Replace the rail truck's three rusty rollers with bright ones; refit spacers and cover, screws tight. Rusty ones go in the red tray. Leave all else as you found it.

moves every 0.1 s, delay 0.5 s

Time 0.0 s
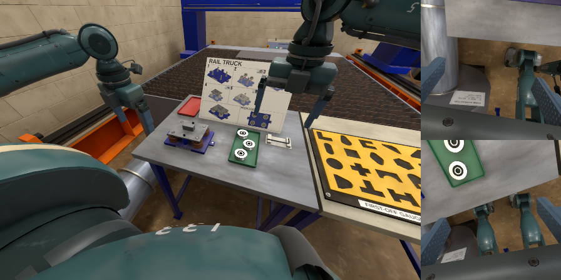C543 R544554323501600500589499455110e593510266 L442569337500600500590500456110e383530293 E527543

hold
B502502501
B509507504
B517514507
B526521511
B533526514
B538531517
B541534518
B542535519
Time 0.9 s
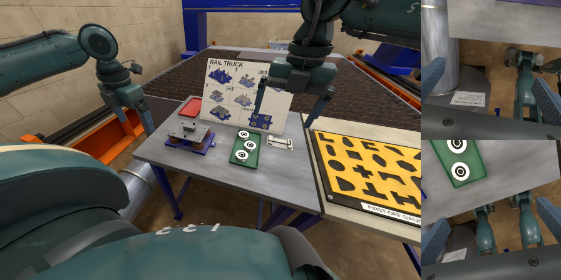C543 R544554323501600500589500455110e593510265 L442569337500600501590500456110e383530293 E527543

B542535518
B540533517
B536530516
B531525514
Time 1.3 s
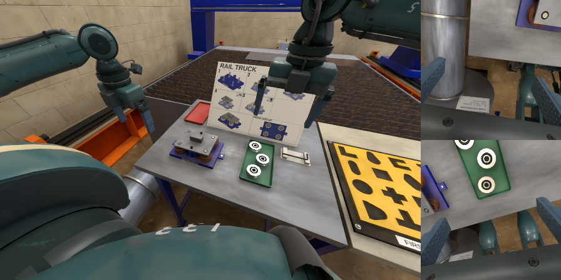C543 R544554323501600500589499455110e594510263 L442569337500600501590500456110e384530291 E527543

B524519511
B516513507
B507506503
hold
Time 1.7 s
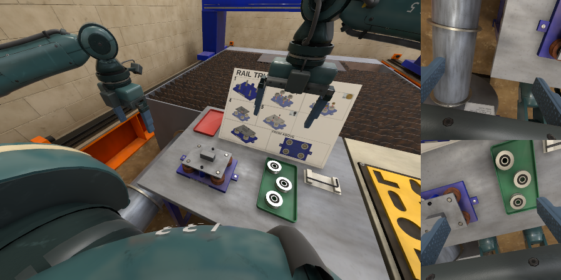C543 R544554323501600500589499455110e594510263 L442569337500600500590500456110e384530291 E527543

hold
hold
hold
E499500
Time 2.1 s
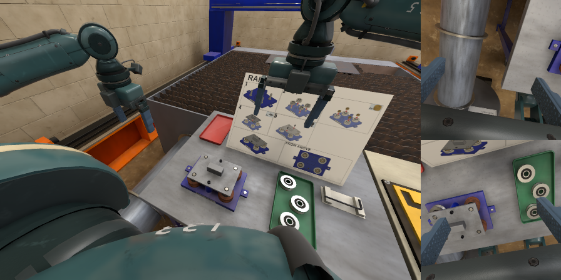C543 R544554323501600499589499455110e593510265 L442569337500600500590500456110e383530292 E527543

E486499
E458498
E428496
E408495
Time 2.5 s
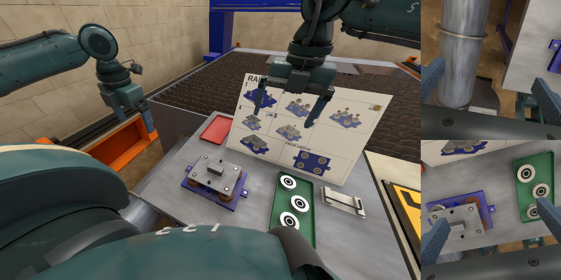C543 R544554323501600500589499455110e593510266 L442569337500600500590500456110e383530293 E527543

E411496
E435497
hold
hold
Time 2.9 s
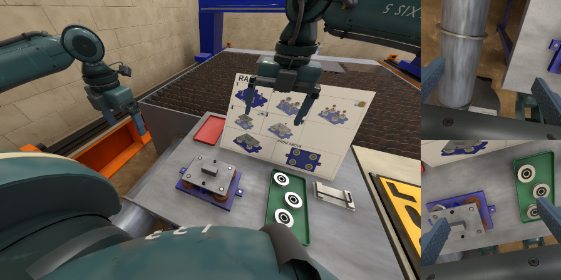C543 R536554326501600500593499463110e589510274 L432569331500600501593500464110e377530282 E522543

hold
hold
hold
hold
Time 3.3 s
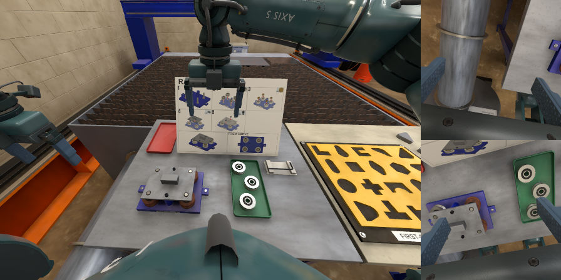C542 R500555332501600500600499497110e568510301 L401570302500600501600500498110e366531237 E502542

R512501499500500502460 L500500500500500500460
R527502498500500504460 L500500500500500500460
R544502497500500506460 L501500500500500500460
R555503496500500507460 L501500500500500500460
R561504496500500508460 L500500500500500500460
R563504496500500509460e563517471 L500500500500500500460
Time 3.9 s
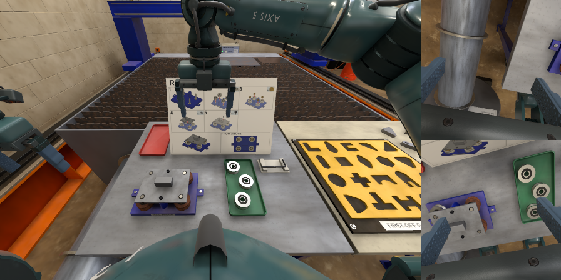C542 R497555332501600500600499500110e566510303 L399570299500600501600500501110e366531233 E500542

R563504495499500509462e559517465 L500500500500500500464
R563503495499500508500
R563503495500500508500
R563504496500500508500
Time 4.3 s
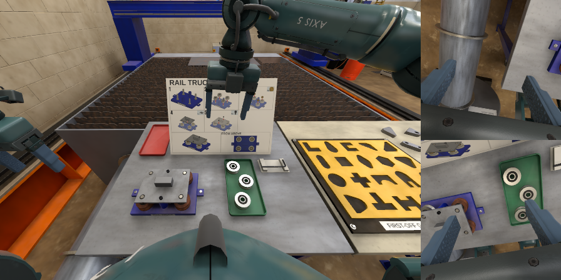C542 R514556331493600500600507500079e585514300 L399570299500600501600500501080e366531233 E500542

R564504496500499508500
R563503496500500509500
R561503495500500508500e521511462
R557503496500500507500
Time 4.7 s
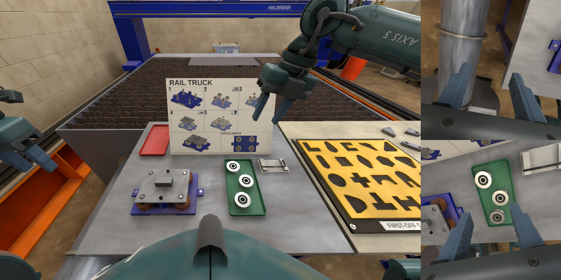C542 R541557329479598500598521500043e611522286 L399570299500600501600500501044e366531233 E500542

R545502497500500506500
R531502498499500504500
R515501499
R504500500500500500500
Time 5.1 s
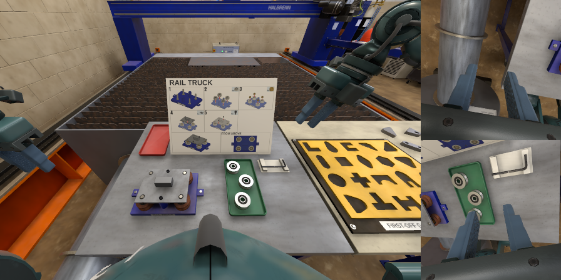C542 R568559327467594500594533501032e626531268 L399570299500600501600500501035e366531233 E500542

hold
R500500500
hold
hold
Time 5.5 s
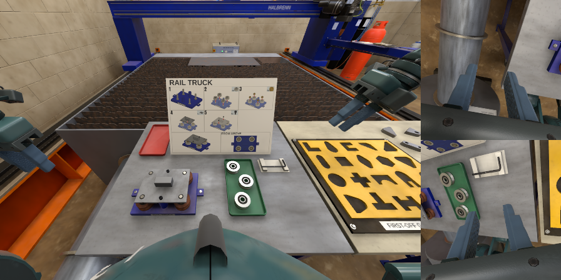C542 R587560326458591500591542500032e631534258 L399570299500600501600500501035e366531233 E500542

L503502502500498498500
L506505505501496495500
L510509508501494492500e499512505
L513511510500492489500e498519508
L518513514500490487500
L523514517499488485500
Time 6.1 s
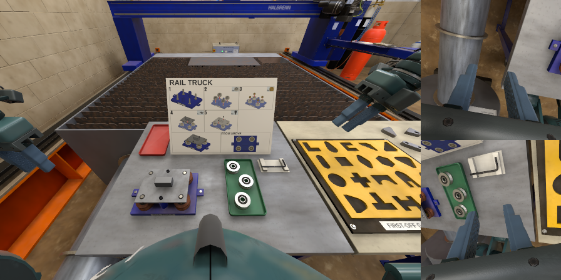C542 R588560326458591500591542501032e631535257 L399570299500600501600500501035e366531233 E500542

L530515519498488482500e501527518
L535514523497487481500e503527520
L541512525495486480500e506528525
L548511526493486479500e509529529
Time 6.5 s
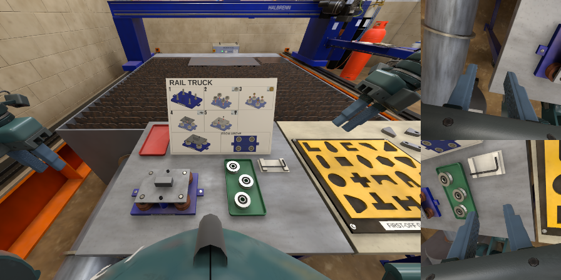C542 R588560326458591500591542500032e631535257 L403573302511599502599489509035e366536235 E500542

L555509527490487479500e513528535
L562506528488488480500e517526540
L568503527486489481500e521522543
L573500523483490483500e526517546
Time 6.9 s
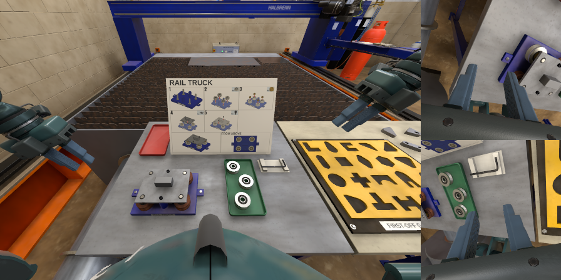C542 R588560326458591500591542500032e631535257 L415579310535594503590465527035e366548242 E500542

L577497520481491486500e531513548
L581495515481493489500e535506549
L584494510480494493500e539498549
L584493505480494497500e543491548
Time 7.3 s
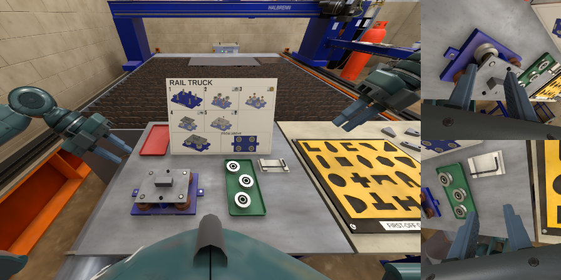C542 R588560326458591500591542500032e631535257 L438583322561579500569447549035e372560257 E500542

L582495499480494500500e546485545
L579498494481494503500e547480540
R500500500 L575500490483494507500e551476536
L569504488486494510500e551471530
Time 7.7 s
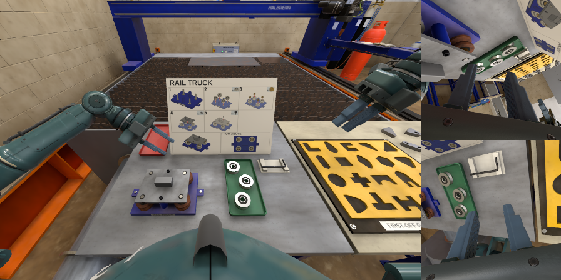C542 R588560326458591500591542500032e631535257 L471582330577563489551451571035e385565278 E500542

L562508488488492512500e551468524
L554511488491491513500e550467518
L547513490493490513500e547466512
L540515493496489513500e546467507
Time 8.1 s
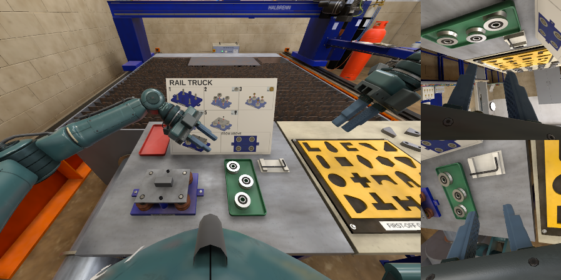C542 R588560326458591500591542500032e631535257 L506581331578558477544474586035e404559297 E500542

L533515496499489513500e542467502
L527515499500489512500e539470498
L521513503502489511500e536474496
L517512505503490509500e532477494
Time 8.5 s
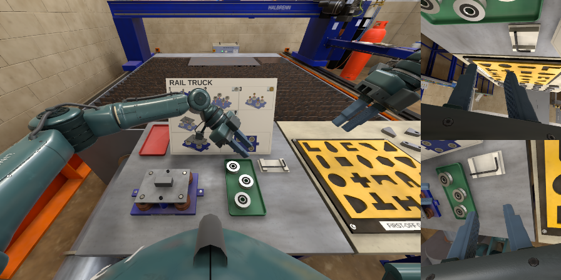C542 R588560326458591500591542500032e631535257 L533584326570566474537497593035e426547308 E500542

L513510506504491507500e528479493
L510508507504492506500e524484493
L508505506504493505500e519486493
L506503505503494503500e515489494
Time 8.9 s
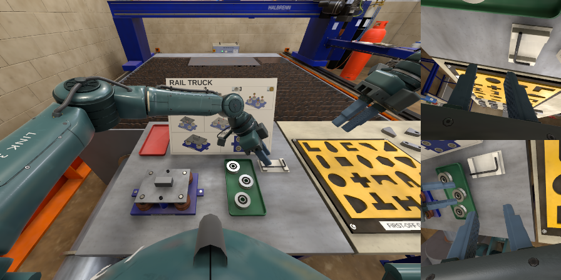C542 R588560326458591500591542500032e631535257 L548590324561577482521507598035e445533310 E500542

L504503504502496502500e511492495
Le506495497
L500500501501499501500
hold
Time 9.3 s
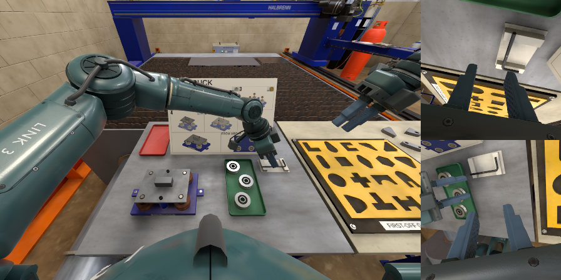C542 R588560326458591500591542500032e631535257 L554594326553585493507504600035e457525307 E500542

L500500500
hold
hold
hold
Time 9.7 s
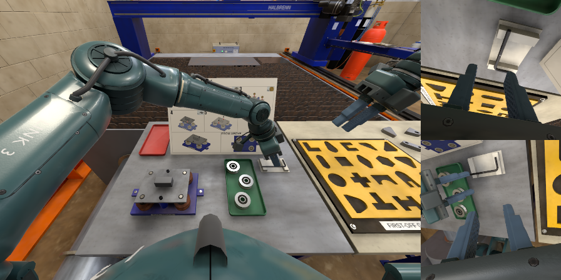C542 R588560326458591500591542500032e631535257 L556595328550586499501501600035e462521305 E500542

L504507504500500500485
L507516507
L507525507
L505529505500499500500
L502525502
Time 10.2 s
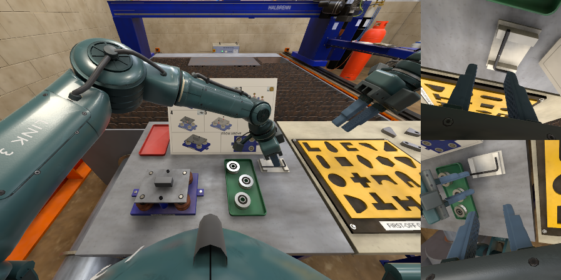C542 R588560326458591500591542500032e631535257 L556595328550587500500500600035e463521305 E500542

L501517500
L500509500
hold
hold
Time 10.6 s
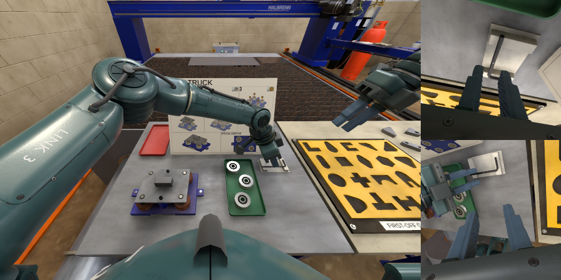C542 R588560326458591500591542500032e631535257 L558603331550587500500500600020e466526305 E500542

L500499500500500500479
hold
hold
hold
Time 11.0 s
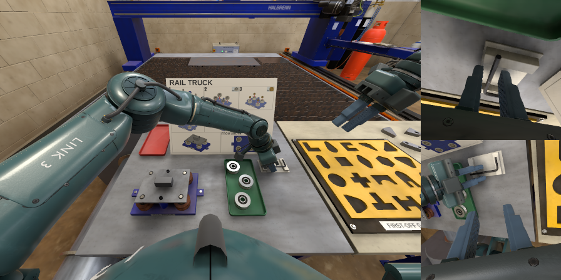C542 R588560326458591500591542500032e631535257 L559609331550587500499500600020e467532306 E500542

hold
hold
hold
hold
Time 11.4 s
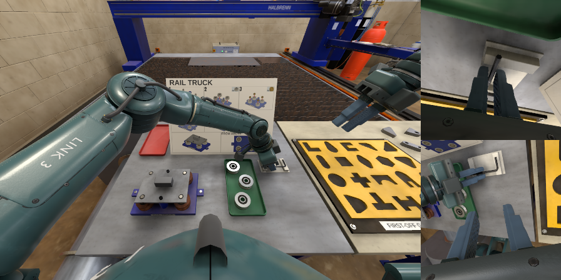C542 R588560326458591500591542500032e631535257 L559609331550587500499500600006e467532306 E500542

L499488500500500499500
R498500500 L496474498500500497500
R487501496500500504500 L486462492500500491500
R473502492500500508500 L474458483499500483500
R457503487500500512500 L462461475499501475500
R444503484500500515500 L455467469499501471500
R438503481500500517500 L453471468499501470500
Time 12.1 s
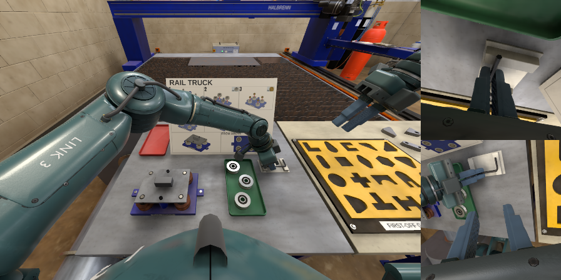C542 R588560326458591500591542500032e631535257 L559608331550586500499500600005e467531306 E500542

R437503481500501518500 L456473470499501471500
R441506483500501517500 L465478477500500477500
R447509486500500514500e499502502 L476485484500500484500
R459513491500500509500 L489493491500501491500
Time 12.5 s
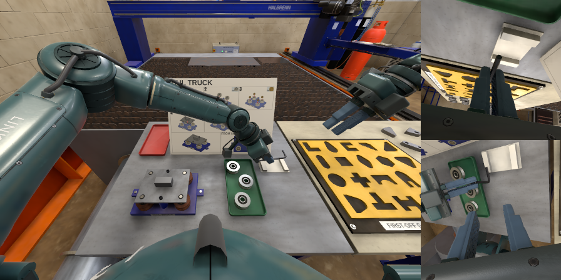C542 R578561323449586500586551500032e632536255 L549592325568573500500500600005e444522308 E500542

R468515496500500505500 L496499497
R475517499
R481515500
R490509500
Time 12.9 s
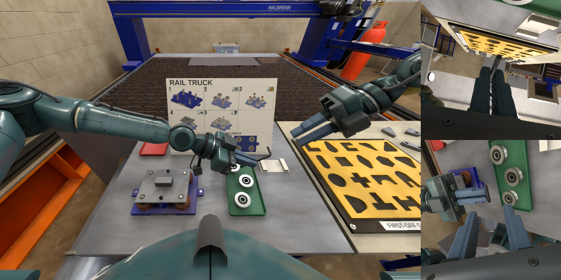C542 R552563315430571500571570500032e633539254 L531580313591541500500500600005e410535302 E500542

R497503500
hold
hold
hold
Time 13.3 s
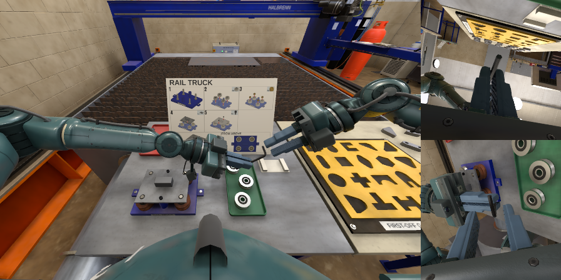C542 R537569312424565500565576500032e631540258 L528579310594534499501500600005e403543299 E500542

R495505498500500500486
R491510496500501500500
R490512497
R492509499
R495505499
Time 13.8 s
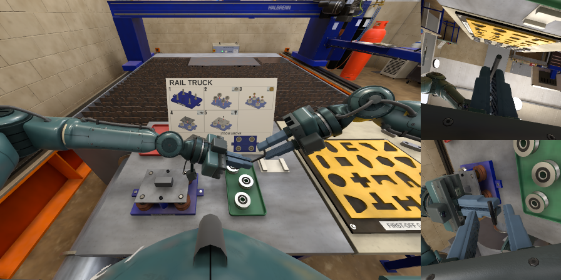C542 R534571312424564500564576500032e630540260 L528579310594534499501500600005e403543299 E500542

hold
hold
R500500500500500500482
hold
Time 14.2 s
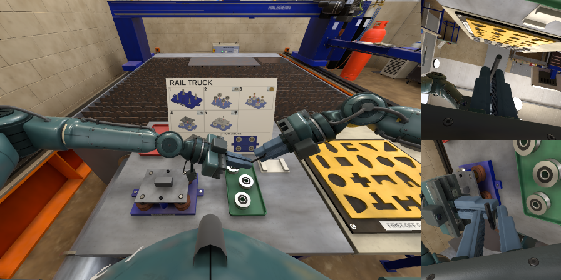C542 R531575311424564501564576499018e630541261 L528579310594534499501500600005e404543299 E500542

hold
hold
hold
hold
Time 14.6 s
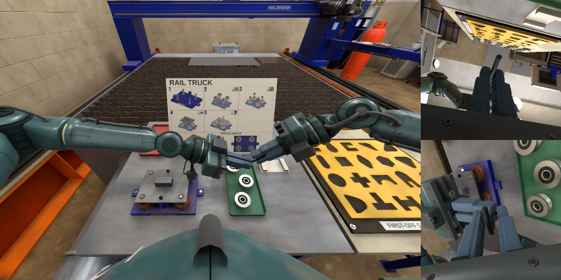C542 R530576311424564501564576499018e630541262 L528579310594534499501500600005e403543299 E500542

L500500500500500500519
hold
hold
hold
hold
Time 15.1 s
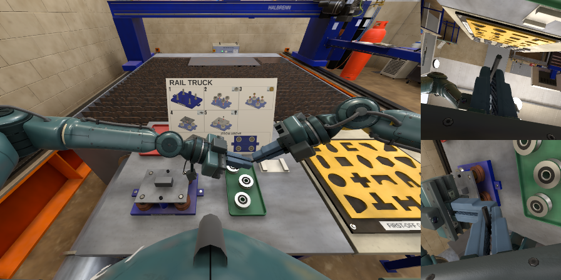C542 R530576311424565501565576499004e630541262 L528579310594534499501500600005e403543299 E500542

hold
L494498500
L483494500
L468490502501501501500
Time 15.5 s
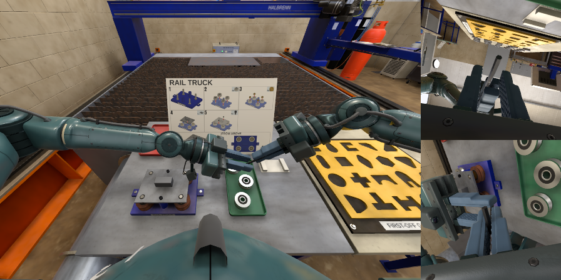C542 R530576311424564501564576499004e630541262 L528579310594534499501500600024e403543299 E500542

L453489503503504504500e463509470
L443494507507509508500e463505467
L438501510511515513500e472498472
L436506513513519517500
L436507515514521518500
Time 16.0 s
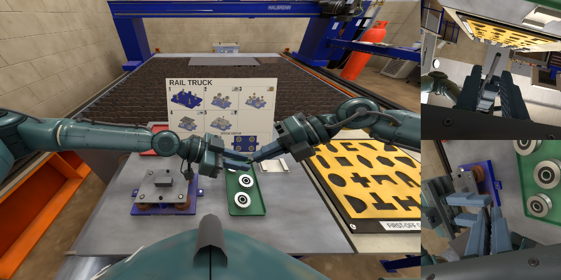C542 R530576311423564501564577499004e629541262 L526578310594534499501500600024e400544297 E500542

R495500501500501498500 L435507515514521518500
R485500502499502494500 L434507516514521519500
R471499504498504489500e482484536 L434508517515521519500e497485494
R458499505496506484500e467474553 L433508518515520519500
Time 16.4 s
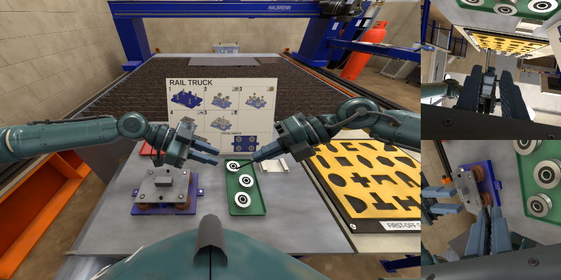C542 R530576311424564501564577499004e630541262 L502575313589545492513492599024e385546284 E500542

R449498506496508481500e451466562 L433507518514520519500
R446497506496509480500e437461560 L432507518514520519500
R445496506496509479500 L432506519515521519500
R445497505496509479500 L432506519515521519500
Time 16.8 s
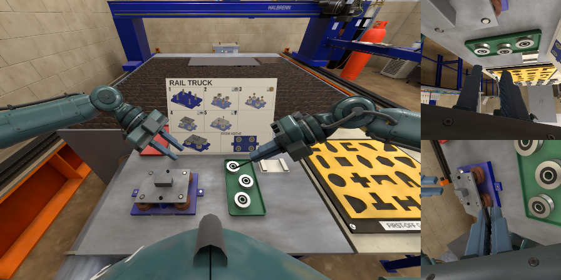C542 R528576311425566502566575499004e628540265 L477578318572566481541481589024e381543279 E500542

R445497505496508480500 L434505520514520519500
R445496505496508480500 L436504520514519519500e494496490
R446495505496508480500 L446503517512516516500e494494489
R448496504496508481500 L459502513509512512500
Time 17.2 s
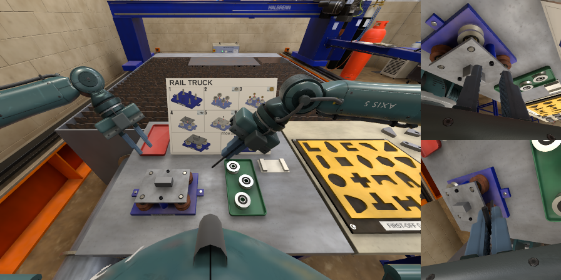C542 R507575314447584504583553487004e609526289 L446581326542589480573480565024e379538276 E500542

R458500502497506485500 L475502509506508508500
R473506501499504490500
R488508501500502495500 L499500501
R496505501
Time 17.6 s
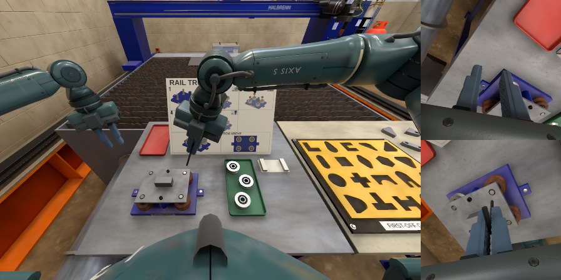C542 R484574317476597503593524473004e572513304 L418583334513599492592491538024e376537272 E500542

hold
hold
hold
R500502500499495501500
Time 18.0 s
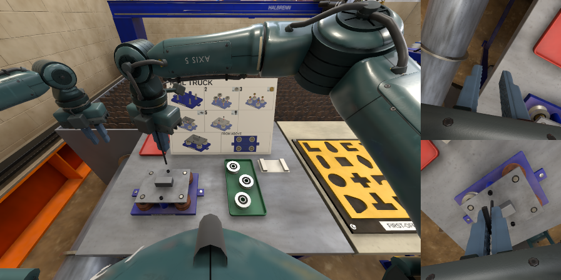C542 R467574318499600500593501464004e541512303 L406584338500600500597500526024e375536269 E500542

R500505500499489501500
R500508500500485500500
R500509500501482500500e499503501
R500509500500481500500
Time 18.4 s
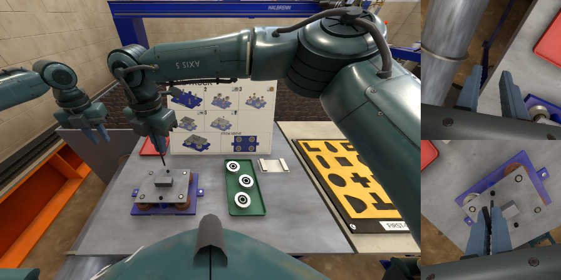C542 R465575318500600501593500463004e539513302 L406584338500600500597500526024e375536270 E500542

R500508500500482500500
R499507500500485500500
R499506500500488501500
R500508502
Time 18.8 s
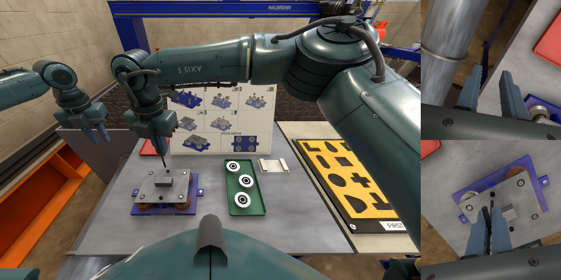C542 R465577318500600500598500479004e539515303 L406584338500600500597500526024e375536269 E500542

R502509503500498500500
R501508502
R500506500500499500500
R500505500501493500500
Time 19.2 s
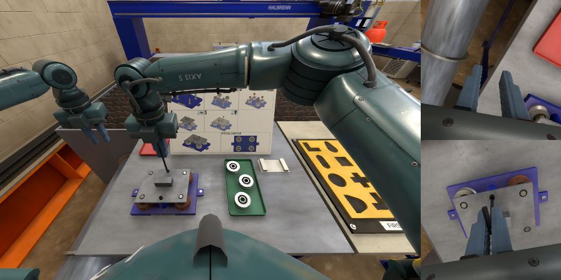C542 R465580318500600500600500502004e539517304 L406583338500600500597500526024e375536269 E500542

R499505500500486500500
R499505500500477500500
R498505499500470500500
R498505499501466500500
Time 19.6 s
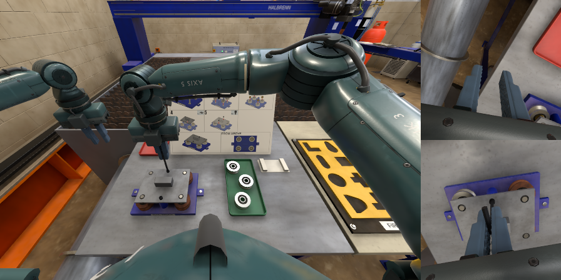C542 R465583319499600499600501508004e539519305 L406583338500600500597500526024e375536270 E500542

R498505499501463500500
R498505498500464500500
R498505498500467500500
R499505499500473500500
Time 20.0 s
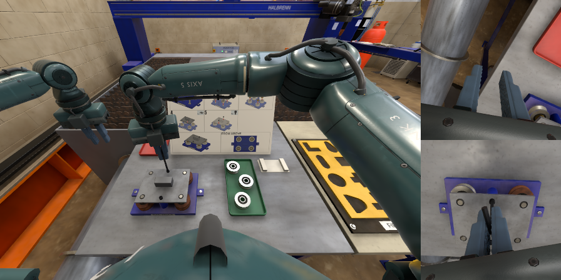C542 R465583319499600499596501527004e539520305 L406583338500600500597500526024e375536270 E500542

R499505499500480500500e498501500
R500505499500489500500
hold
R500505500
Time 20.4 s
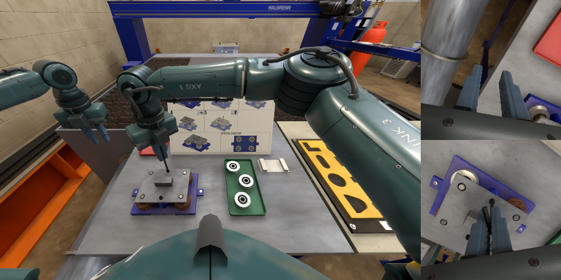C542 R464583318499600500566501575004e539523306 L406583338500600500597500526024e375536270 E500542

hold
hold
R500503500500504499500
R500499500500507499500
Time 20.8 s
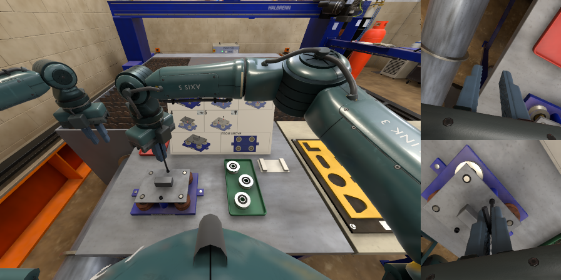C542 R464583318499600500547501589004e538523306 L406583338500600500597500526024e375536270 E500542

R500492500500506500500
R500483499
R501476496500506500500
R501476493500512500500
R501485488500520500500
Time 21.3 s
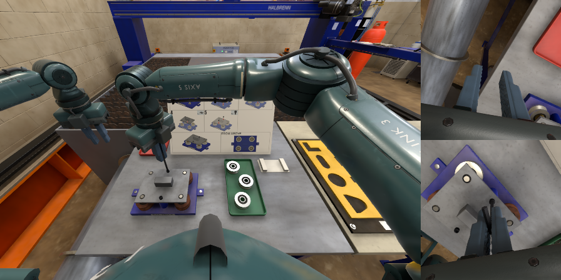C542 R464583318499600500547501588004e538523306 L406583338500600500597500526024e375536270 E500542

R502494484499526500500
R502499482499529500500
R502500482499530500500
R502500481499529499500
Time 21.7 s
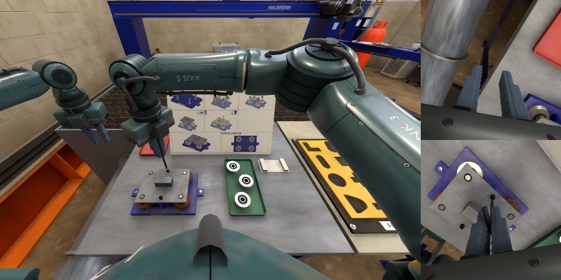C542 R464577317499600500555501583004e539519305 L406583338500600500597500526024e375536270 E500542

R502500482500529499500
R502500482500530500500e501486494
R501500482500530500500
R502500482499528500500
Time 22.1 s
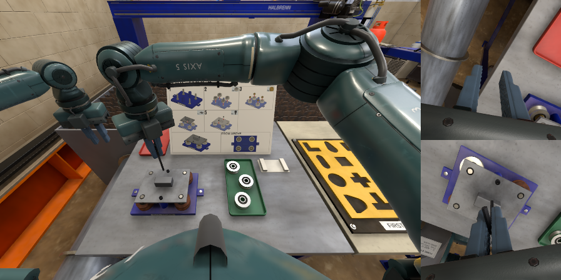C542 R464573311499600500581501559004e540515304 L406583338500600500597500526024e375536270 E500542

R502501484499525500500
R501505489500519500500
R500510493500511500500
R500508497500505500500
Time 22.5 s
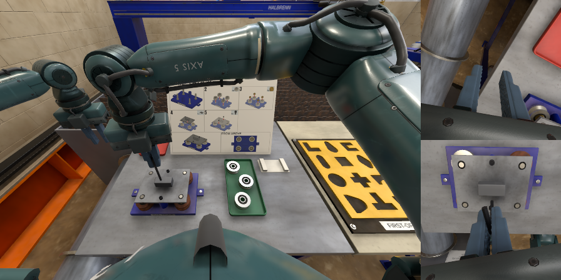C542 R465573303500600500598500520004e541510302 L406583338500600500597500526024e375536270 E500542

hold
hold
hold
R500502500500496500500
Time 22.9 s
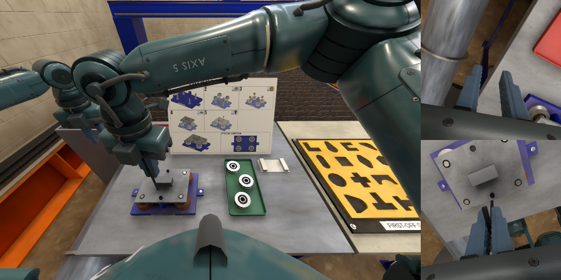C542 R466574296500600500599500483004e541506300 L406583338500600500597500526024e375536270 E500542

R499505500500492500500
R499508500500488500500
R498509500500486500500
R499508500500487500500
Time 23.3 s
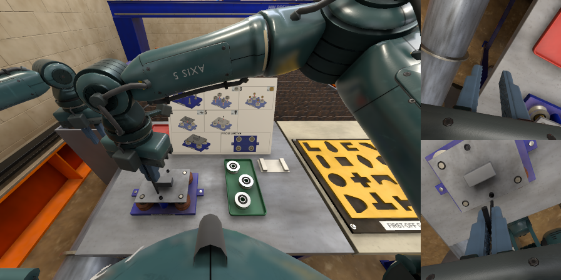C542 R466576296500600500598500479004e540507300 L406583338500600500597500526024e375536270 E500542

R499507500500491500500
R500507500500495500500
R500507502
R501507502
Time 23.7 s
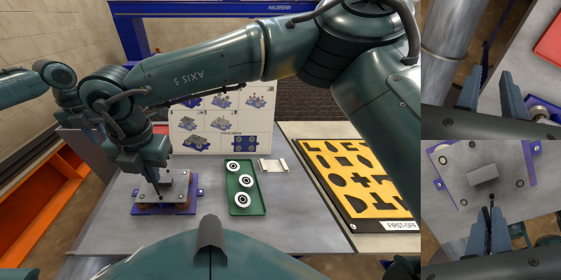C542 R466578296499600500599501489004e540508301 L406583338500600500597500526024e375536270 E500542

R500506501500499500500
R500504500500494500500
R499501500501486500500
R499501500501477500500e499503501
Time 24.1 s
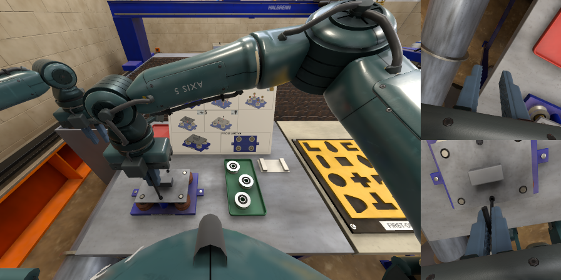C542 R465581296500600500600500504004e539511302 L406583338500600500597500526024e375536270 E500542

R498501499500470500500
R498501499500466500500
R498501499500463500500
R498501499500464500500
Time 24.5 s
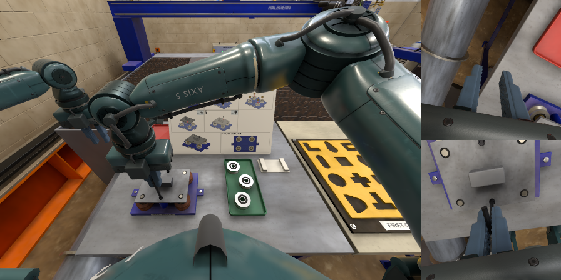C542 R465583296499600500599501510004e539513303 L406583338500600500597500526024e375536270 E500542

R499501499500467500500e499506502
R499501499500473500500
R500501499500480500500
R500501499500489500500
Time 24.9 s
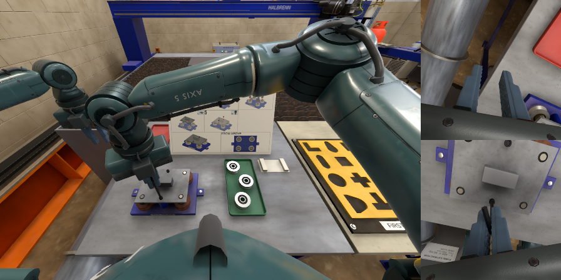C542 R465583296499600500585501552004e539515303 L406583338500600500597500526024e375536270 E500542

hold
hold
R500501500500504500500
R501499500500507500500
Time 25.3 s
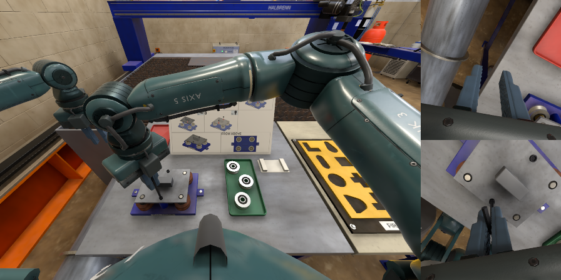C542 R464583295499600499558501581004e539518304 L406584338500600500597500526024e375536270 E500542

R501490500500506500500
R503481501
R514476504500504499500
R528477507500507499500 L501500499
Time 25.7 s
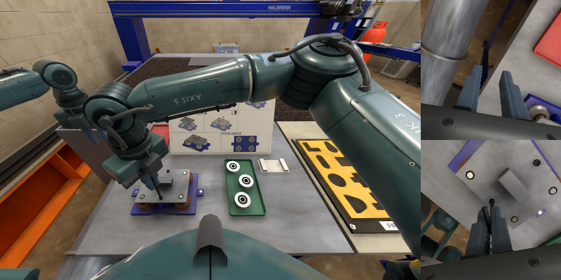C542 R464583295499600499550501586004e539519305 L406584338500600500597500526024e375536270 E500542

R545484511500511500500e546487501 L509501493500501500500
R558493515500514500500e558491500 L520501486500503500500
R563497516499515500500e563495497 L533502477500504500500
R563498516499515499500e562499493 L542503470500505500500
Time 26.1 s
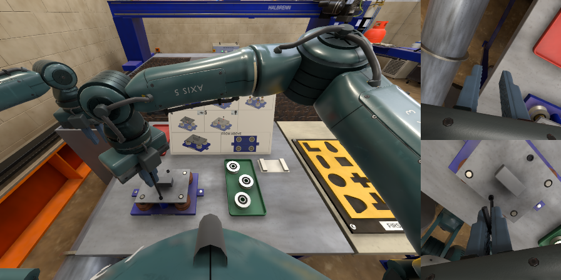C542 R465578296499600500556501583004e540517304 L406584338500600500597500526024e375536270 E500542

R563498516500515499500 L547504465500506500500
R563499516500516499500 L549504464499507499500
R564498517500516499500 L550505464499507499500
R563498517500515499500e555506474 L550505464499507499500
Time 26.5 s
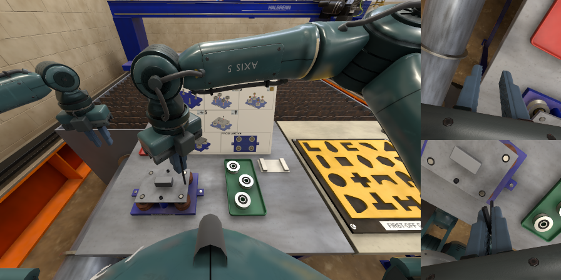C542 R482572300499600500568501574004e558512304 L410584335500600500597500524024e375536269 E500542

R563498516500515499500e551507470 L549504464500506500500
R563498516500515500500e547510468 L549504464500506500500
R563498517500515500500e542512467 L548504466499506499500
R563498517500516499500e537513467 L544504469499506499500
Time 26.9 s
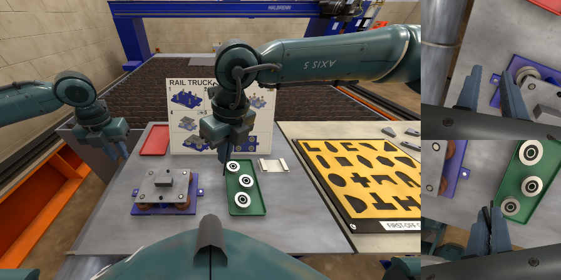C542 R512572308499600500584501554004e584513300 L432586319500600500599500514024e375536269 E500542

R563498516500516499500e531513467 L531508477499505500500
R563498517500515499500e527512468 L517512487
R563498517500515499500 L507509494
R562498517500515499500 L502503498500500499500
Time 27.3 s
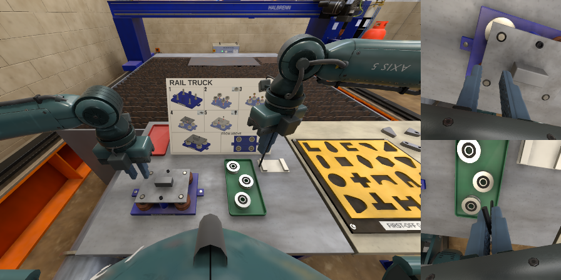C542 R539571315499600500594501534004e607517287 L453588304500600501600500505024e381535278 E500542

R563498517500516499500
R563498517500516499500 L500500501
R561498516500515500500
R557498515500513499500e504502491
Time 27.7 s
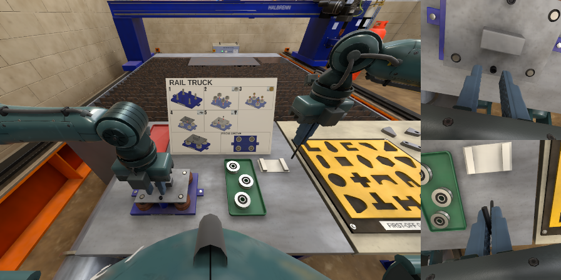C542 R566570322499600500599501512004e621522273 L464591296499600500600501500024e390535288 E500542

R545498512501511499500e502499495
R531498509501508499500
R516499505
hold
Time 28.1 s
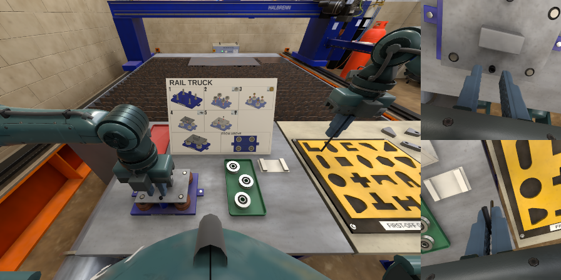C542 R589569328499600500600501491004e627527264 L465592296500600500600500500024e390535289 E500542

R500500501
hold
L500501500500500500490
L501506502
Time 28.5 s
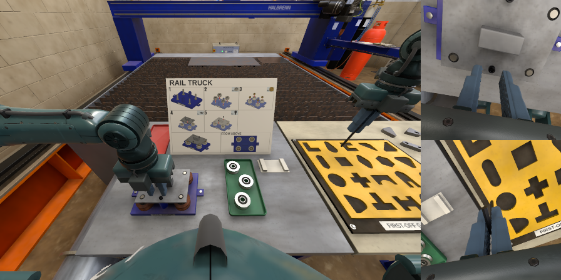C542 R609568333499600500597501475004e629528261 L465592296500600500600500500024e390535289 E500542

L502512503
L502514503
L501511502
L503506502
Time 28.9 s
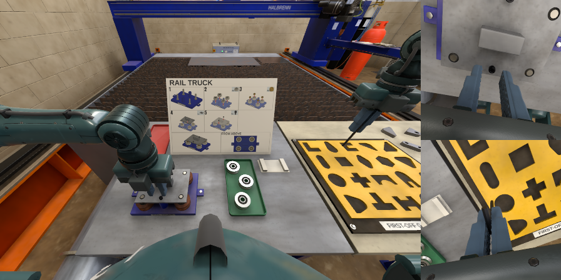C542 R610568333500600500597500475004e628528261 L465592296500600500600500500024e390535289 E500542

L505502500
L504500491e502495502
L502500483e501495500
L497500485e494498495
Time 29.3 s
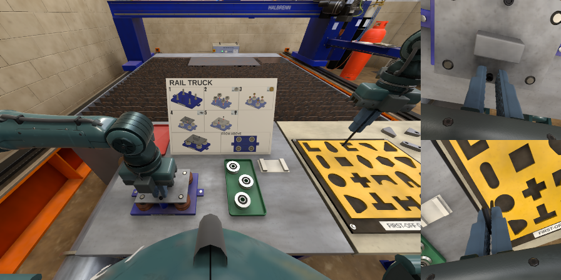C542 R610568333500600500597500475004e628528261 L465596297500600500600500500014e391537289 E500542

L493500493e491501492
L493500508
L498500518
L503500516
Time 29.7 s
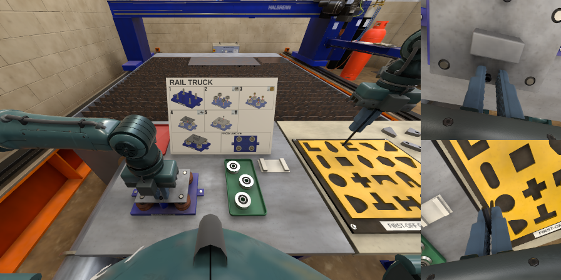C542 R610568333500600500597500475004e629528261 L466597296500600500600500500015e392537290 E500542

L507500506
L507500491
L502500482
L498500483
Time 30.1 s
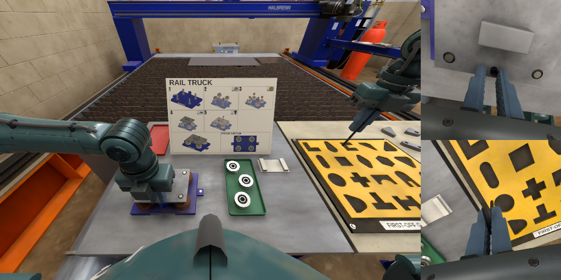C542 R610568333500600500597500475004e628528262 L465597295501600499600499499015e389537289 E500542

L493499494
L493500509
L498500518
L503500515
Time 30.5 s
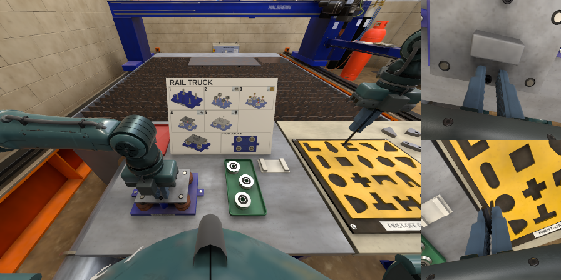C542 R610568333500600500597500475004e629528261 L466597295499600500600501500015e392537290 E500542

L507500506
L506500491
L502500482
L498500484
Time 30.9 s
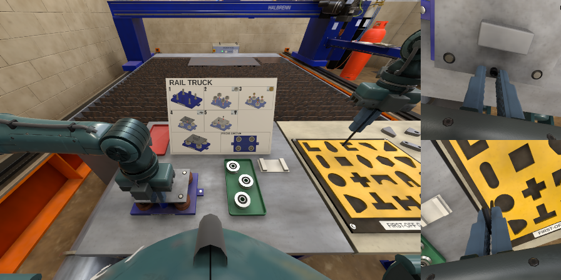C542 R610568333500600500597500475004e628528262 L465597295501600500600499499015e389538289 E500542

L493500494
L494500508
L498500518
L503501516
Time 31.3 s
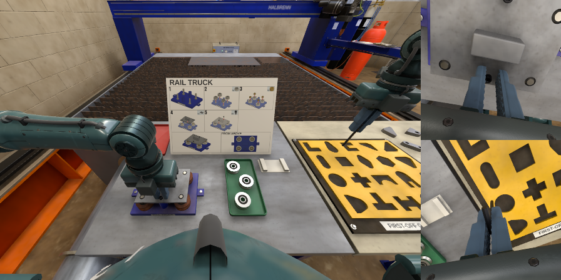C542 R610568333500600500597500475004e629528261 L466597295499600500600501500014e392538290 E500542

L507501506e510497508
L507500491e505495505
L502499482
L497499484
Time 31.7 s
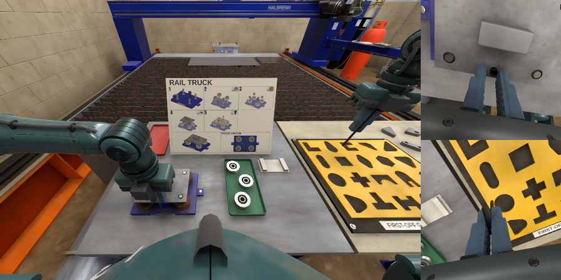C542 R610568333500600500597500475004e628528262 L465597295501600500600499499014e389538289 E500542

L493499494
L494500508
L498501518
L503501516
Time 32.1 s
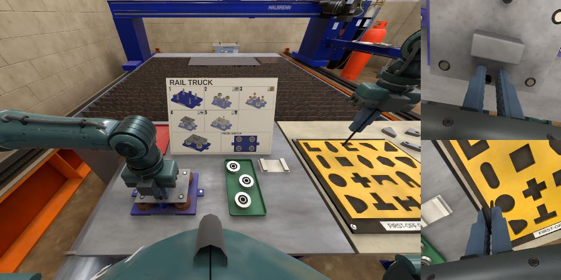C542 R610568333500600500597500475004e629528261 L466597295500600500600500500015e392536290 E500542

L507500506
L506499491
L502499482
L498499484
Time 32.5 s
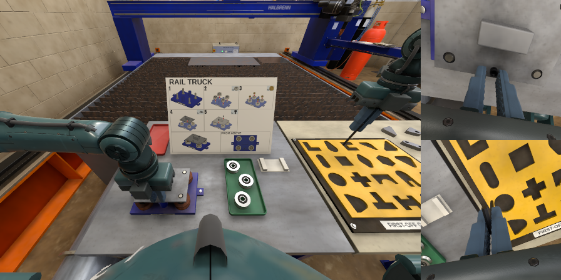C542 R610567333500600500597500475004e628528262 L465596295501600500600499500014e389537288 E500542

L493500493
L493500508
L498501518
L503501516
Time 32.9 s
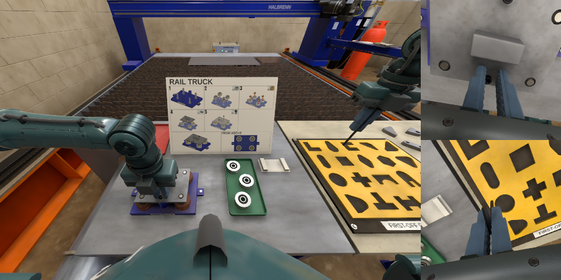C542 R610568333500600500597500475004e629528261 L466597296500600500600500500015e392537290 E500542

L507501506
L507500491
L502499482
L497499485
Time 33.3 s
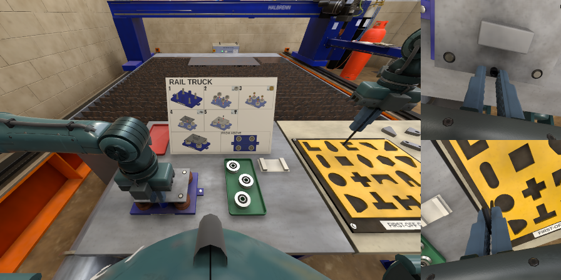C542 R610567333500600500597500475004e628528262 L465596294501600500600499499015e389537288 E500542

L493499494
L494500509e495498495
L498501518e500498500
L503501516e505499505
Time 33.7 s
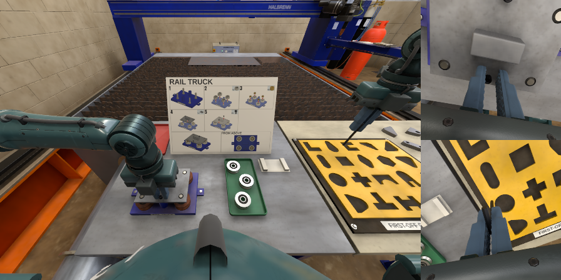C542 R610568333500600500597500475004e629528261 L466597296499600500600501500015e392537290 E500542

L507501505e510500508
L507500491e507498506
L502500482
L497499484
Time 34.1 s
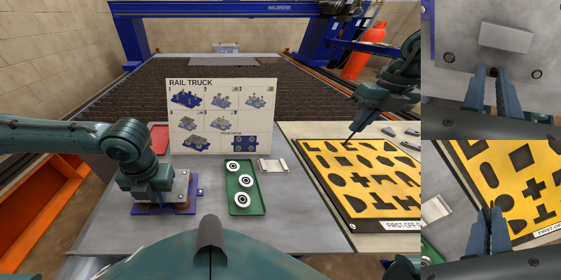C542 R610569333500600500597500475004e628529262 L465598295501600500600499499014e389538289 E500542

L493499494
L494500509
L498501518
L500501515
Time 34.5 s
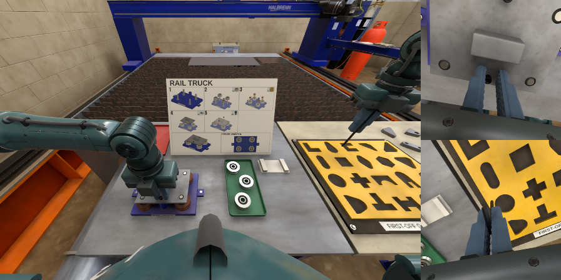C542 R610569333500600500597500475004e629528261 L466598295500600500600500500015e392538290 E500542

L502500506
L502500500
hold
hold
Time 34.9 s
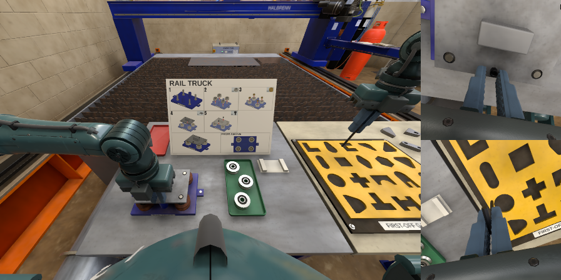C542 R610569333500600500597500475004e628528262 L465598295501600500600499499014e389538289 E500542

hold
L503500501
L505500500
L504500491
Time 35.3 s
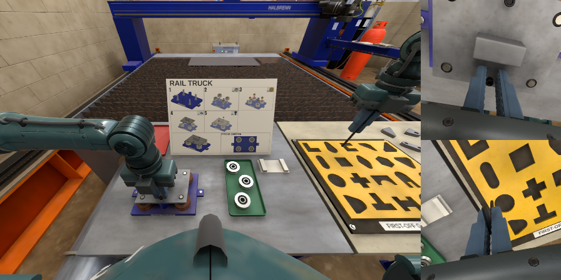C542 R610569333500600500597500475004e628528261 L465598297500600500600500500014e390538289 E500542

L502500483
L498500484
L493500494
L493500508
L498501518
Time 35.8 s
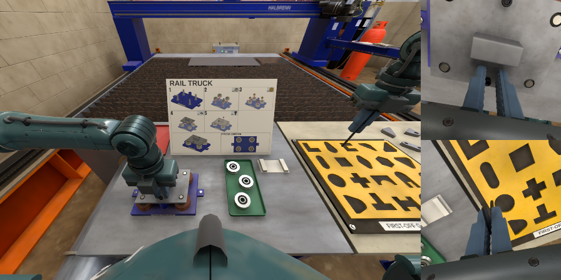C542 R610569333500600500597500475004e629528261 L466598297500600500600500500015e392538290 E500542

L503501517
L507500505
L507499491
L502499482
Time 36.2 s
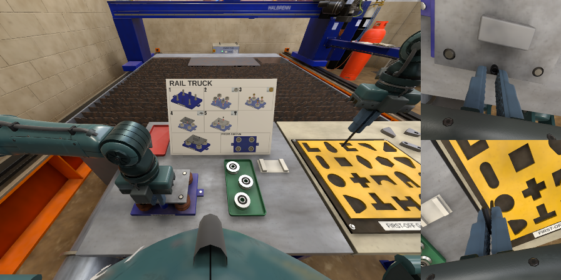C542 R610569333500600500597500475004e628528262 L465598293500600500600500499015e390538289 E500542

L497500484e495497495
L493500495
L494500509
L498500518
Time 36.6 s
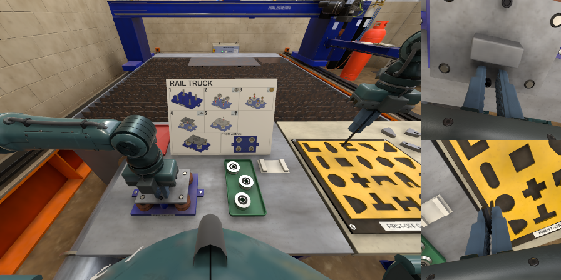C542 R610569333500600500597500475004e629528261 L466598297500600500600500500015e391539290 E500542

L503500514
L508500504
L507500491
L502500483
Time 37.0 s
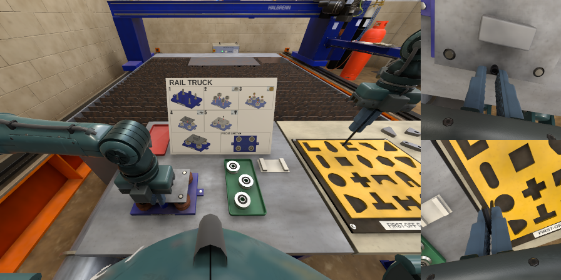C542 R610568333500600500597500475004e628528262 L465597293500600500600500500014e390537289 E500542

L497500486
L493500496
L493500509
L497500518500500500510
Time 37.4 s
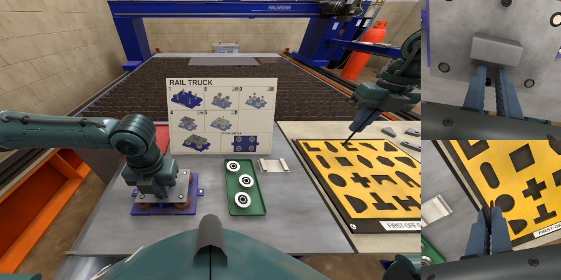C542 R610568333500600500597500475004e629528261 L466597297500600500600500500015e391537290 E500542

L501500513
L504499504
L504490499
L501481503
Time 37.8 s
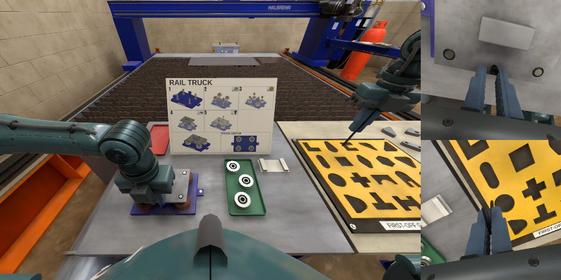C542 R610568333500600500597500475004e628528262 L465597293500600500600500500014e390538289 E500542

L500480517e501487500
L500486533
L501493545
L500499547
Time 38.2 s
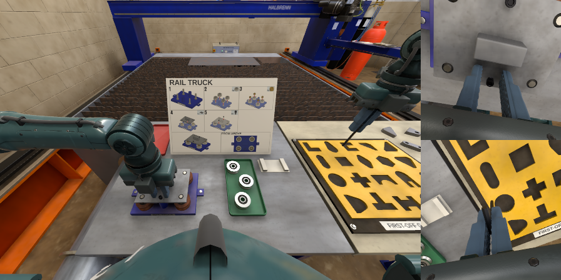C542 R610568333500600500597500475004e628528261 L465597297500600500600500500024e390538289 E500542

L500505535
L500509520
L500507509
hold
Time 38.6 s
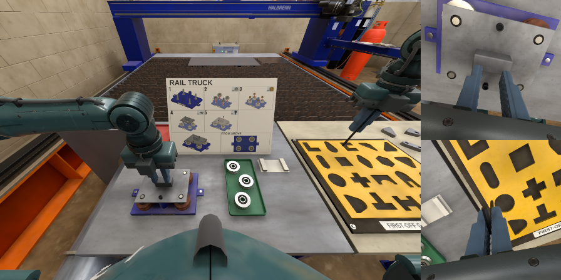C542 R610568333500600500597500475004e628528262 L465589307500600500600500500024e391534290 E500542

L500501500
hold
hold
hold
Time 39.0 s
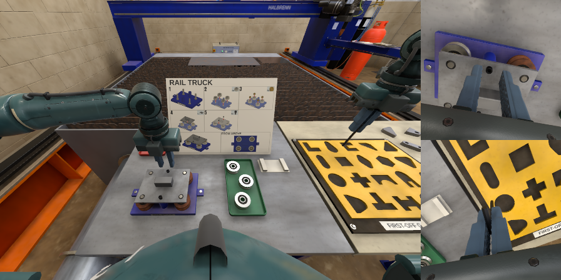C542 R610568333500600500597500475004e628528261 L465591319500600499600500500024e395535293 E500542

L500506500500500500490
L500512499
L500513499
L500510500
L502506501
L505502500
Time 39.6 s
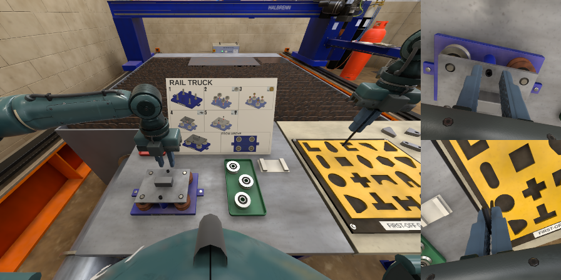C542 R610568333500600500597500475004e628528261 L465592320500600500600500500024e395536293 E500542

L504500491
L502500482e497495497
L498499484e492498494
L493499494e491501493
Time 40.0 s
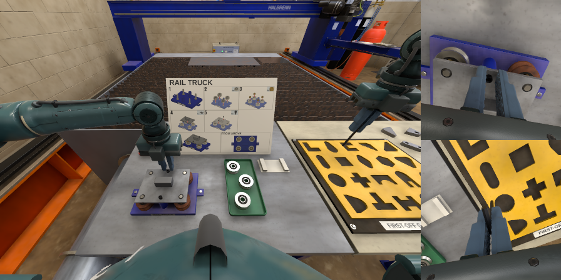C542 R610568333500600500597500475004e628528261 L465596320500600500600500500014e395538293 E500542

L493500509e496501497
L498501518e502500502
L503501516e508498506
L507500506e507500506
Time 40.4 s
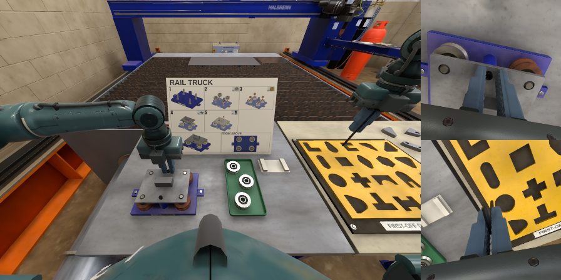C542 R610568333500600500597500475004e629528261 L466597317499600500600501500014e395537293 E500542

L507499491e504499503
L502499482
L498500484
L493500494
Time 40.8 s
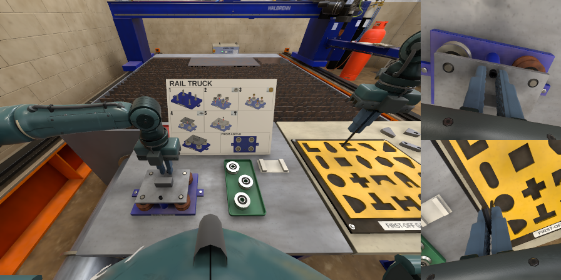C542 R610569333500600500597500475004e628528262 L464598318501600500600499499014e393538292 E500542

L493500509
L498500518
L503501515
L507501506
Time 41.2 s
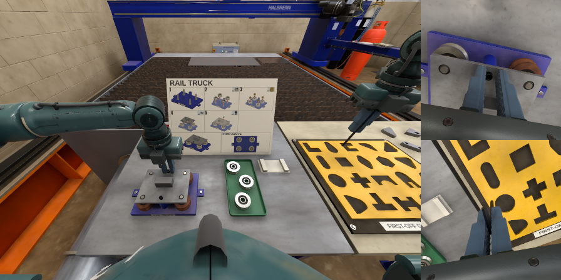C542 R610568333500600500597500475004e629528261 L466598317499600500600501500014e395538293 E500542

L507500491
L502499482
L498499484
L493500494
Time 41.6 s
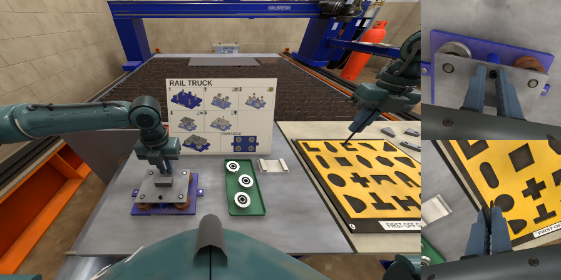C542 R610569333500600500597500475004e628528262 L464597318500600500600500499014e394538292 E500542

L493500509
L498500518
L503500515
L507500506
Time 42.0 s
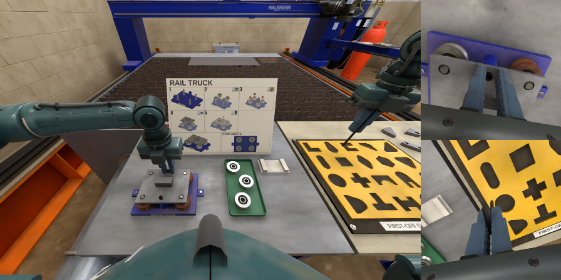C542 R610568333500600500597500475004e629528261 L466598318499600500600501500014e395538293 E500542

L507500492
L502500482e496497497
L498500484e492497494
L494499494e493498494
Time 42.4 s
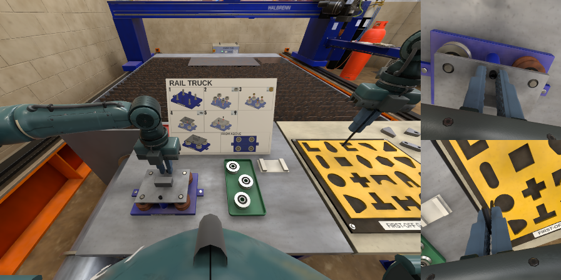C542 R610569333500600500597500475004e628528262 L464597318500600500600500499014e393539292 E500542

L493500509
L497500518
L503500516
L507501506
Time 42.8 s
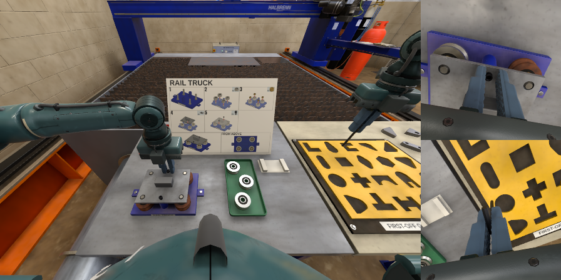C542 R610568333500600500597500475004e629528261 L466598318500600500600500500015e395538293 E500542

L506501491
L502500482
L498500484
L494500494
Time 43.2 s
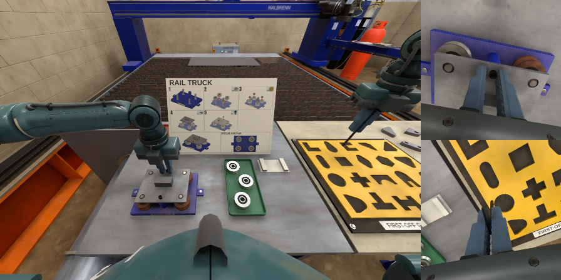C542 R610568333500600500597500475004e628528262 L464597317501600499600499499014e393538292 E500542

L493500509
L497500518
L503500516
L507500506
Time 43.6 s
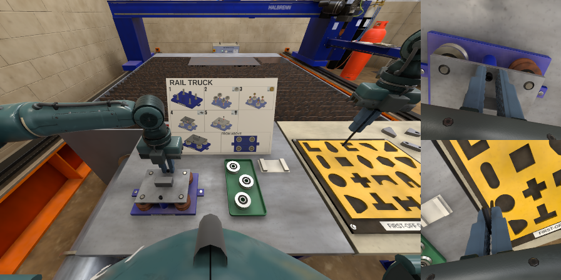C542 R610568333500600500597500475004e629528261 L466597318500600500600500500014e395538293 E500542

L507500491
L502500482e496497497
L498499484e492497494
L494499494e493498494
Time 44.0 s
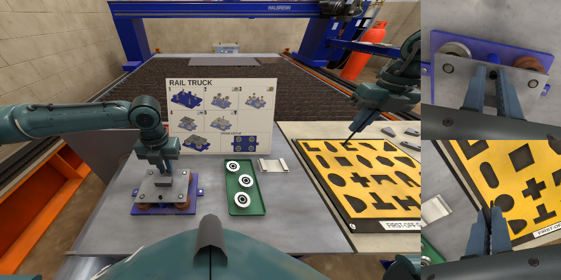C542 R610568333500600500597500475004e628528262 L464597318500600500600500499014e393538292 E500542

L493500508
L497501518
L503501515
L507500506
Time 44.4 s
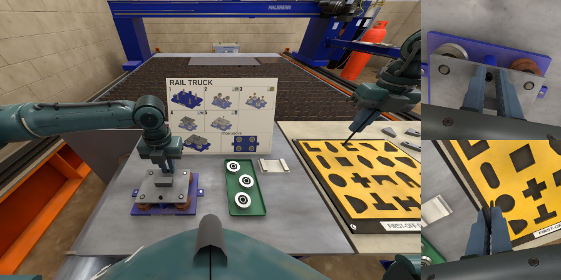C542 R610568333500600500597500475004e629528261 L466597317499600500600501500014e395538293 E500542

L507500491
L502500482
L498500484
L493499494
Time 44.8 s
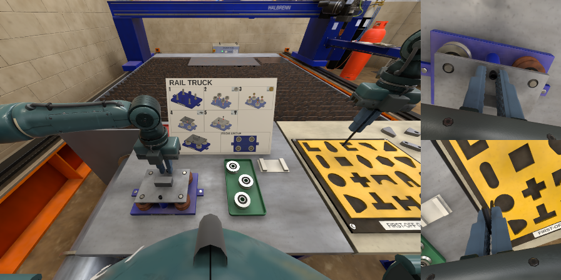C542 R610568333500600500597500475004e628528262 L464597318500600500600500499014e393538292 E500542

L493500509
L497500518
L500501515
L502501506
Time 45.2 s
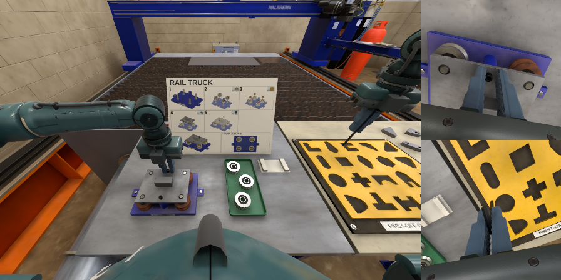C542 R610568333500600500597500475004e629528261 L466597317499600500600501500014e395538293 E500542

L502500500
hold
hold
hold
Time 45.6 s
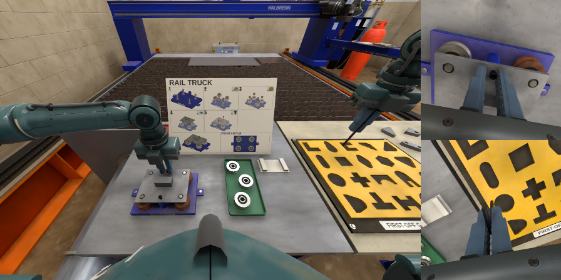C542 R610568333500600500597500475004e628528262 L464597317500600500600500499014e393538292 E500542

L503500501
L506500500
L504500491
L502500482
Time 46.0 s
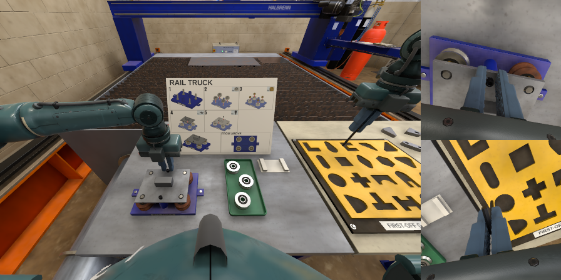C542 R610568333500600500597500475004e628528261 L465597320500600500600500500014e395538293 E500542

L498500483e492498494
L493500495e491498493
L493501510e497497497
L498501518e504500503
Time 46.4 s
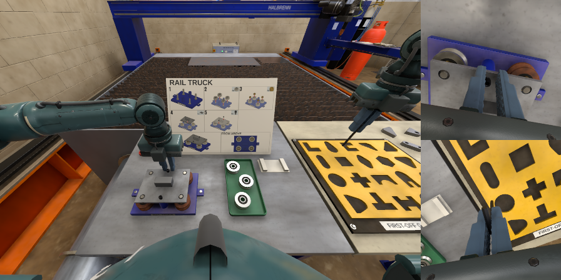C542 R610568333500600500597500475004e629528261 L466597320499600500600501500015e396538294 E500542

L503500514
L507500504
L507500491
L503500483500500500510
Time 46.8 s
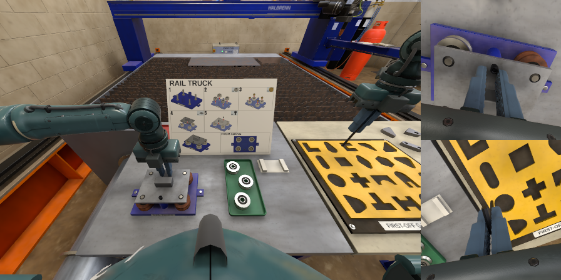C542 R610569333500600500597500475004e628528262 L465598315500600500600500500014e393538292 E500542

L500500486
L498498495
L496488501
L498478501500498499516
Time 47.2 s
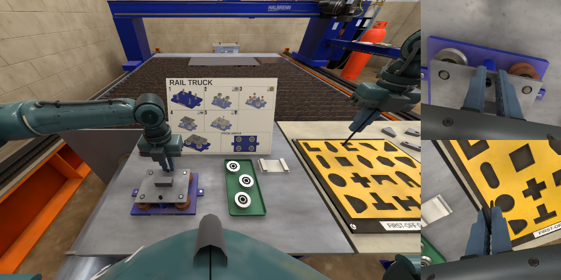C542 R610568333500600500597500475004e629528261 L466597319500600500600500500014e395537294 E500542

L500478497498490497500
L500485494494480495500
L500492493492474494500
L501496493492472493500e489500490
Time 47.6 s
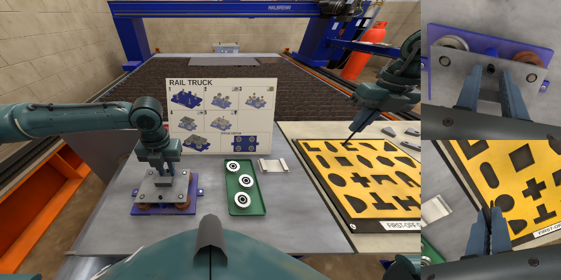C542 R610568333500600500597500475004e628528261 L465596315500600500600500500024e394538292 E500542

L501497493492471493500
L501496494492471492500
L501496494492471492500
L501496494492471493500
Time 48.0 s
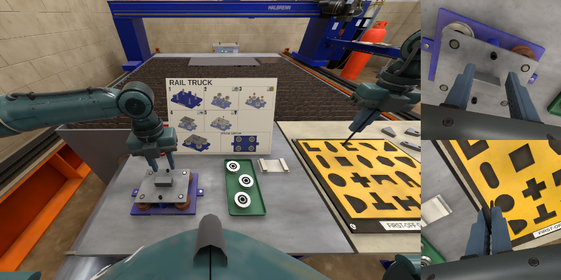C542 R610568333500600500597500475004e628528261 L465588314506600495598495520040e392535290 E500542

L501496494492471493500
L501496494493471493500
L501496494493471492500
L501496495492472492500
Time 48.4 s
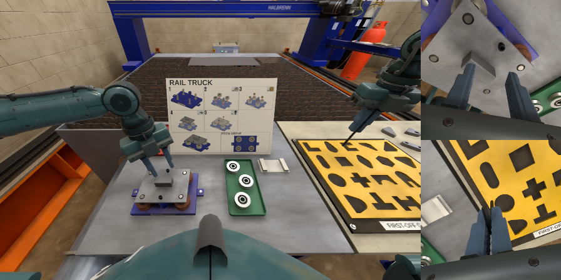C542 R610568333500600500597500475004e628528261 L466587311521597489580489559040e387536286 E500542

L500496496492473493500e488499481
L500497496493474493500
L501497497495480495500
L500498498496486496500
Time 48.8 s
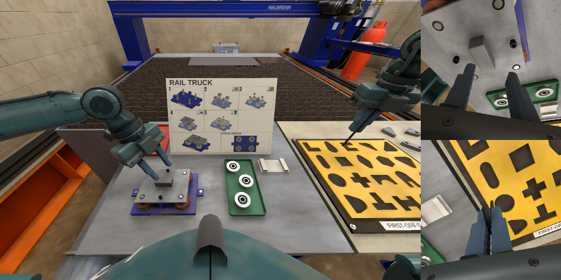C542 R610568333500600500597500475004e628528261 L466585308536593491546490588040e381538279 E500542

L500499499498493498500
hold
L500500500500500500500
hold
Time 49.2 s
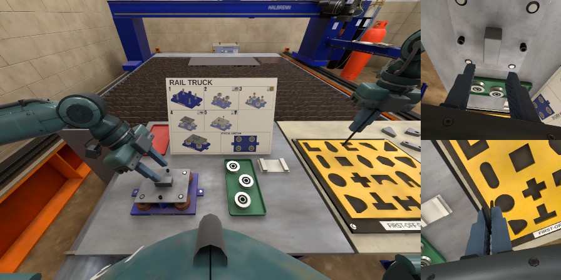C542 R610568333500600500597500475004e628528261 L466584307548588498508498600040e375538270 E500542

L500501500500500500494
L500507500
L500515500
L500523501
L500525501
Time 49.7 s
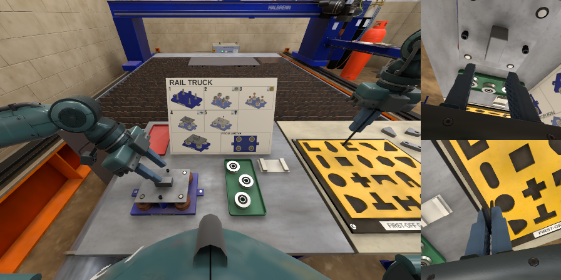C542 R610568333500600500597500475004e628528261 L466583306550587501499500600040e374539267 E500542

L500521500
L500514500
L500508500
hold
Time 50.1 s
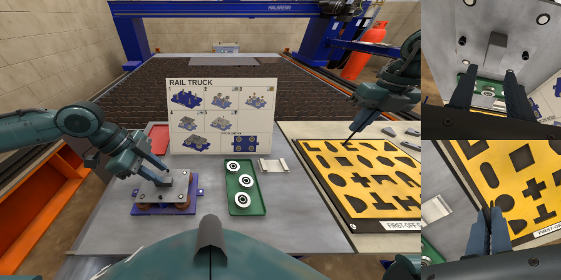C542 R610568333500600500597500475004e628528261 L466588306550587501499500600034e374540268 E500542

hold
L500499500500500500476
hold
hold
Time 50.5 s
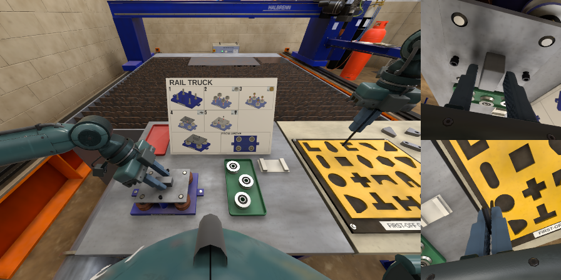C542 R610568333500600500597500475004e628528261 L466596307550587501499500600034e374543268 E500542

hold
hold
hold
L500494500
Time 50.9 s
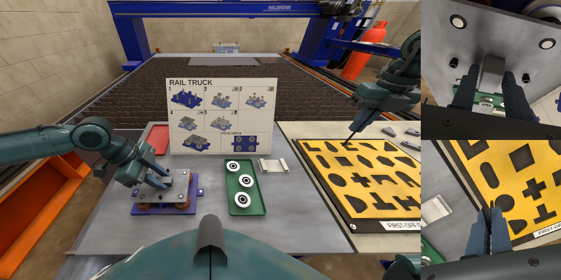C542 R610568333500600500597500475004e628528261 L466596307550587501499500600026e374543268 E500542

L501486500
L509477499500501500500
L520473497500503500500
L539482493500505500500e523490535
L556494490500508500500e534490548
L564501489500509499500
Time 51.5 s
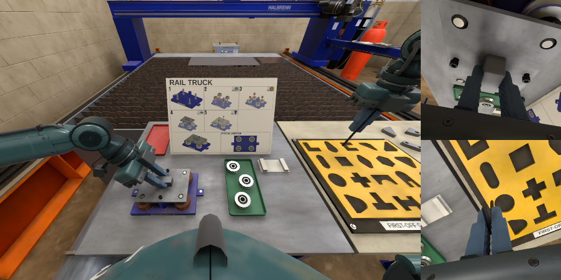C542 R610568333500600500597500475004e628528261 L466595306550587500499500600022e374543268 E500542

L565502489500509499500
L565501489500508499500
L565501489500508499500
L566501489500508499500e567499532
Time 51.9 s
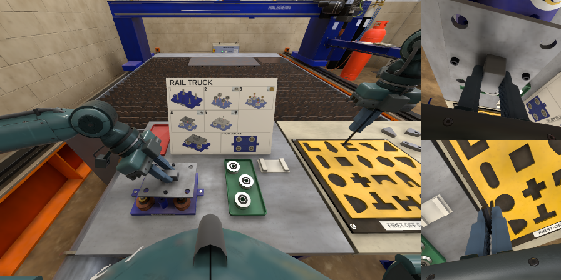C542 R610568333500600500597500475004e629528262 L475587305550587499503500600022e379540276 E500542

L566501489500509500500e568497525
Re500499500 L565501489500509500500e568500518
L565501490500508499500e566504511
L565501490501508498500e568503504
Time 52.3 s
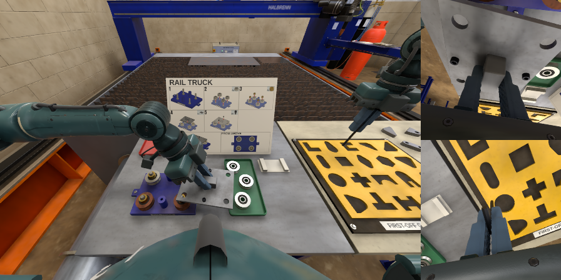C542 R610568333500600500597500475004e628528261 L503587300549587492516500599022e401538297 E500542

L565504490501509499500
L562509490500508499500
L555518491500507499500
L534532495
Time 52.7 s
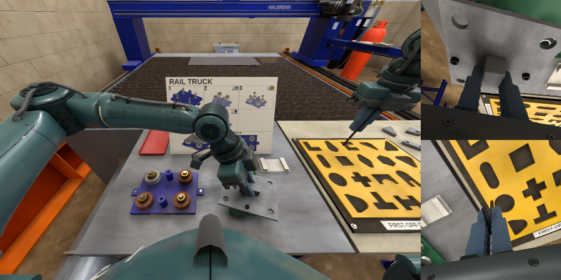C542 R610568333500600500597500475004e628528261 L530588296547587485529501596022e430537309 E500542

L514540499
L502533501500500499500e501515498
L499520501
L499511501
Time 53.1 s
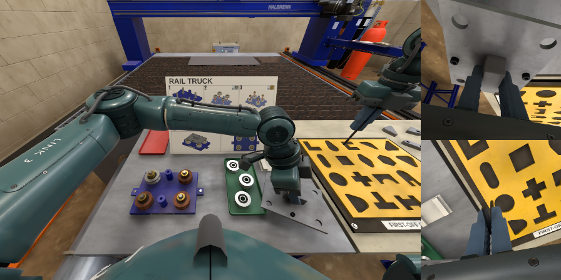C542 R610567333500600500597500475004e628527261 L555589292545587480540500592022e458539309 E500542

L499509501
L500504501
hold
hold
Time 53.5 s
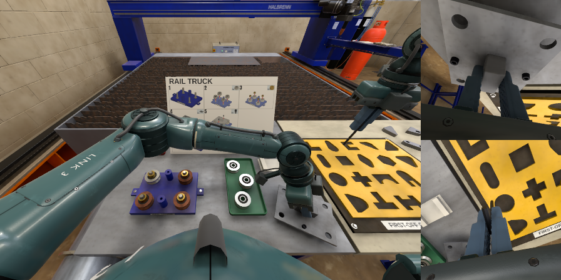C542 R610567333500600500597500475004e628528261 L567604289545587478544500590022e468549306 E500542

hold
L500500500500500500518
hold
hold
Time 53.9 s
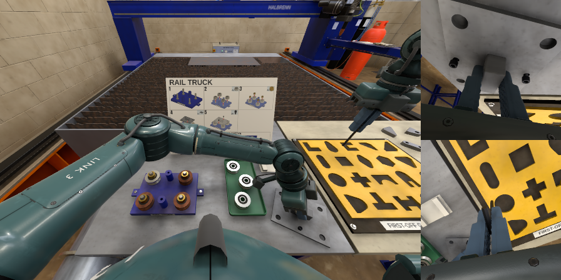C542 R610568333500600500597500475004e628528261 L567609290545587478544500590022e468551305 E500542

hold
hold
hold
L499494500
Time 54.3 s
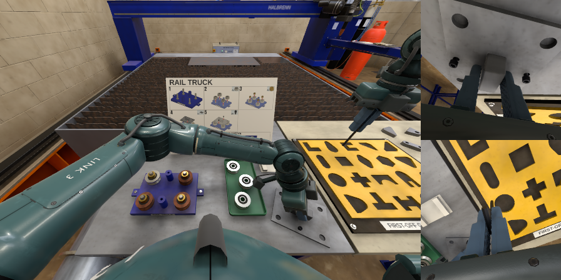C542 R610568333500600500597500475004e628528261 L567609290545587478544500590030e468551305 E500542

L499483500
L497469500500500500517
L492457501501501501500
L477462502503504503500
L456480502504507505500e469478508
L441496503506508506500
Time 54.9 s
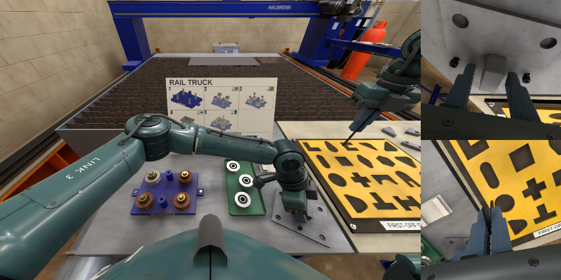C542 R610568333500600500597500475004e628528261 L567608290545587478544500590040e468551305 E500542

L435502504506509507500
L435503503506510507500
L436502503506510508500
L435502504507510508500e454486496
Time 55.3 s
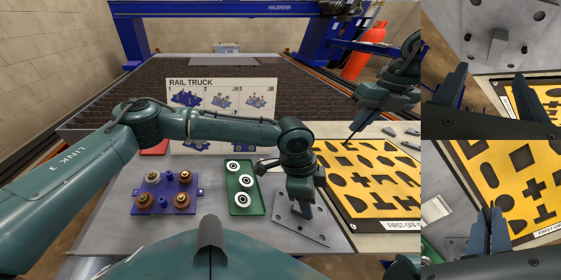C542 R610568333500600500597500475004e628528262 L562593290543588479546499589057e464542307 E500542

L435502504507510508500
L435502503506509508500
L435502504506509508500
L435502504506510508500
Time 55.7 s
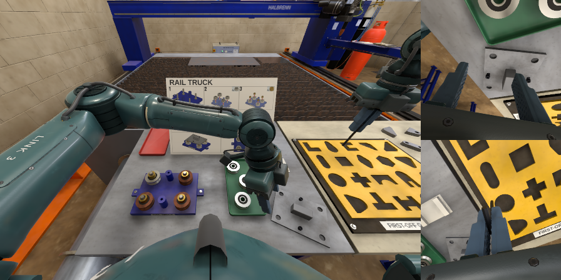C542 R610568333500600500597500475004e628528261 L537592291532593482557496582057e444537310 E500542

L436502504506510508500
L436501504506509507500e452494473
L435501504506509507500e451494467
L437501504507510508500
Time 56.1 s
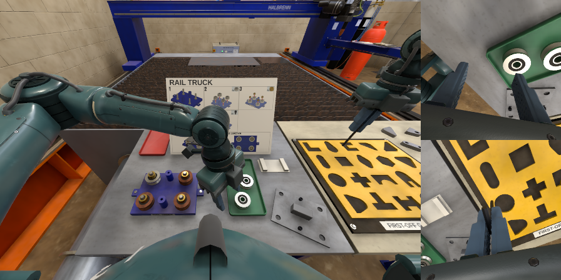C542 R610568333500600500597500475004e628528261 L509592293520597488568495573057e424532307 E500542

L440502504506509508500
L449501504505507506500
L462501502504506505500
L477501501
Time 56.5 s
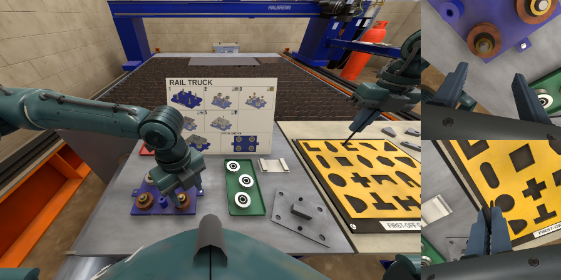C542 R610568333500600500597500475004e628528261 L482593294509599495578496563057e402530298 E500542

L490501501
L497500501500500501500
L500500500
hold
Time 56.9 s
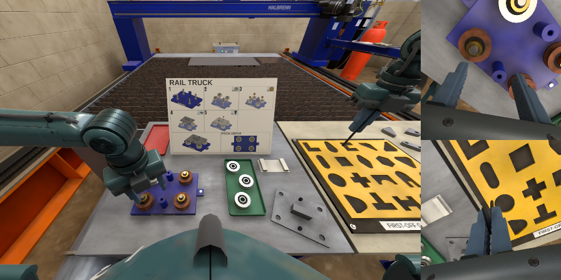C542 R610568333500600500597500475004e628528261 L458593296500600504585498553057e384530281 E500542

L500504500
L500511500
L500518500
L501522500
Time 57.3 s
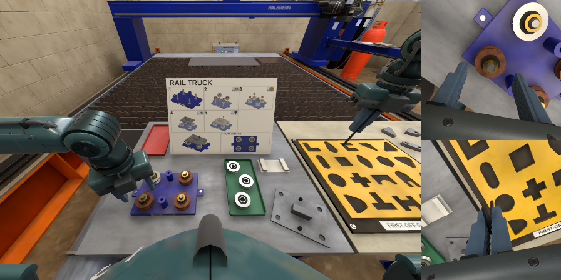C542 R610568333500600500597500475004e628528261 L451593296497600506587500550057e380531276 E500542

L501521500e502506504
L500517500
L500510500
hold
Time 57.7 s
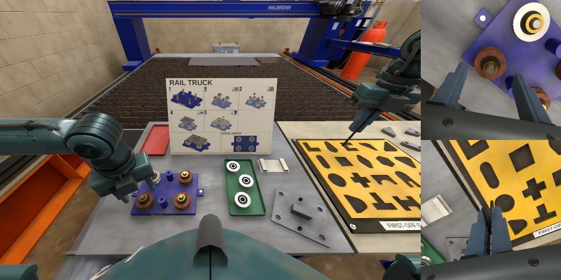C542 R610568333500600500597500475004e628528261 L451595297496600506587500550057e380532277 E500542

hold
L500500500500501500478
hold
L500500500500500500500
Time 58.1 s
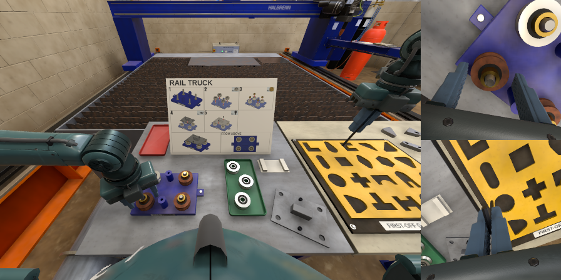C542 R610568333500600500597500475004e628528261 L452604297496600506587500550057e381536279 E500542

hold
hold
hold
L500488500
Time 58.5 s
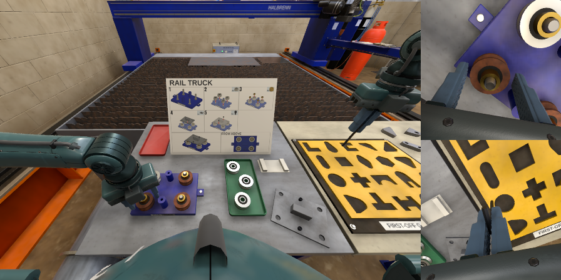C542 R610568333500600500597500475004e628528261 L452605296496600506587500550057e381536279 E500542

L500476501
L500466502
L499464507500501500500
L496473525501504500500
L493487543500507500500e503494503
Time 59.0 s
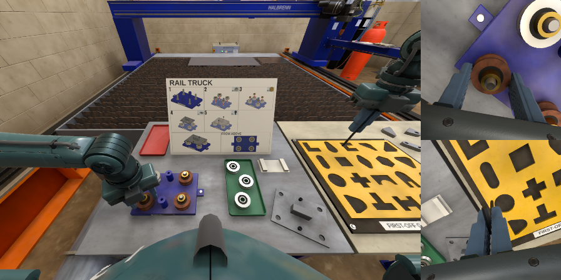C542 R610568333500600500597500475004e628528261 L452605296496600506587500550047e381536279 E500542

L491496556500510500500e507499509
L491499562501511500500e510500513
L490501563501511500500e513501516
L490501563501511500500e517500519
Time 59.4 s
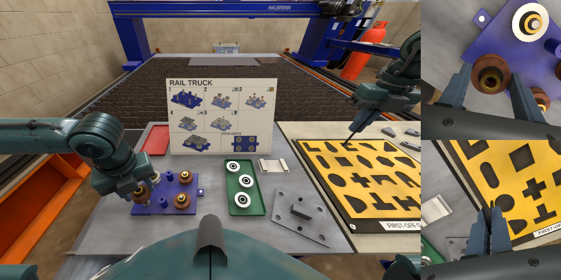C542 R610568333500600500597500475004e628528261 L451592298497600506587500549047e380531277 E500542

L490501564501511500500
L490500565501511500500
L490500564501511500500
L490500563501511500500
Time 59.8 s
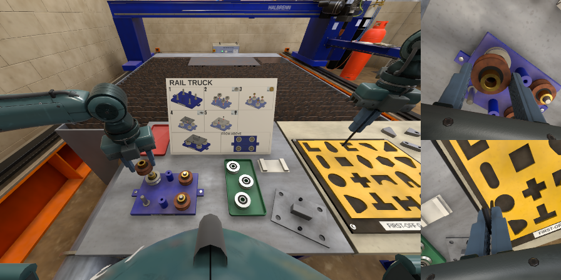C542 R610568333500600500597500475004e629528261 L448589319498600506593500537047e383530280 E500542

L491501559501510500500e535505526
L492501554501509500500e538503524
L493509548502508501500
L494526542501508501500
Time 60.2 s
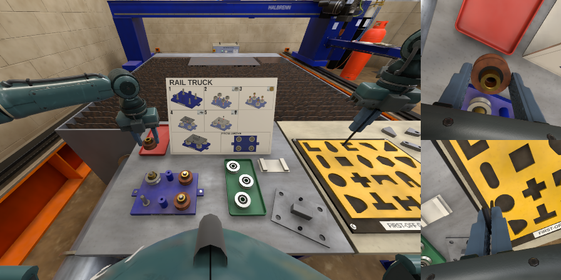C542 R610568333500600500597500475004e628528261 L443589346499600506598500522047e391531289 E500542

L496537530501506500500
L498539514
L499531503
L500521500
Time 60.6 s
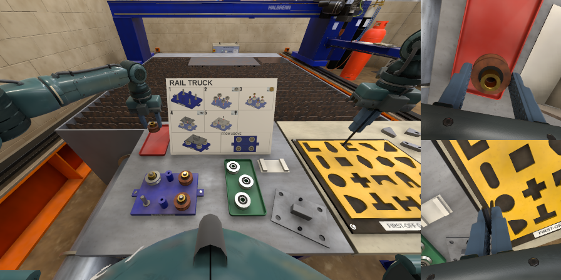C542 R610568333500600500597500475004e628528261 L439590371500600506600499508047e406533300 E500542

L500511500
hold
hold
L500500501
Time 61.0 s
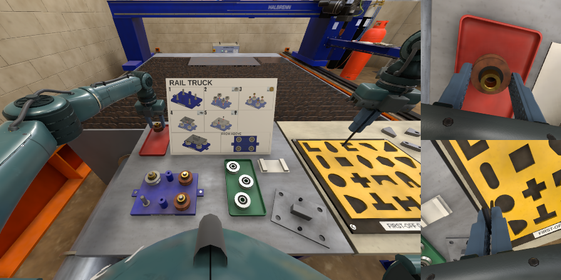C542 R610569333500600500597500475004e628528261 L437603383501600506600500500047e420542306 E500542

hold
hold
L500500500
L500499500
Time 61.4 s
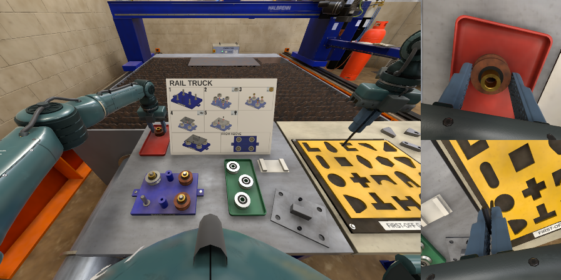C542 R610568333500600500597500475004e628528262 L437608384500600507600500500047e420545307 E500542

hold
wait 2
L500499500500500500510
L500500500
hold
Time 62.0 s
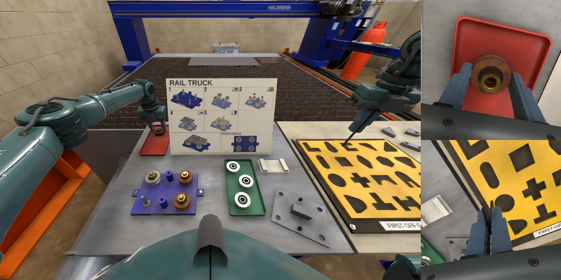C542 R610568333500600500597500475004e628528261 L437608383500600507600500500047e421545307 E500542

L500494499
L501483499
L504471492
L508463480499500500500
L512469466498500500500
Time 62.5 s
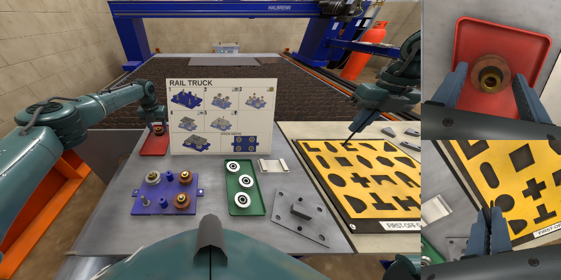C542 R610568333500600500597500475004e628528261 L437608384500600507600500500057e421545307 E500542

L518485453497500500500e466486484
L522497444497500500500e467490482
L524500439497500500500e471493482
L528501437496500500500
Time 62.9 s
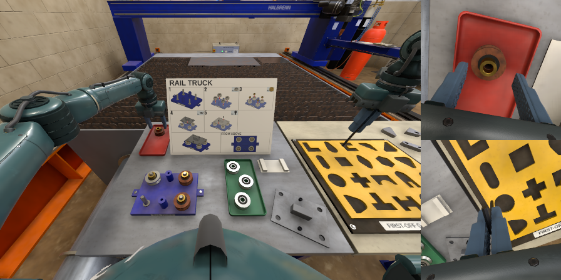C542 R610569333500600500597500475004e628528261 L438599381500600507600500500057e418542306 E500542

L533500439496500500500
L539500444
L546500451498500500500
L553501456e522494514
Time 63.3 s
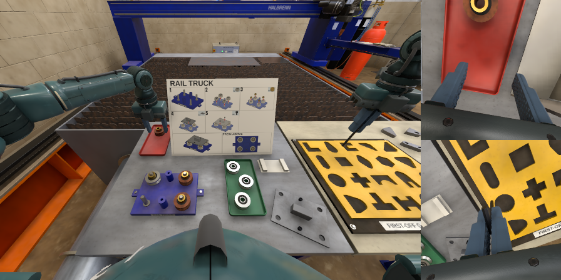C542 R610568333500600500597500475004e628528261 L446593361500600505600500500057e403535299 E500542

L557501461498500499500
L558500464
L559500465
L558500465
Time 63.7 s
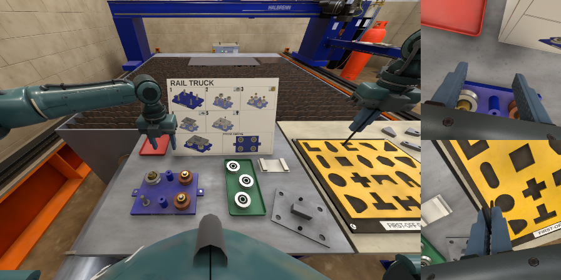C542 R610568333500600500597500475004e628528262 L461592337499600502600501500057e398534295 E500542

L558500466e553496515
L558500466e556494511
L556500467500500500500
L550500471
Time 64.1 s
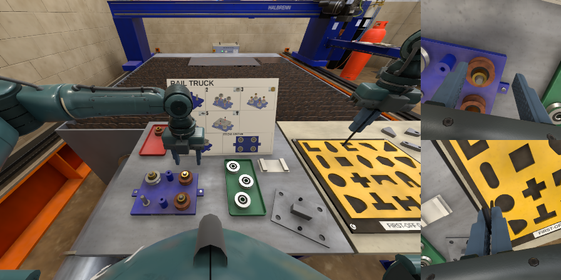C542 R610568333500600500597500475004e628528261 L485593321500600500600500500057e410532302 E500542

L538500478
L524500486
L510500494
hold
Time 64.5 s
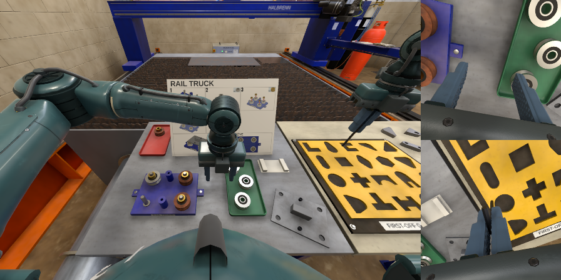C542 R610568333500600500597500475004e628528261 L507593308500600500600500500057e432531309 E500542

L500500500
hold
L500503500
L501511502
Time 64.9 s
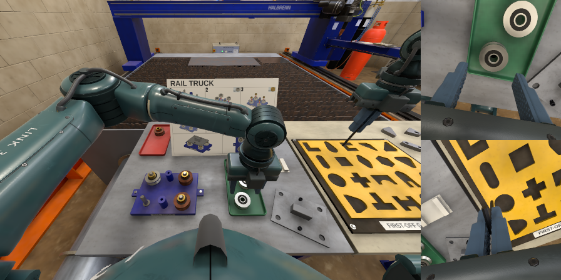C542 R610568333500600500597500475004e628528261 L524593298499600500600501500057e450531309 E500542

L502520502
L501528501
L500529500
L500523500
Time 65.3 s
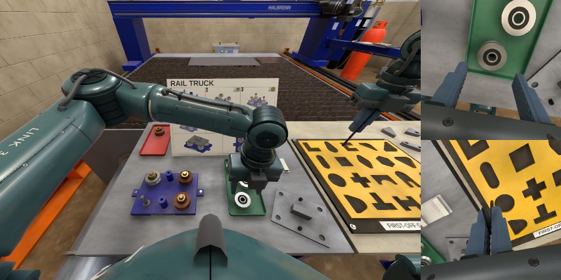C542 R610568333500600500597500475004e628528261 L525593298500600500600500500057e450531309 E500542

L500514500
L500507500
hold
hold
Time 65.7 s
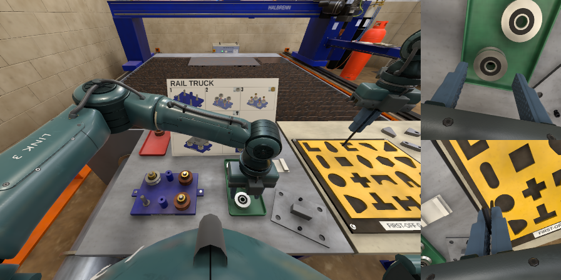C542 R610568333500600500597500475004e628528261 L525603299500600500600500500057e451535309 E500542

L500499500499500500478
hold
L500500500500500500500
hold
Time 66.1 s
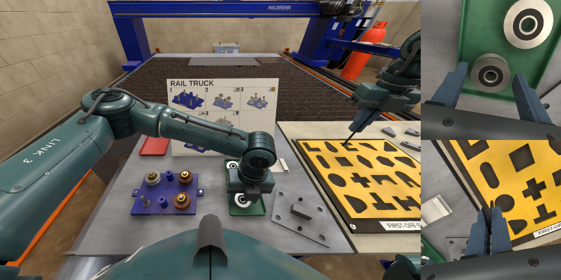C542 R610568333500600500597500475004e628528261 L525608299500600500600500500057e452539310 E500542

hold
hold
L500488500e499491500
L499474500e498482499
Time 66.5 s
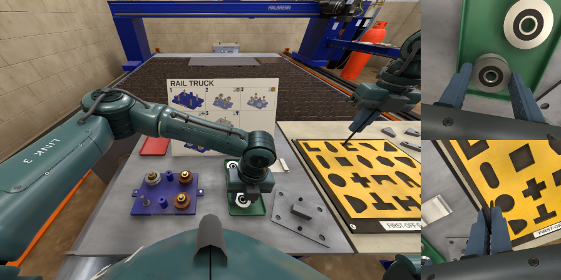C542 R610568333500600500597500475004e628528261 L525608299500600499600500500047e452539310 E500542

L494459501
L485454500
L466465500
L446486499
L437497498
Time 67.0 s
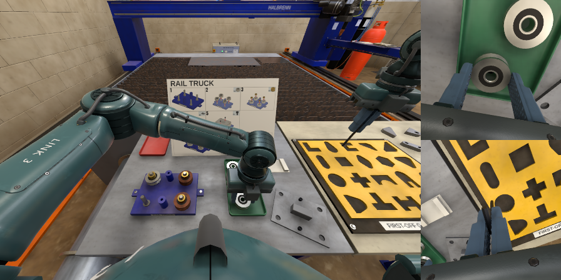C542 R610569333500600500597500475004e628528261 L525607298500600500600500499047e452539309 E500542

L436499498e436499488
L437500497e436499482
L436500498e435499474
L436501498
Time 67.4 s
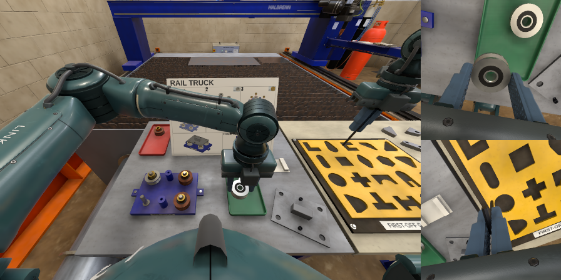C542 R610568333500600500597500475004e628528262 L518589298500600500600500500047e443529309 E500542

L437500498
L439500498
L443501498
L458505499
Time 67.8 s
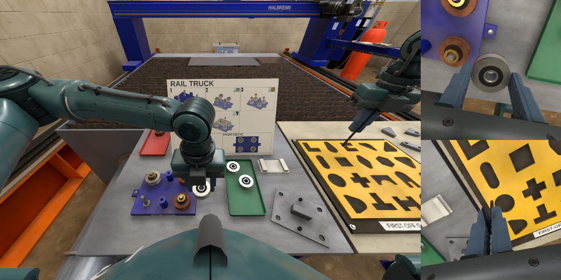C542 R610569333500600500597500475004e628528261 L491590298501600500600499500047e416529304 E500542

L475508499
L489506500
hold
L499500500
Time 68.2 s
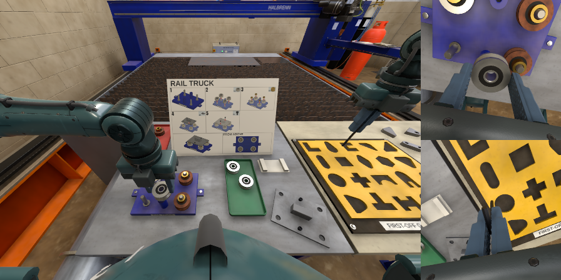C542 R610568333500600500597500475004e629528261 L467589297501600500600499500047e389531287 E500542

L500500500
L500501500
L500504500
L500508500
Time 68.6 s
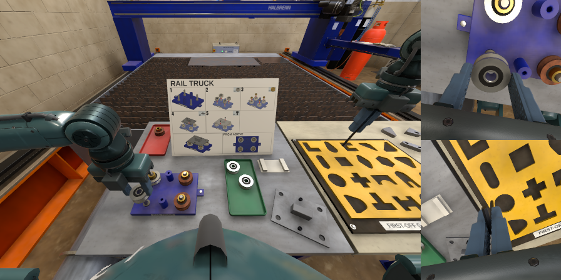C542 R610568333500600500597500475004e628528261 L452592296500600500600500500047e379535276 E500542

L500511500
L500512500
L500516500
L500519500e501504502
L500517500
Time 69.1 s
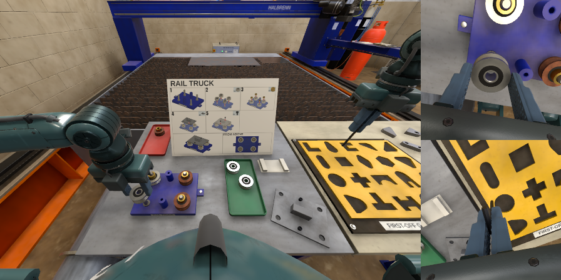C542 R610568333500600500597500475004e628528261 L451592296500600500600500500047e379535276 E500542

L501512500
L501506500
L500502500
hold
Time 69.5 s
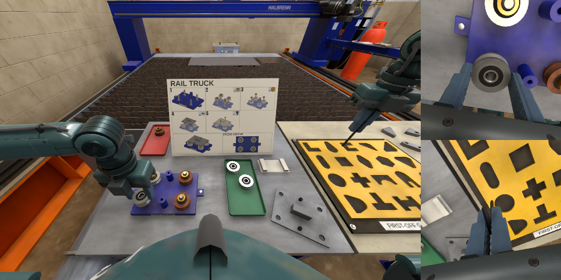C542 R610568333500600500597500475004e628528261 L451599296500600499600500500047e379538276 E500542

hold
L500499500
hold
hold
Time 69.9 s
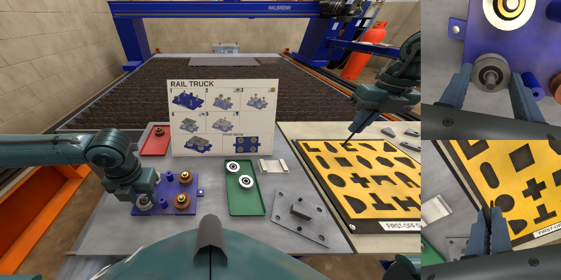C542 R610569333500600500597500475004e629528261 L452605296500600499600500500047e380540277 E500542

hold
L500500500500500500511
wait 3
L500496500
L500485500
L506476500
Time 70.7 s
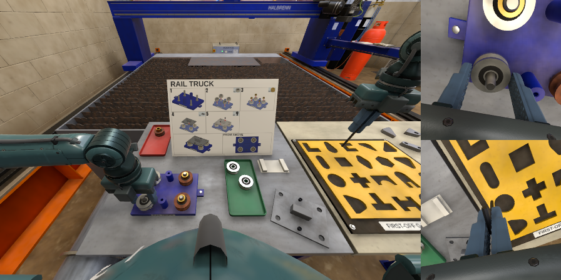C542 R610569333500600500597500475004e629528261 L452605296500600500600500500053e380540277 E500542

L523473500
L540479501
L552489501500500500500e546488545
L552498500e549492541
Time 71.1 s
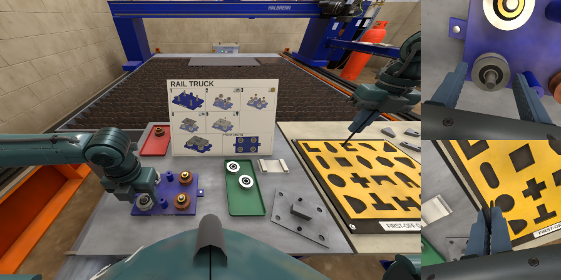C542 R610569333500600500597500475004e629528261 L452604296500600499600500500058e380539277 E500542

L541501500
L526501500
L512500500
hold
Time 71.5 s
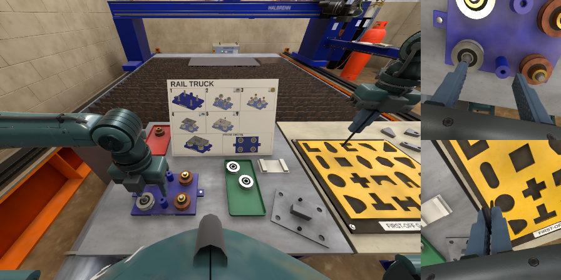C542 R610569333500600500597500475004e628528261 L463593297500600500600500500058e386535285 E500542

hold
hold
hold
L500508500
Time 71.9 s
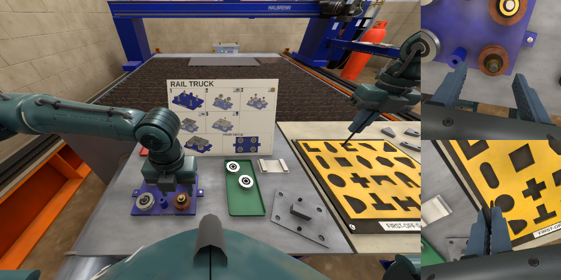C542 R610569333500600500597500475004e628528261 L478593297500600500600500500058e403533299 E500542

L500516500
L500521499
L500522500
L501519500
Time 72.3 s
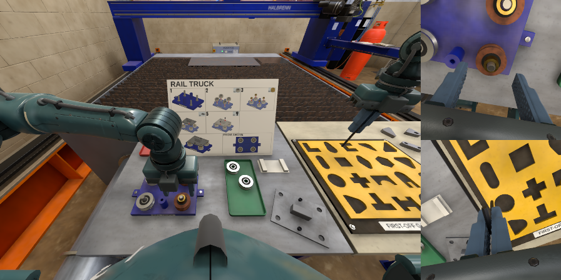C542 R610569333500600500597500475004e629528261 L479593297500600500600500500058e404533299 E500542

L501514500
L500507499
hold
L500500500
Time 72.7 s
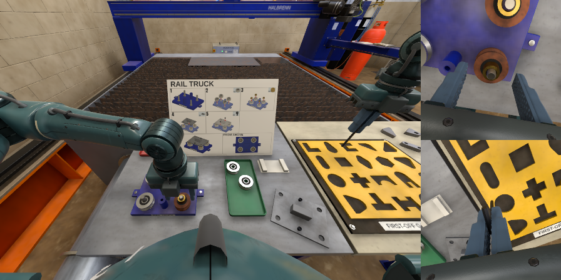C542 R610569333500600500597500475004e629528261 L479600296500600500600500500058e404536299 E500542

L500500500500500500477
hold
hold
hold
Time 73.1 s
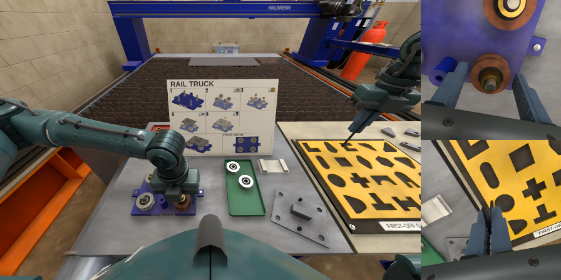C542 R610569333500600500597500475004e629528261 L479605296500600500600500500058e405539300 E500542

hold
hold
L500488500
L500476501
L499467502e499480497
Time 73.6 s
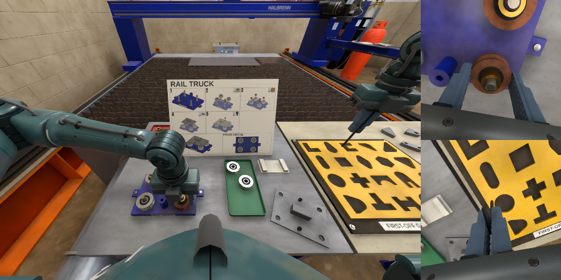C542 R610569333500600500597500475004e629528261 L479605296500600500600500500048e405540300 E500542

L497465505e496478495
L489473519
L481485535
L474495547
L470499553
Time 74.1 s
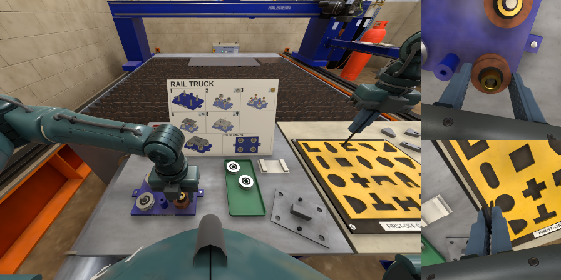C542 R610569333500600500597500475004e629528261 L479601296500600500600500500047e404537300 E500542

L469501554
L469501555e493502495
L469501555e499500499
L469500555e501501501
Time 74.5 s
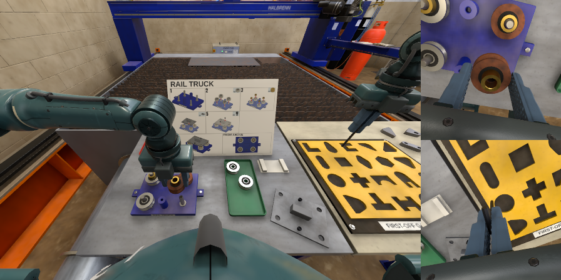C542 R610569333500600500597500475004e628528261 L475590304500600500600500500047e400531296 E500542

L469500555e506503505
L469500556e511501508
L469501556
L471503554
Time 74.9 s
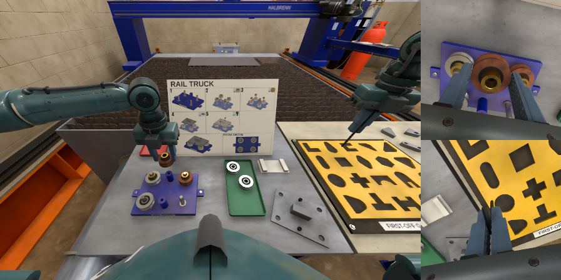C542 R610569333500600500597500475004e629528261 L462590327500600499600500500047e395534293 E500542

L476518544
L483534532
L491540517
L498535506
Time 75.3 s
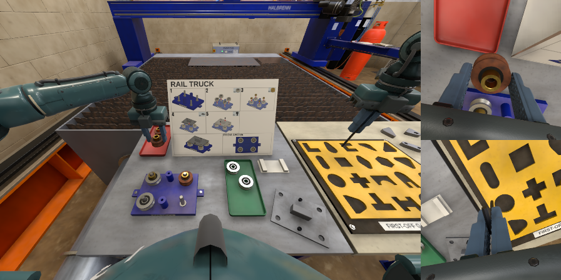C542 R610569333500600500597500475004e629528261 L448590350500600499600500500047e397534295 E500542

L501525501
L501515500501500500500
L501507500
hold
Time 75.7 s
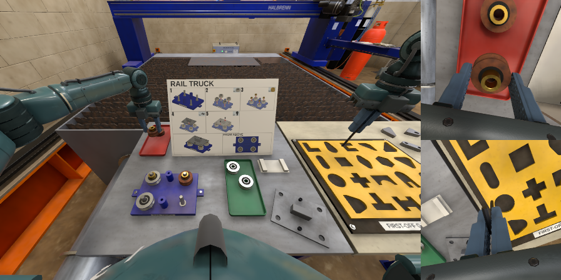C542 R610569333500600500597500475004e628528261 L437597368500600499600500500047e406539300 E500542

hold
L500500501
hold
hold
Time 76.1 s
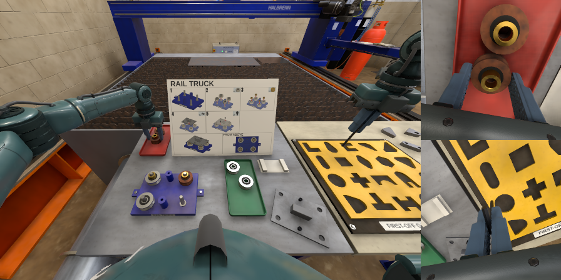C542 R610569333500600500597500475004e628528261 L436608370500600500600500500047e407545301 E500542

hold
L500499500
hold
hold
hold
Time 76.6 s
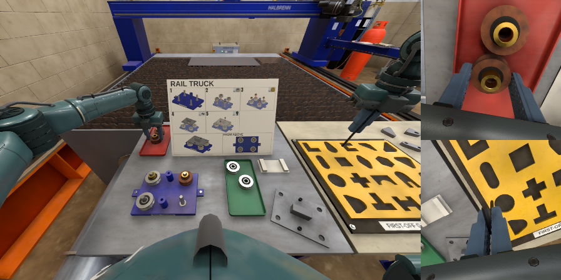C542 R610569333500600500597500475004e628528261 L436608370500600500600500500047e407545301 E500542

L500499500500500500510
L500500500
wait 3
L500494499
L501485499
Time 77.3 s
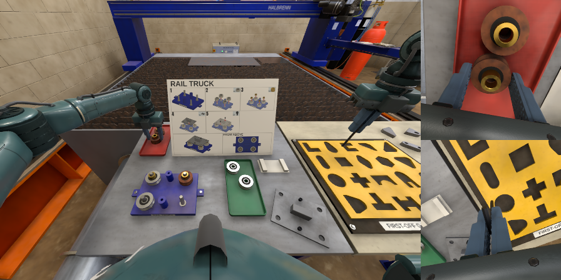C542 R610569333500600500597500475004e629528261 L436608370500600500600500500053e407545301 E500542

L503472495
L506461489
L513466475
L523483458e479489487
L530497449e479495486
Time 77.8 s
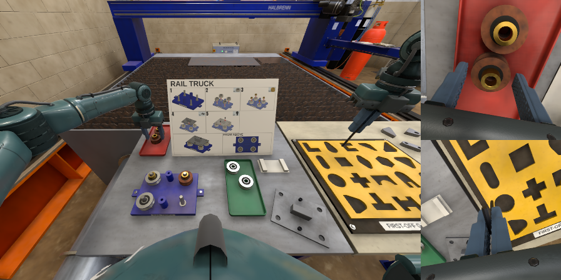C542 R610569333500600500597500475004e629528261 L436607370500600500600500500057e407545301 E500542

L534500447e486497490
L540501452e495498496
L545502457e506499504
L552500465e519498513
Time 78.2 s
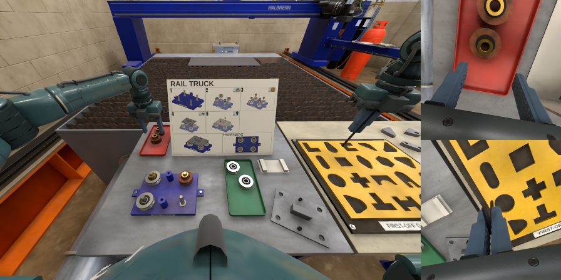C542 R610569333500600500597500475004e628528261 L440594365500600500600500500057e403539299 E500542

L556500472e530499519
L558500478e538497521
L558501480
L558500480
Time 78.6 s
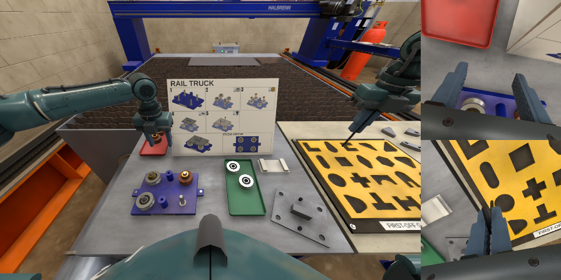C542 R610568333500600500597500475004e629528261 L456593342500600501600500500057e397537295 E500542

L559500481
L559501481
L559500481
L557500481e552497505
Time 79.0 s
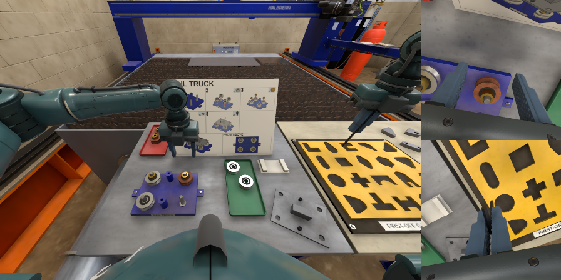C542 R610569333500600500597500475004e628528261 L480593330500600500600500500057e408535302 E500542

L555500482
L545500486
L533500490
L518500494
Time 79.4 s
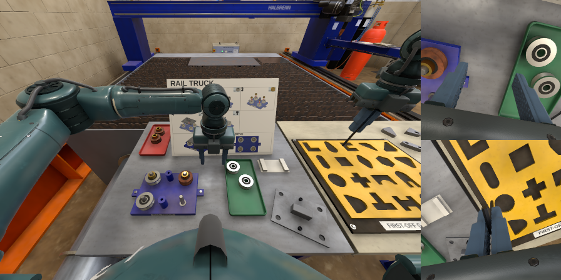C542 R610568333500600500597500475004e628528261 L505593322500600500600500500057e429536308 E500542

L507500497
hold
hold
L501509501
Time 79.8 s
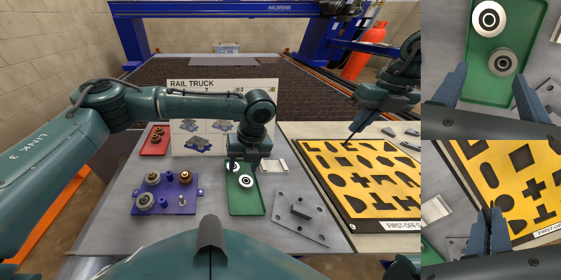C542 R610569333500600500597500475004e628528261 L527593315499600500600501500057e450535310 E500542

L502518502
L502527502
L501530501
L500525500
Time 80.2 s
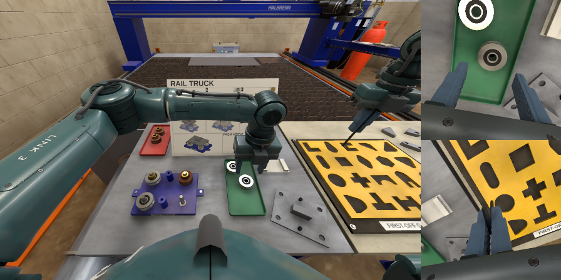C542 R610568333500600500597500475004e628528261 L530593314500600500600500500057e455536309 E500542

L500517500
L500508500
hold
hold
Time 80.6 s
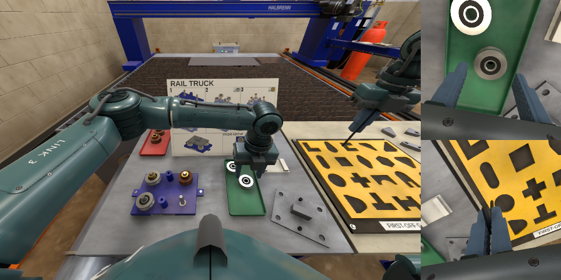C542 R610568333500600500597500475004e628528261 L530600315500600500600500500057e456540309 E500542

L499500500500500500478
Le499497500
L500500500
hold
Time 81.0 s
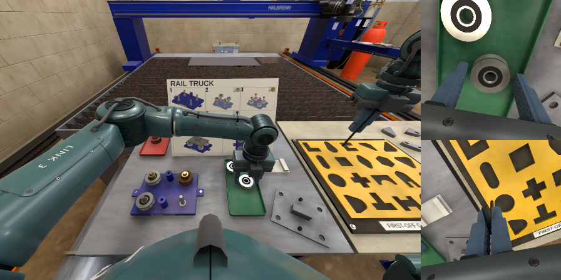C542 R610568333500600500597500475004e628528261 L531608315500600500600500500057e456544309 E500542

hold
hold
hold
L500489500
L500476500
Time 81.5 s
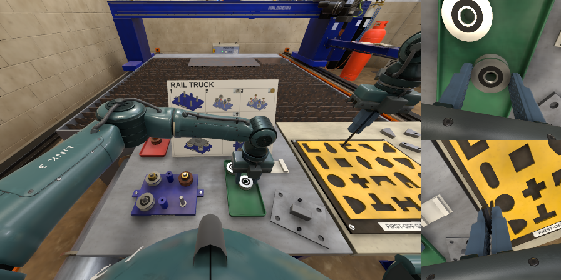C542 R610570333500600500597500475004e629528261 L530609315500600500600500500047e456545309 E500542

L497461500
L490454497
L472465490e472479502
L454483484e454485501
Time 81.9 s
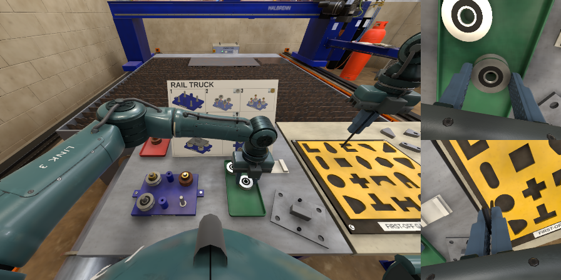C542 R610570333500600500597500475004e629528261 L530609315500600500600500500047e456545309 E500542

L444495481
L443498480
L443499479
L443500479
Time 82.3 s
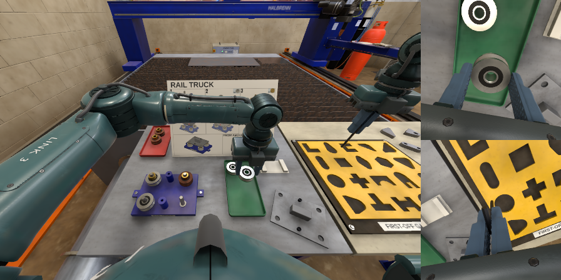C542 R610570333500600500597500475004e628528261 L527593314500600500600500500047e453538309 E500542

L445500480
L450501482
L465505487e465500484
L480509492
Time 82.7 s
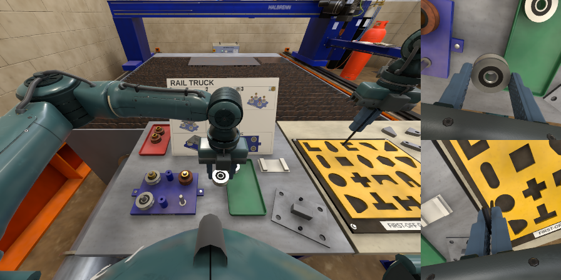C542 R610568333500600500597500475004e628528261 L505589306501600501600499500047e432532309 E500542

L491507497
hold
hold
hold
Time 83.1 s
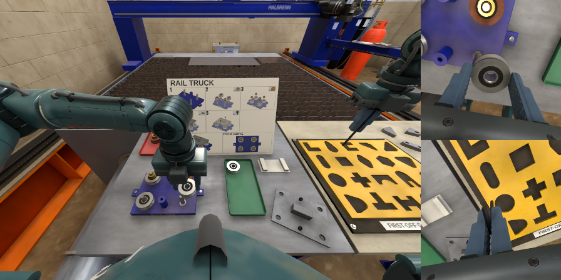C542 R610568333500600500597500475004e629528261 L483589298501600501600499500047e409533302 E500542

L501504500
L501509501
L501512500
L500512500
L500516500
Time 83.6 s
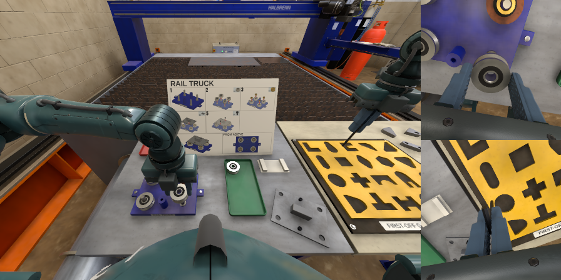C542 R610569333500600500597500475004e628528261 L479592296500600500600500500047e404534299 E500542

L500519500
L500517500
L500512500
L500506500
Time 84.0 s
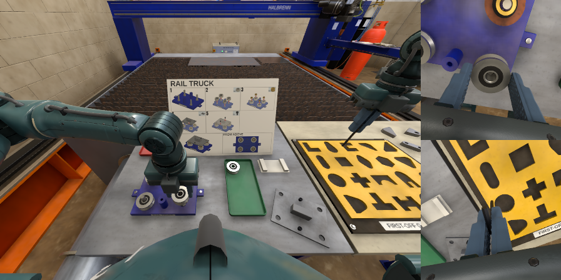C542 R610569333500600500597500475004e628528261 L479596297500600500600500500047e404536299 E500542

L500502500
hold
hold
L500501500500500500511
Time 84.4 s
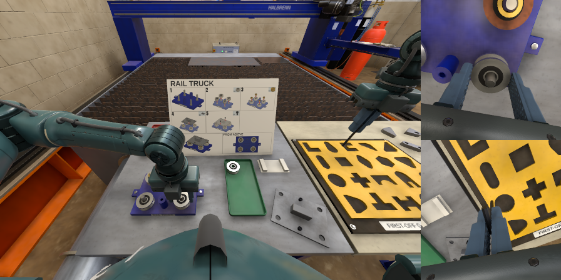C542 R610568333500600500597500475004e628528261 L479603297500600500600500500047e404541300 E500542

hold
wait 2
L500495500
L500485500
L500476506
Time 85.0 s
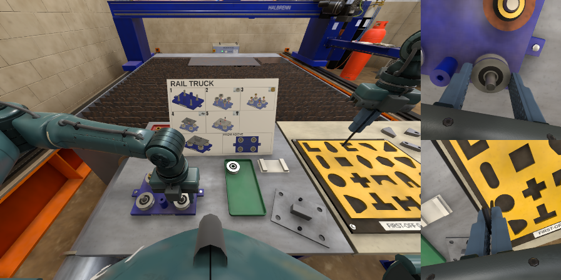C542 R610569333500600500597500475004e628528261 L479604297500600500600500500047e404541300 E500542

L500471516
L500477528
L500489539
L500499540e504497502
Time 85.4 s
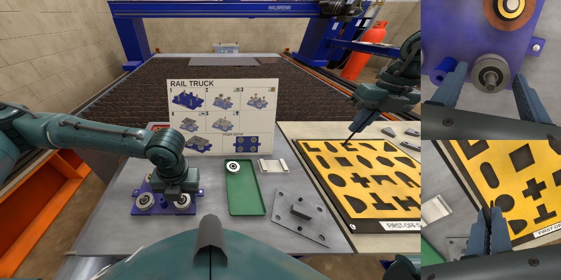C542 R610569333500600500597500475004e628528261 L479604297500600500600500500058e404541300 E500542

L500501531
L500500518
L500500507
L500501502
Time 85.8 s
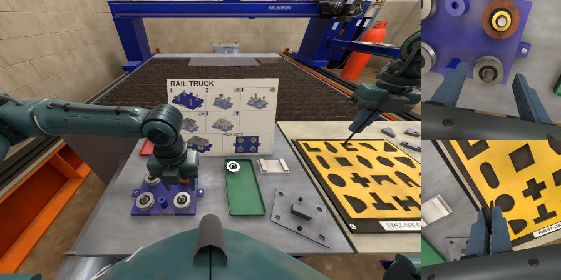C542 R610568333500600500597500475004e628528261 L479594301500600500600500500058e404536299 E500542

hold
hold
L500507499
L500515499
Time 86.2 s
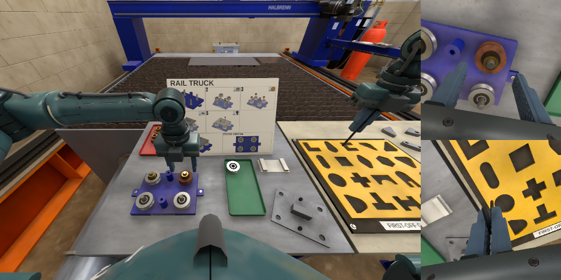C542 R610568333500600500597500475004e628528261 L479592316500600500600500500058e405535300 E500542

L500521499
L500523500
L500520500
L500514500
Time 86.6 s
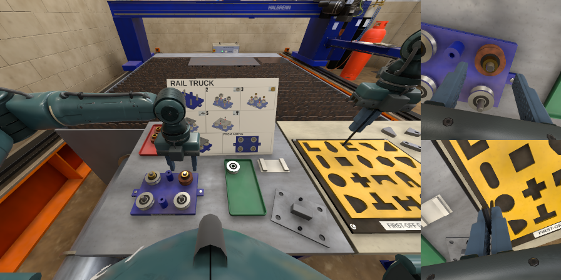C542 R610568333500600500597500475004e628528261 L479593317500600500600500500058e406535300 E500542

L500506500
hold
hold
L500500500500499500477
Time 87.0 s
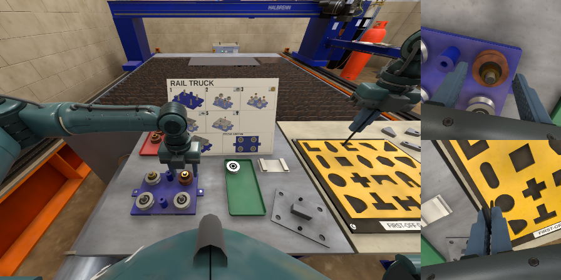C542 R610568333500600500597500475004e628528261 L479602316500600500600500500058e406540300 E500542

hold
hold
hold
hold
hold
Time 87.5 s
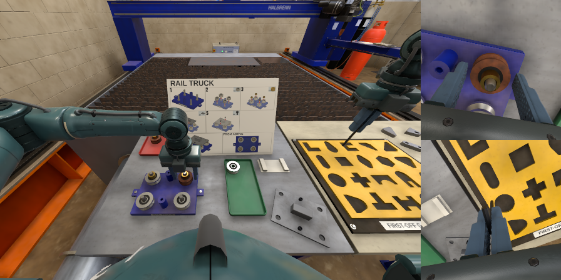C542 R610568333500600500597500475004e628528261 L479604316500600500600500500058e406542301 E500542

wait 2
L500489500
L500477500
L500466501
L496464504
L484473516e490485493
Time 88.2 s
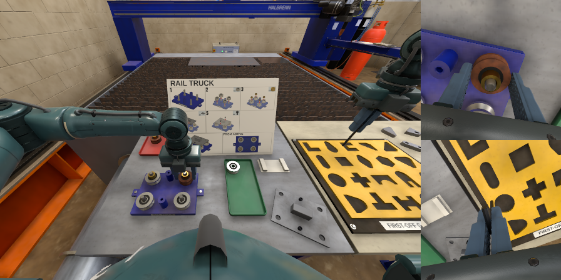C542 R610568333500600500597500475004e628528261 L479604317500600500600500500047e406542301 E500542

L471486528
L461495537
L456499541
L455501543
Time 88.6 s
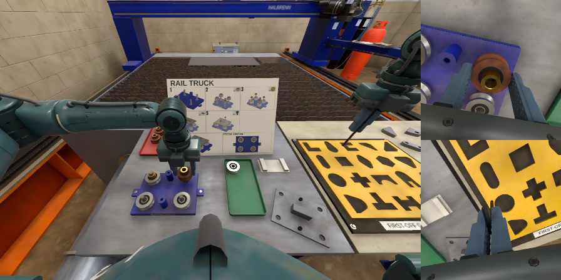C542 R610568333500600500597500475004e628528261 L479596316500600500600500500047e405538300 E500542

L455501543
L454501544e494499495
L456504542
L464518535
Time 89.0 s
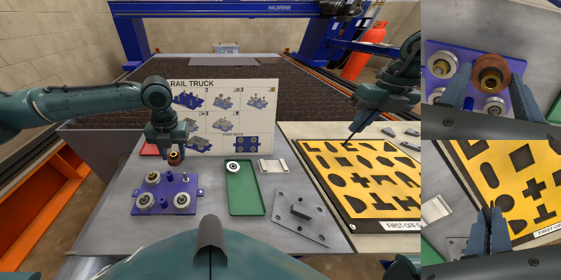C542 R610569333500600500597500475004e629528261 L468589327500600500600500500047e399535296 E500542

L474534525
L486540513
L496535504
L502525500
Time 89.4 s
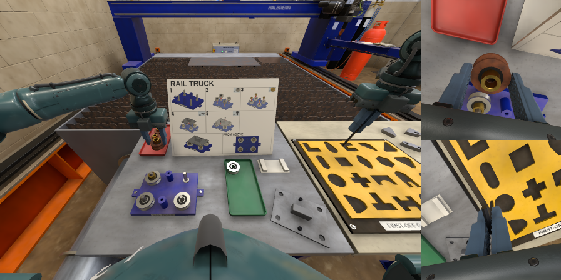C542 R610568333500600500597500475004e629528261 L449589345500600499600500500047e394536293 E500542

L502515500
L501507500
hold
hold
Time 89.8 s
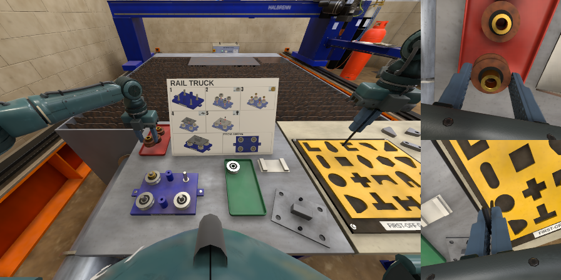C542 R610568333500600500597500475004e628528261 L437599356500600499600500501047e395541293 E500542

L500500501
hold
hold
L500500500
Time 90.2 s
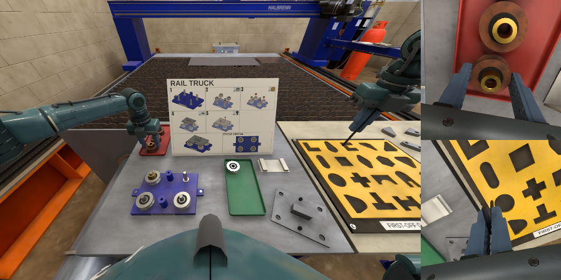C542 R610568333500600500597500475004e628528262 L436608356500600500600500500047e395545294 E500542

L500499500
hold
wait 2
L500499500500500500510
L500500500
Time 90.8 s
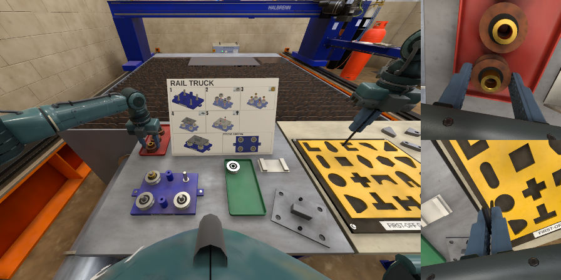C542 R610568333500600500597500475004e628528261 L436608356500600500600500500047e396545294 E500542

hold
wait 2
L500494500
L501484499
L505471495500499500500
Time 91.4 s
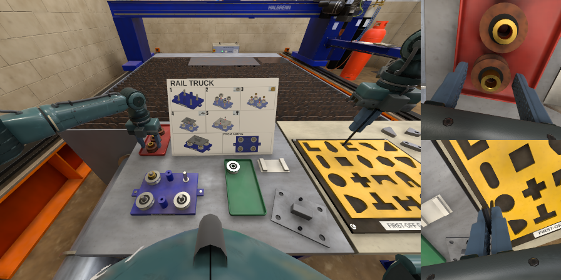C542 R610568333500600500597500475004e628528261 L436608356500600500600500500057e395545294 E500542

L511461489500496500500
L522467478500491500500
L536484465500485500500e497490497
L547497461499484500500
L554500467499488500500
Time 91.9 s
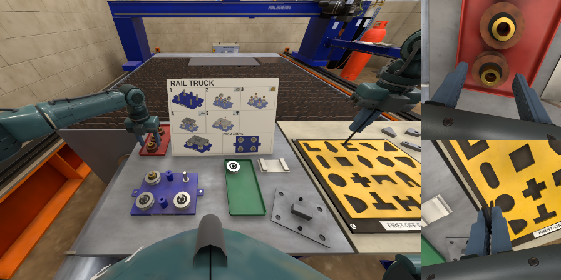C542 R610568333500600500597500475004e628528261 L437603356500600500600500501057e395543294 E500542

L559501476499493500500
L561501484499496500500
L563500489e544498524
L563500491e549495522
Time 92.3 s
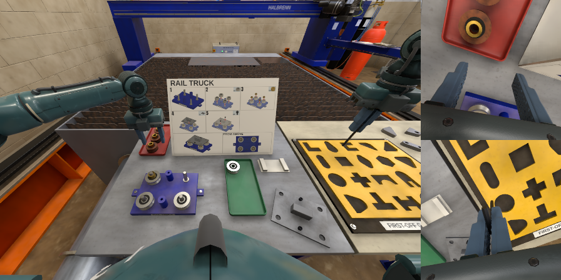C542 R610568333500600500597500475004e628528261 L446593347500600501599500513057e394538292 E500542

L563500491
L563500491
L562499492
L560500492
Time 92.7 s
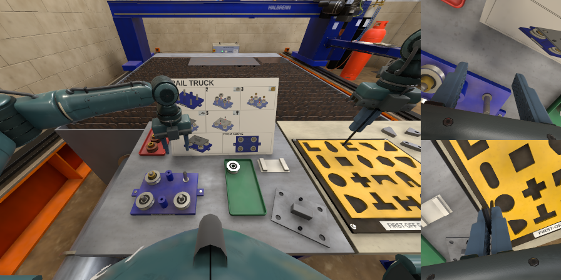C542 R610568333500600500597500475004e628528261 L474593336499600500597501526057e405538300 E500542

L550500493
L536500495e533499500
L520500498e518496499
L508500500e506497499
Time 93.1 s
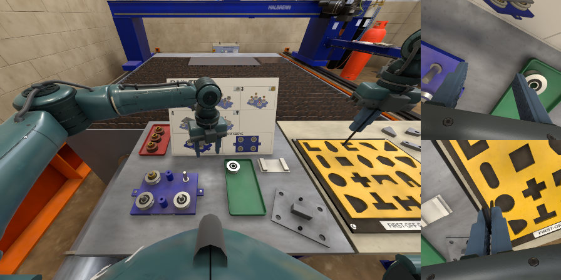C542 R610568333500600500597500475004e628528261 L501592332499600499596501526057e427537308 E500542

Le501500500
hold
hold
hold
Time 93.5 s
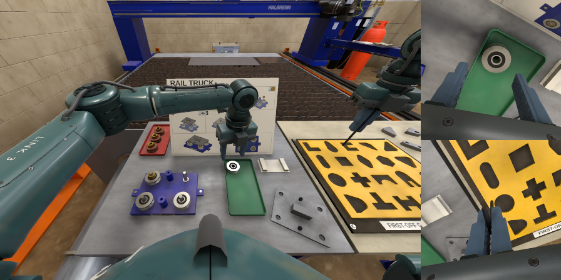C542 R610568333500600500597500475004e628528261 L520593329500600499597501526057e446538310 E500542

L500500500
L500502500
L500510500
L500519501
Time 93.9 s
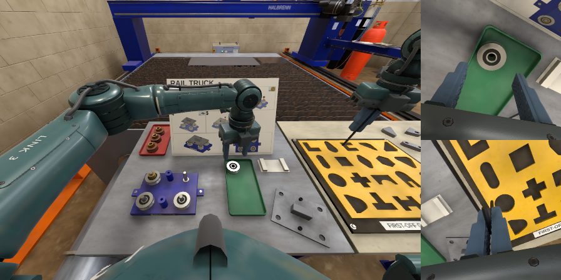C542 R610568333500600500597500475004e628528261 L521593329500600500597500526057e448537310 E500542

L501527501
L501530501
L500525500
L500516500
L500507500
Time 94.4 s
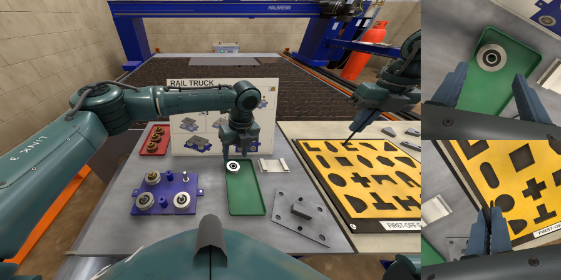C542 R610568333500600500597500475004e628528261 L521594330500600500597500526057e448538310 E500542

L500502500
L500500500501500500478
hold
L500500500500500500500
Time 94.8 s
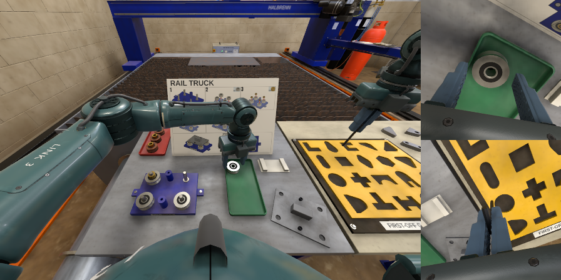C542 R610568333500600500597500475004e628528261 L521605330500600499597500526057e449544310 E500542

hold
hold
hold
L500488501
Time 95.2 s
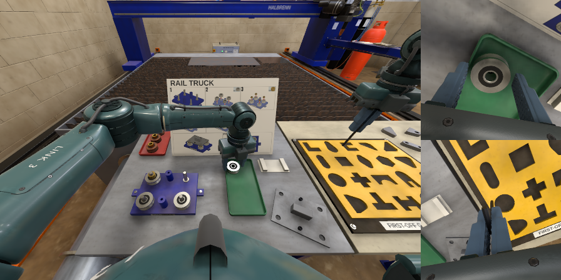C542 R610568333500600500597500475004e628528261 L521608330500600500597500526052e449545310 E500542

L499475500
L496459499500501500500e493476500
L488453496500502500500e486473500
L470465491500506500500e467479499
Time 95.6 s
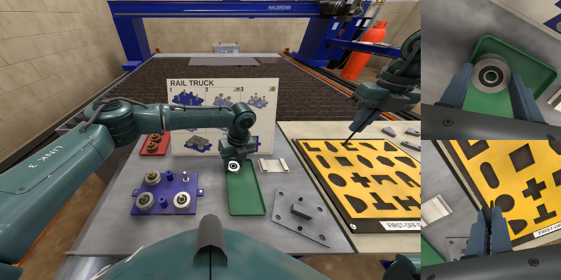C542 R610568333500600500597500475004e628528261 L521608330500600500597500526046e449545310 E500542

L451485485500509500500
L441496482500510500500
L441498480499510500500
L444499480499510501500
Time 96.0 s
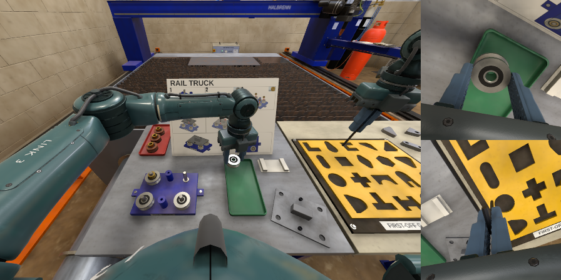C542 R610568333500600500597500475004e628528261 L520596330500600500597500525046e448540310 E500542

L448501483499510501500
L462505488499507500500
L477508492500504500500e477502489
L490506496
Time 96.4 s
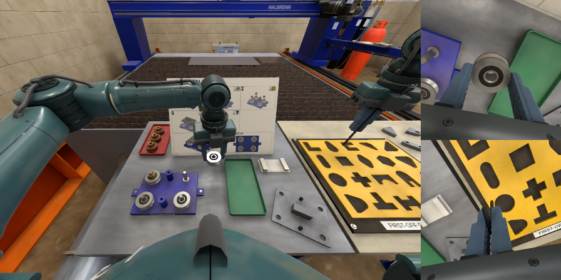C542 R610568333500600500597500475004e628528261 L500588323501600501599499513046e429535308 E500542

L497502499
hold
hold
L500505500
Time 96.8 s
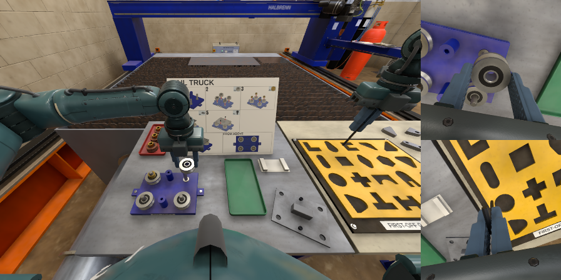C542 R610568333500600500597500475004e629528262 L481590317501600500600499501046e408536302 E500542

L499510500
L499512500
L500512500
L500515500
L500519500
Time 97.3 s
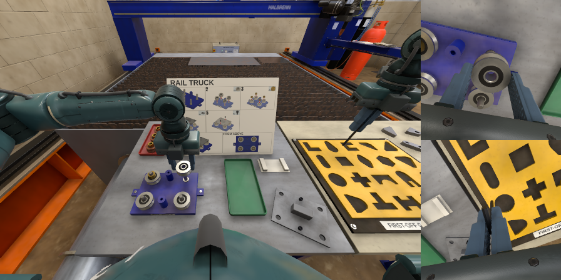C542 R610568333500600500597500475004e628528261 L479591316500600500600500500046e405536300 E500542

L500518500
L500513500
L500507500
hold
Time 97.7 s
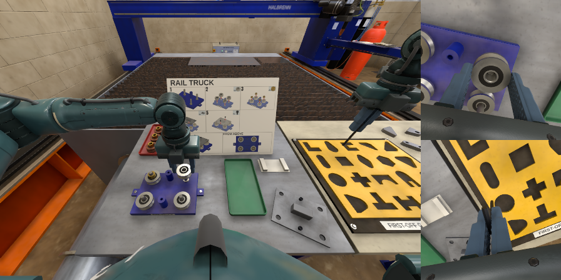C542 R610568333500600500597500475004e628528261 L479596316500600500600500500046e405539300 E500542

hold
hold
L500501500500500500512
hold
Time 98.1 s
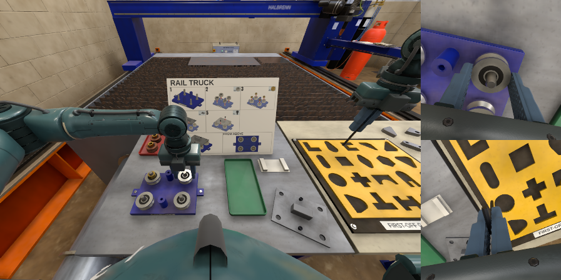C542 R610568333500600500597500475004e628528261 L479603316500600500600500500046e405543300 E500542

hold
hold
L500493500
L500482500
L494474506
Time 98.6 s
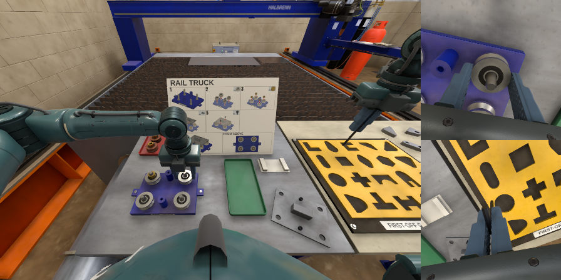C542 R610568333500600500597500475004e628528261 L479604316500600500600500500048e405543300 E500542

L482473517501500500500
L469479530502500500500e479488487
L460491539503500500500e478492485
L458499545503500500474
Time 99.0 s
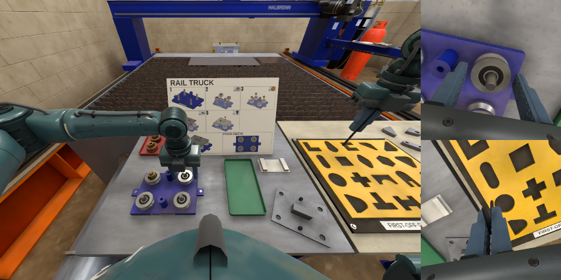C542 R610568333500600500597500475004e628528261 L479603316500600500600500500058e405543300 E500542

L459501548503500500500
L463500551503500500500
L468501554
L473501557
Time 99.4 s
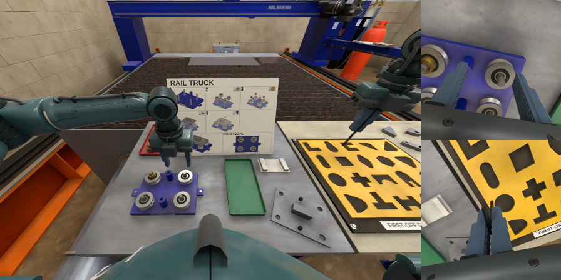C542 R610568333500600500597500475004e628528261 L472593323500600502600500500058e400538297 E500542

L476501559e524499517
L479501557
L481501554
L483502547
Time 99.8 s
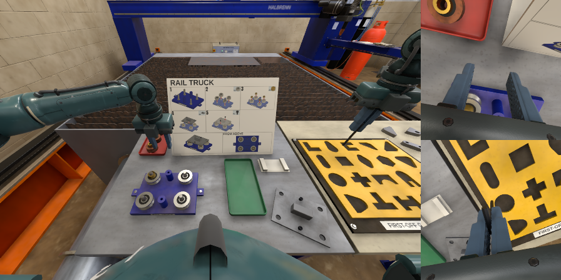C542 R610568333500600500597500475004e628528261 L454592343500600506600499500038e395538293 E500542

L487500536502500501500
L492500523
L497500511
hold
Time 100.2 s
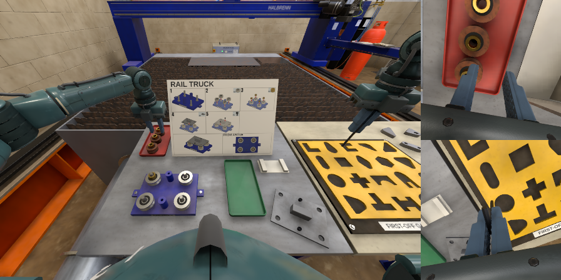C542 R610569333500600500597500475004e629528261 L444593364500600506600500500032e404540299 E500542

hold
hold
L501508501
L501516501
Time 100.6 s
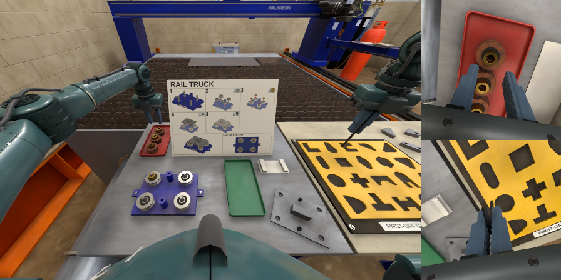C542 R610569333500600500597500475004e629528261 L437594382500600506600500500032e418541306 E500542

L501522500
L500523500
L500520500
L500514501
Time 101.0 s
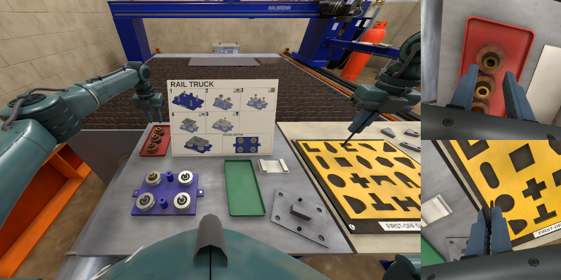C542 R610569333500600500597500475004e629528261 L437594383500600507600500500032e419541306 E500542

hold
L500502500
hold
L500500500500500500477
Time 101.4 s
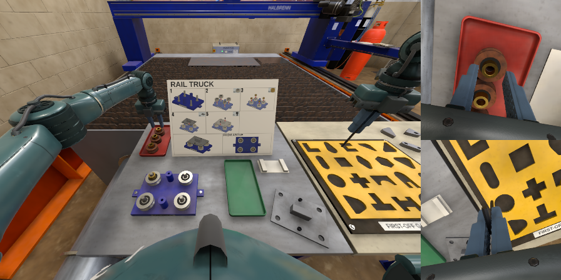C542 R610569333500600500597500475004e629528261 L437602383500600507600500500032e420545306 E500542

hold
hold
hold
hold
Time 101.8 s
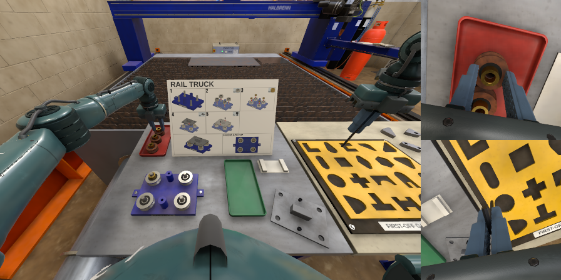C542 R610569333500600500597500475004e629528261 L437606384500600507600500500032e420547306 E500542

hold
hold
hold
L500488500
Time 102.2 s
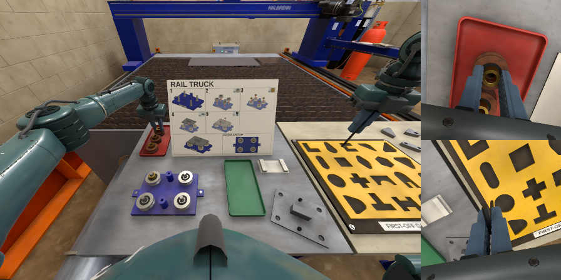C542 R610569333500600500597500475004e629528261 L437606384500600507600500500020e420547306 E500542

L500476498
L502468486500498500500
Re500500500 L504469472500495500500e464483486
L506479458499493500500e457487480
L508493449499492499500e457495477
L509500443499491499500
L510500440499490500500
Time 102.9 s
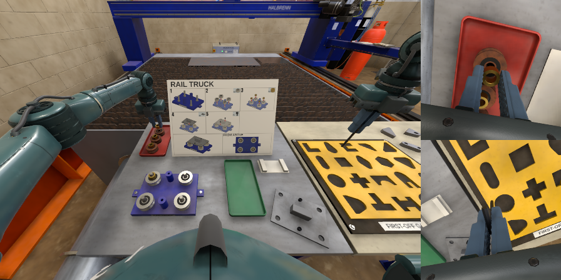C542 R610569333500600500597500475004e628528261 L437599383500600507600500501020e419545306 E500542

L510500438498489500500
L510500438498489500500e474500477
L510500437499489500500e479498479
L511501437499489500500e482498481
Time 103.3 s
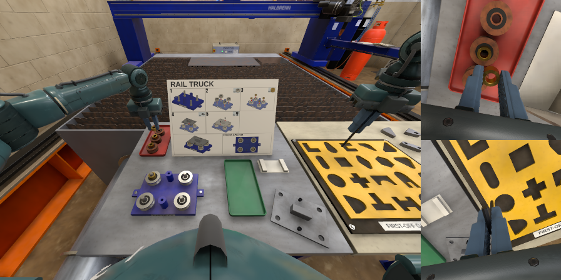C542 R610569333500600500597500475004e628528261 L440592368499600508600500509020e402540298 E500542

L511501438499489499500e484501482
L510500438499489499500e487500484
L509501439499490500500e490498487
L509500442499490500500
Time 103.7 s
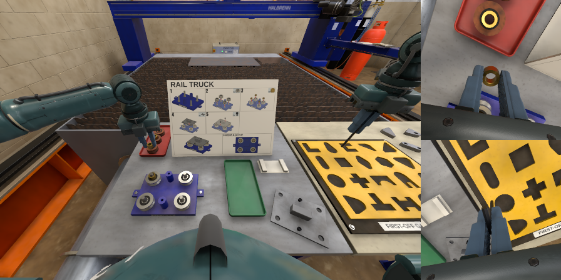C542 R610569333500600500597500475004e629528261 L444592339498600507597500526020e389540288 E500542

L507504455498492500500
L505508472498495500500
L503508486
hold
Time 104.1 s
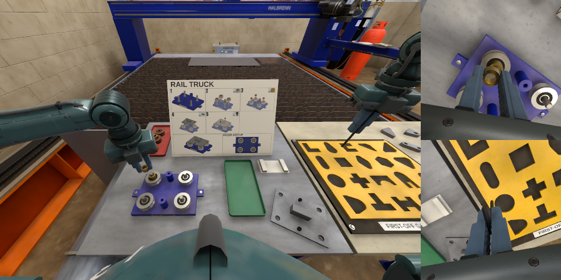C542 R610569333500600500597500475004e629528261 L448592316497600508592500539020e382540280 E500542

L500501499
hold
hold
L500504499
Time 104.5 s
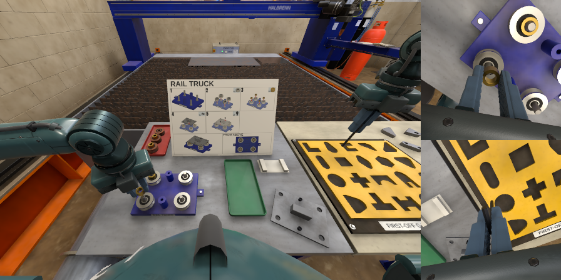C542 R610569333500600500597500475004e629528261 L452594297496600506587500549020e380539278 E500542

L499509499
L499512499
L500512500
L500512500
L500512500
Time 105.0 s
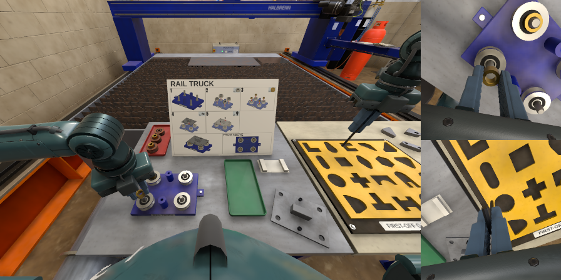C542 R610569333500600500597500475004e629528261 L452594296496600506587500550020e380540278 E500542

L500508500
hold
hold
L500501500500500500512
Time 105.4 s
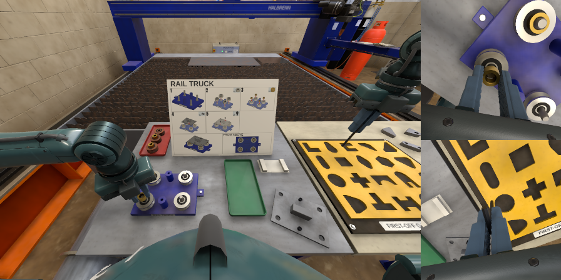C542 R610569333500600500597500475004e629528261 L451599296496600506587500550020e380542277 E500542

hold
hold
hold
L500496500
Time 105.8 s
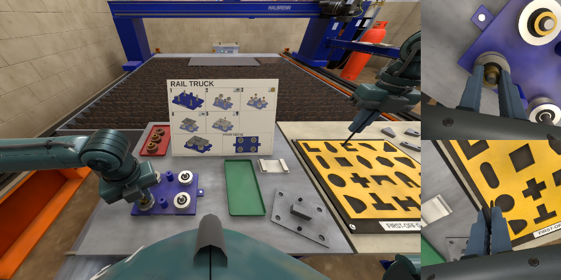C542 R610569333500600500597500475004e628528261 L451602296496600506587500550020e380544278 E500542

L500484501
L498475509500501500500
L494479531500506500500
L490488551499510500500
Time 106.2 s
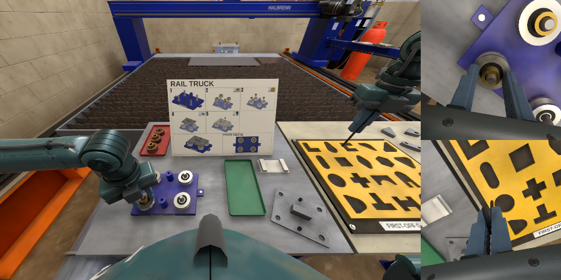C542 R610569333500600500597500475004e628528261 L451603296496600506587500550032e380544277 E500542

L488496562498512499500e507495509
L488499565498513499500
L487500566499514500500
L487501566499514500500
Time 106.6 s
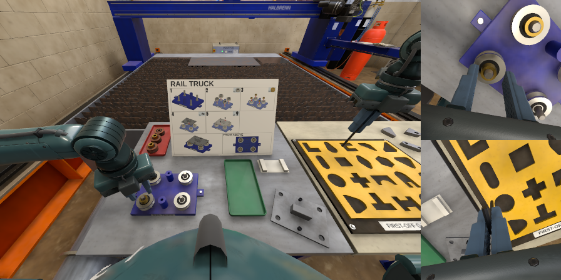C542 R610569333500600500597500475004e628528261 L451595299497600506588500548032e380541278 E500542

L487501567499514499500
L487501566500513499500
L488502564500513500500e533499527
L489502558500512500500e535496526
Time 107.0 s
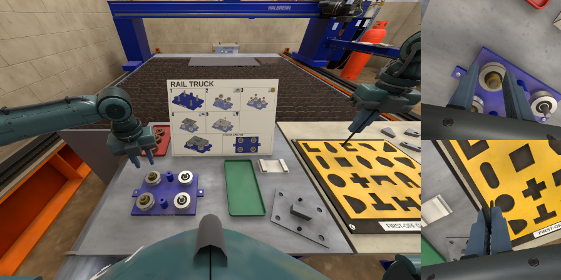C542 R610569333500600500597500475004e628528261 L446593325498600503595501532032e383540281 E500542

L491501545500509500500e532497522
L494501530500506500500e523501513
L497500515
L499500505501501501500
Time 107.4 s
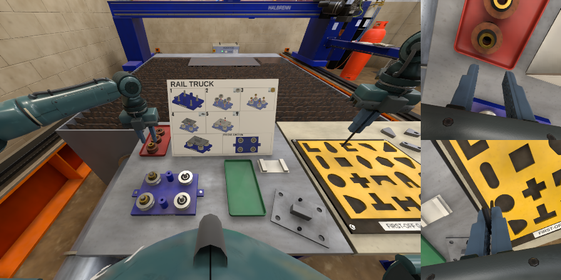C542 R610569333500600500597500475004e629528261 L440593353500600501599500512032e392541291 E500542

hold
hold
L499508500
L499516501
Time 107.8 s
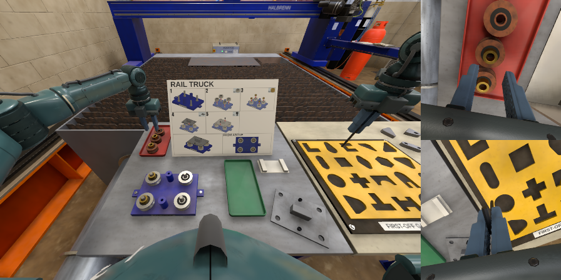C542 R610569333500600500597500475004e629528261 L437594369501600499600499500032e405540300 E500542

L499523501
L500524501
L500520500
L500514501
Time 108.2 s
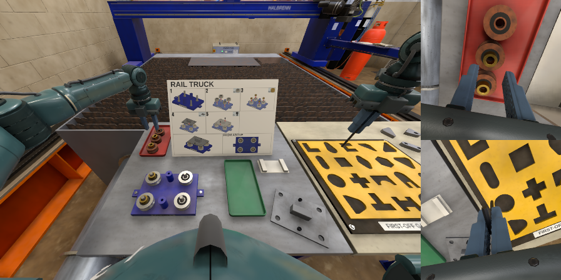C542 R610569333500600500597500475004e629528261 L437594370500600500600500500032e406541301 E500542

L500507500
hold
hold
L500500500500500500478
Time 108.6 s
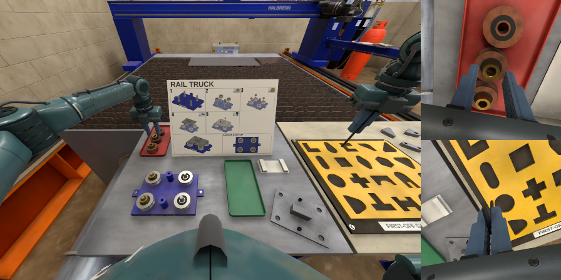C542 R610569333500600500597500475004e629528261 L436603370500600500600500500032e407545301 E500542

hold
hold
hold
hold
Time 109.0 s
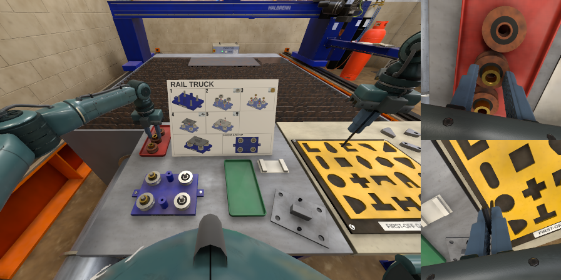C542 R610569333500600500597500475004e629528261 L436606370500600500600500500032e407547301 E500542

hold
L500487500
L502473498
L509467484
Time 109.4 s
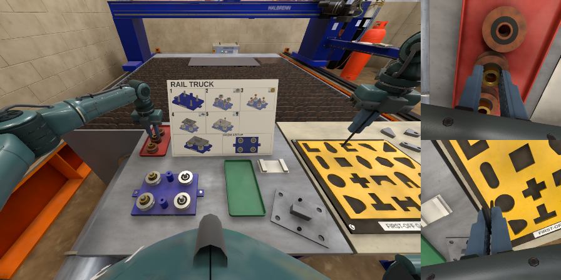C542 R610569333500600500597500475004e629528261 L436606370500600500600500500021e407547301 E500542

Re500500500 L518471467e479484488
L526482453
L532493444
L534500440
L534500440e488500491
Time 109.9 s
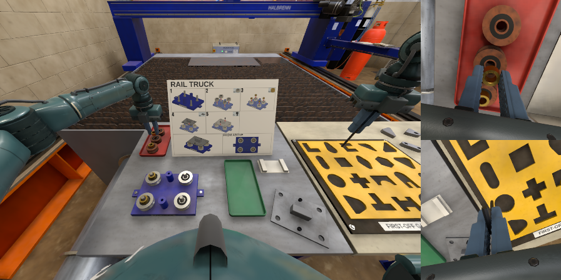C542 R610569333500600500597500475004e629528261 L437599369500600500600500500021e406544301 E500542

L534500440e494497495
L534501440
L533501441
L533500441
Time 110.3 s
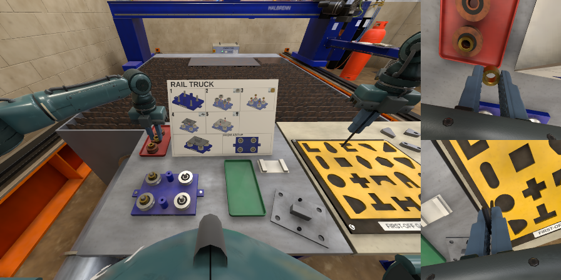C542 R610569333500600500597500475004e629528261 L449593349499600501600501500021e397540295 E500542

L533500441
L531501445
L523505460
L515509475e515502509
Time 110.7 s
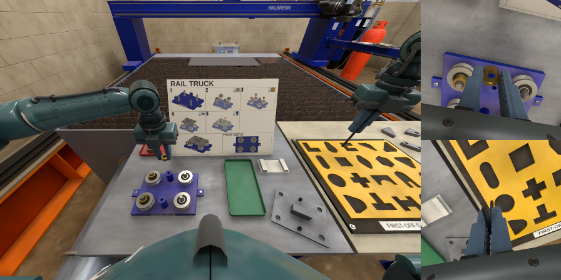C542 R610569333500600500597500475004e628528261 L463592324500600501600500500021e394539293 E500542

L507508488e506500504
Le501501501
hold
hold
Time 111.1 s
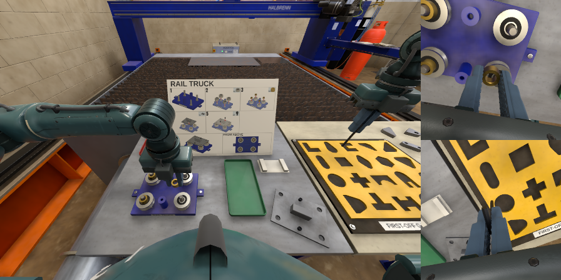C542 R610569333500600500597500475004e628528261 L476592301500600501600500500021e400539297 E500542

L501504500
L501509500
L501512500
L500512500
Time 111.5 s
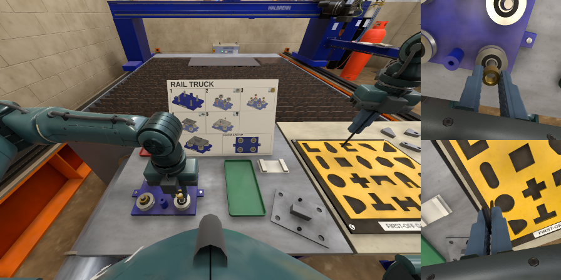C542 R610569333500600500597500475004e629528261 L479595297500600500600500500021e404541299 E500542

L500511500
L500510500
L500506500
L500502500
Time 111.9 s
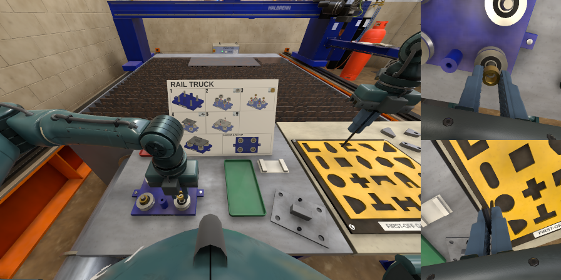C542 R610569333500600500597500475004e629528261 L479598297500600500600500500021e404542300 E500542

hold
hold
L500500500500500500511
hold
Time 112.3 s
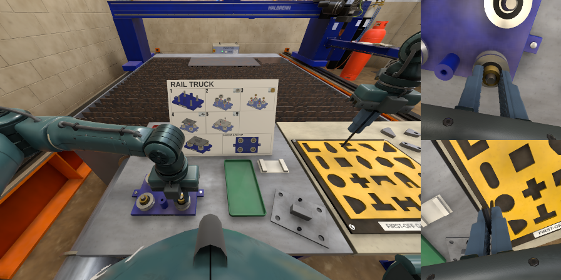C542 R610569333500600500597500475004e629528261 L479602297500600500600500500021e404545300 E500542

hold
hold
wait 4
L500493500
L500481501
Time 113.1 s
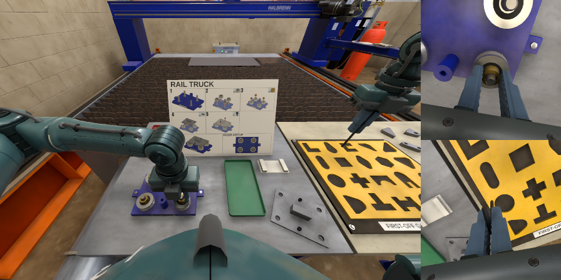C542 R610569333500600500597500475004e629528261 L479603297500600500600500500026e404545300 E500542

L492476511
L479482530
L469490545
L464496551e477497483
L463499553e482498486
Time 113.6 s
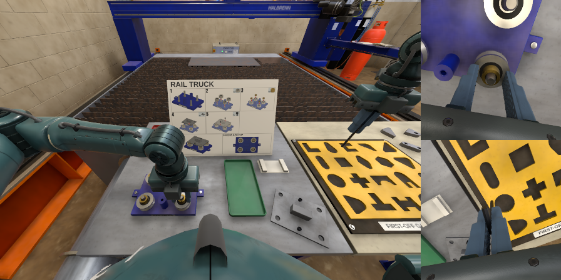C542 R610569333500600500597500475004e629528261 L479602297500600500600500500032e404544300 E500542

L462501554e487499489
L462501554e493501494
L462500555e499500499
L463500554e502500502
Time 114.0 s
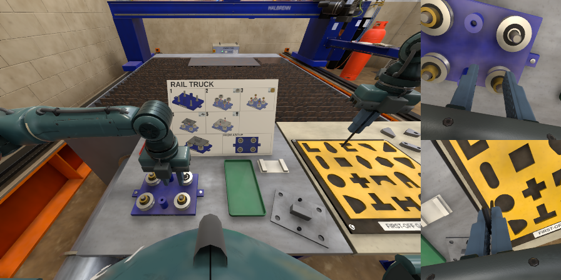C542 R610569333500600500597500475004e629528261 L472594308500600500600500500032e397541295 E500542

L464501552e507501506
L470501544e508500506
L478501533
L487500520
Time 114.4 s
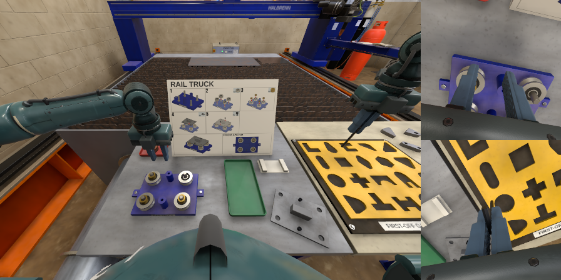C542 R610569333500600500597500475004e629528261 L455593330500600499600500500032e391540290 E500542

L495500509
hold
hold
hold
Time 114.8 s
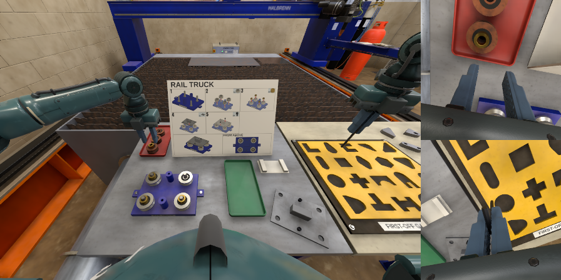C542 R610569333500600500597500475004e629528261 L440593351500600499600500500032e394540292 E500542

L500508500
L500516500
L499523499
L500525499
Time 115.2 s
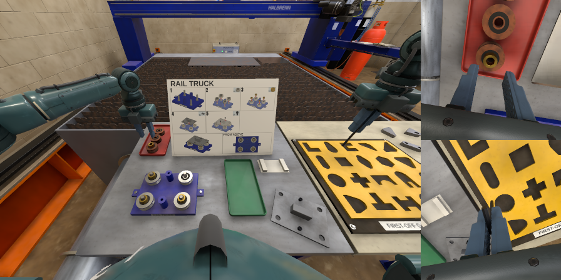C542 R610569333500600500597500475004e628528261 L437593356500600500600500500032e395540294 E500542

L500521499
L500514500
L500507500
hold
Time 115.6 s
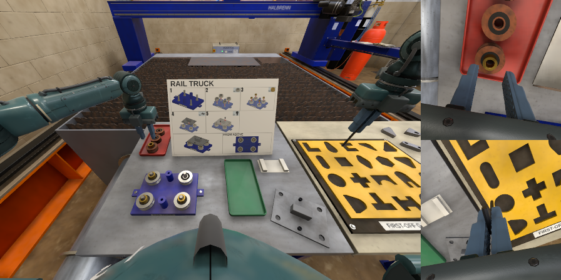C542 R610569333500600500597500475004e628528261 L437596356500600500600500500032e395541294 E500542

hold
L500499500500500500478
hold
hold
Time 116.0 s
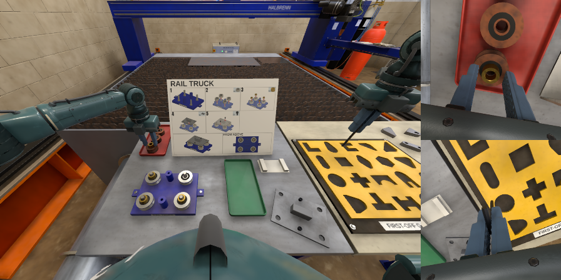C542 R610569333500600500597500475004e628528261 L436605356500600500600500500032e395545293 E500542

hold
hold
hold
L500489500
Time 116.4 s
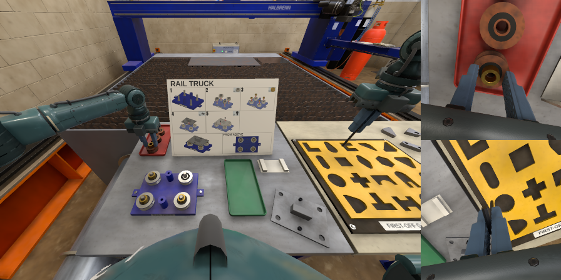C542 R610569333500600500597500475004e628528261 L436605356500600500600500500029e395546293 E500542

L501478499
L509468492e497484499
L518467483e498484499
L529478472e499490499
L538493464e499496499
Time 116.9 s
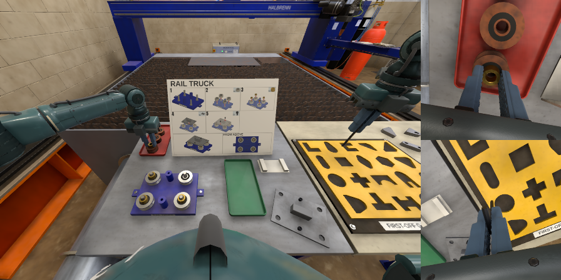C542 R610569333500600500597500475004e628528261 L436605356500600500600500500021e395546293 E500542

L542500460
L543500459
L543500458
L543500459
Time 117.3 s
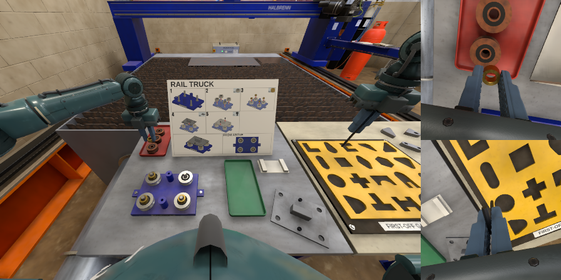C542 R610569333500600500597500475004e629528261 L440594353500600500600500500021e394541293 E500542

L541500462
L537501465e521498513
L527505474e517498510
L516508485
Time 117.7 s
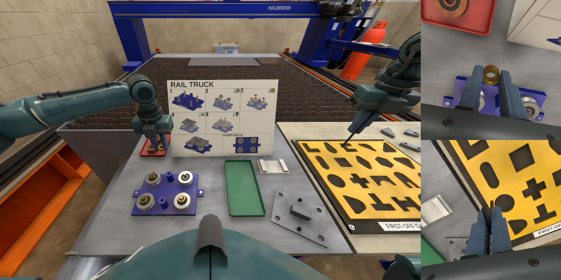C542 R610569333500600500597500475004e629528261 L457593337499600500600501500021e396540294 E500542

L506506494
hold
L500500500
hold
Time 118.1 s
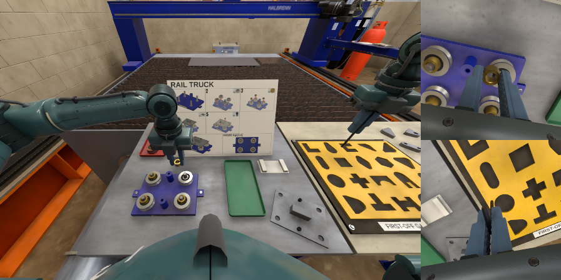C542 R610570333500600500597500475004e629528261 L475593320499600500600501500021e403540299 E500542

Re499505501 L500501500
L500505500
L499509500
L499511500
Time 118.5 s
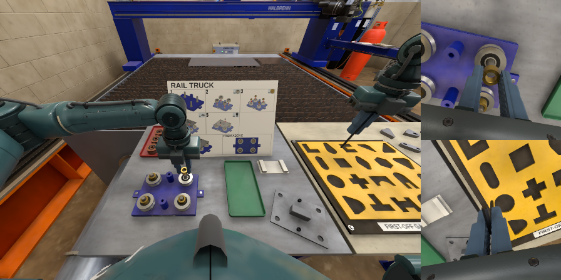C542 R610570333500600500597500475004e629529261 L479596316500600500600500500021e406541300 E500542

L500513500
L500512500
L500511500
L500507500
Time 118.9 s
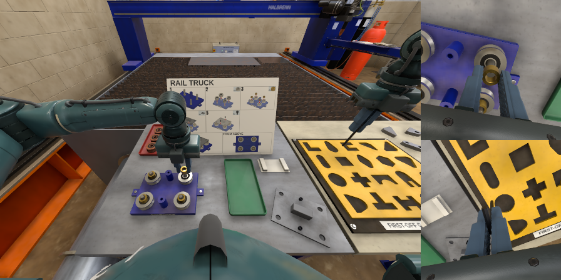C542 R610568333500600500597500475004e628528261 L479595316500600500600500500021e405541300 E500542

hold
hold
L500501500500500500511
hold
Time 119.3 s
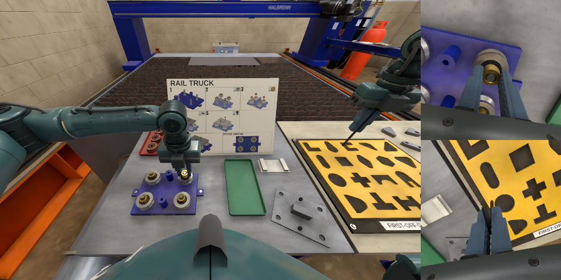C542 R610568333500600500597500475004e628528261 L479600316500600500600500500021e405543300 E500542

hold
hold
L500497500
L501487500
L505477499499498499508
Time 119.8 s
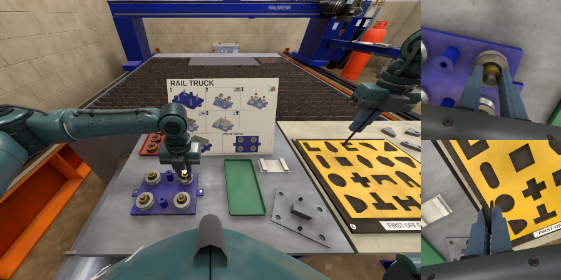C542 R610568333500600500597500475004e628528261 L479601316500600500600500500021e405544300 E500542

L525479492496491498500
L546488485493484496500e533497516
L560496480491479495500e545501518
L564501479490477494500
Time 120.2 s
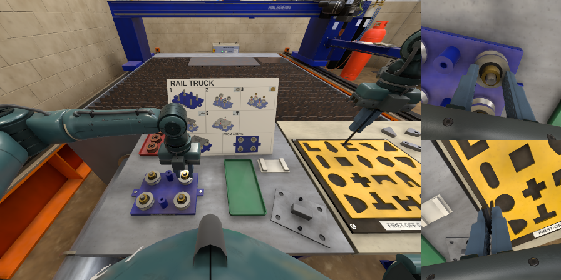C542 R610568333500600500597500475004e628528261 L479601316500600500600500500032e405544300 E500542

L565503479489476493500
L566503479490476493500
L566503479490476494500
L566503480490476493500
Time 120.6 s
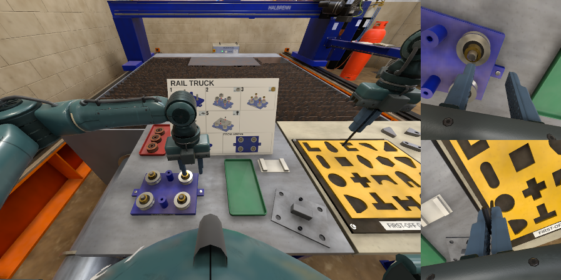C542 R610568333500600500597500475004e629528261 L486594314502600496600498509040e413542304 E500542

L566503480490476493500e543510499
L566503481490477493500
L565503482490477493500
L560503483491478494500
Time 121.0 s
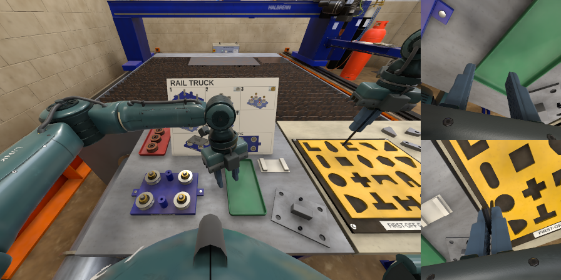C542 R610568333500600500597500475004e628528261 L513594306514598485590493542040e433545309 E500542

L547502487493483495500
L533501491496488496500
L517501496498493497500
hold
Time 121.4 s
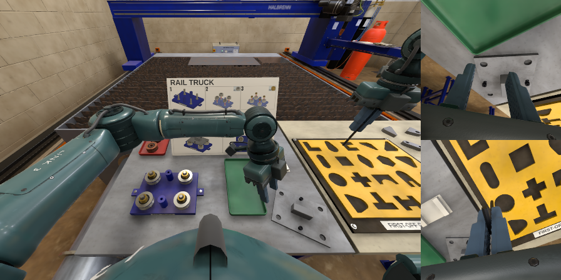C542 R610568333500600500597500475004e628528261 L545595296531592478567495574040e453549309 E500542

hold
hold
L500508501500501500494
L500517501
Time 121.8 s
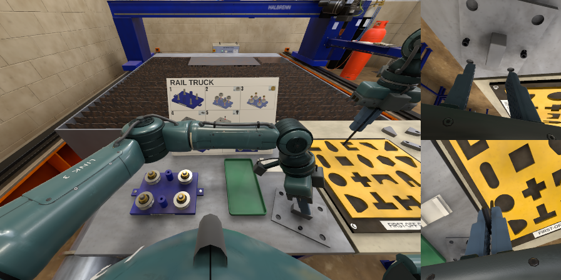C542 R610567333500600500597500475004e628528262 L564596290542588477547500588040e466553306 E500542

L500523501
L500525501e498508498
L500522501e499507498
L500515500
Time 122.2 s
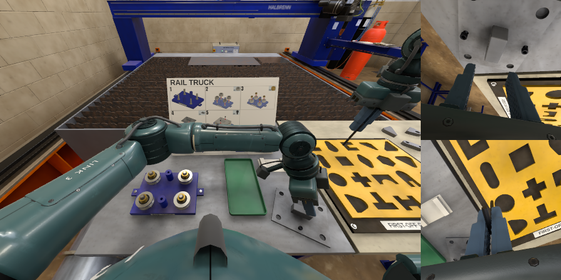C542 R610567333500600500597500475004e628528261 L567596290545587478544500590040e467554305 E500542

hold
L500502500
hold
L500500500500500500476
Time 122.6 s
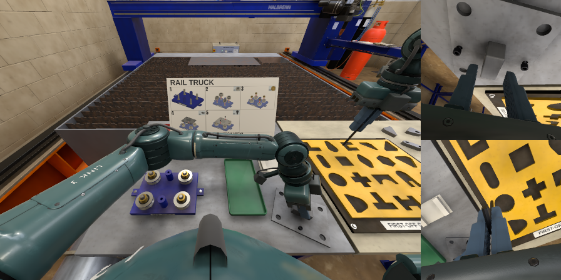C542 R610568333500600500597500475004e628528261 L567605290545587478544500590034e467558304 E500542

hold
hold
hold
hold
hold
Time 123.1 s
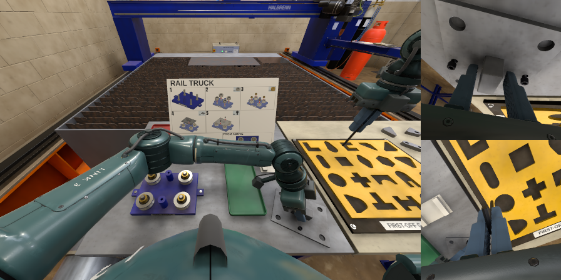C542 R610568333500600500597500475004e628528261 L567610290545587478544500590034e467560304 E500542

hold
hold
L500492500
L499482500
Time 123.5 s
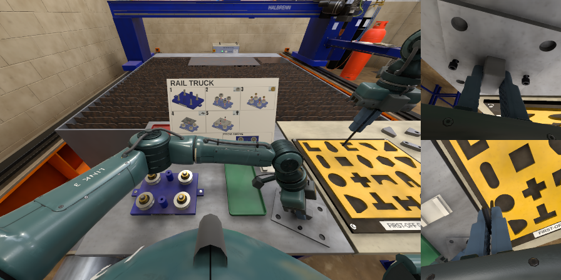C542 R610568333500600500597500475004e628528261 L567609290545587478544500590022e467560304 E500542

L499466500
L495456501500499500500
L479457504500497500500
L461467507500495500500
L447482510500493500500e446490511
L441494510500492500500e439495507
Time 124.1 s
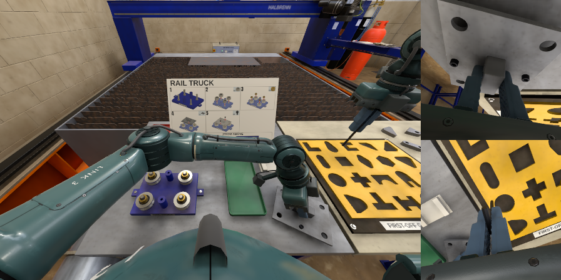C542 R610568333500600500597500475004e628528261 L566605290544587478544500590022e467559304 E500542

L439499510500492500500e437501501
L438500510500492500500e436503495
L437500510499492500500e435501489
L437501510499492500500e435501483
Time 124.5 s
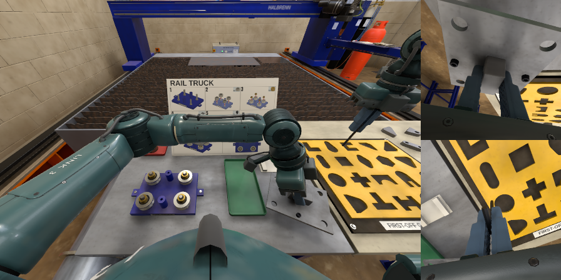C542 R610568333500600500597500475004e628528261 L555589292546587481539500592022e458551308 E500542

L438500510500492501500e438499478
L438500510500492501500e440498472
L438500510500492500500e439498464
L438500510499492500500
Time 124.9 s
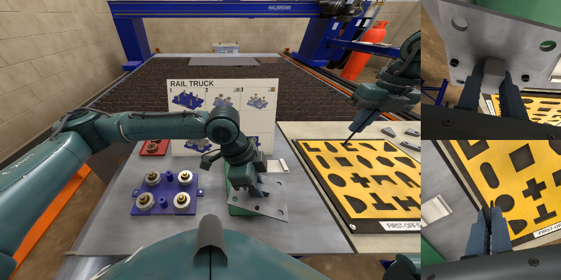C542 R610569333500600500597500475004e628528261 L530588296548587487528499596022e432551309 E500542

L438500510499492500500
L439501510500492501500
L444502510500492501500
L452504508500494500500
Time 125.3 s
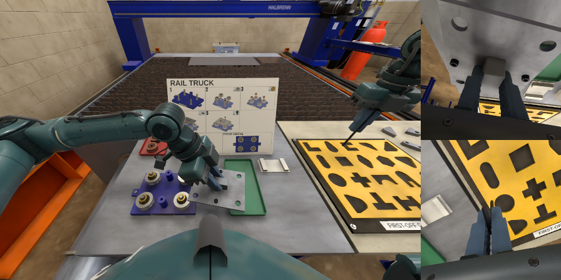C542 R610568333500600500597500475004e628528261 L503588301549587492516499599022e405550300 E500542

L469509505500496500500
L485514502
L496511501
hold
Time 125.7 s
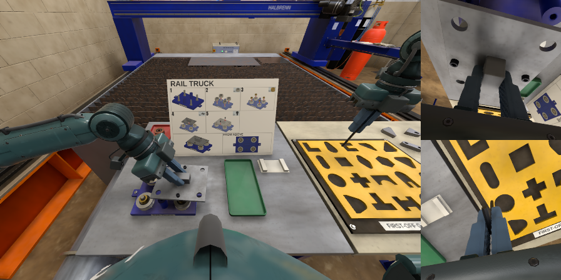C542 R610569333500600500597500475004e628528261 L480588304550587498506500600022e383550280 E500542

hold
hold
L499500499500499500500
L499502498
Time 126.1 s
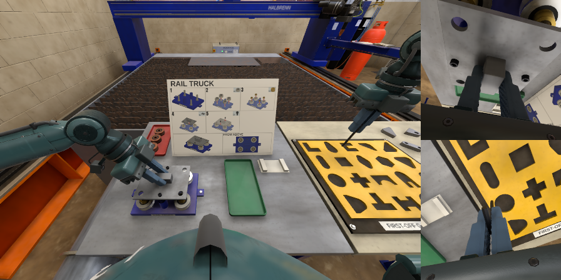C542 R610569333500600500597500475004e628528261 L466593306550587500499500600022e374549268 E500542

L499503498500499499500
L500504499
L500504500
L500504500
L500504500
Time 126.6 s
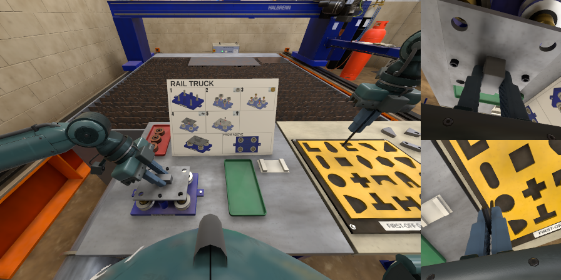C542 R610569333500600500597500475004e628528261 L466593306549587501499500600022e374550267 E500542

L500503500
hold
L500500500
hold
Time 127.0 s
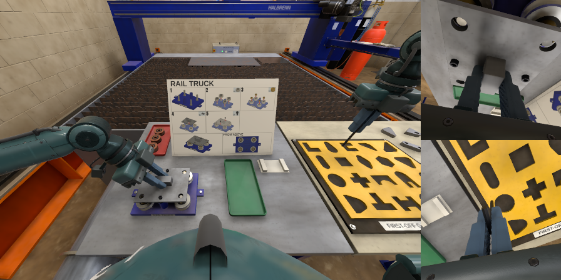C542 R610569333500600500597500475004e628528261 L466595306550587501498500600022e374550266 E500542

hold
L500500500500500500512
hold
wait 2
L500494499
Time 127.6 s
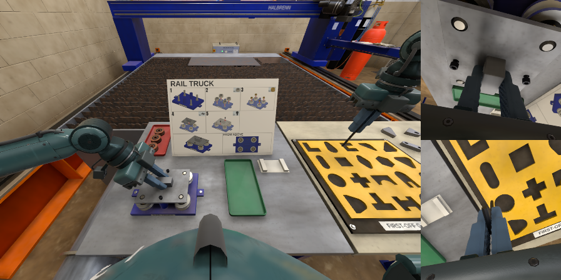C542 R610569333500600500597500475004e628528261 L466597306550586501498500600022e374551266 E500542

L500482499
L500477498502506502490
L499483496505517505500
L500492494506525507500e507492516
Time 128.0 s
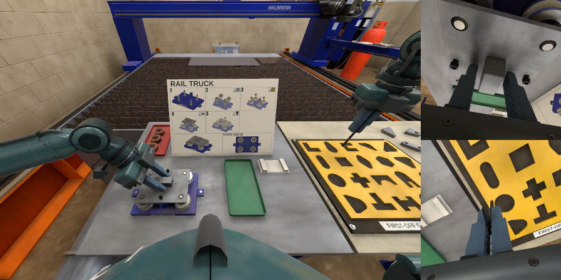C542 R610569333500600500597500475004e628528261 L466597306550586501498500600034e374551266 E500542

L500497493507529508500e509494518
L500500493508529508500
L499501493508529507500
L499502494507529507500
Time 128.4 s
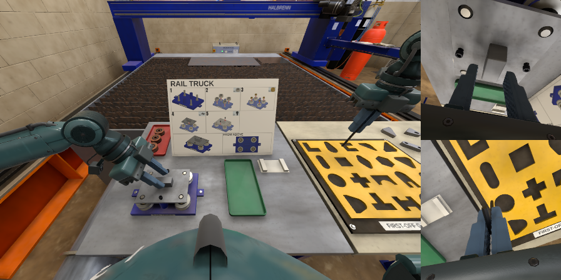C542 R610569333500600500597500475004e628528261 L466591306549587501501499600033e374549267 E500542

L500502494507529508500
L500501494508529508500
L499501494508529508500
L499501494508529508500
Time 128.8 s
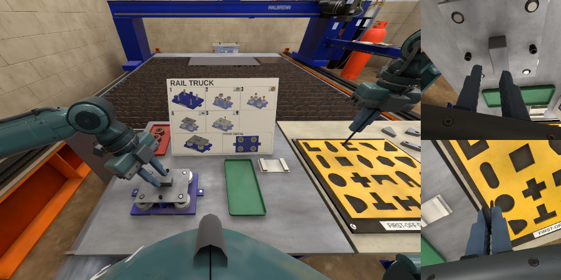C542 R610568333500600500597500475004e628528261 L466588303538592493540491591024e378547274 E500542

L499501495508529508500
L500501496507529507500
L500501496507528507500e512494512
L500503497506523506500e508495509
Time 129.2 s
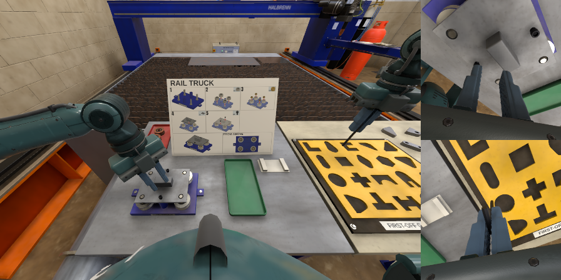C542 R610568333500600500597500475004e628528261 L466589300523597490576489564024e383546281 E500542

L500507498504515504500
L500508498502508502500
hold
hold
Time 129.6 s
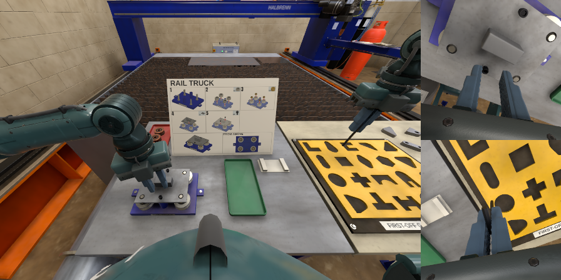C542 R610568333500600500597500475004e628528261 L465589298508600494597494525024e388545287 E500542

L500500500500500500500
hold
L500503501500500500490
L500509501
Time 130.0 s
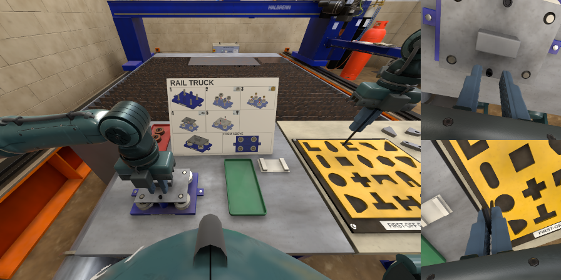C542 R610568333500600500597500475004e628528261 L465591297500600500600500500024e391544290 E500542

L500513501
L500513500
L499509500
L496504502
L495500496
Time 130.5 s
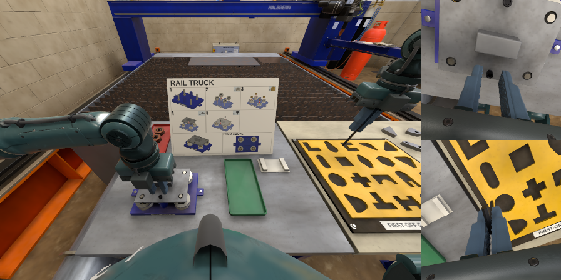C542 R610568333500600500597500475004e628528261 L465592297500600500600500500018e391545290 E500542

L497500486
L500500482
L505500488
L507500501
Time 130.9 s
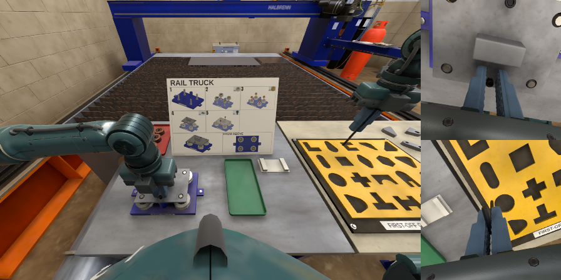C542 R610568333500600500597500475004e628528261 L465597297500600500600500500014e390547289 E500542

L505500515
L500500518
L495500512
L493500498
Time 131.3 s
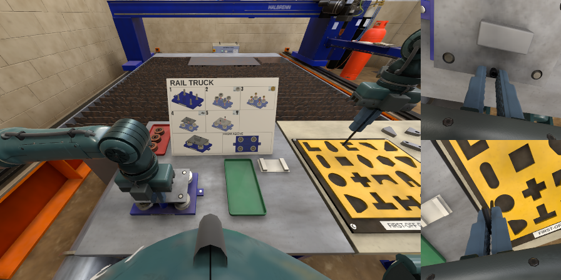C542 R610568333500600500597500475004e628528261 L465597293501600501600499500014e389548288 E500542

L495499485
L500500482
L505500489
L507500501
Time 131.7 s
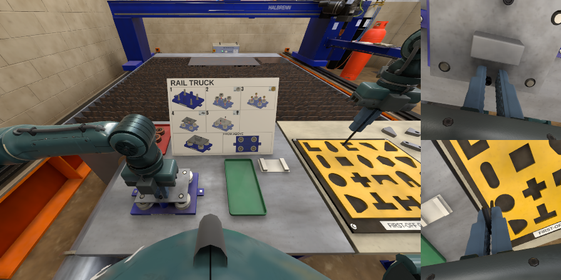C542 R610568333500600500597500475004e628528261 L466597298500600500600500500014e391548290 E500542

L505500515
L500500518
L495500511e494494495
L493500498e493496493
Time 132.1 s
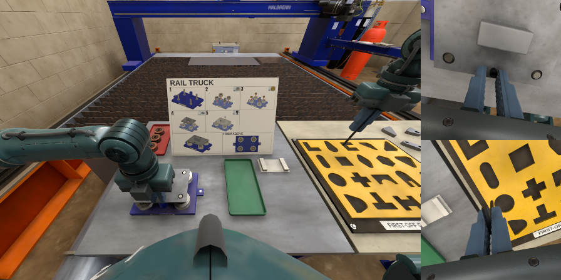C542 R610568333500600500597500475004e628528261 L465597293500600500600500500014e389548288 E500542

L495499485
L500500482
L505500488
L507500501
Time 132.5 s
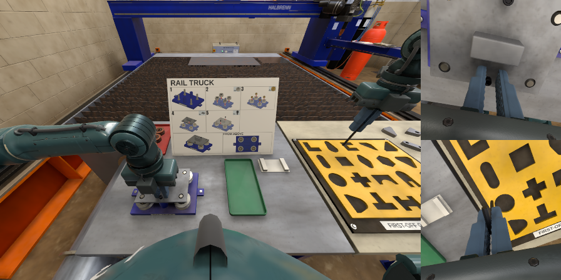C542 R610568333500600500597500475004e628528261 L466597298500600500600500500014e391548290 E500542

L505500515
L500500519
L495500512
L493500498
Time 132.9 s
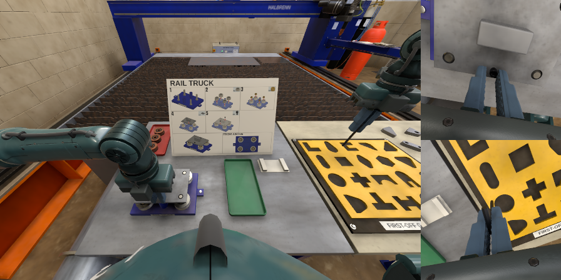C542 R610568333500600500597500475004e628528261 L465597293500600501600500500014e389548288 E500542

L495500485
L500500482
L505500488
L507500501
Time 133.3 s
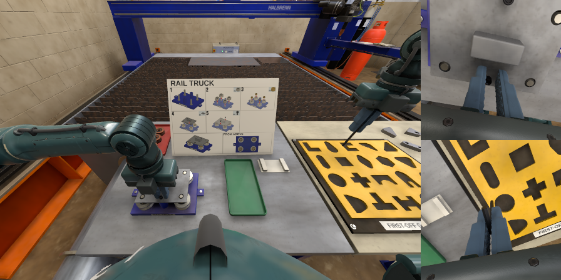C542 R610568333500600500597500475004e628528261 L466597298500600500600500500014e391548290 E500542

L505500515
L500500519
L495500512
L493500499
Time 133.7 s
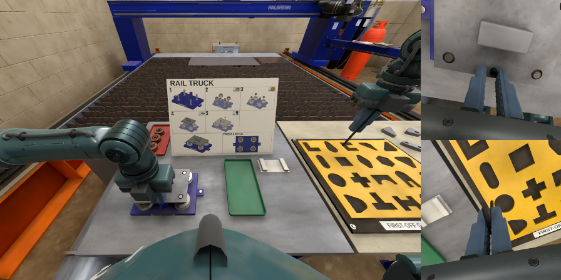C542 R610568333500600500597500475004e628528261 L465597293500600501600500500014e389548288 E500542

L495500485
L500500482
L505500488
L507500502
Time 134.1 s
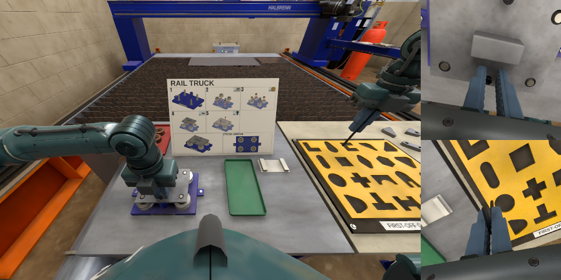C542 R610568333500600500597500475004e628528261 L466597297500600500600500500014e391548290 E500542

L505500515
L500500518
L495499512e494495495
L493499499
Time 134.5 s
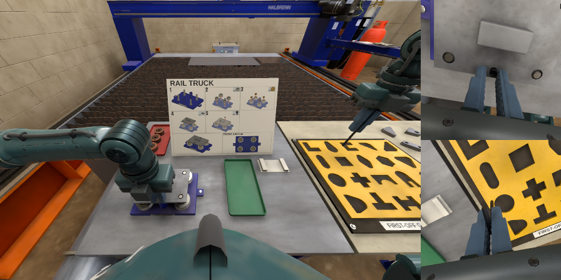C542 R610568333500600500597500475004e628528261 L465597293500600500600500500014e390548288 E500542

L495500485
L500501481
L505501488
L507500501
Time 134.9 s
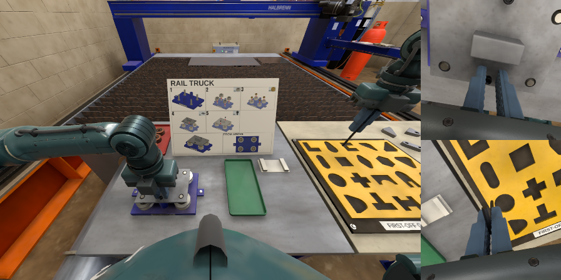C542 R610568333500600500597500475004e628528261 L466598297500600500600500500014e391548290 E500542

L505500515
L500500518
L495500511
L493500499
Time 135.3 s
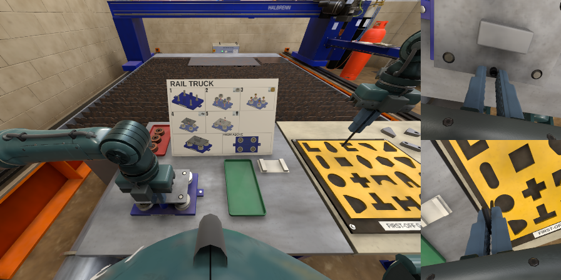C542 R610569333500600500597500475004e628528261 L465598294501600501600499500014e389548288 E500542

L495500485
L500500481
L505500488
L507500501
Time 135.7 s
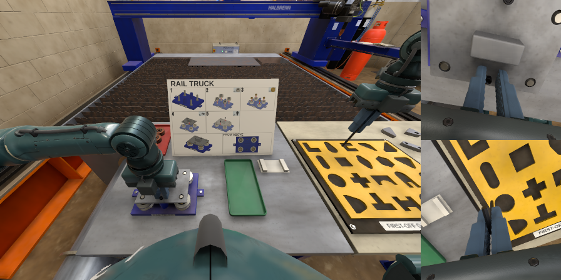C542 R610569333500600500597500475004e628528261 L466598297500600500600500500014e391548290 E500542

L505500515
L502499518
L499499511
L498500502
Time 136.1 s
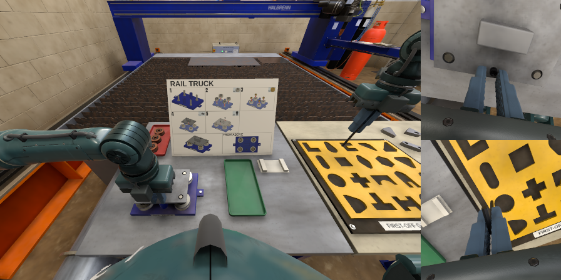C542 R610569333500600500597500475004e628528261 L465598293500600500600500500014e389548288 E500542

L498500499
L499500500
hold
hold
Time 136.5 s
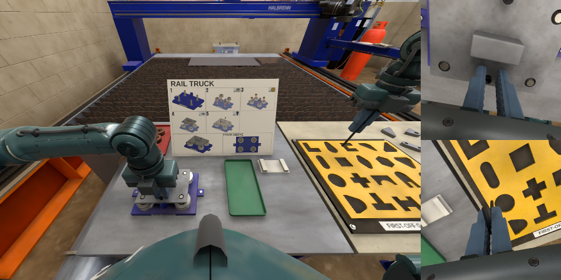C542 R610569333500600500597500475004e629528261 L466598297500600499600500500014e392549290 E500542

L497500501
L495500500
L496500491
L498500482
L502500483
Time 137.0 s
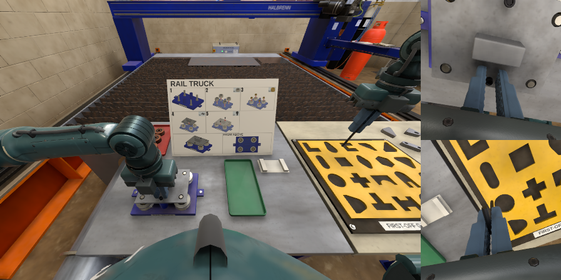C542 R610569333500600500597500475004e628528261 L465598297500600500600500500014e391548289 E500542

L507500494
L507500509
L503500518
L498500515
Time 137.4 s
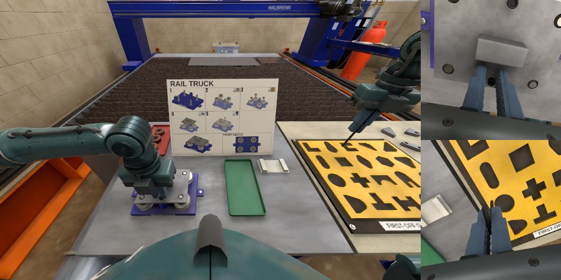C542 R610569333500600500597500475004e628528261 L464598297501600501600499500015e389548288 E500542

L493500506
L493500492e491496493
L497500482
L503500484
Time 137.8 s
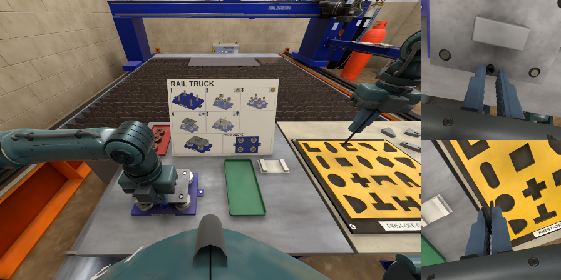C542 R610569333500600500597500475004e629528261 L466598294500600500600500500015e391549290 E500542

L507500494
L507500509
L503500518500500500510
L500500515
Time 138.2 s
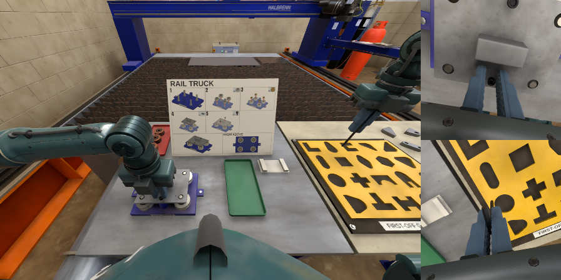C542 R610569333500600500597500475004e628528261 L465598297501600500600499500015e389548288 E500542

L497499505
L496490499500500500500
L498481502
L500480518
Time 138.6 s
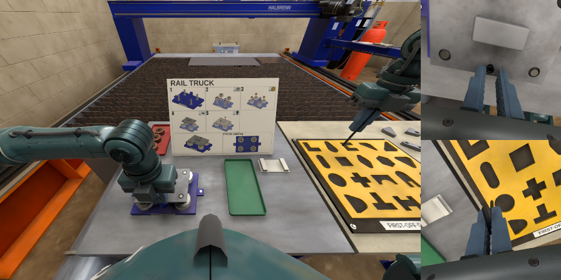C542 R610568333500600500597500475004e628528262 L466597294499600500600501500015e392547290 E500542

L500486534
L500493545
L500499546
L500505535
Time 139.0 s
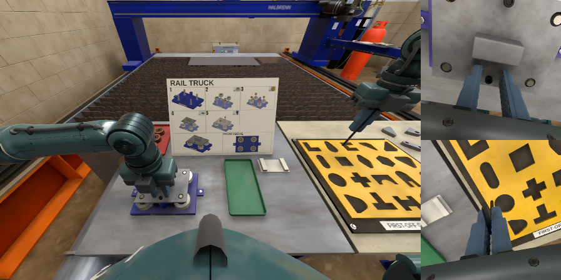C542 R610568333500600500597500475004e628528261 L465596297500600500600500500024e391547290 E500542

L500509520
L500507509
L500503503
hold
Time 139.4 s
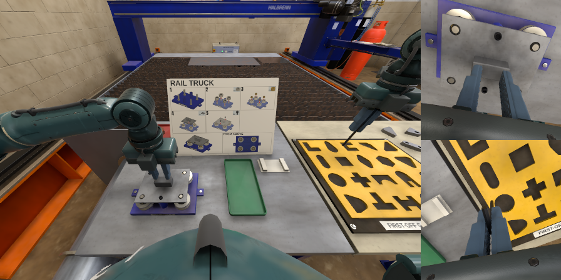C542 R610568333500600500597500475004e628528261 L465589309500600499600500500024e393544292 E500542

hold
L500506499500500500490e498498499
L500512499e499501499
L500513499
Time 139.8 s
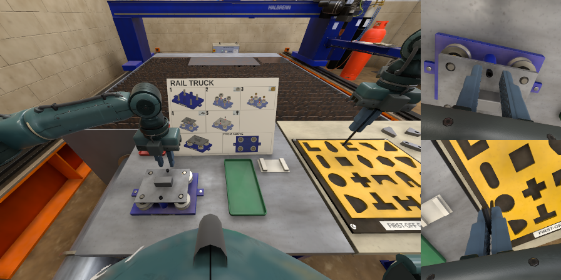C542 R610568333500600500597500475004e628528261 L465591320500600499600500500024e395545293 E500542

L499511499
L497506500
L496502500
L496500491
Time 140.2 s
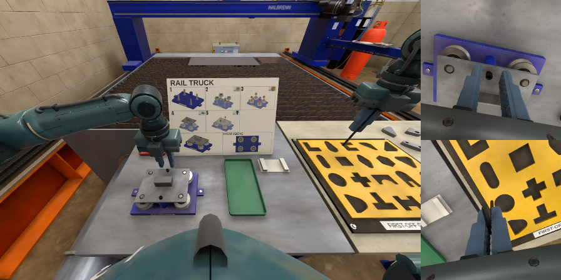C542 R610568333500600500597500475004e628528261 L465593320500600500600500500019e395545293 E500542

L498500483
L502500485
L507500494
L507500509500500500500
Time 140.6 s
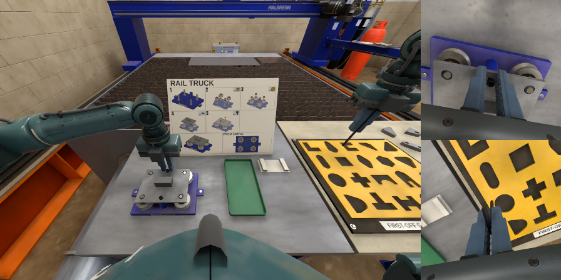C542 R610568333500600500597500475004e628528261 L464597320500600500600500500014e394547293 E500542

L503500518
L497499516
L493499506
L493500492
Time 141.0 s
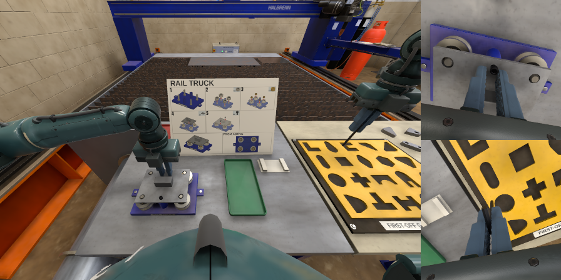C542 R610568333500600500597500475004e629528261 L465597315500600500600500500014e393547292 E500542

L498500482
L503500485
L507500494
L507500508
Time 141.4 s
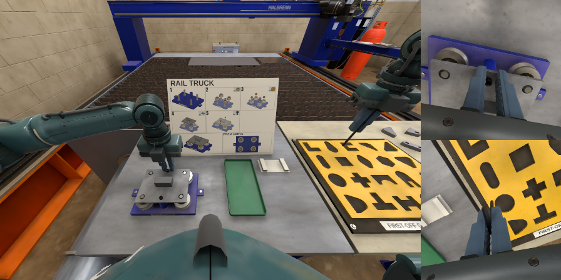C542 R610568333500600500597500475004e628528261 L465597320500600500600500500014e395547293 E500542

L502501518
L497500516
L493500506
L493500491
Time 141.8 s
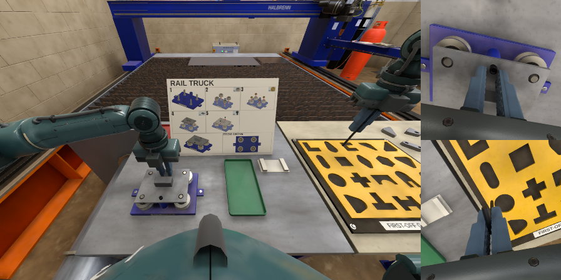C542 R610568333500600500597500475004e629528261 L465597315500600501600500500014e393548292 E500542

L498500482
L502500484
L507500494
L507500509e508496507
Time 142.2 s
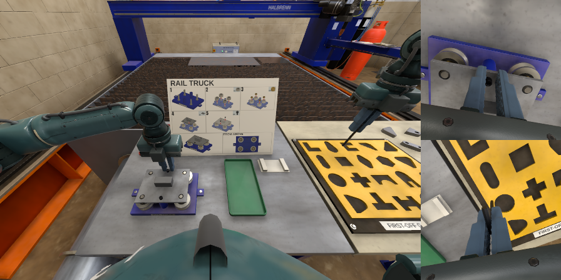C542 R610568333500600500597500475004e628528261 L465597320500600500600500500014e395548293 E500542

L503500518
L498500516
L493500505
L493500491
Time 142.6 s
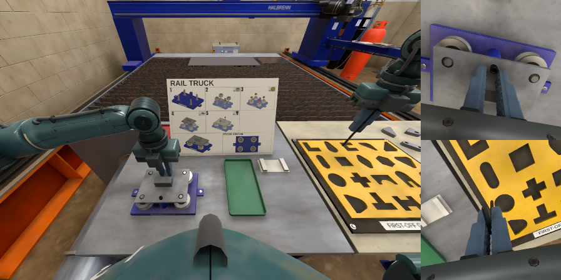C542 R610568333500600500597500475004e629528261 L465597315500600500600500500014e393548292 E500542

L497500482
L502500485
L507500495
L507500509
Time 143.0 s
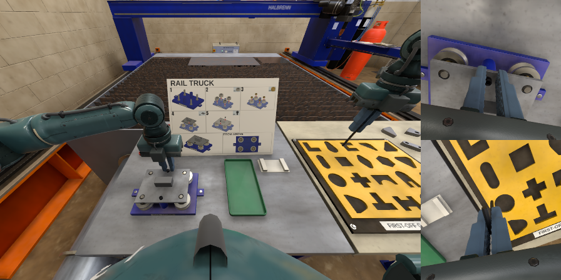C542 R610568333500600500597500475004e628528261 L465597320500600500600500500014e395547293 E500542

L503500518
L498500516
L493500506
L493499492
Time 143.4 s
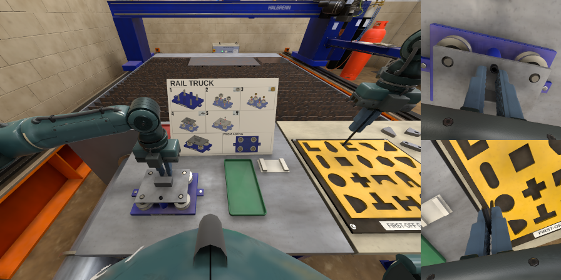C542 R610568333500600500597500475004e629528261 L465597315500600500600500500014e393547292 E500542

L497499482
L502500484
L507500494
L507500509
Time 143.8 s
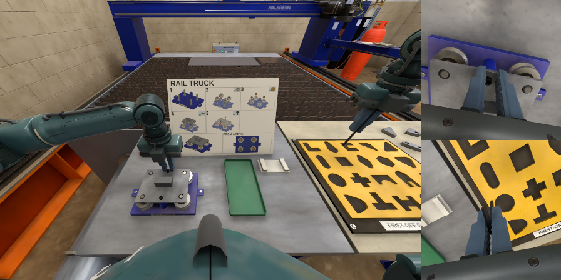C542 R610568333500600500597500475004e628528261 L465597320500600500600500500014e395547293 E500542

L503500518
L498500516
L493500506
L493500491
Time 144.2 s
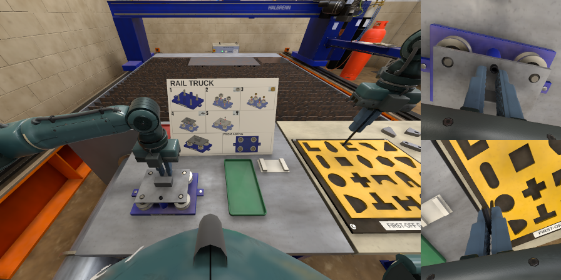C542 R610568333500600500597500475004e629528262 L465597315501600501600499500014e393548291 E500542

L497500482e492497494
L502500484
L507500494
L507500509
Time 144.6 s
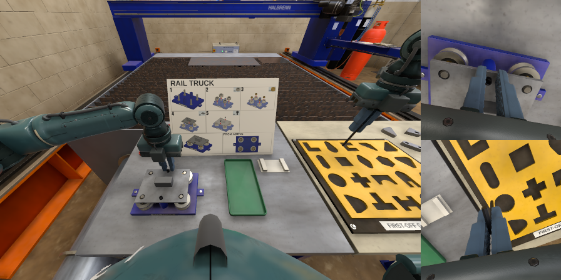C542 R610568333500600500597500475004e628528261 L465597320500600500600500500014e395548293 E500542

L503500518
L498500516
L493500506
L493500491
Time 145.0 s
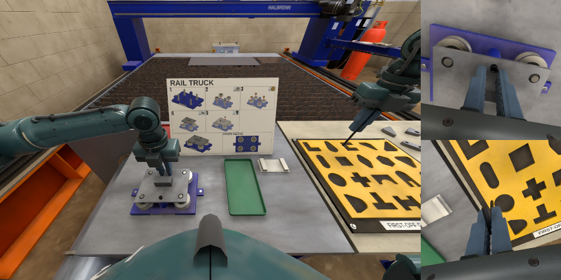C542 R610568333500600500597500475004e628528262 L465597315500600500600500500014e393547292 E500542

L497500482
L502500485
L507500494
L507500509
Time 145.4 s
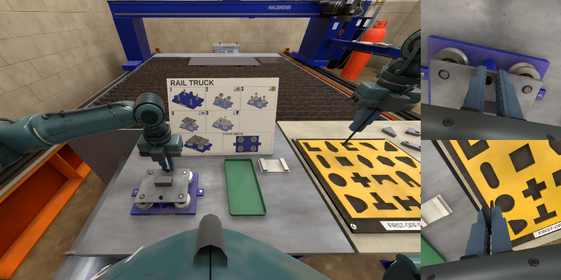C542 R610568333500600500597500475004e628528261 L465597320500600500600500500014e395547293 E500542

L503500518
L500500515
L498499505
L498499500
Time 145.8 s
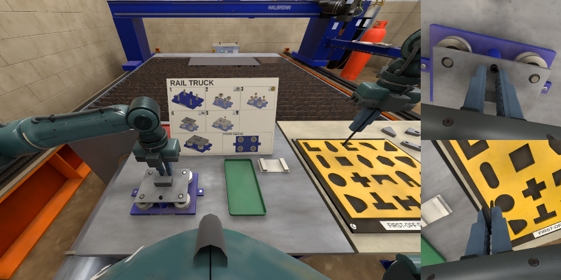C542 R610568333500600500597500475004e628528261 L465597315500600500600500500014e393547291 E500542

hold
hold
hold
L497500501
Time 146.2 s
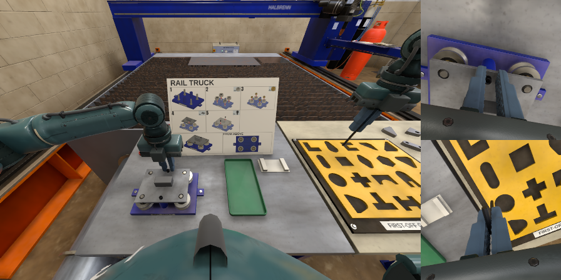C542 R610568333500600500597500475004e628528261 L466597319500600500600500500014e395547293 E500542

L495500500
L496500492
L498500483
L503501484
L507501493
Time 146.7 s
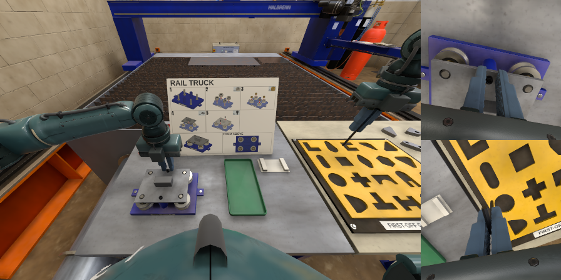C542 R610568333500600500597500475004e628528261 L465597319500600500600500500014e395547293 E500542

L507500508
L503500518e508497506
L498500516e501496501
L493500506
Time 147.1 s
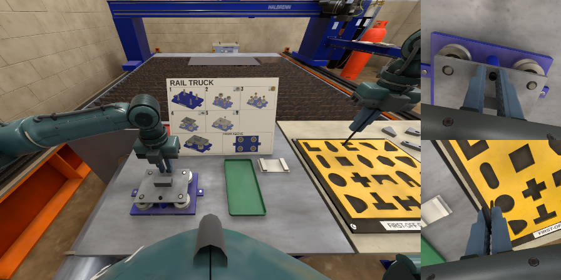C542 R610568333500600500597500475004e628528261 L464597317501600501600499500014e393547291 E500542

L493500492
R497499499 L497499483501500500510
R487499498 L500500486
R474500497 L504498495
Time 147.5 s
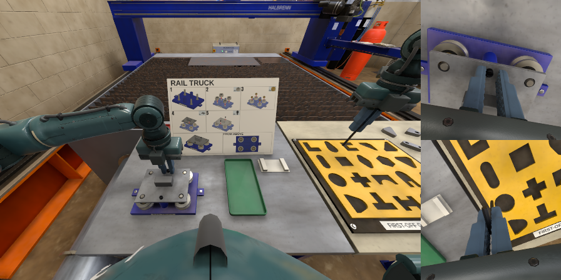C542 R610568333500600500597500475004e629528262 L466597318500600499600500500014e395548293 E500542

R458502497500499500500 L504489501
R446502495 L498480502
R438501493499498501500 L483479507500498500500
R437501493 L467483513500496500500
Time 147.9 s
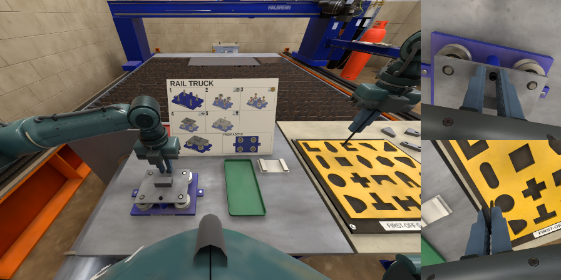C542 R610569333500600500597500475004e628528261 L464598316500600501600500500020e393548291 E500542

R436502494e482487525 L454488518499494500500
R436502494500499500500e478484527 L447493520500493500500
R436501494500498500500 L445494520500493500500
R436501494500498501500 L445494521500493500500
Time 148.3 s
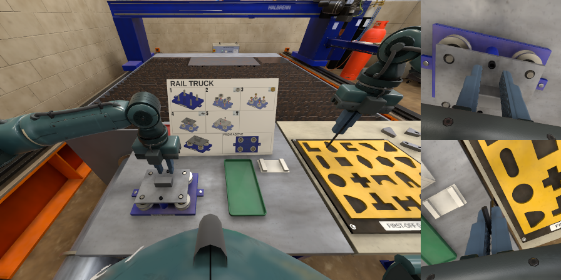C542 R593569331500600501597500476004e627527265 L465593315500600501600500500024e393546292 E500542

R437503493500498501500 L445495521500493501500e485496479
R436502494 L446495521500493501500e487495481
R436502494500499501500 L448494520500493500500e491496485
R437502494500498501500 L452495518500493500500
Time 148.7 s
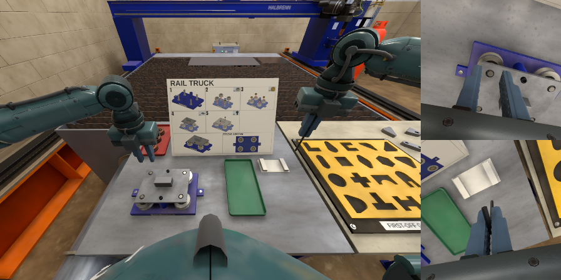C542 R566570329500600500597500478004e619521276 L447587322500600500600500508024e384543282 E500542

R437502494e450491525 L463496514501495501500
R436501494500499500500e447492522 L475498510501497501500
R436501494500499500500e444494518 L487499505
R437502494500498501500e444497514 L496500502500499500500
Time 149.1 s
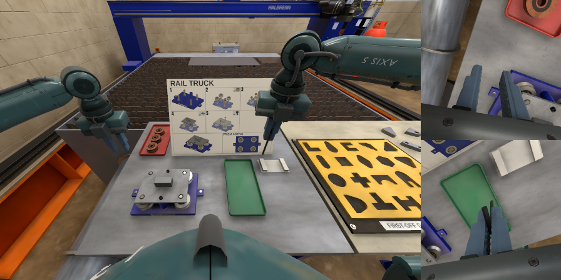C542 R539570326500600500598500480004e605517289 L423585331500600500598500518024e377542273 E500542

R437502494
R437502494501498501500
R438502494
R443502495
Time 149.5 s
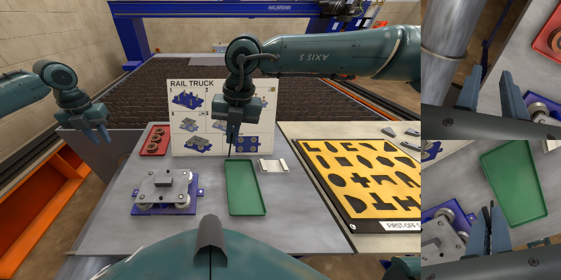C542 R512571323500600500598500482004e583513300 L407583337500600500597500526024e375541270 E500542

R459507497500499501500
R477511499
R491508501
hold
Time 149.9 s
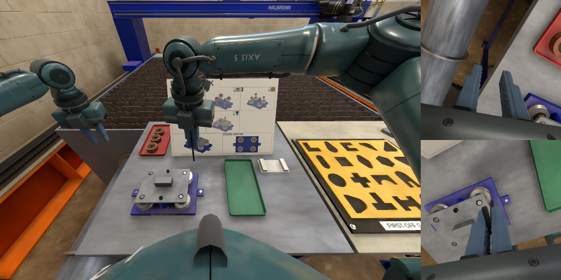C542 R484572320500600500599500484004e558513305 L406583337500600500596500526024e375541270 E500542

hold
hold
R501503500500497499500
R500506500500493499500
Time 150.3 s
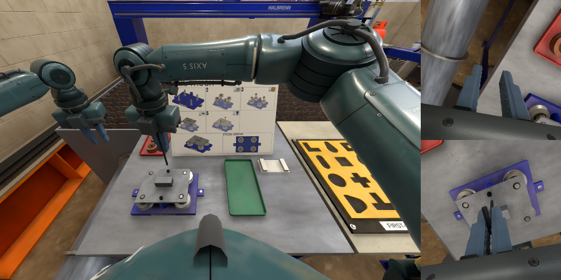C542 R466575318499600500599501486004e541516304 L406583337500600500596500526024e375541270 E500542

R500510500500490500500
R500511500500489500500
R500509500500491500500
R499507499500493500500
R500507500
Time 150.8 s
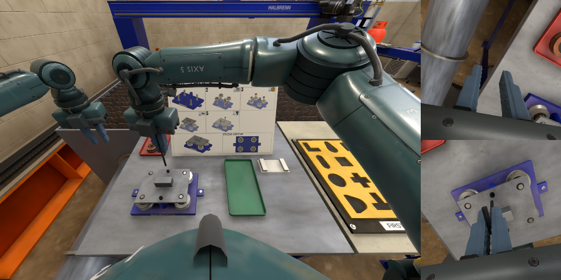C542 R466576318499600500599501487004e540516304 L406583337500600500596500526024e375541270 E500542

R501507502
R501506502
R500505501
R500505500
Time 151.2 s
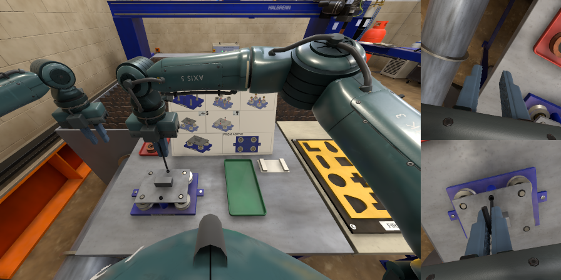C542 R466580318500600500600501502004e540519305 L406583337500600500596500526024e375541270 E500542

hold
hold
R500498500
R500491500
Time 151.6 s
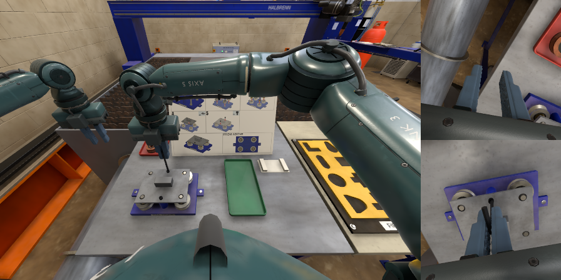C542 R466583319499600499600501505004e540521305 L406583337500600500596500526024e375541270 E500542

R499484500e499489496
R500483500
R500490499
hold
L500500500
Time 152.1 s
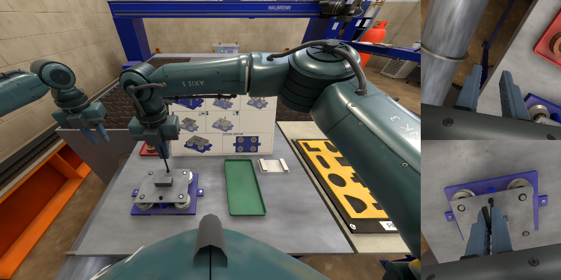C542 R466582318500600500600500505004e540521305 L406583337500600500596500526024e375541270 E500542

hold
R500501500500499500500
R499505500
R499509500500498500500
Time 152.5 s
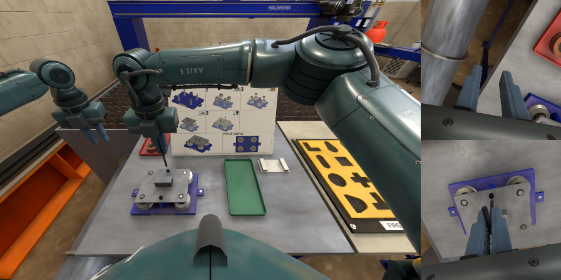C542 R466577318500600500600501505004e540517304 L406583337500600500596500526024e375541270 E500542

R499510499500498500500
R499509499501498500500
R500508501
R500508502
R500507502
R500505501
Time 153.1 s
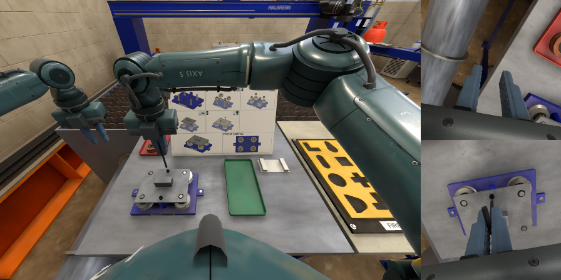C542 R465578318500600500600501507004e540518304 L406583337500600500596500526024e375541270 E500542

R500504501500500500500
hold
hold
R501502500501508500500
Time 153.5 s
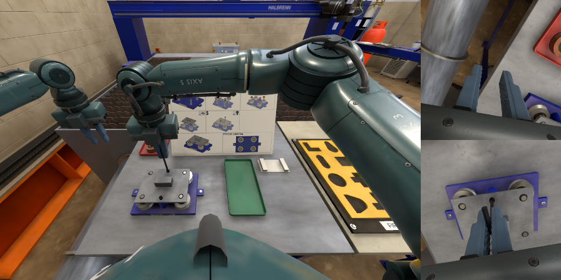C542 R465582318500600501600500508004e539520305 L406583337500600500596500526024e375541270 E500542

R501502500500516500500
R501502500500520500500
R501502500500520500500
R501502500500520500500
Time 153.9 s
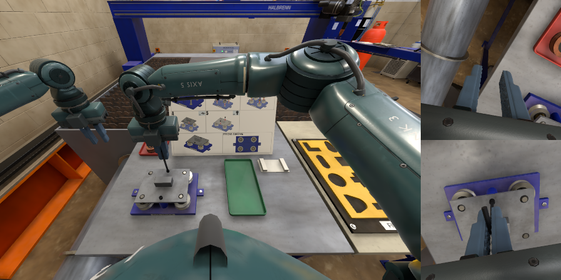C542 R465583319500600500600500508004e539520305 L406583337500600500596500526024e375541270 E500542

R501502500500520500500
R501502500500520500500
R501502500500519500500
R501502500500515500500
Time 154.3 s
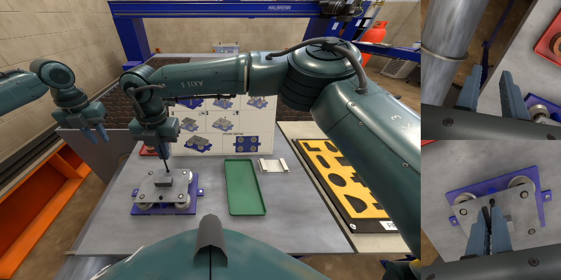C542 R465583319500600500599500490004e539520305 L406583337500600500596500526024e375541270 E500542

R500502500500511500500
R500502500500509501500
R500502500500508501500
R500500500500499500500
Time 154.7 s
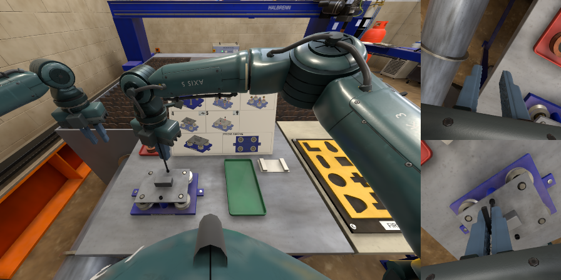C542 R466583318500600500593500463004e540518305 L406583337500600500596500526024e375541270 E500542

hold
hold
hold
hold
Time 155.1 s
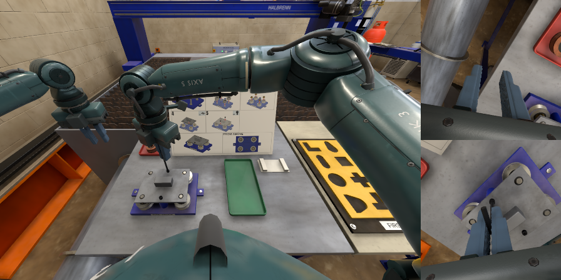C542 R466583318500600501586500449004e540517304 L406583337500600500596500526024e375541270 E500542

R500501500500507500500
R500502500499514501500
R500502500499518501500
R500502500500519501500
R500502500500519500500
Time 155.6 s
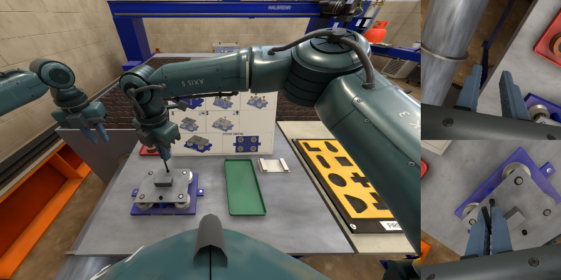C542 R466583318500600501586500449004e540517304 L406583337500600500596500526024e375541270 E500542

R500502500500518500500
R500502500500512501500
R500502501500505501500
R500502501500495501500
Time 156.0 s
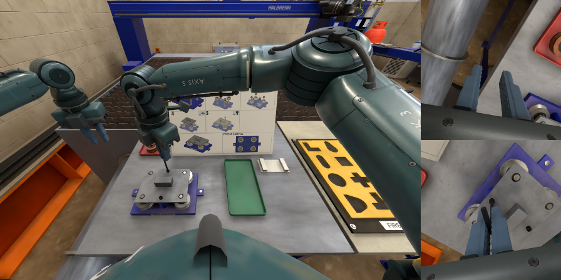C542 R466583318500600500577500437005e540517304 L406583337500600500596500526024e375541270 E500542

R499501502500489501500
R500493502500490500500
R500483500500494500500
R499475492501492500500
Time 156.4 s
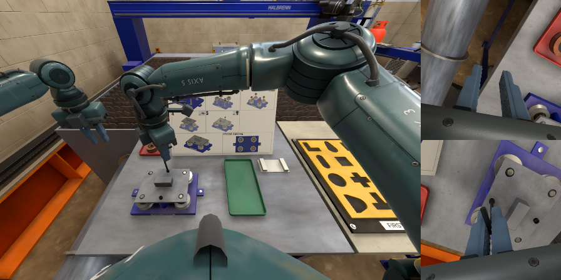C542 R467583318500600500562500422005e540516304 L406583337500600500596500526024e375541270 E500542

R499476481501485500500
R499485472500477500500
R499494466500472500500
R499498465500470500500e500496498
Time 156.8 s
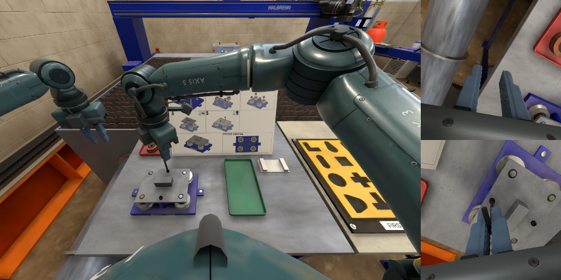C542 R467582318500600499570500429004e540516304 L406583337500600500596500526024e375541270 E500542

R499500467500472500500e498496498
R499505475499479500500
R499510485499488500500
R500508493499495500500
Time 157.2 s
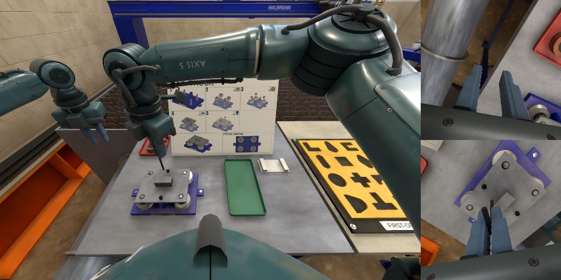C542 R466574311499600501584501445004e541512303 L406583337500600500596500526024e375541270 E500542

hold
R500500500
hold
R500501500500499499500
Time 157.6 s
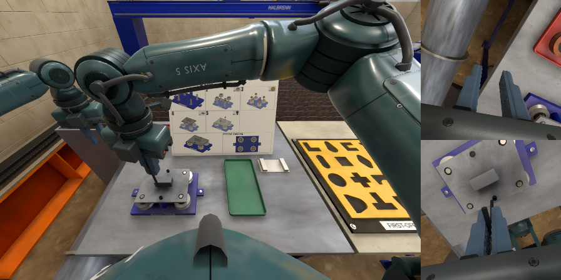C542 R466574298499600501598501481004e541511302 L406583337500600500596500526024e375541270 E500542

R499503500500494499500
R499506499501489500500
R499509499501485500500
R499510499500482500500
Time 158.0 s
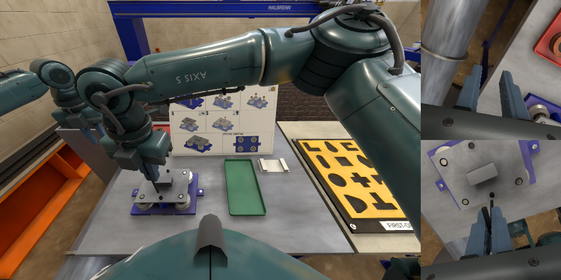C542 R466576296499600500599501486004e541512303 L406583337500600500596500526024e375541270 E500542

R499509499500484500500
R499507500500488500500
R500507500500493500500
R500507502
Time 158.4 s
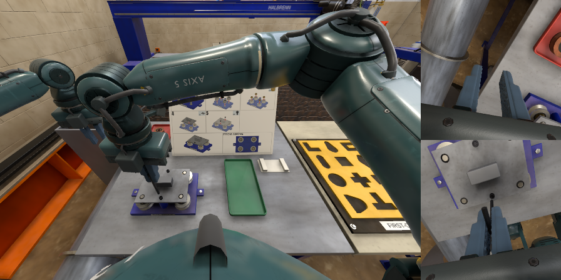C542 R466578296500600500600500497004e540513303 L406583337500600500596500526024e375541270 E500542

R500506502
R500505501
hold
hold
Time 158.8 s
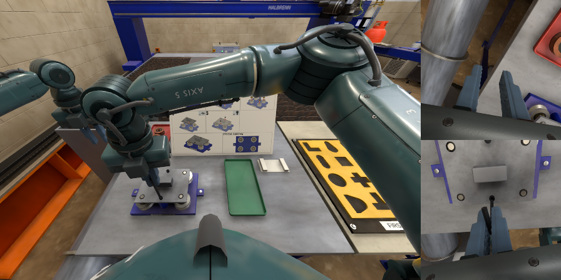C542 R465581295500600500598500518004e540516304 L406583337500600500596500526024e375541270 E500542

R501502500500508500500
R501502500500516500500
R501502500500520499500
R501502500500520499500
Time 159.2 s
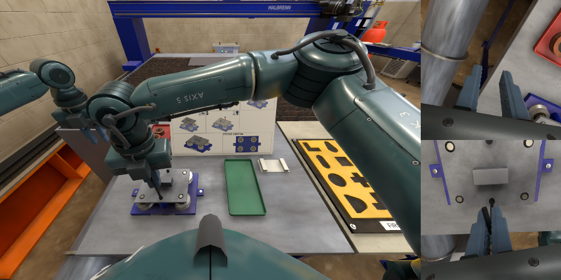C542 R465583296500600500598500519004e539518305 L406583337500600500596500526024e375541270 E500542

R501502500500520500500
R501502500500521500500
R501502500500521500500
R501502500500520500500
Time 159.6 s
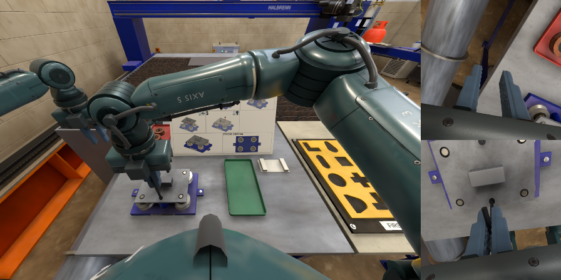C542 R465583296500600500600500505004e540517304 L406583337500600500596500526024e375541270 E500542

R501502500500515500500e500494498
R500502500500511500500
R500502500500509500500
R500500500500499500500
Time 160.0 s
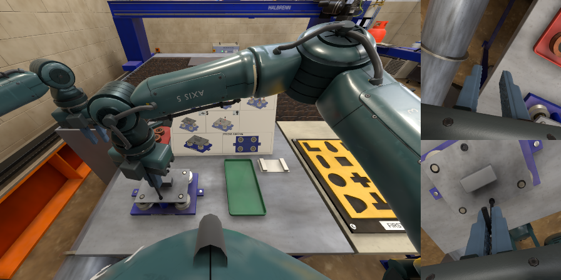C542 R466583296500600500597500476004e539516304 L406583337500600500596500526024e375541270 E500542

hold
hold
hold
hold
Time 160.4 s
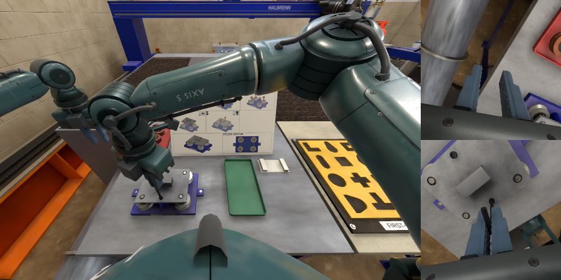C542 R466583296501600500591500459004e539514303 L406583337500600500596500526024e375541270 E500542

R500501500500507500500
R500502501500514501500
R501502500500518501500
R501502500500519500500
R500502500500519500500
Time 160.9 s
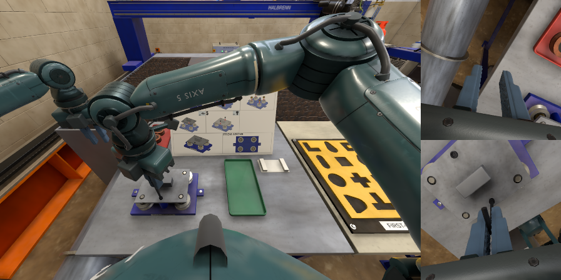C542 R466583296501600500592500461004e540514303 L406583337500600500596500526024e375541270 E500542

R500502500500518500500
R500502501500513501500
R500502501500505501500 L502500500500499499506
R499502501500495501500 L512499496497496497500
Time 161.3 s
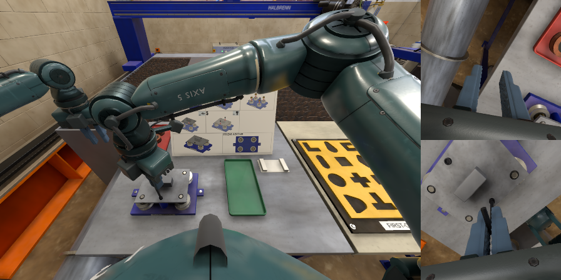C542 R466583296500600500583500445005e540513303 L406583337500600500596500526024e375541270 E500542

R499500501500488500500 L526498492494492493500
R499492501500490500500 L543498487491488488500
R502482501501495501500 L555496483488483484500
R515477504503495506500 L563495481486481483500
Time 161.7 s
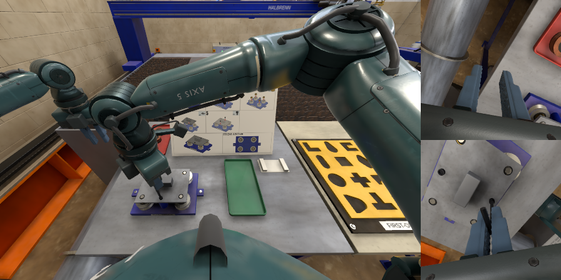C542 R467583295500600500572500430005e540512302 L406583337500600500596500527024e375541270 E500542

R531480508504492512500 L565494481485480482500e506505509
R546489514505488517500 L567493482485480481500e505506507
R555499515507485520500 L567493482486480481500e503507504
R558503514508484522500e602525485 L565493483486480481500
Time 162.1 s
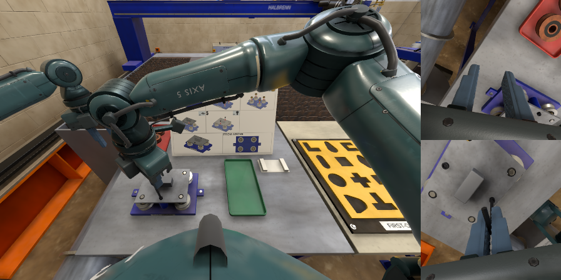C542 R466582295500600499579499439004e540512302 L417582334511599493593492537030e376542272 E500542

R558502514507484522500 L563492484486480482500
R558502514507485521500 L562492484486481482500
R558502514507485521500 L562492485486481481500
R557500514508485520500 L562492485486480481500
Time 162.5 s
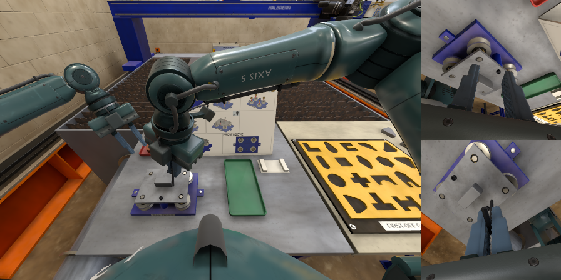C542 R478575299484599505584516449004e561510304 L444580326540590481574481564030e379545276 E500542

R555500513508485520500 L561492486487480482500
R546500511507488517500 L561492487487481482500e510511510
R535500508505491512500 L560493488487481483500
R520500505503494506500 L553496491490485486500
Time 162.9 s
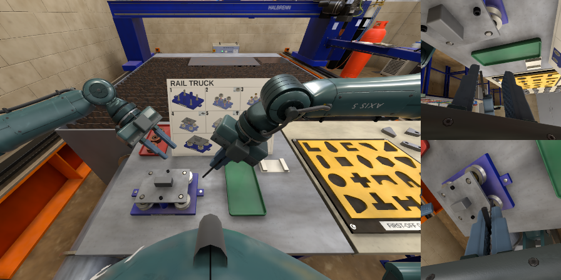C542 R506576306448585507582552475004e604525293 L474577318570569480544481588030e381549278 E500542

L543501493494490490500
L533505497497495495500
R499500500500500500500 L526506499499498498500
L516505500
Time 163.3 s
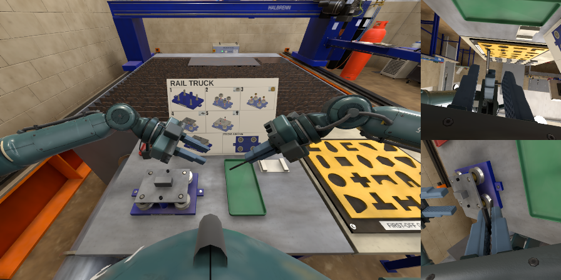C542 R527576311426567502567574496004e627540267 L500574313589545491514492599030e384555282 E500542

L506502500
hold
hold
L508504502500500499488
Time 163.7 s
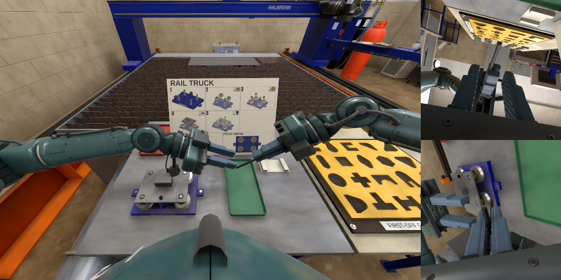C542 R530576311424565501565576500004e629542262 L518574310594534499501500600030e393556289 E500542

L516508503501500499500
L518509502
L514506501
R500500500 L508503500
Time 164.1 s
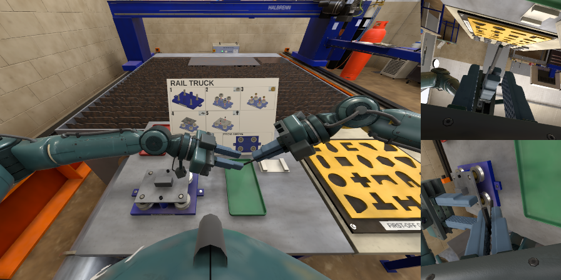C542 R530576311424565501565576500004e629542262 L521575310594534500500500600030e396556292 E500542

hold
hold
L499500500500500500482
hold
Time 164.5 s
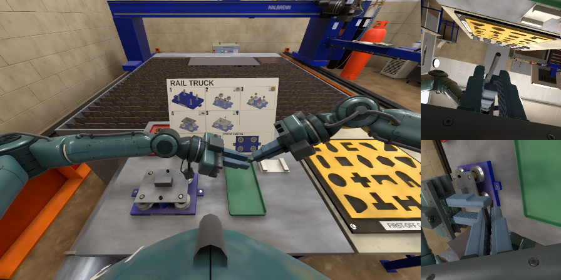C542 R530576311424565501565576500004e629542262 L526578311594533500501499600018e400557295 E500542

hold
hold
hold
hold
hold
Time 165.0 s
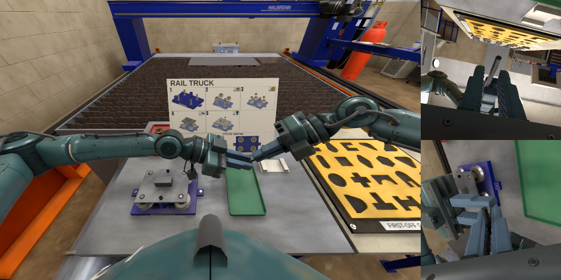C542 R530576311424565501565576500004e629542262 L528579311594533500501499600018e402557296 E500542

hold
R500500500500500500526
hold
hold
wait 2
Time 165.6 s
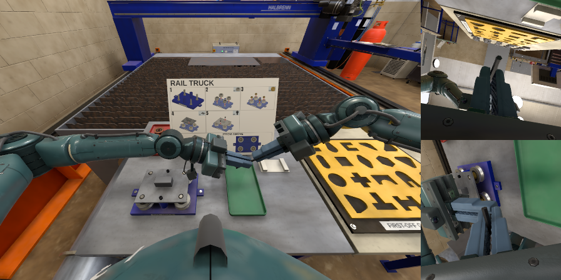C542 R530576312424565501565576500004e629542262 L528579311594533500501499600005e402557296 E500542

hold
R505496500
R513489499
R526481501500500499500
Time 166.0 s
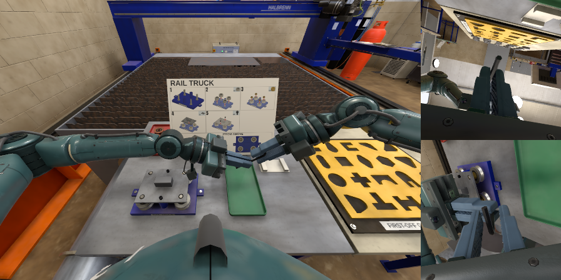C542 R530576312424565501565576500027e629542262 L528579311594533500501499600005e402557296 E500542

R539476503500500497500
R550477508500500493500
R557484513500499488500
R560490518500499485500 L505502503500500503500
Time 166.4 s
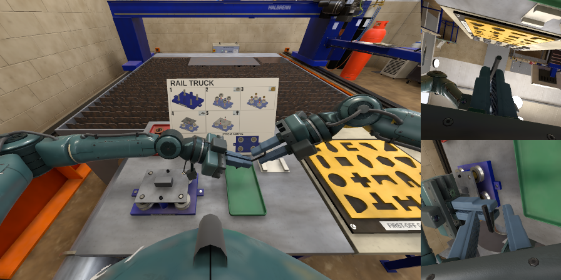C542 R532574311424565501565576500030e630542262 L528579311594533500501499600005e402557296 E500542

R561492520499499484500 L512506508500500508500e516483513
R560492519499499484500 L523512514500500514500e533474522
R559493518500499484500 L533517521500500521500e552469527
R550495516500500486500 L540521526500499525500e567468526
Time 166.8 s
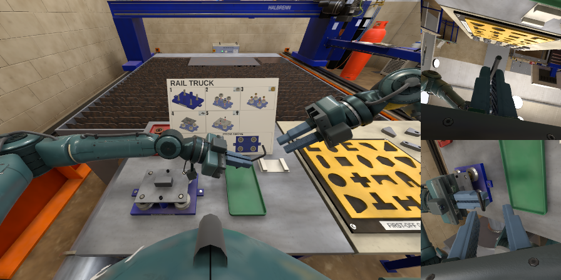C542 R549565314429570501570571500030e632540254 L528579311594533500501499600005e402557297 E500542

R537496512500500489500 L543521528500498527500e576473520
R522498507500500493500 L541523527500498527500e578480510
R509499503 L537524525500499525500
L528527519501499519500
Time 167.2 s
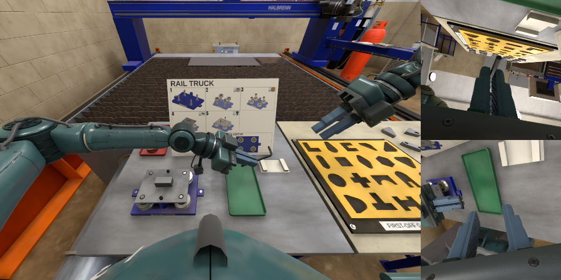C542 R575562322446584500584554500030e632538255 L535583315588547499501499600005e409551302 E500542

L518528511501499512500
L509527506500500506500
L503524503500500502500
L501517501
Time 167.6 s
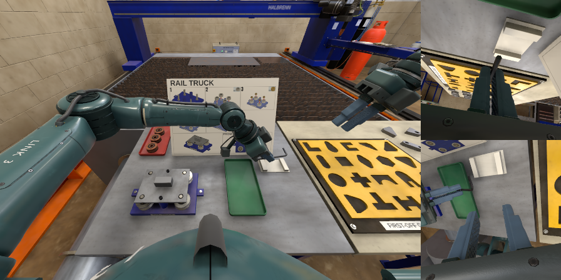C542 R588560326457590500590543501030e631536258 L552591327564577500499500600005e440541310 E500542

hold
hold
L499500500
hold
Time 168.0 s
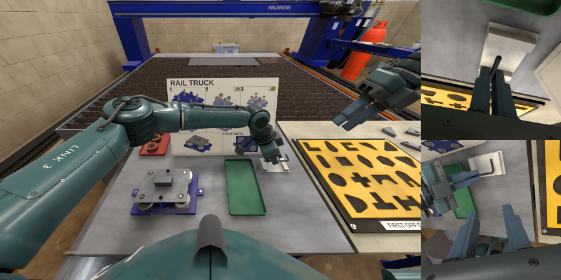C542 R588559326457591500590543501030e631536258 L559603331551586500499500600005e460543308 E500542

L500502499
L500506499499500500500
L499508499
L499508499499500500500
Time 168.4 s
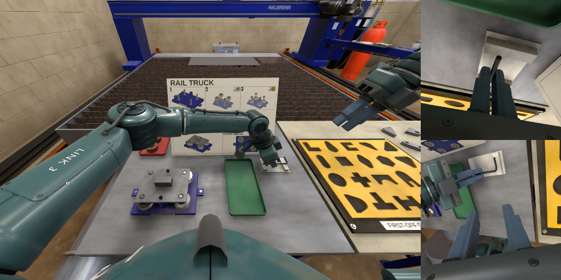C542 R588560326457591500591543501030e631536258 L559606331551586501499500600005e461546308 E500542

L500505500
L500502500
hold
hold
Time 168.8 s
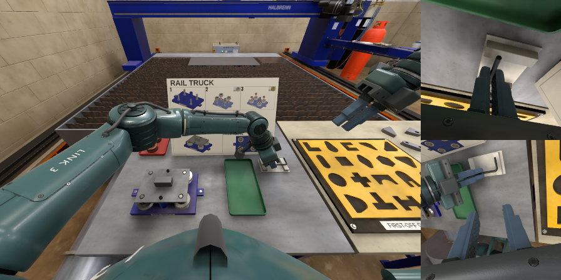C542 R588560326457591500591543501030e631536258 L559607331551586500498501600005e461546308 E500542

hold
L500500500500500500517
hold
hold
hold
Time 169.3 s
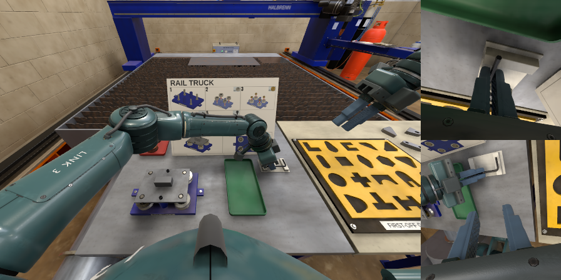C542 R588560326457591500591543501030e631536258 L559609331551586500499501600005e461548308 E500542

L500494500
L500483500e499487501
L494470498500500500538e491478503
L483460493e480472505
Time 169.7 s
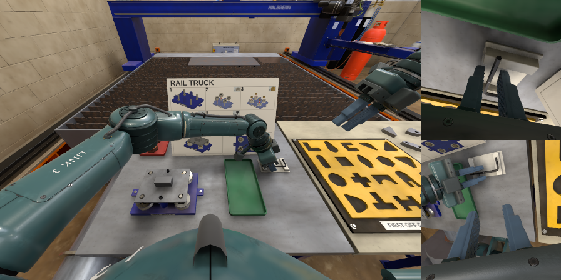C542 R588560326457591500591543501030e631536258 L559609331551586500499501600018e461548308 E500542

L473455489500501500500e466469504
L465454486
L461458484500501501500
L462459484500501501500
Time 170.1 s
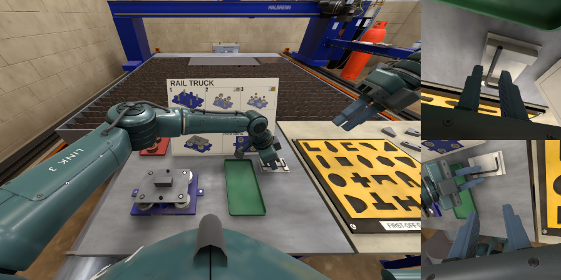C542 R588560326457590500590543501030e631537258 L558605331551586500498501600022e460546308 E500542

L468466486500501501500
L477475489
L486486493
L494494498
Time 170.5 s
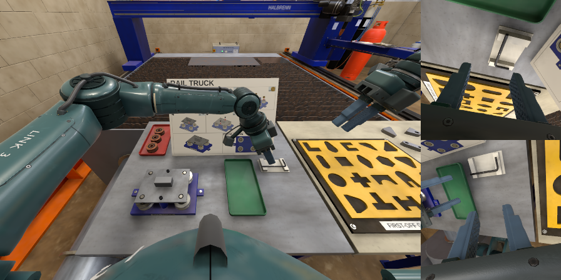C542 R588560326457590500590543501030e631536258 L546586326551586500499500600055e447533309 E500542

hold
hold
hold
hold
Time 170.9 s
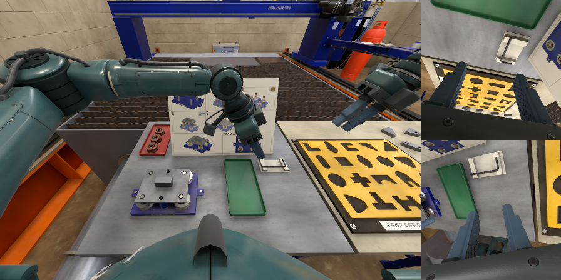C542 R588560326457590500590543501030e631536258 L534573321550586500500500600060e433524308 E500542

hold
hold
hold
hold
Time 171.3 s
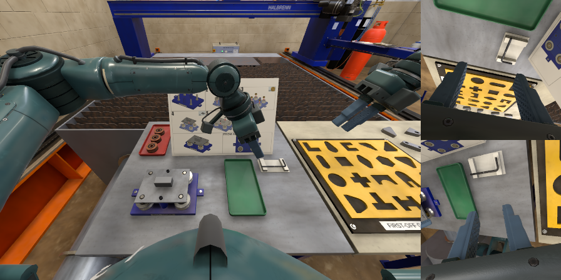C542 R588560326457590500590543501030e631536258 L533572320550587500500500600060e432524307 E500542

hold
hold
hold
hold
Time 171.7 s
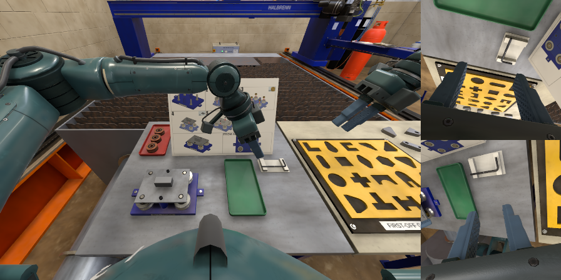C542 R588560326457591500591543501030e631536258 L533572320550587500500500600060e432524307 E500542

hold
hold
hold
hold
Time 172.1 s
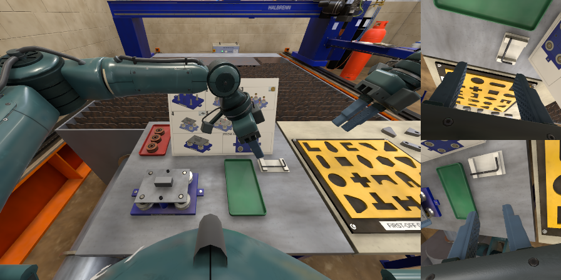C542 R588560326457591500591543501030e631536258 L533572320550587500500500600060e432524307 E500542

done
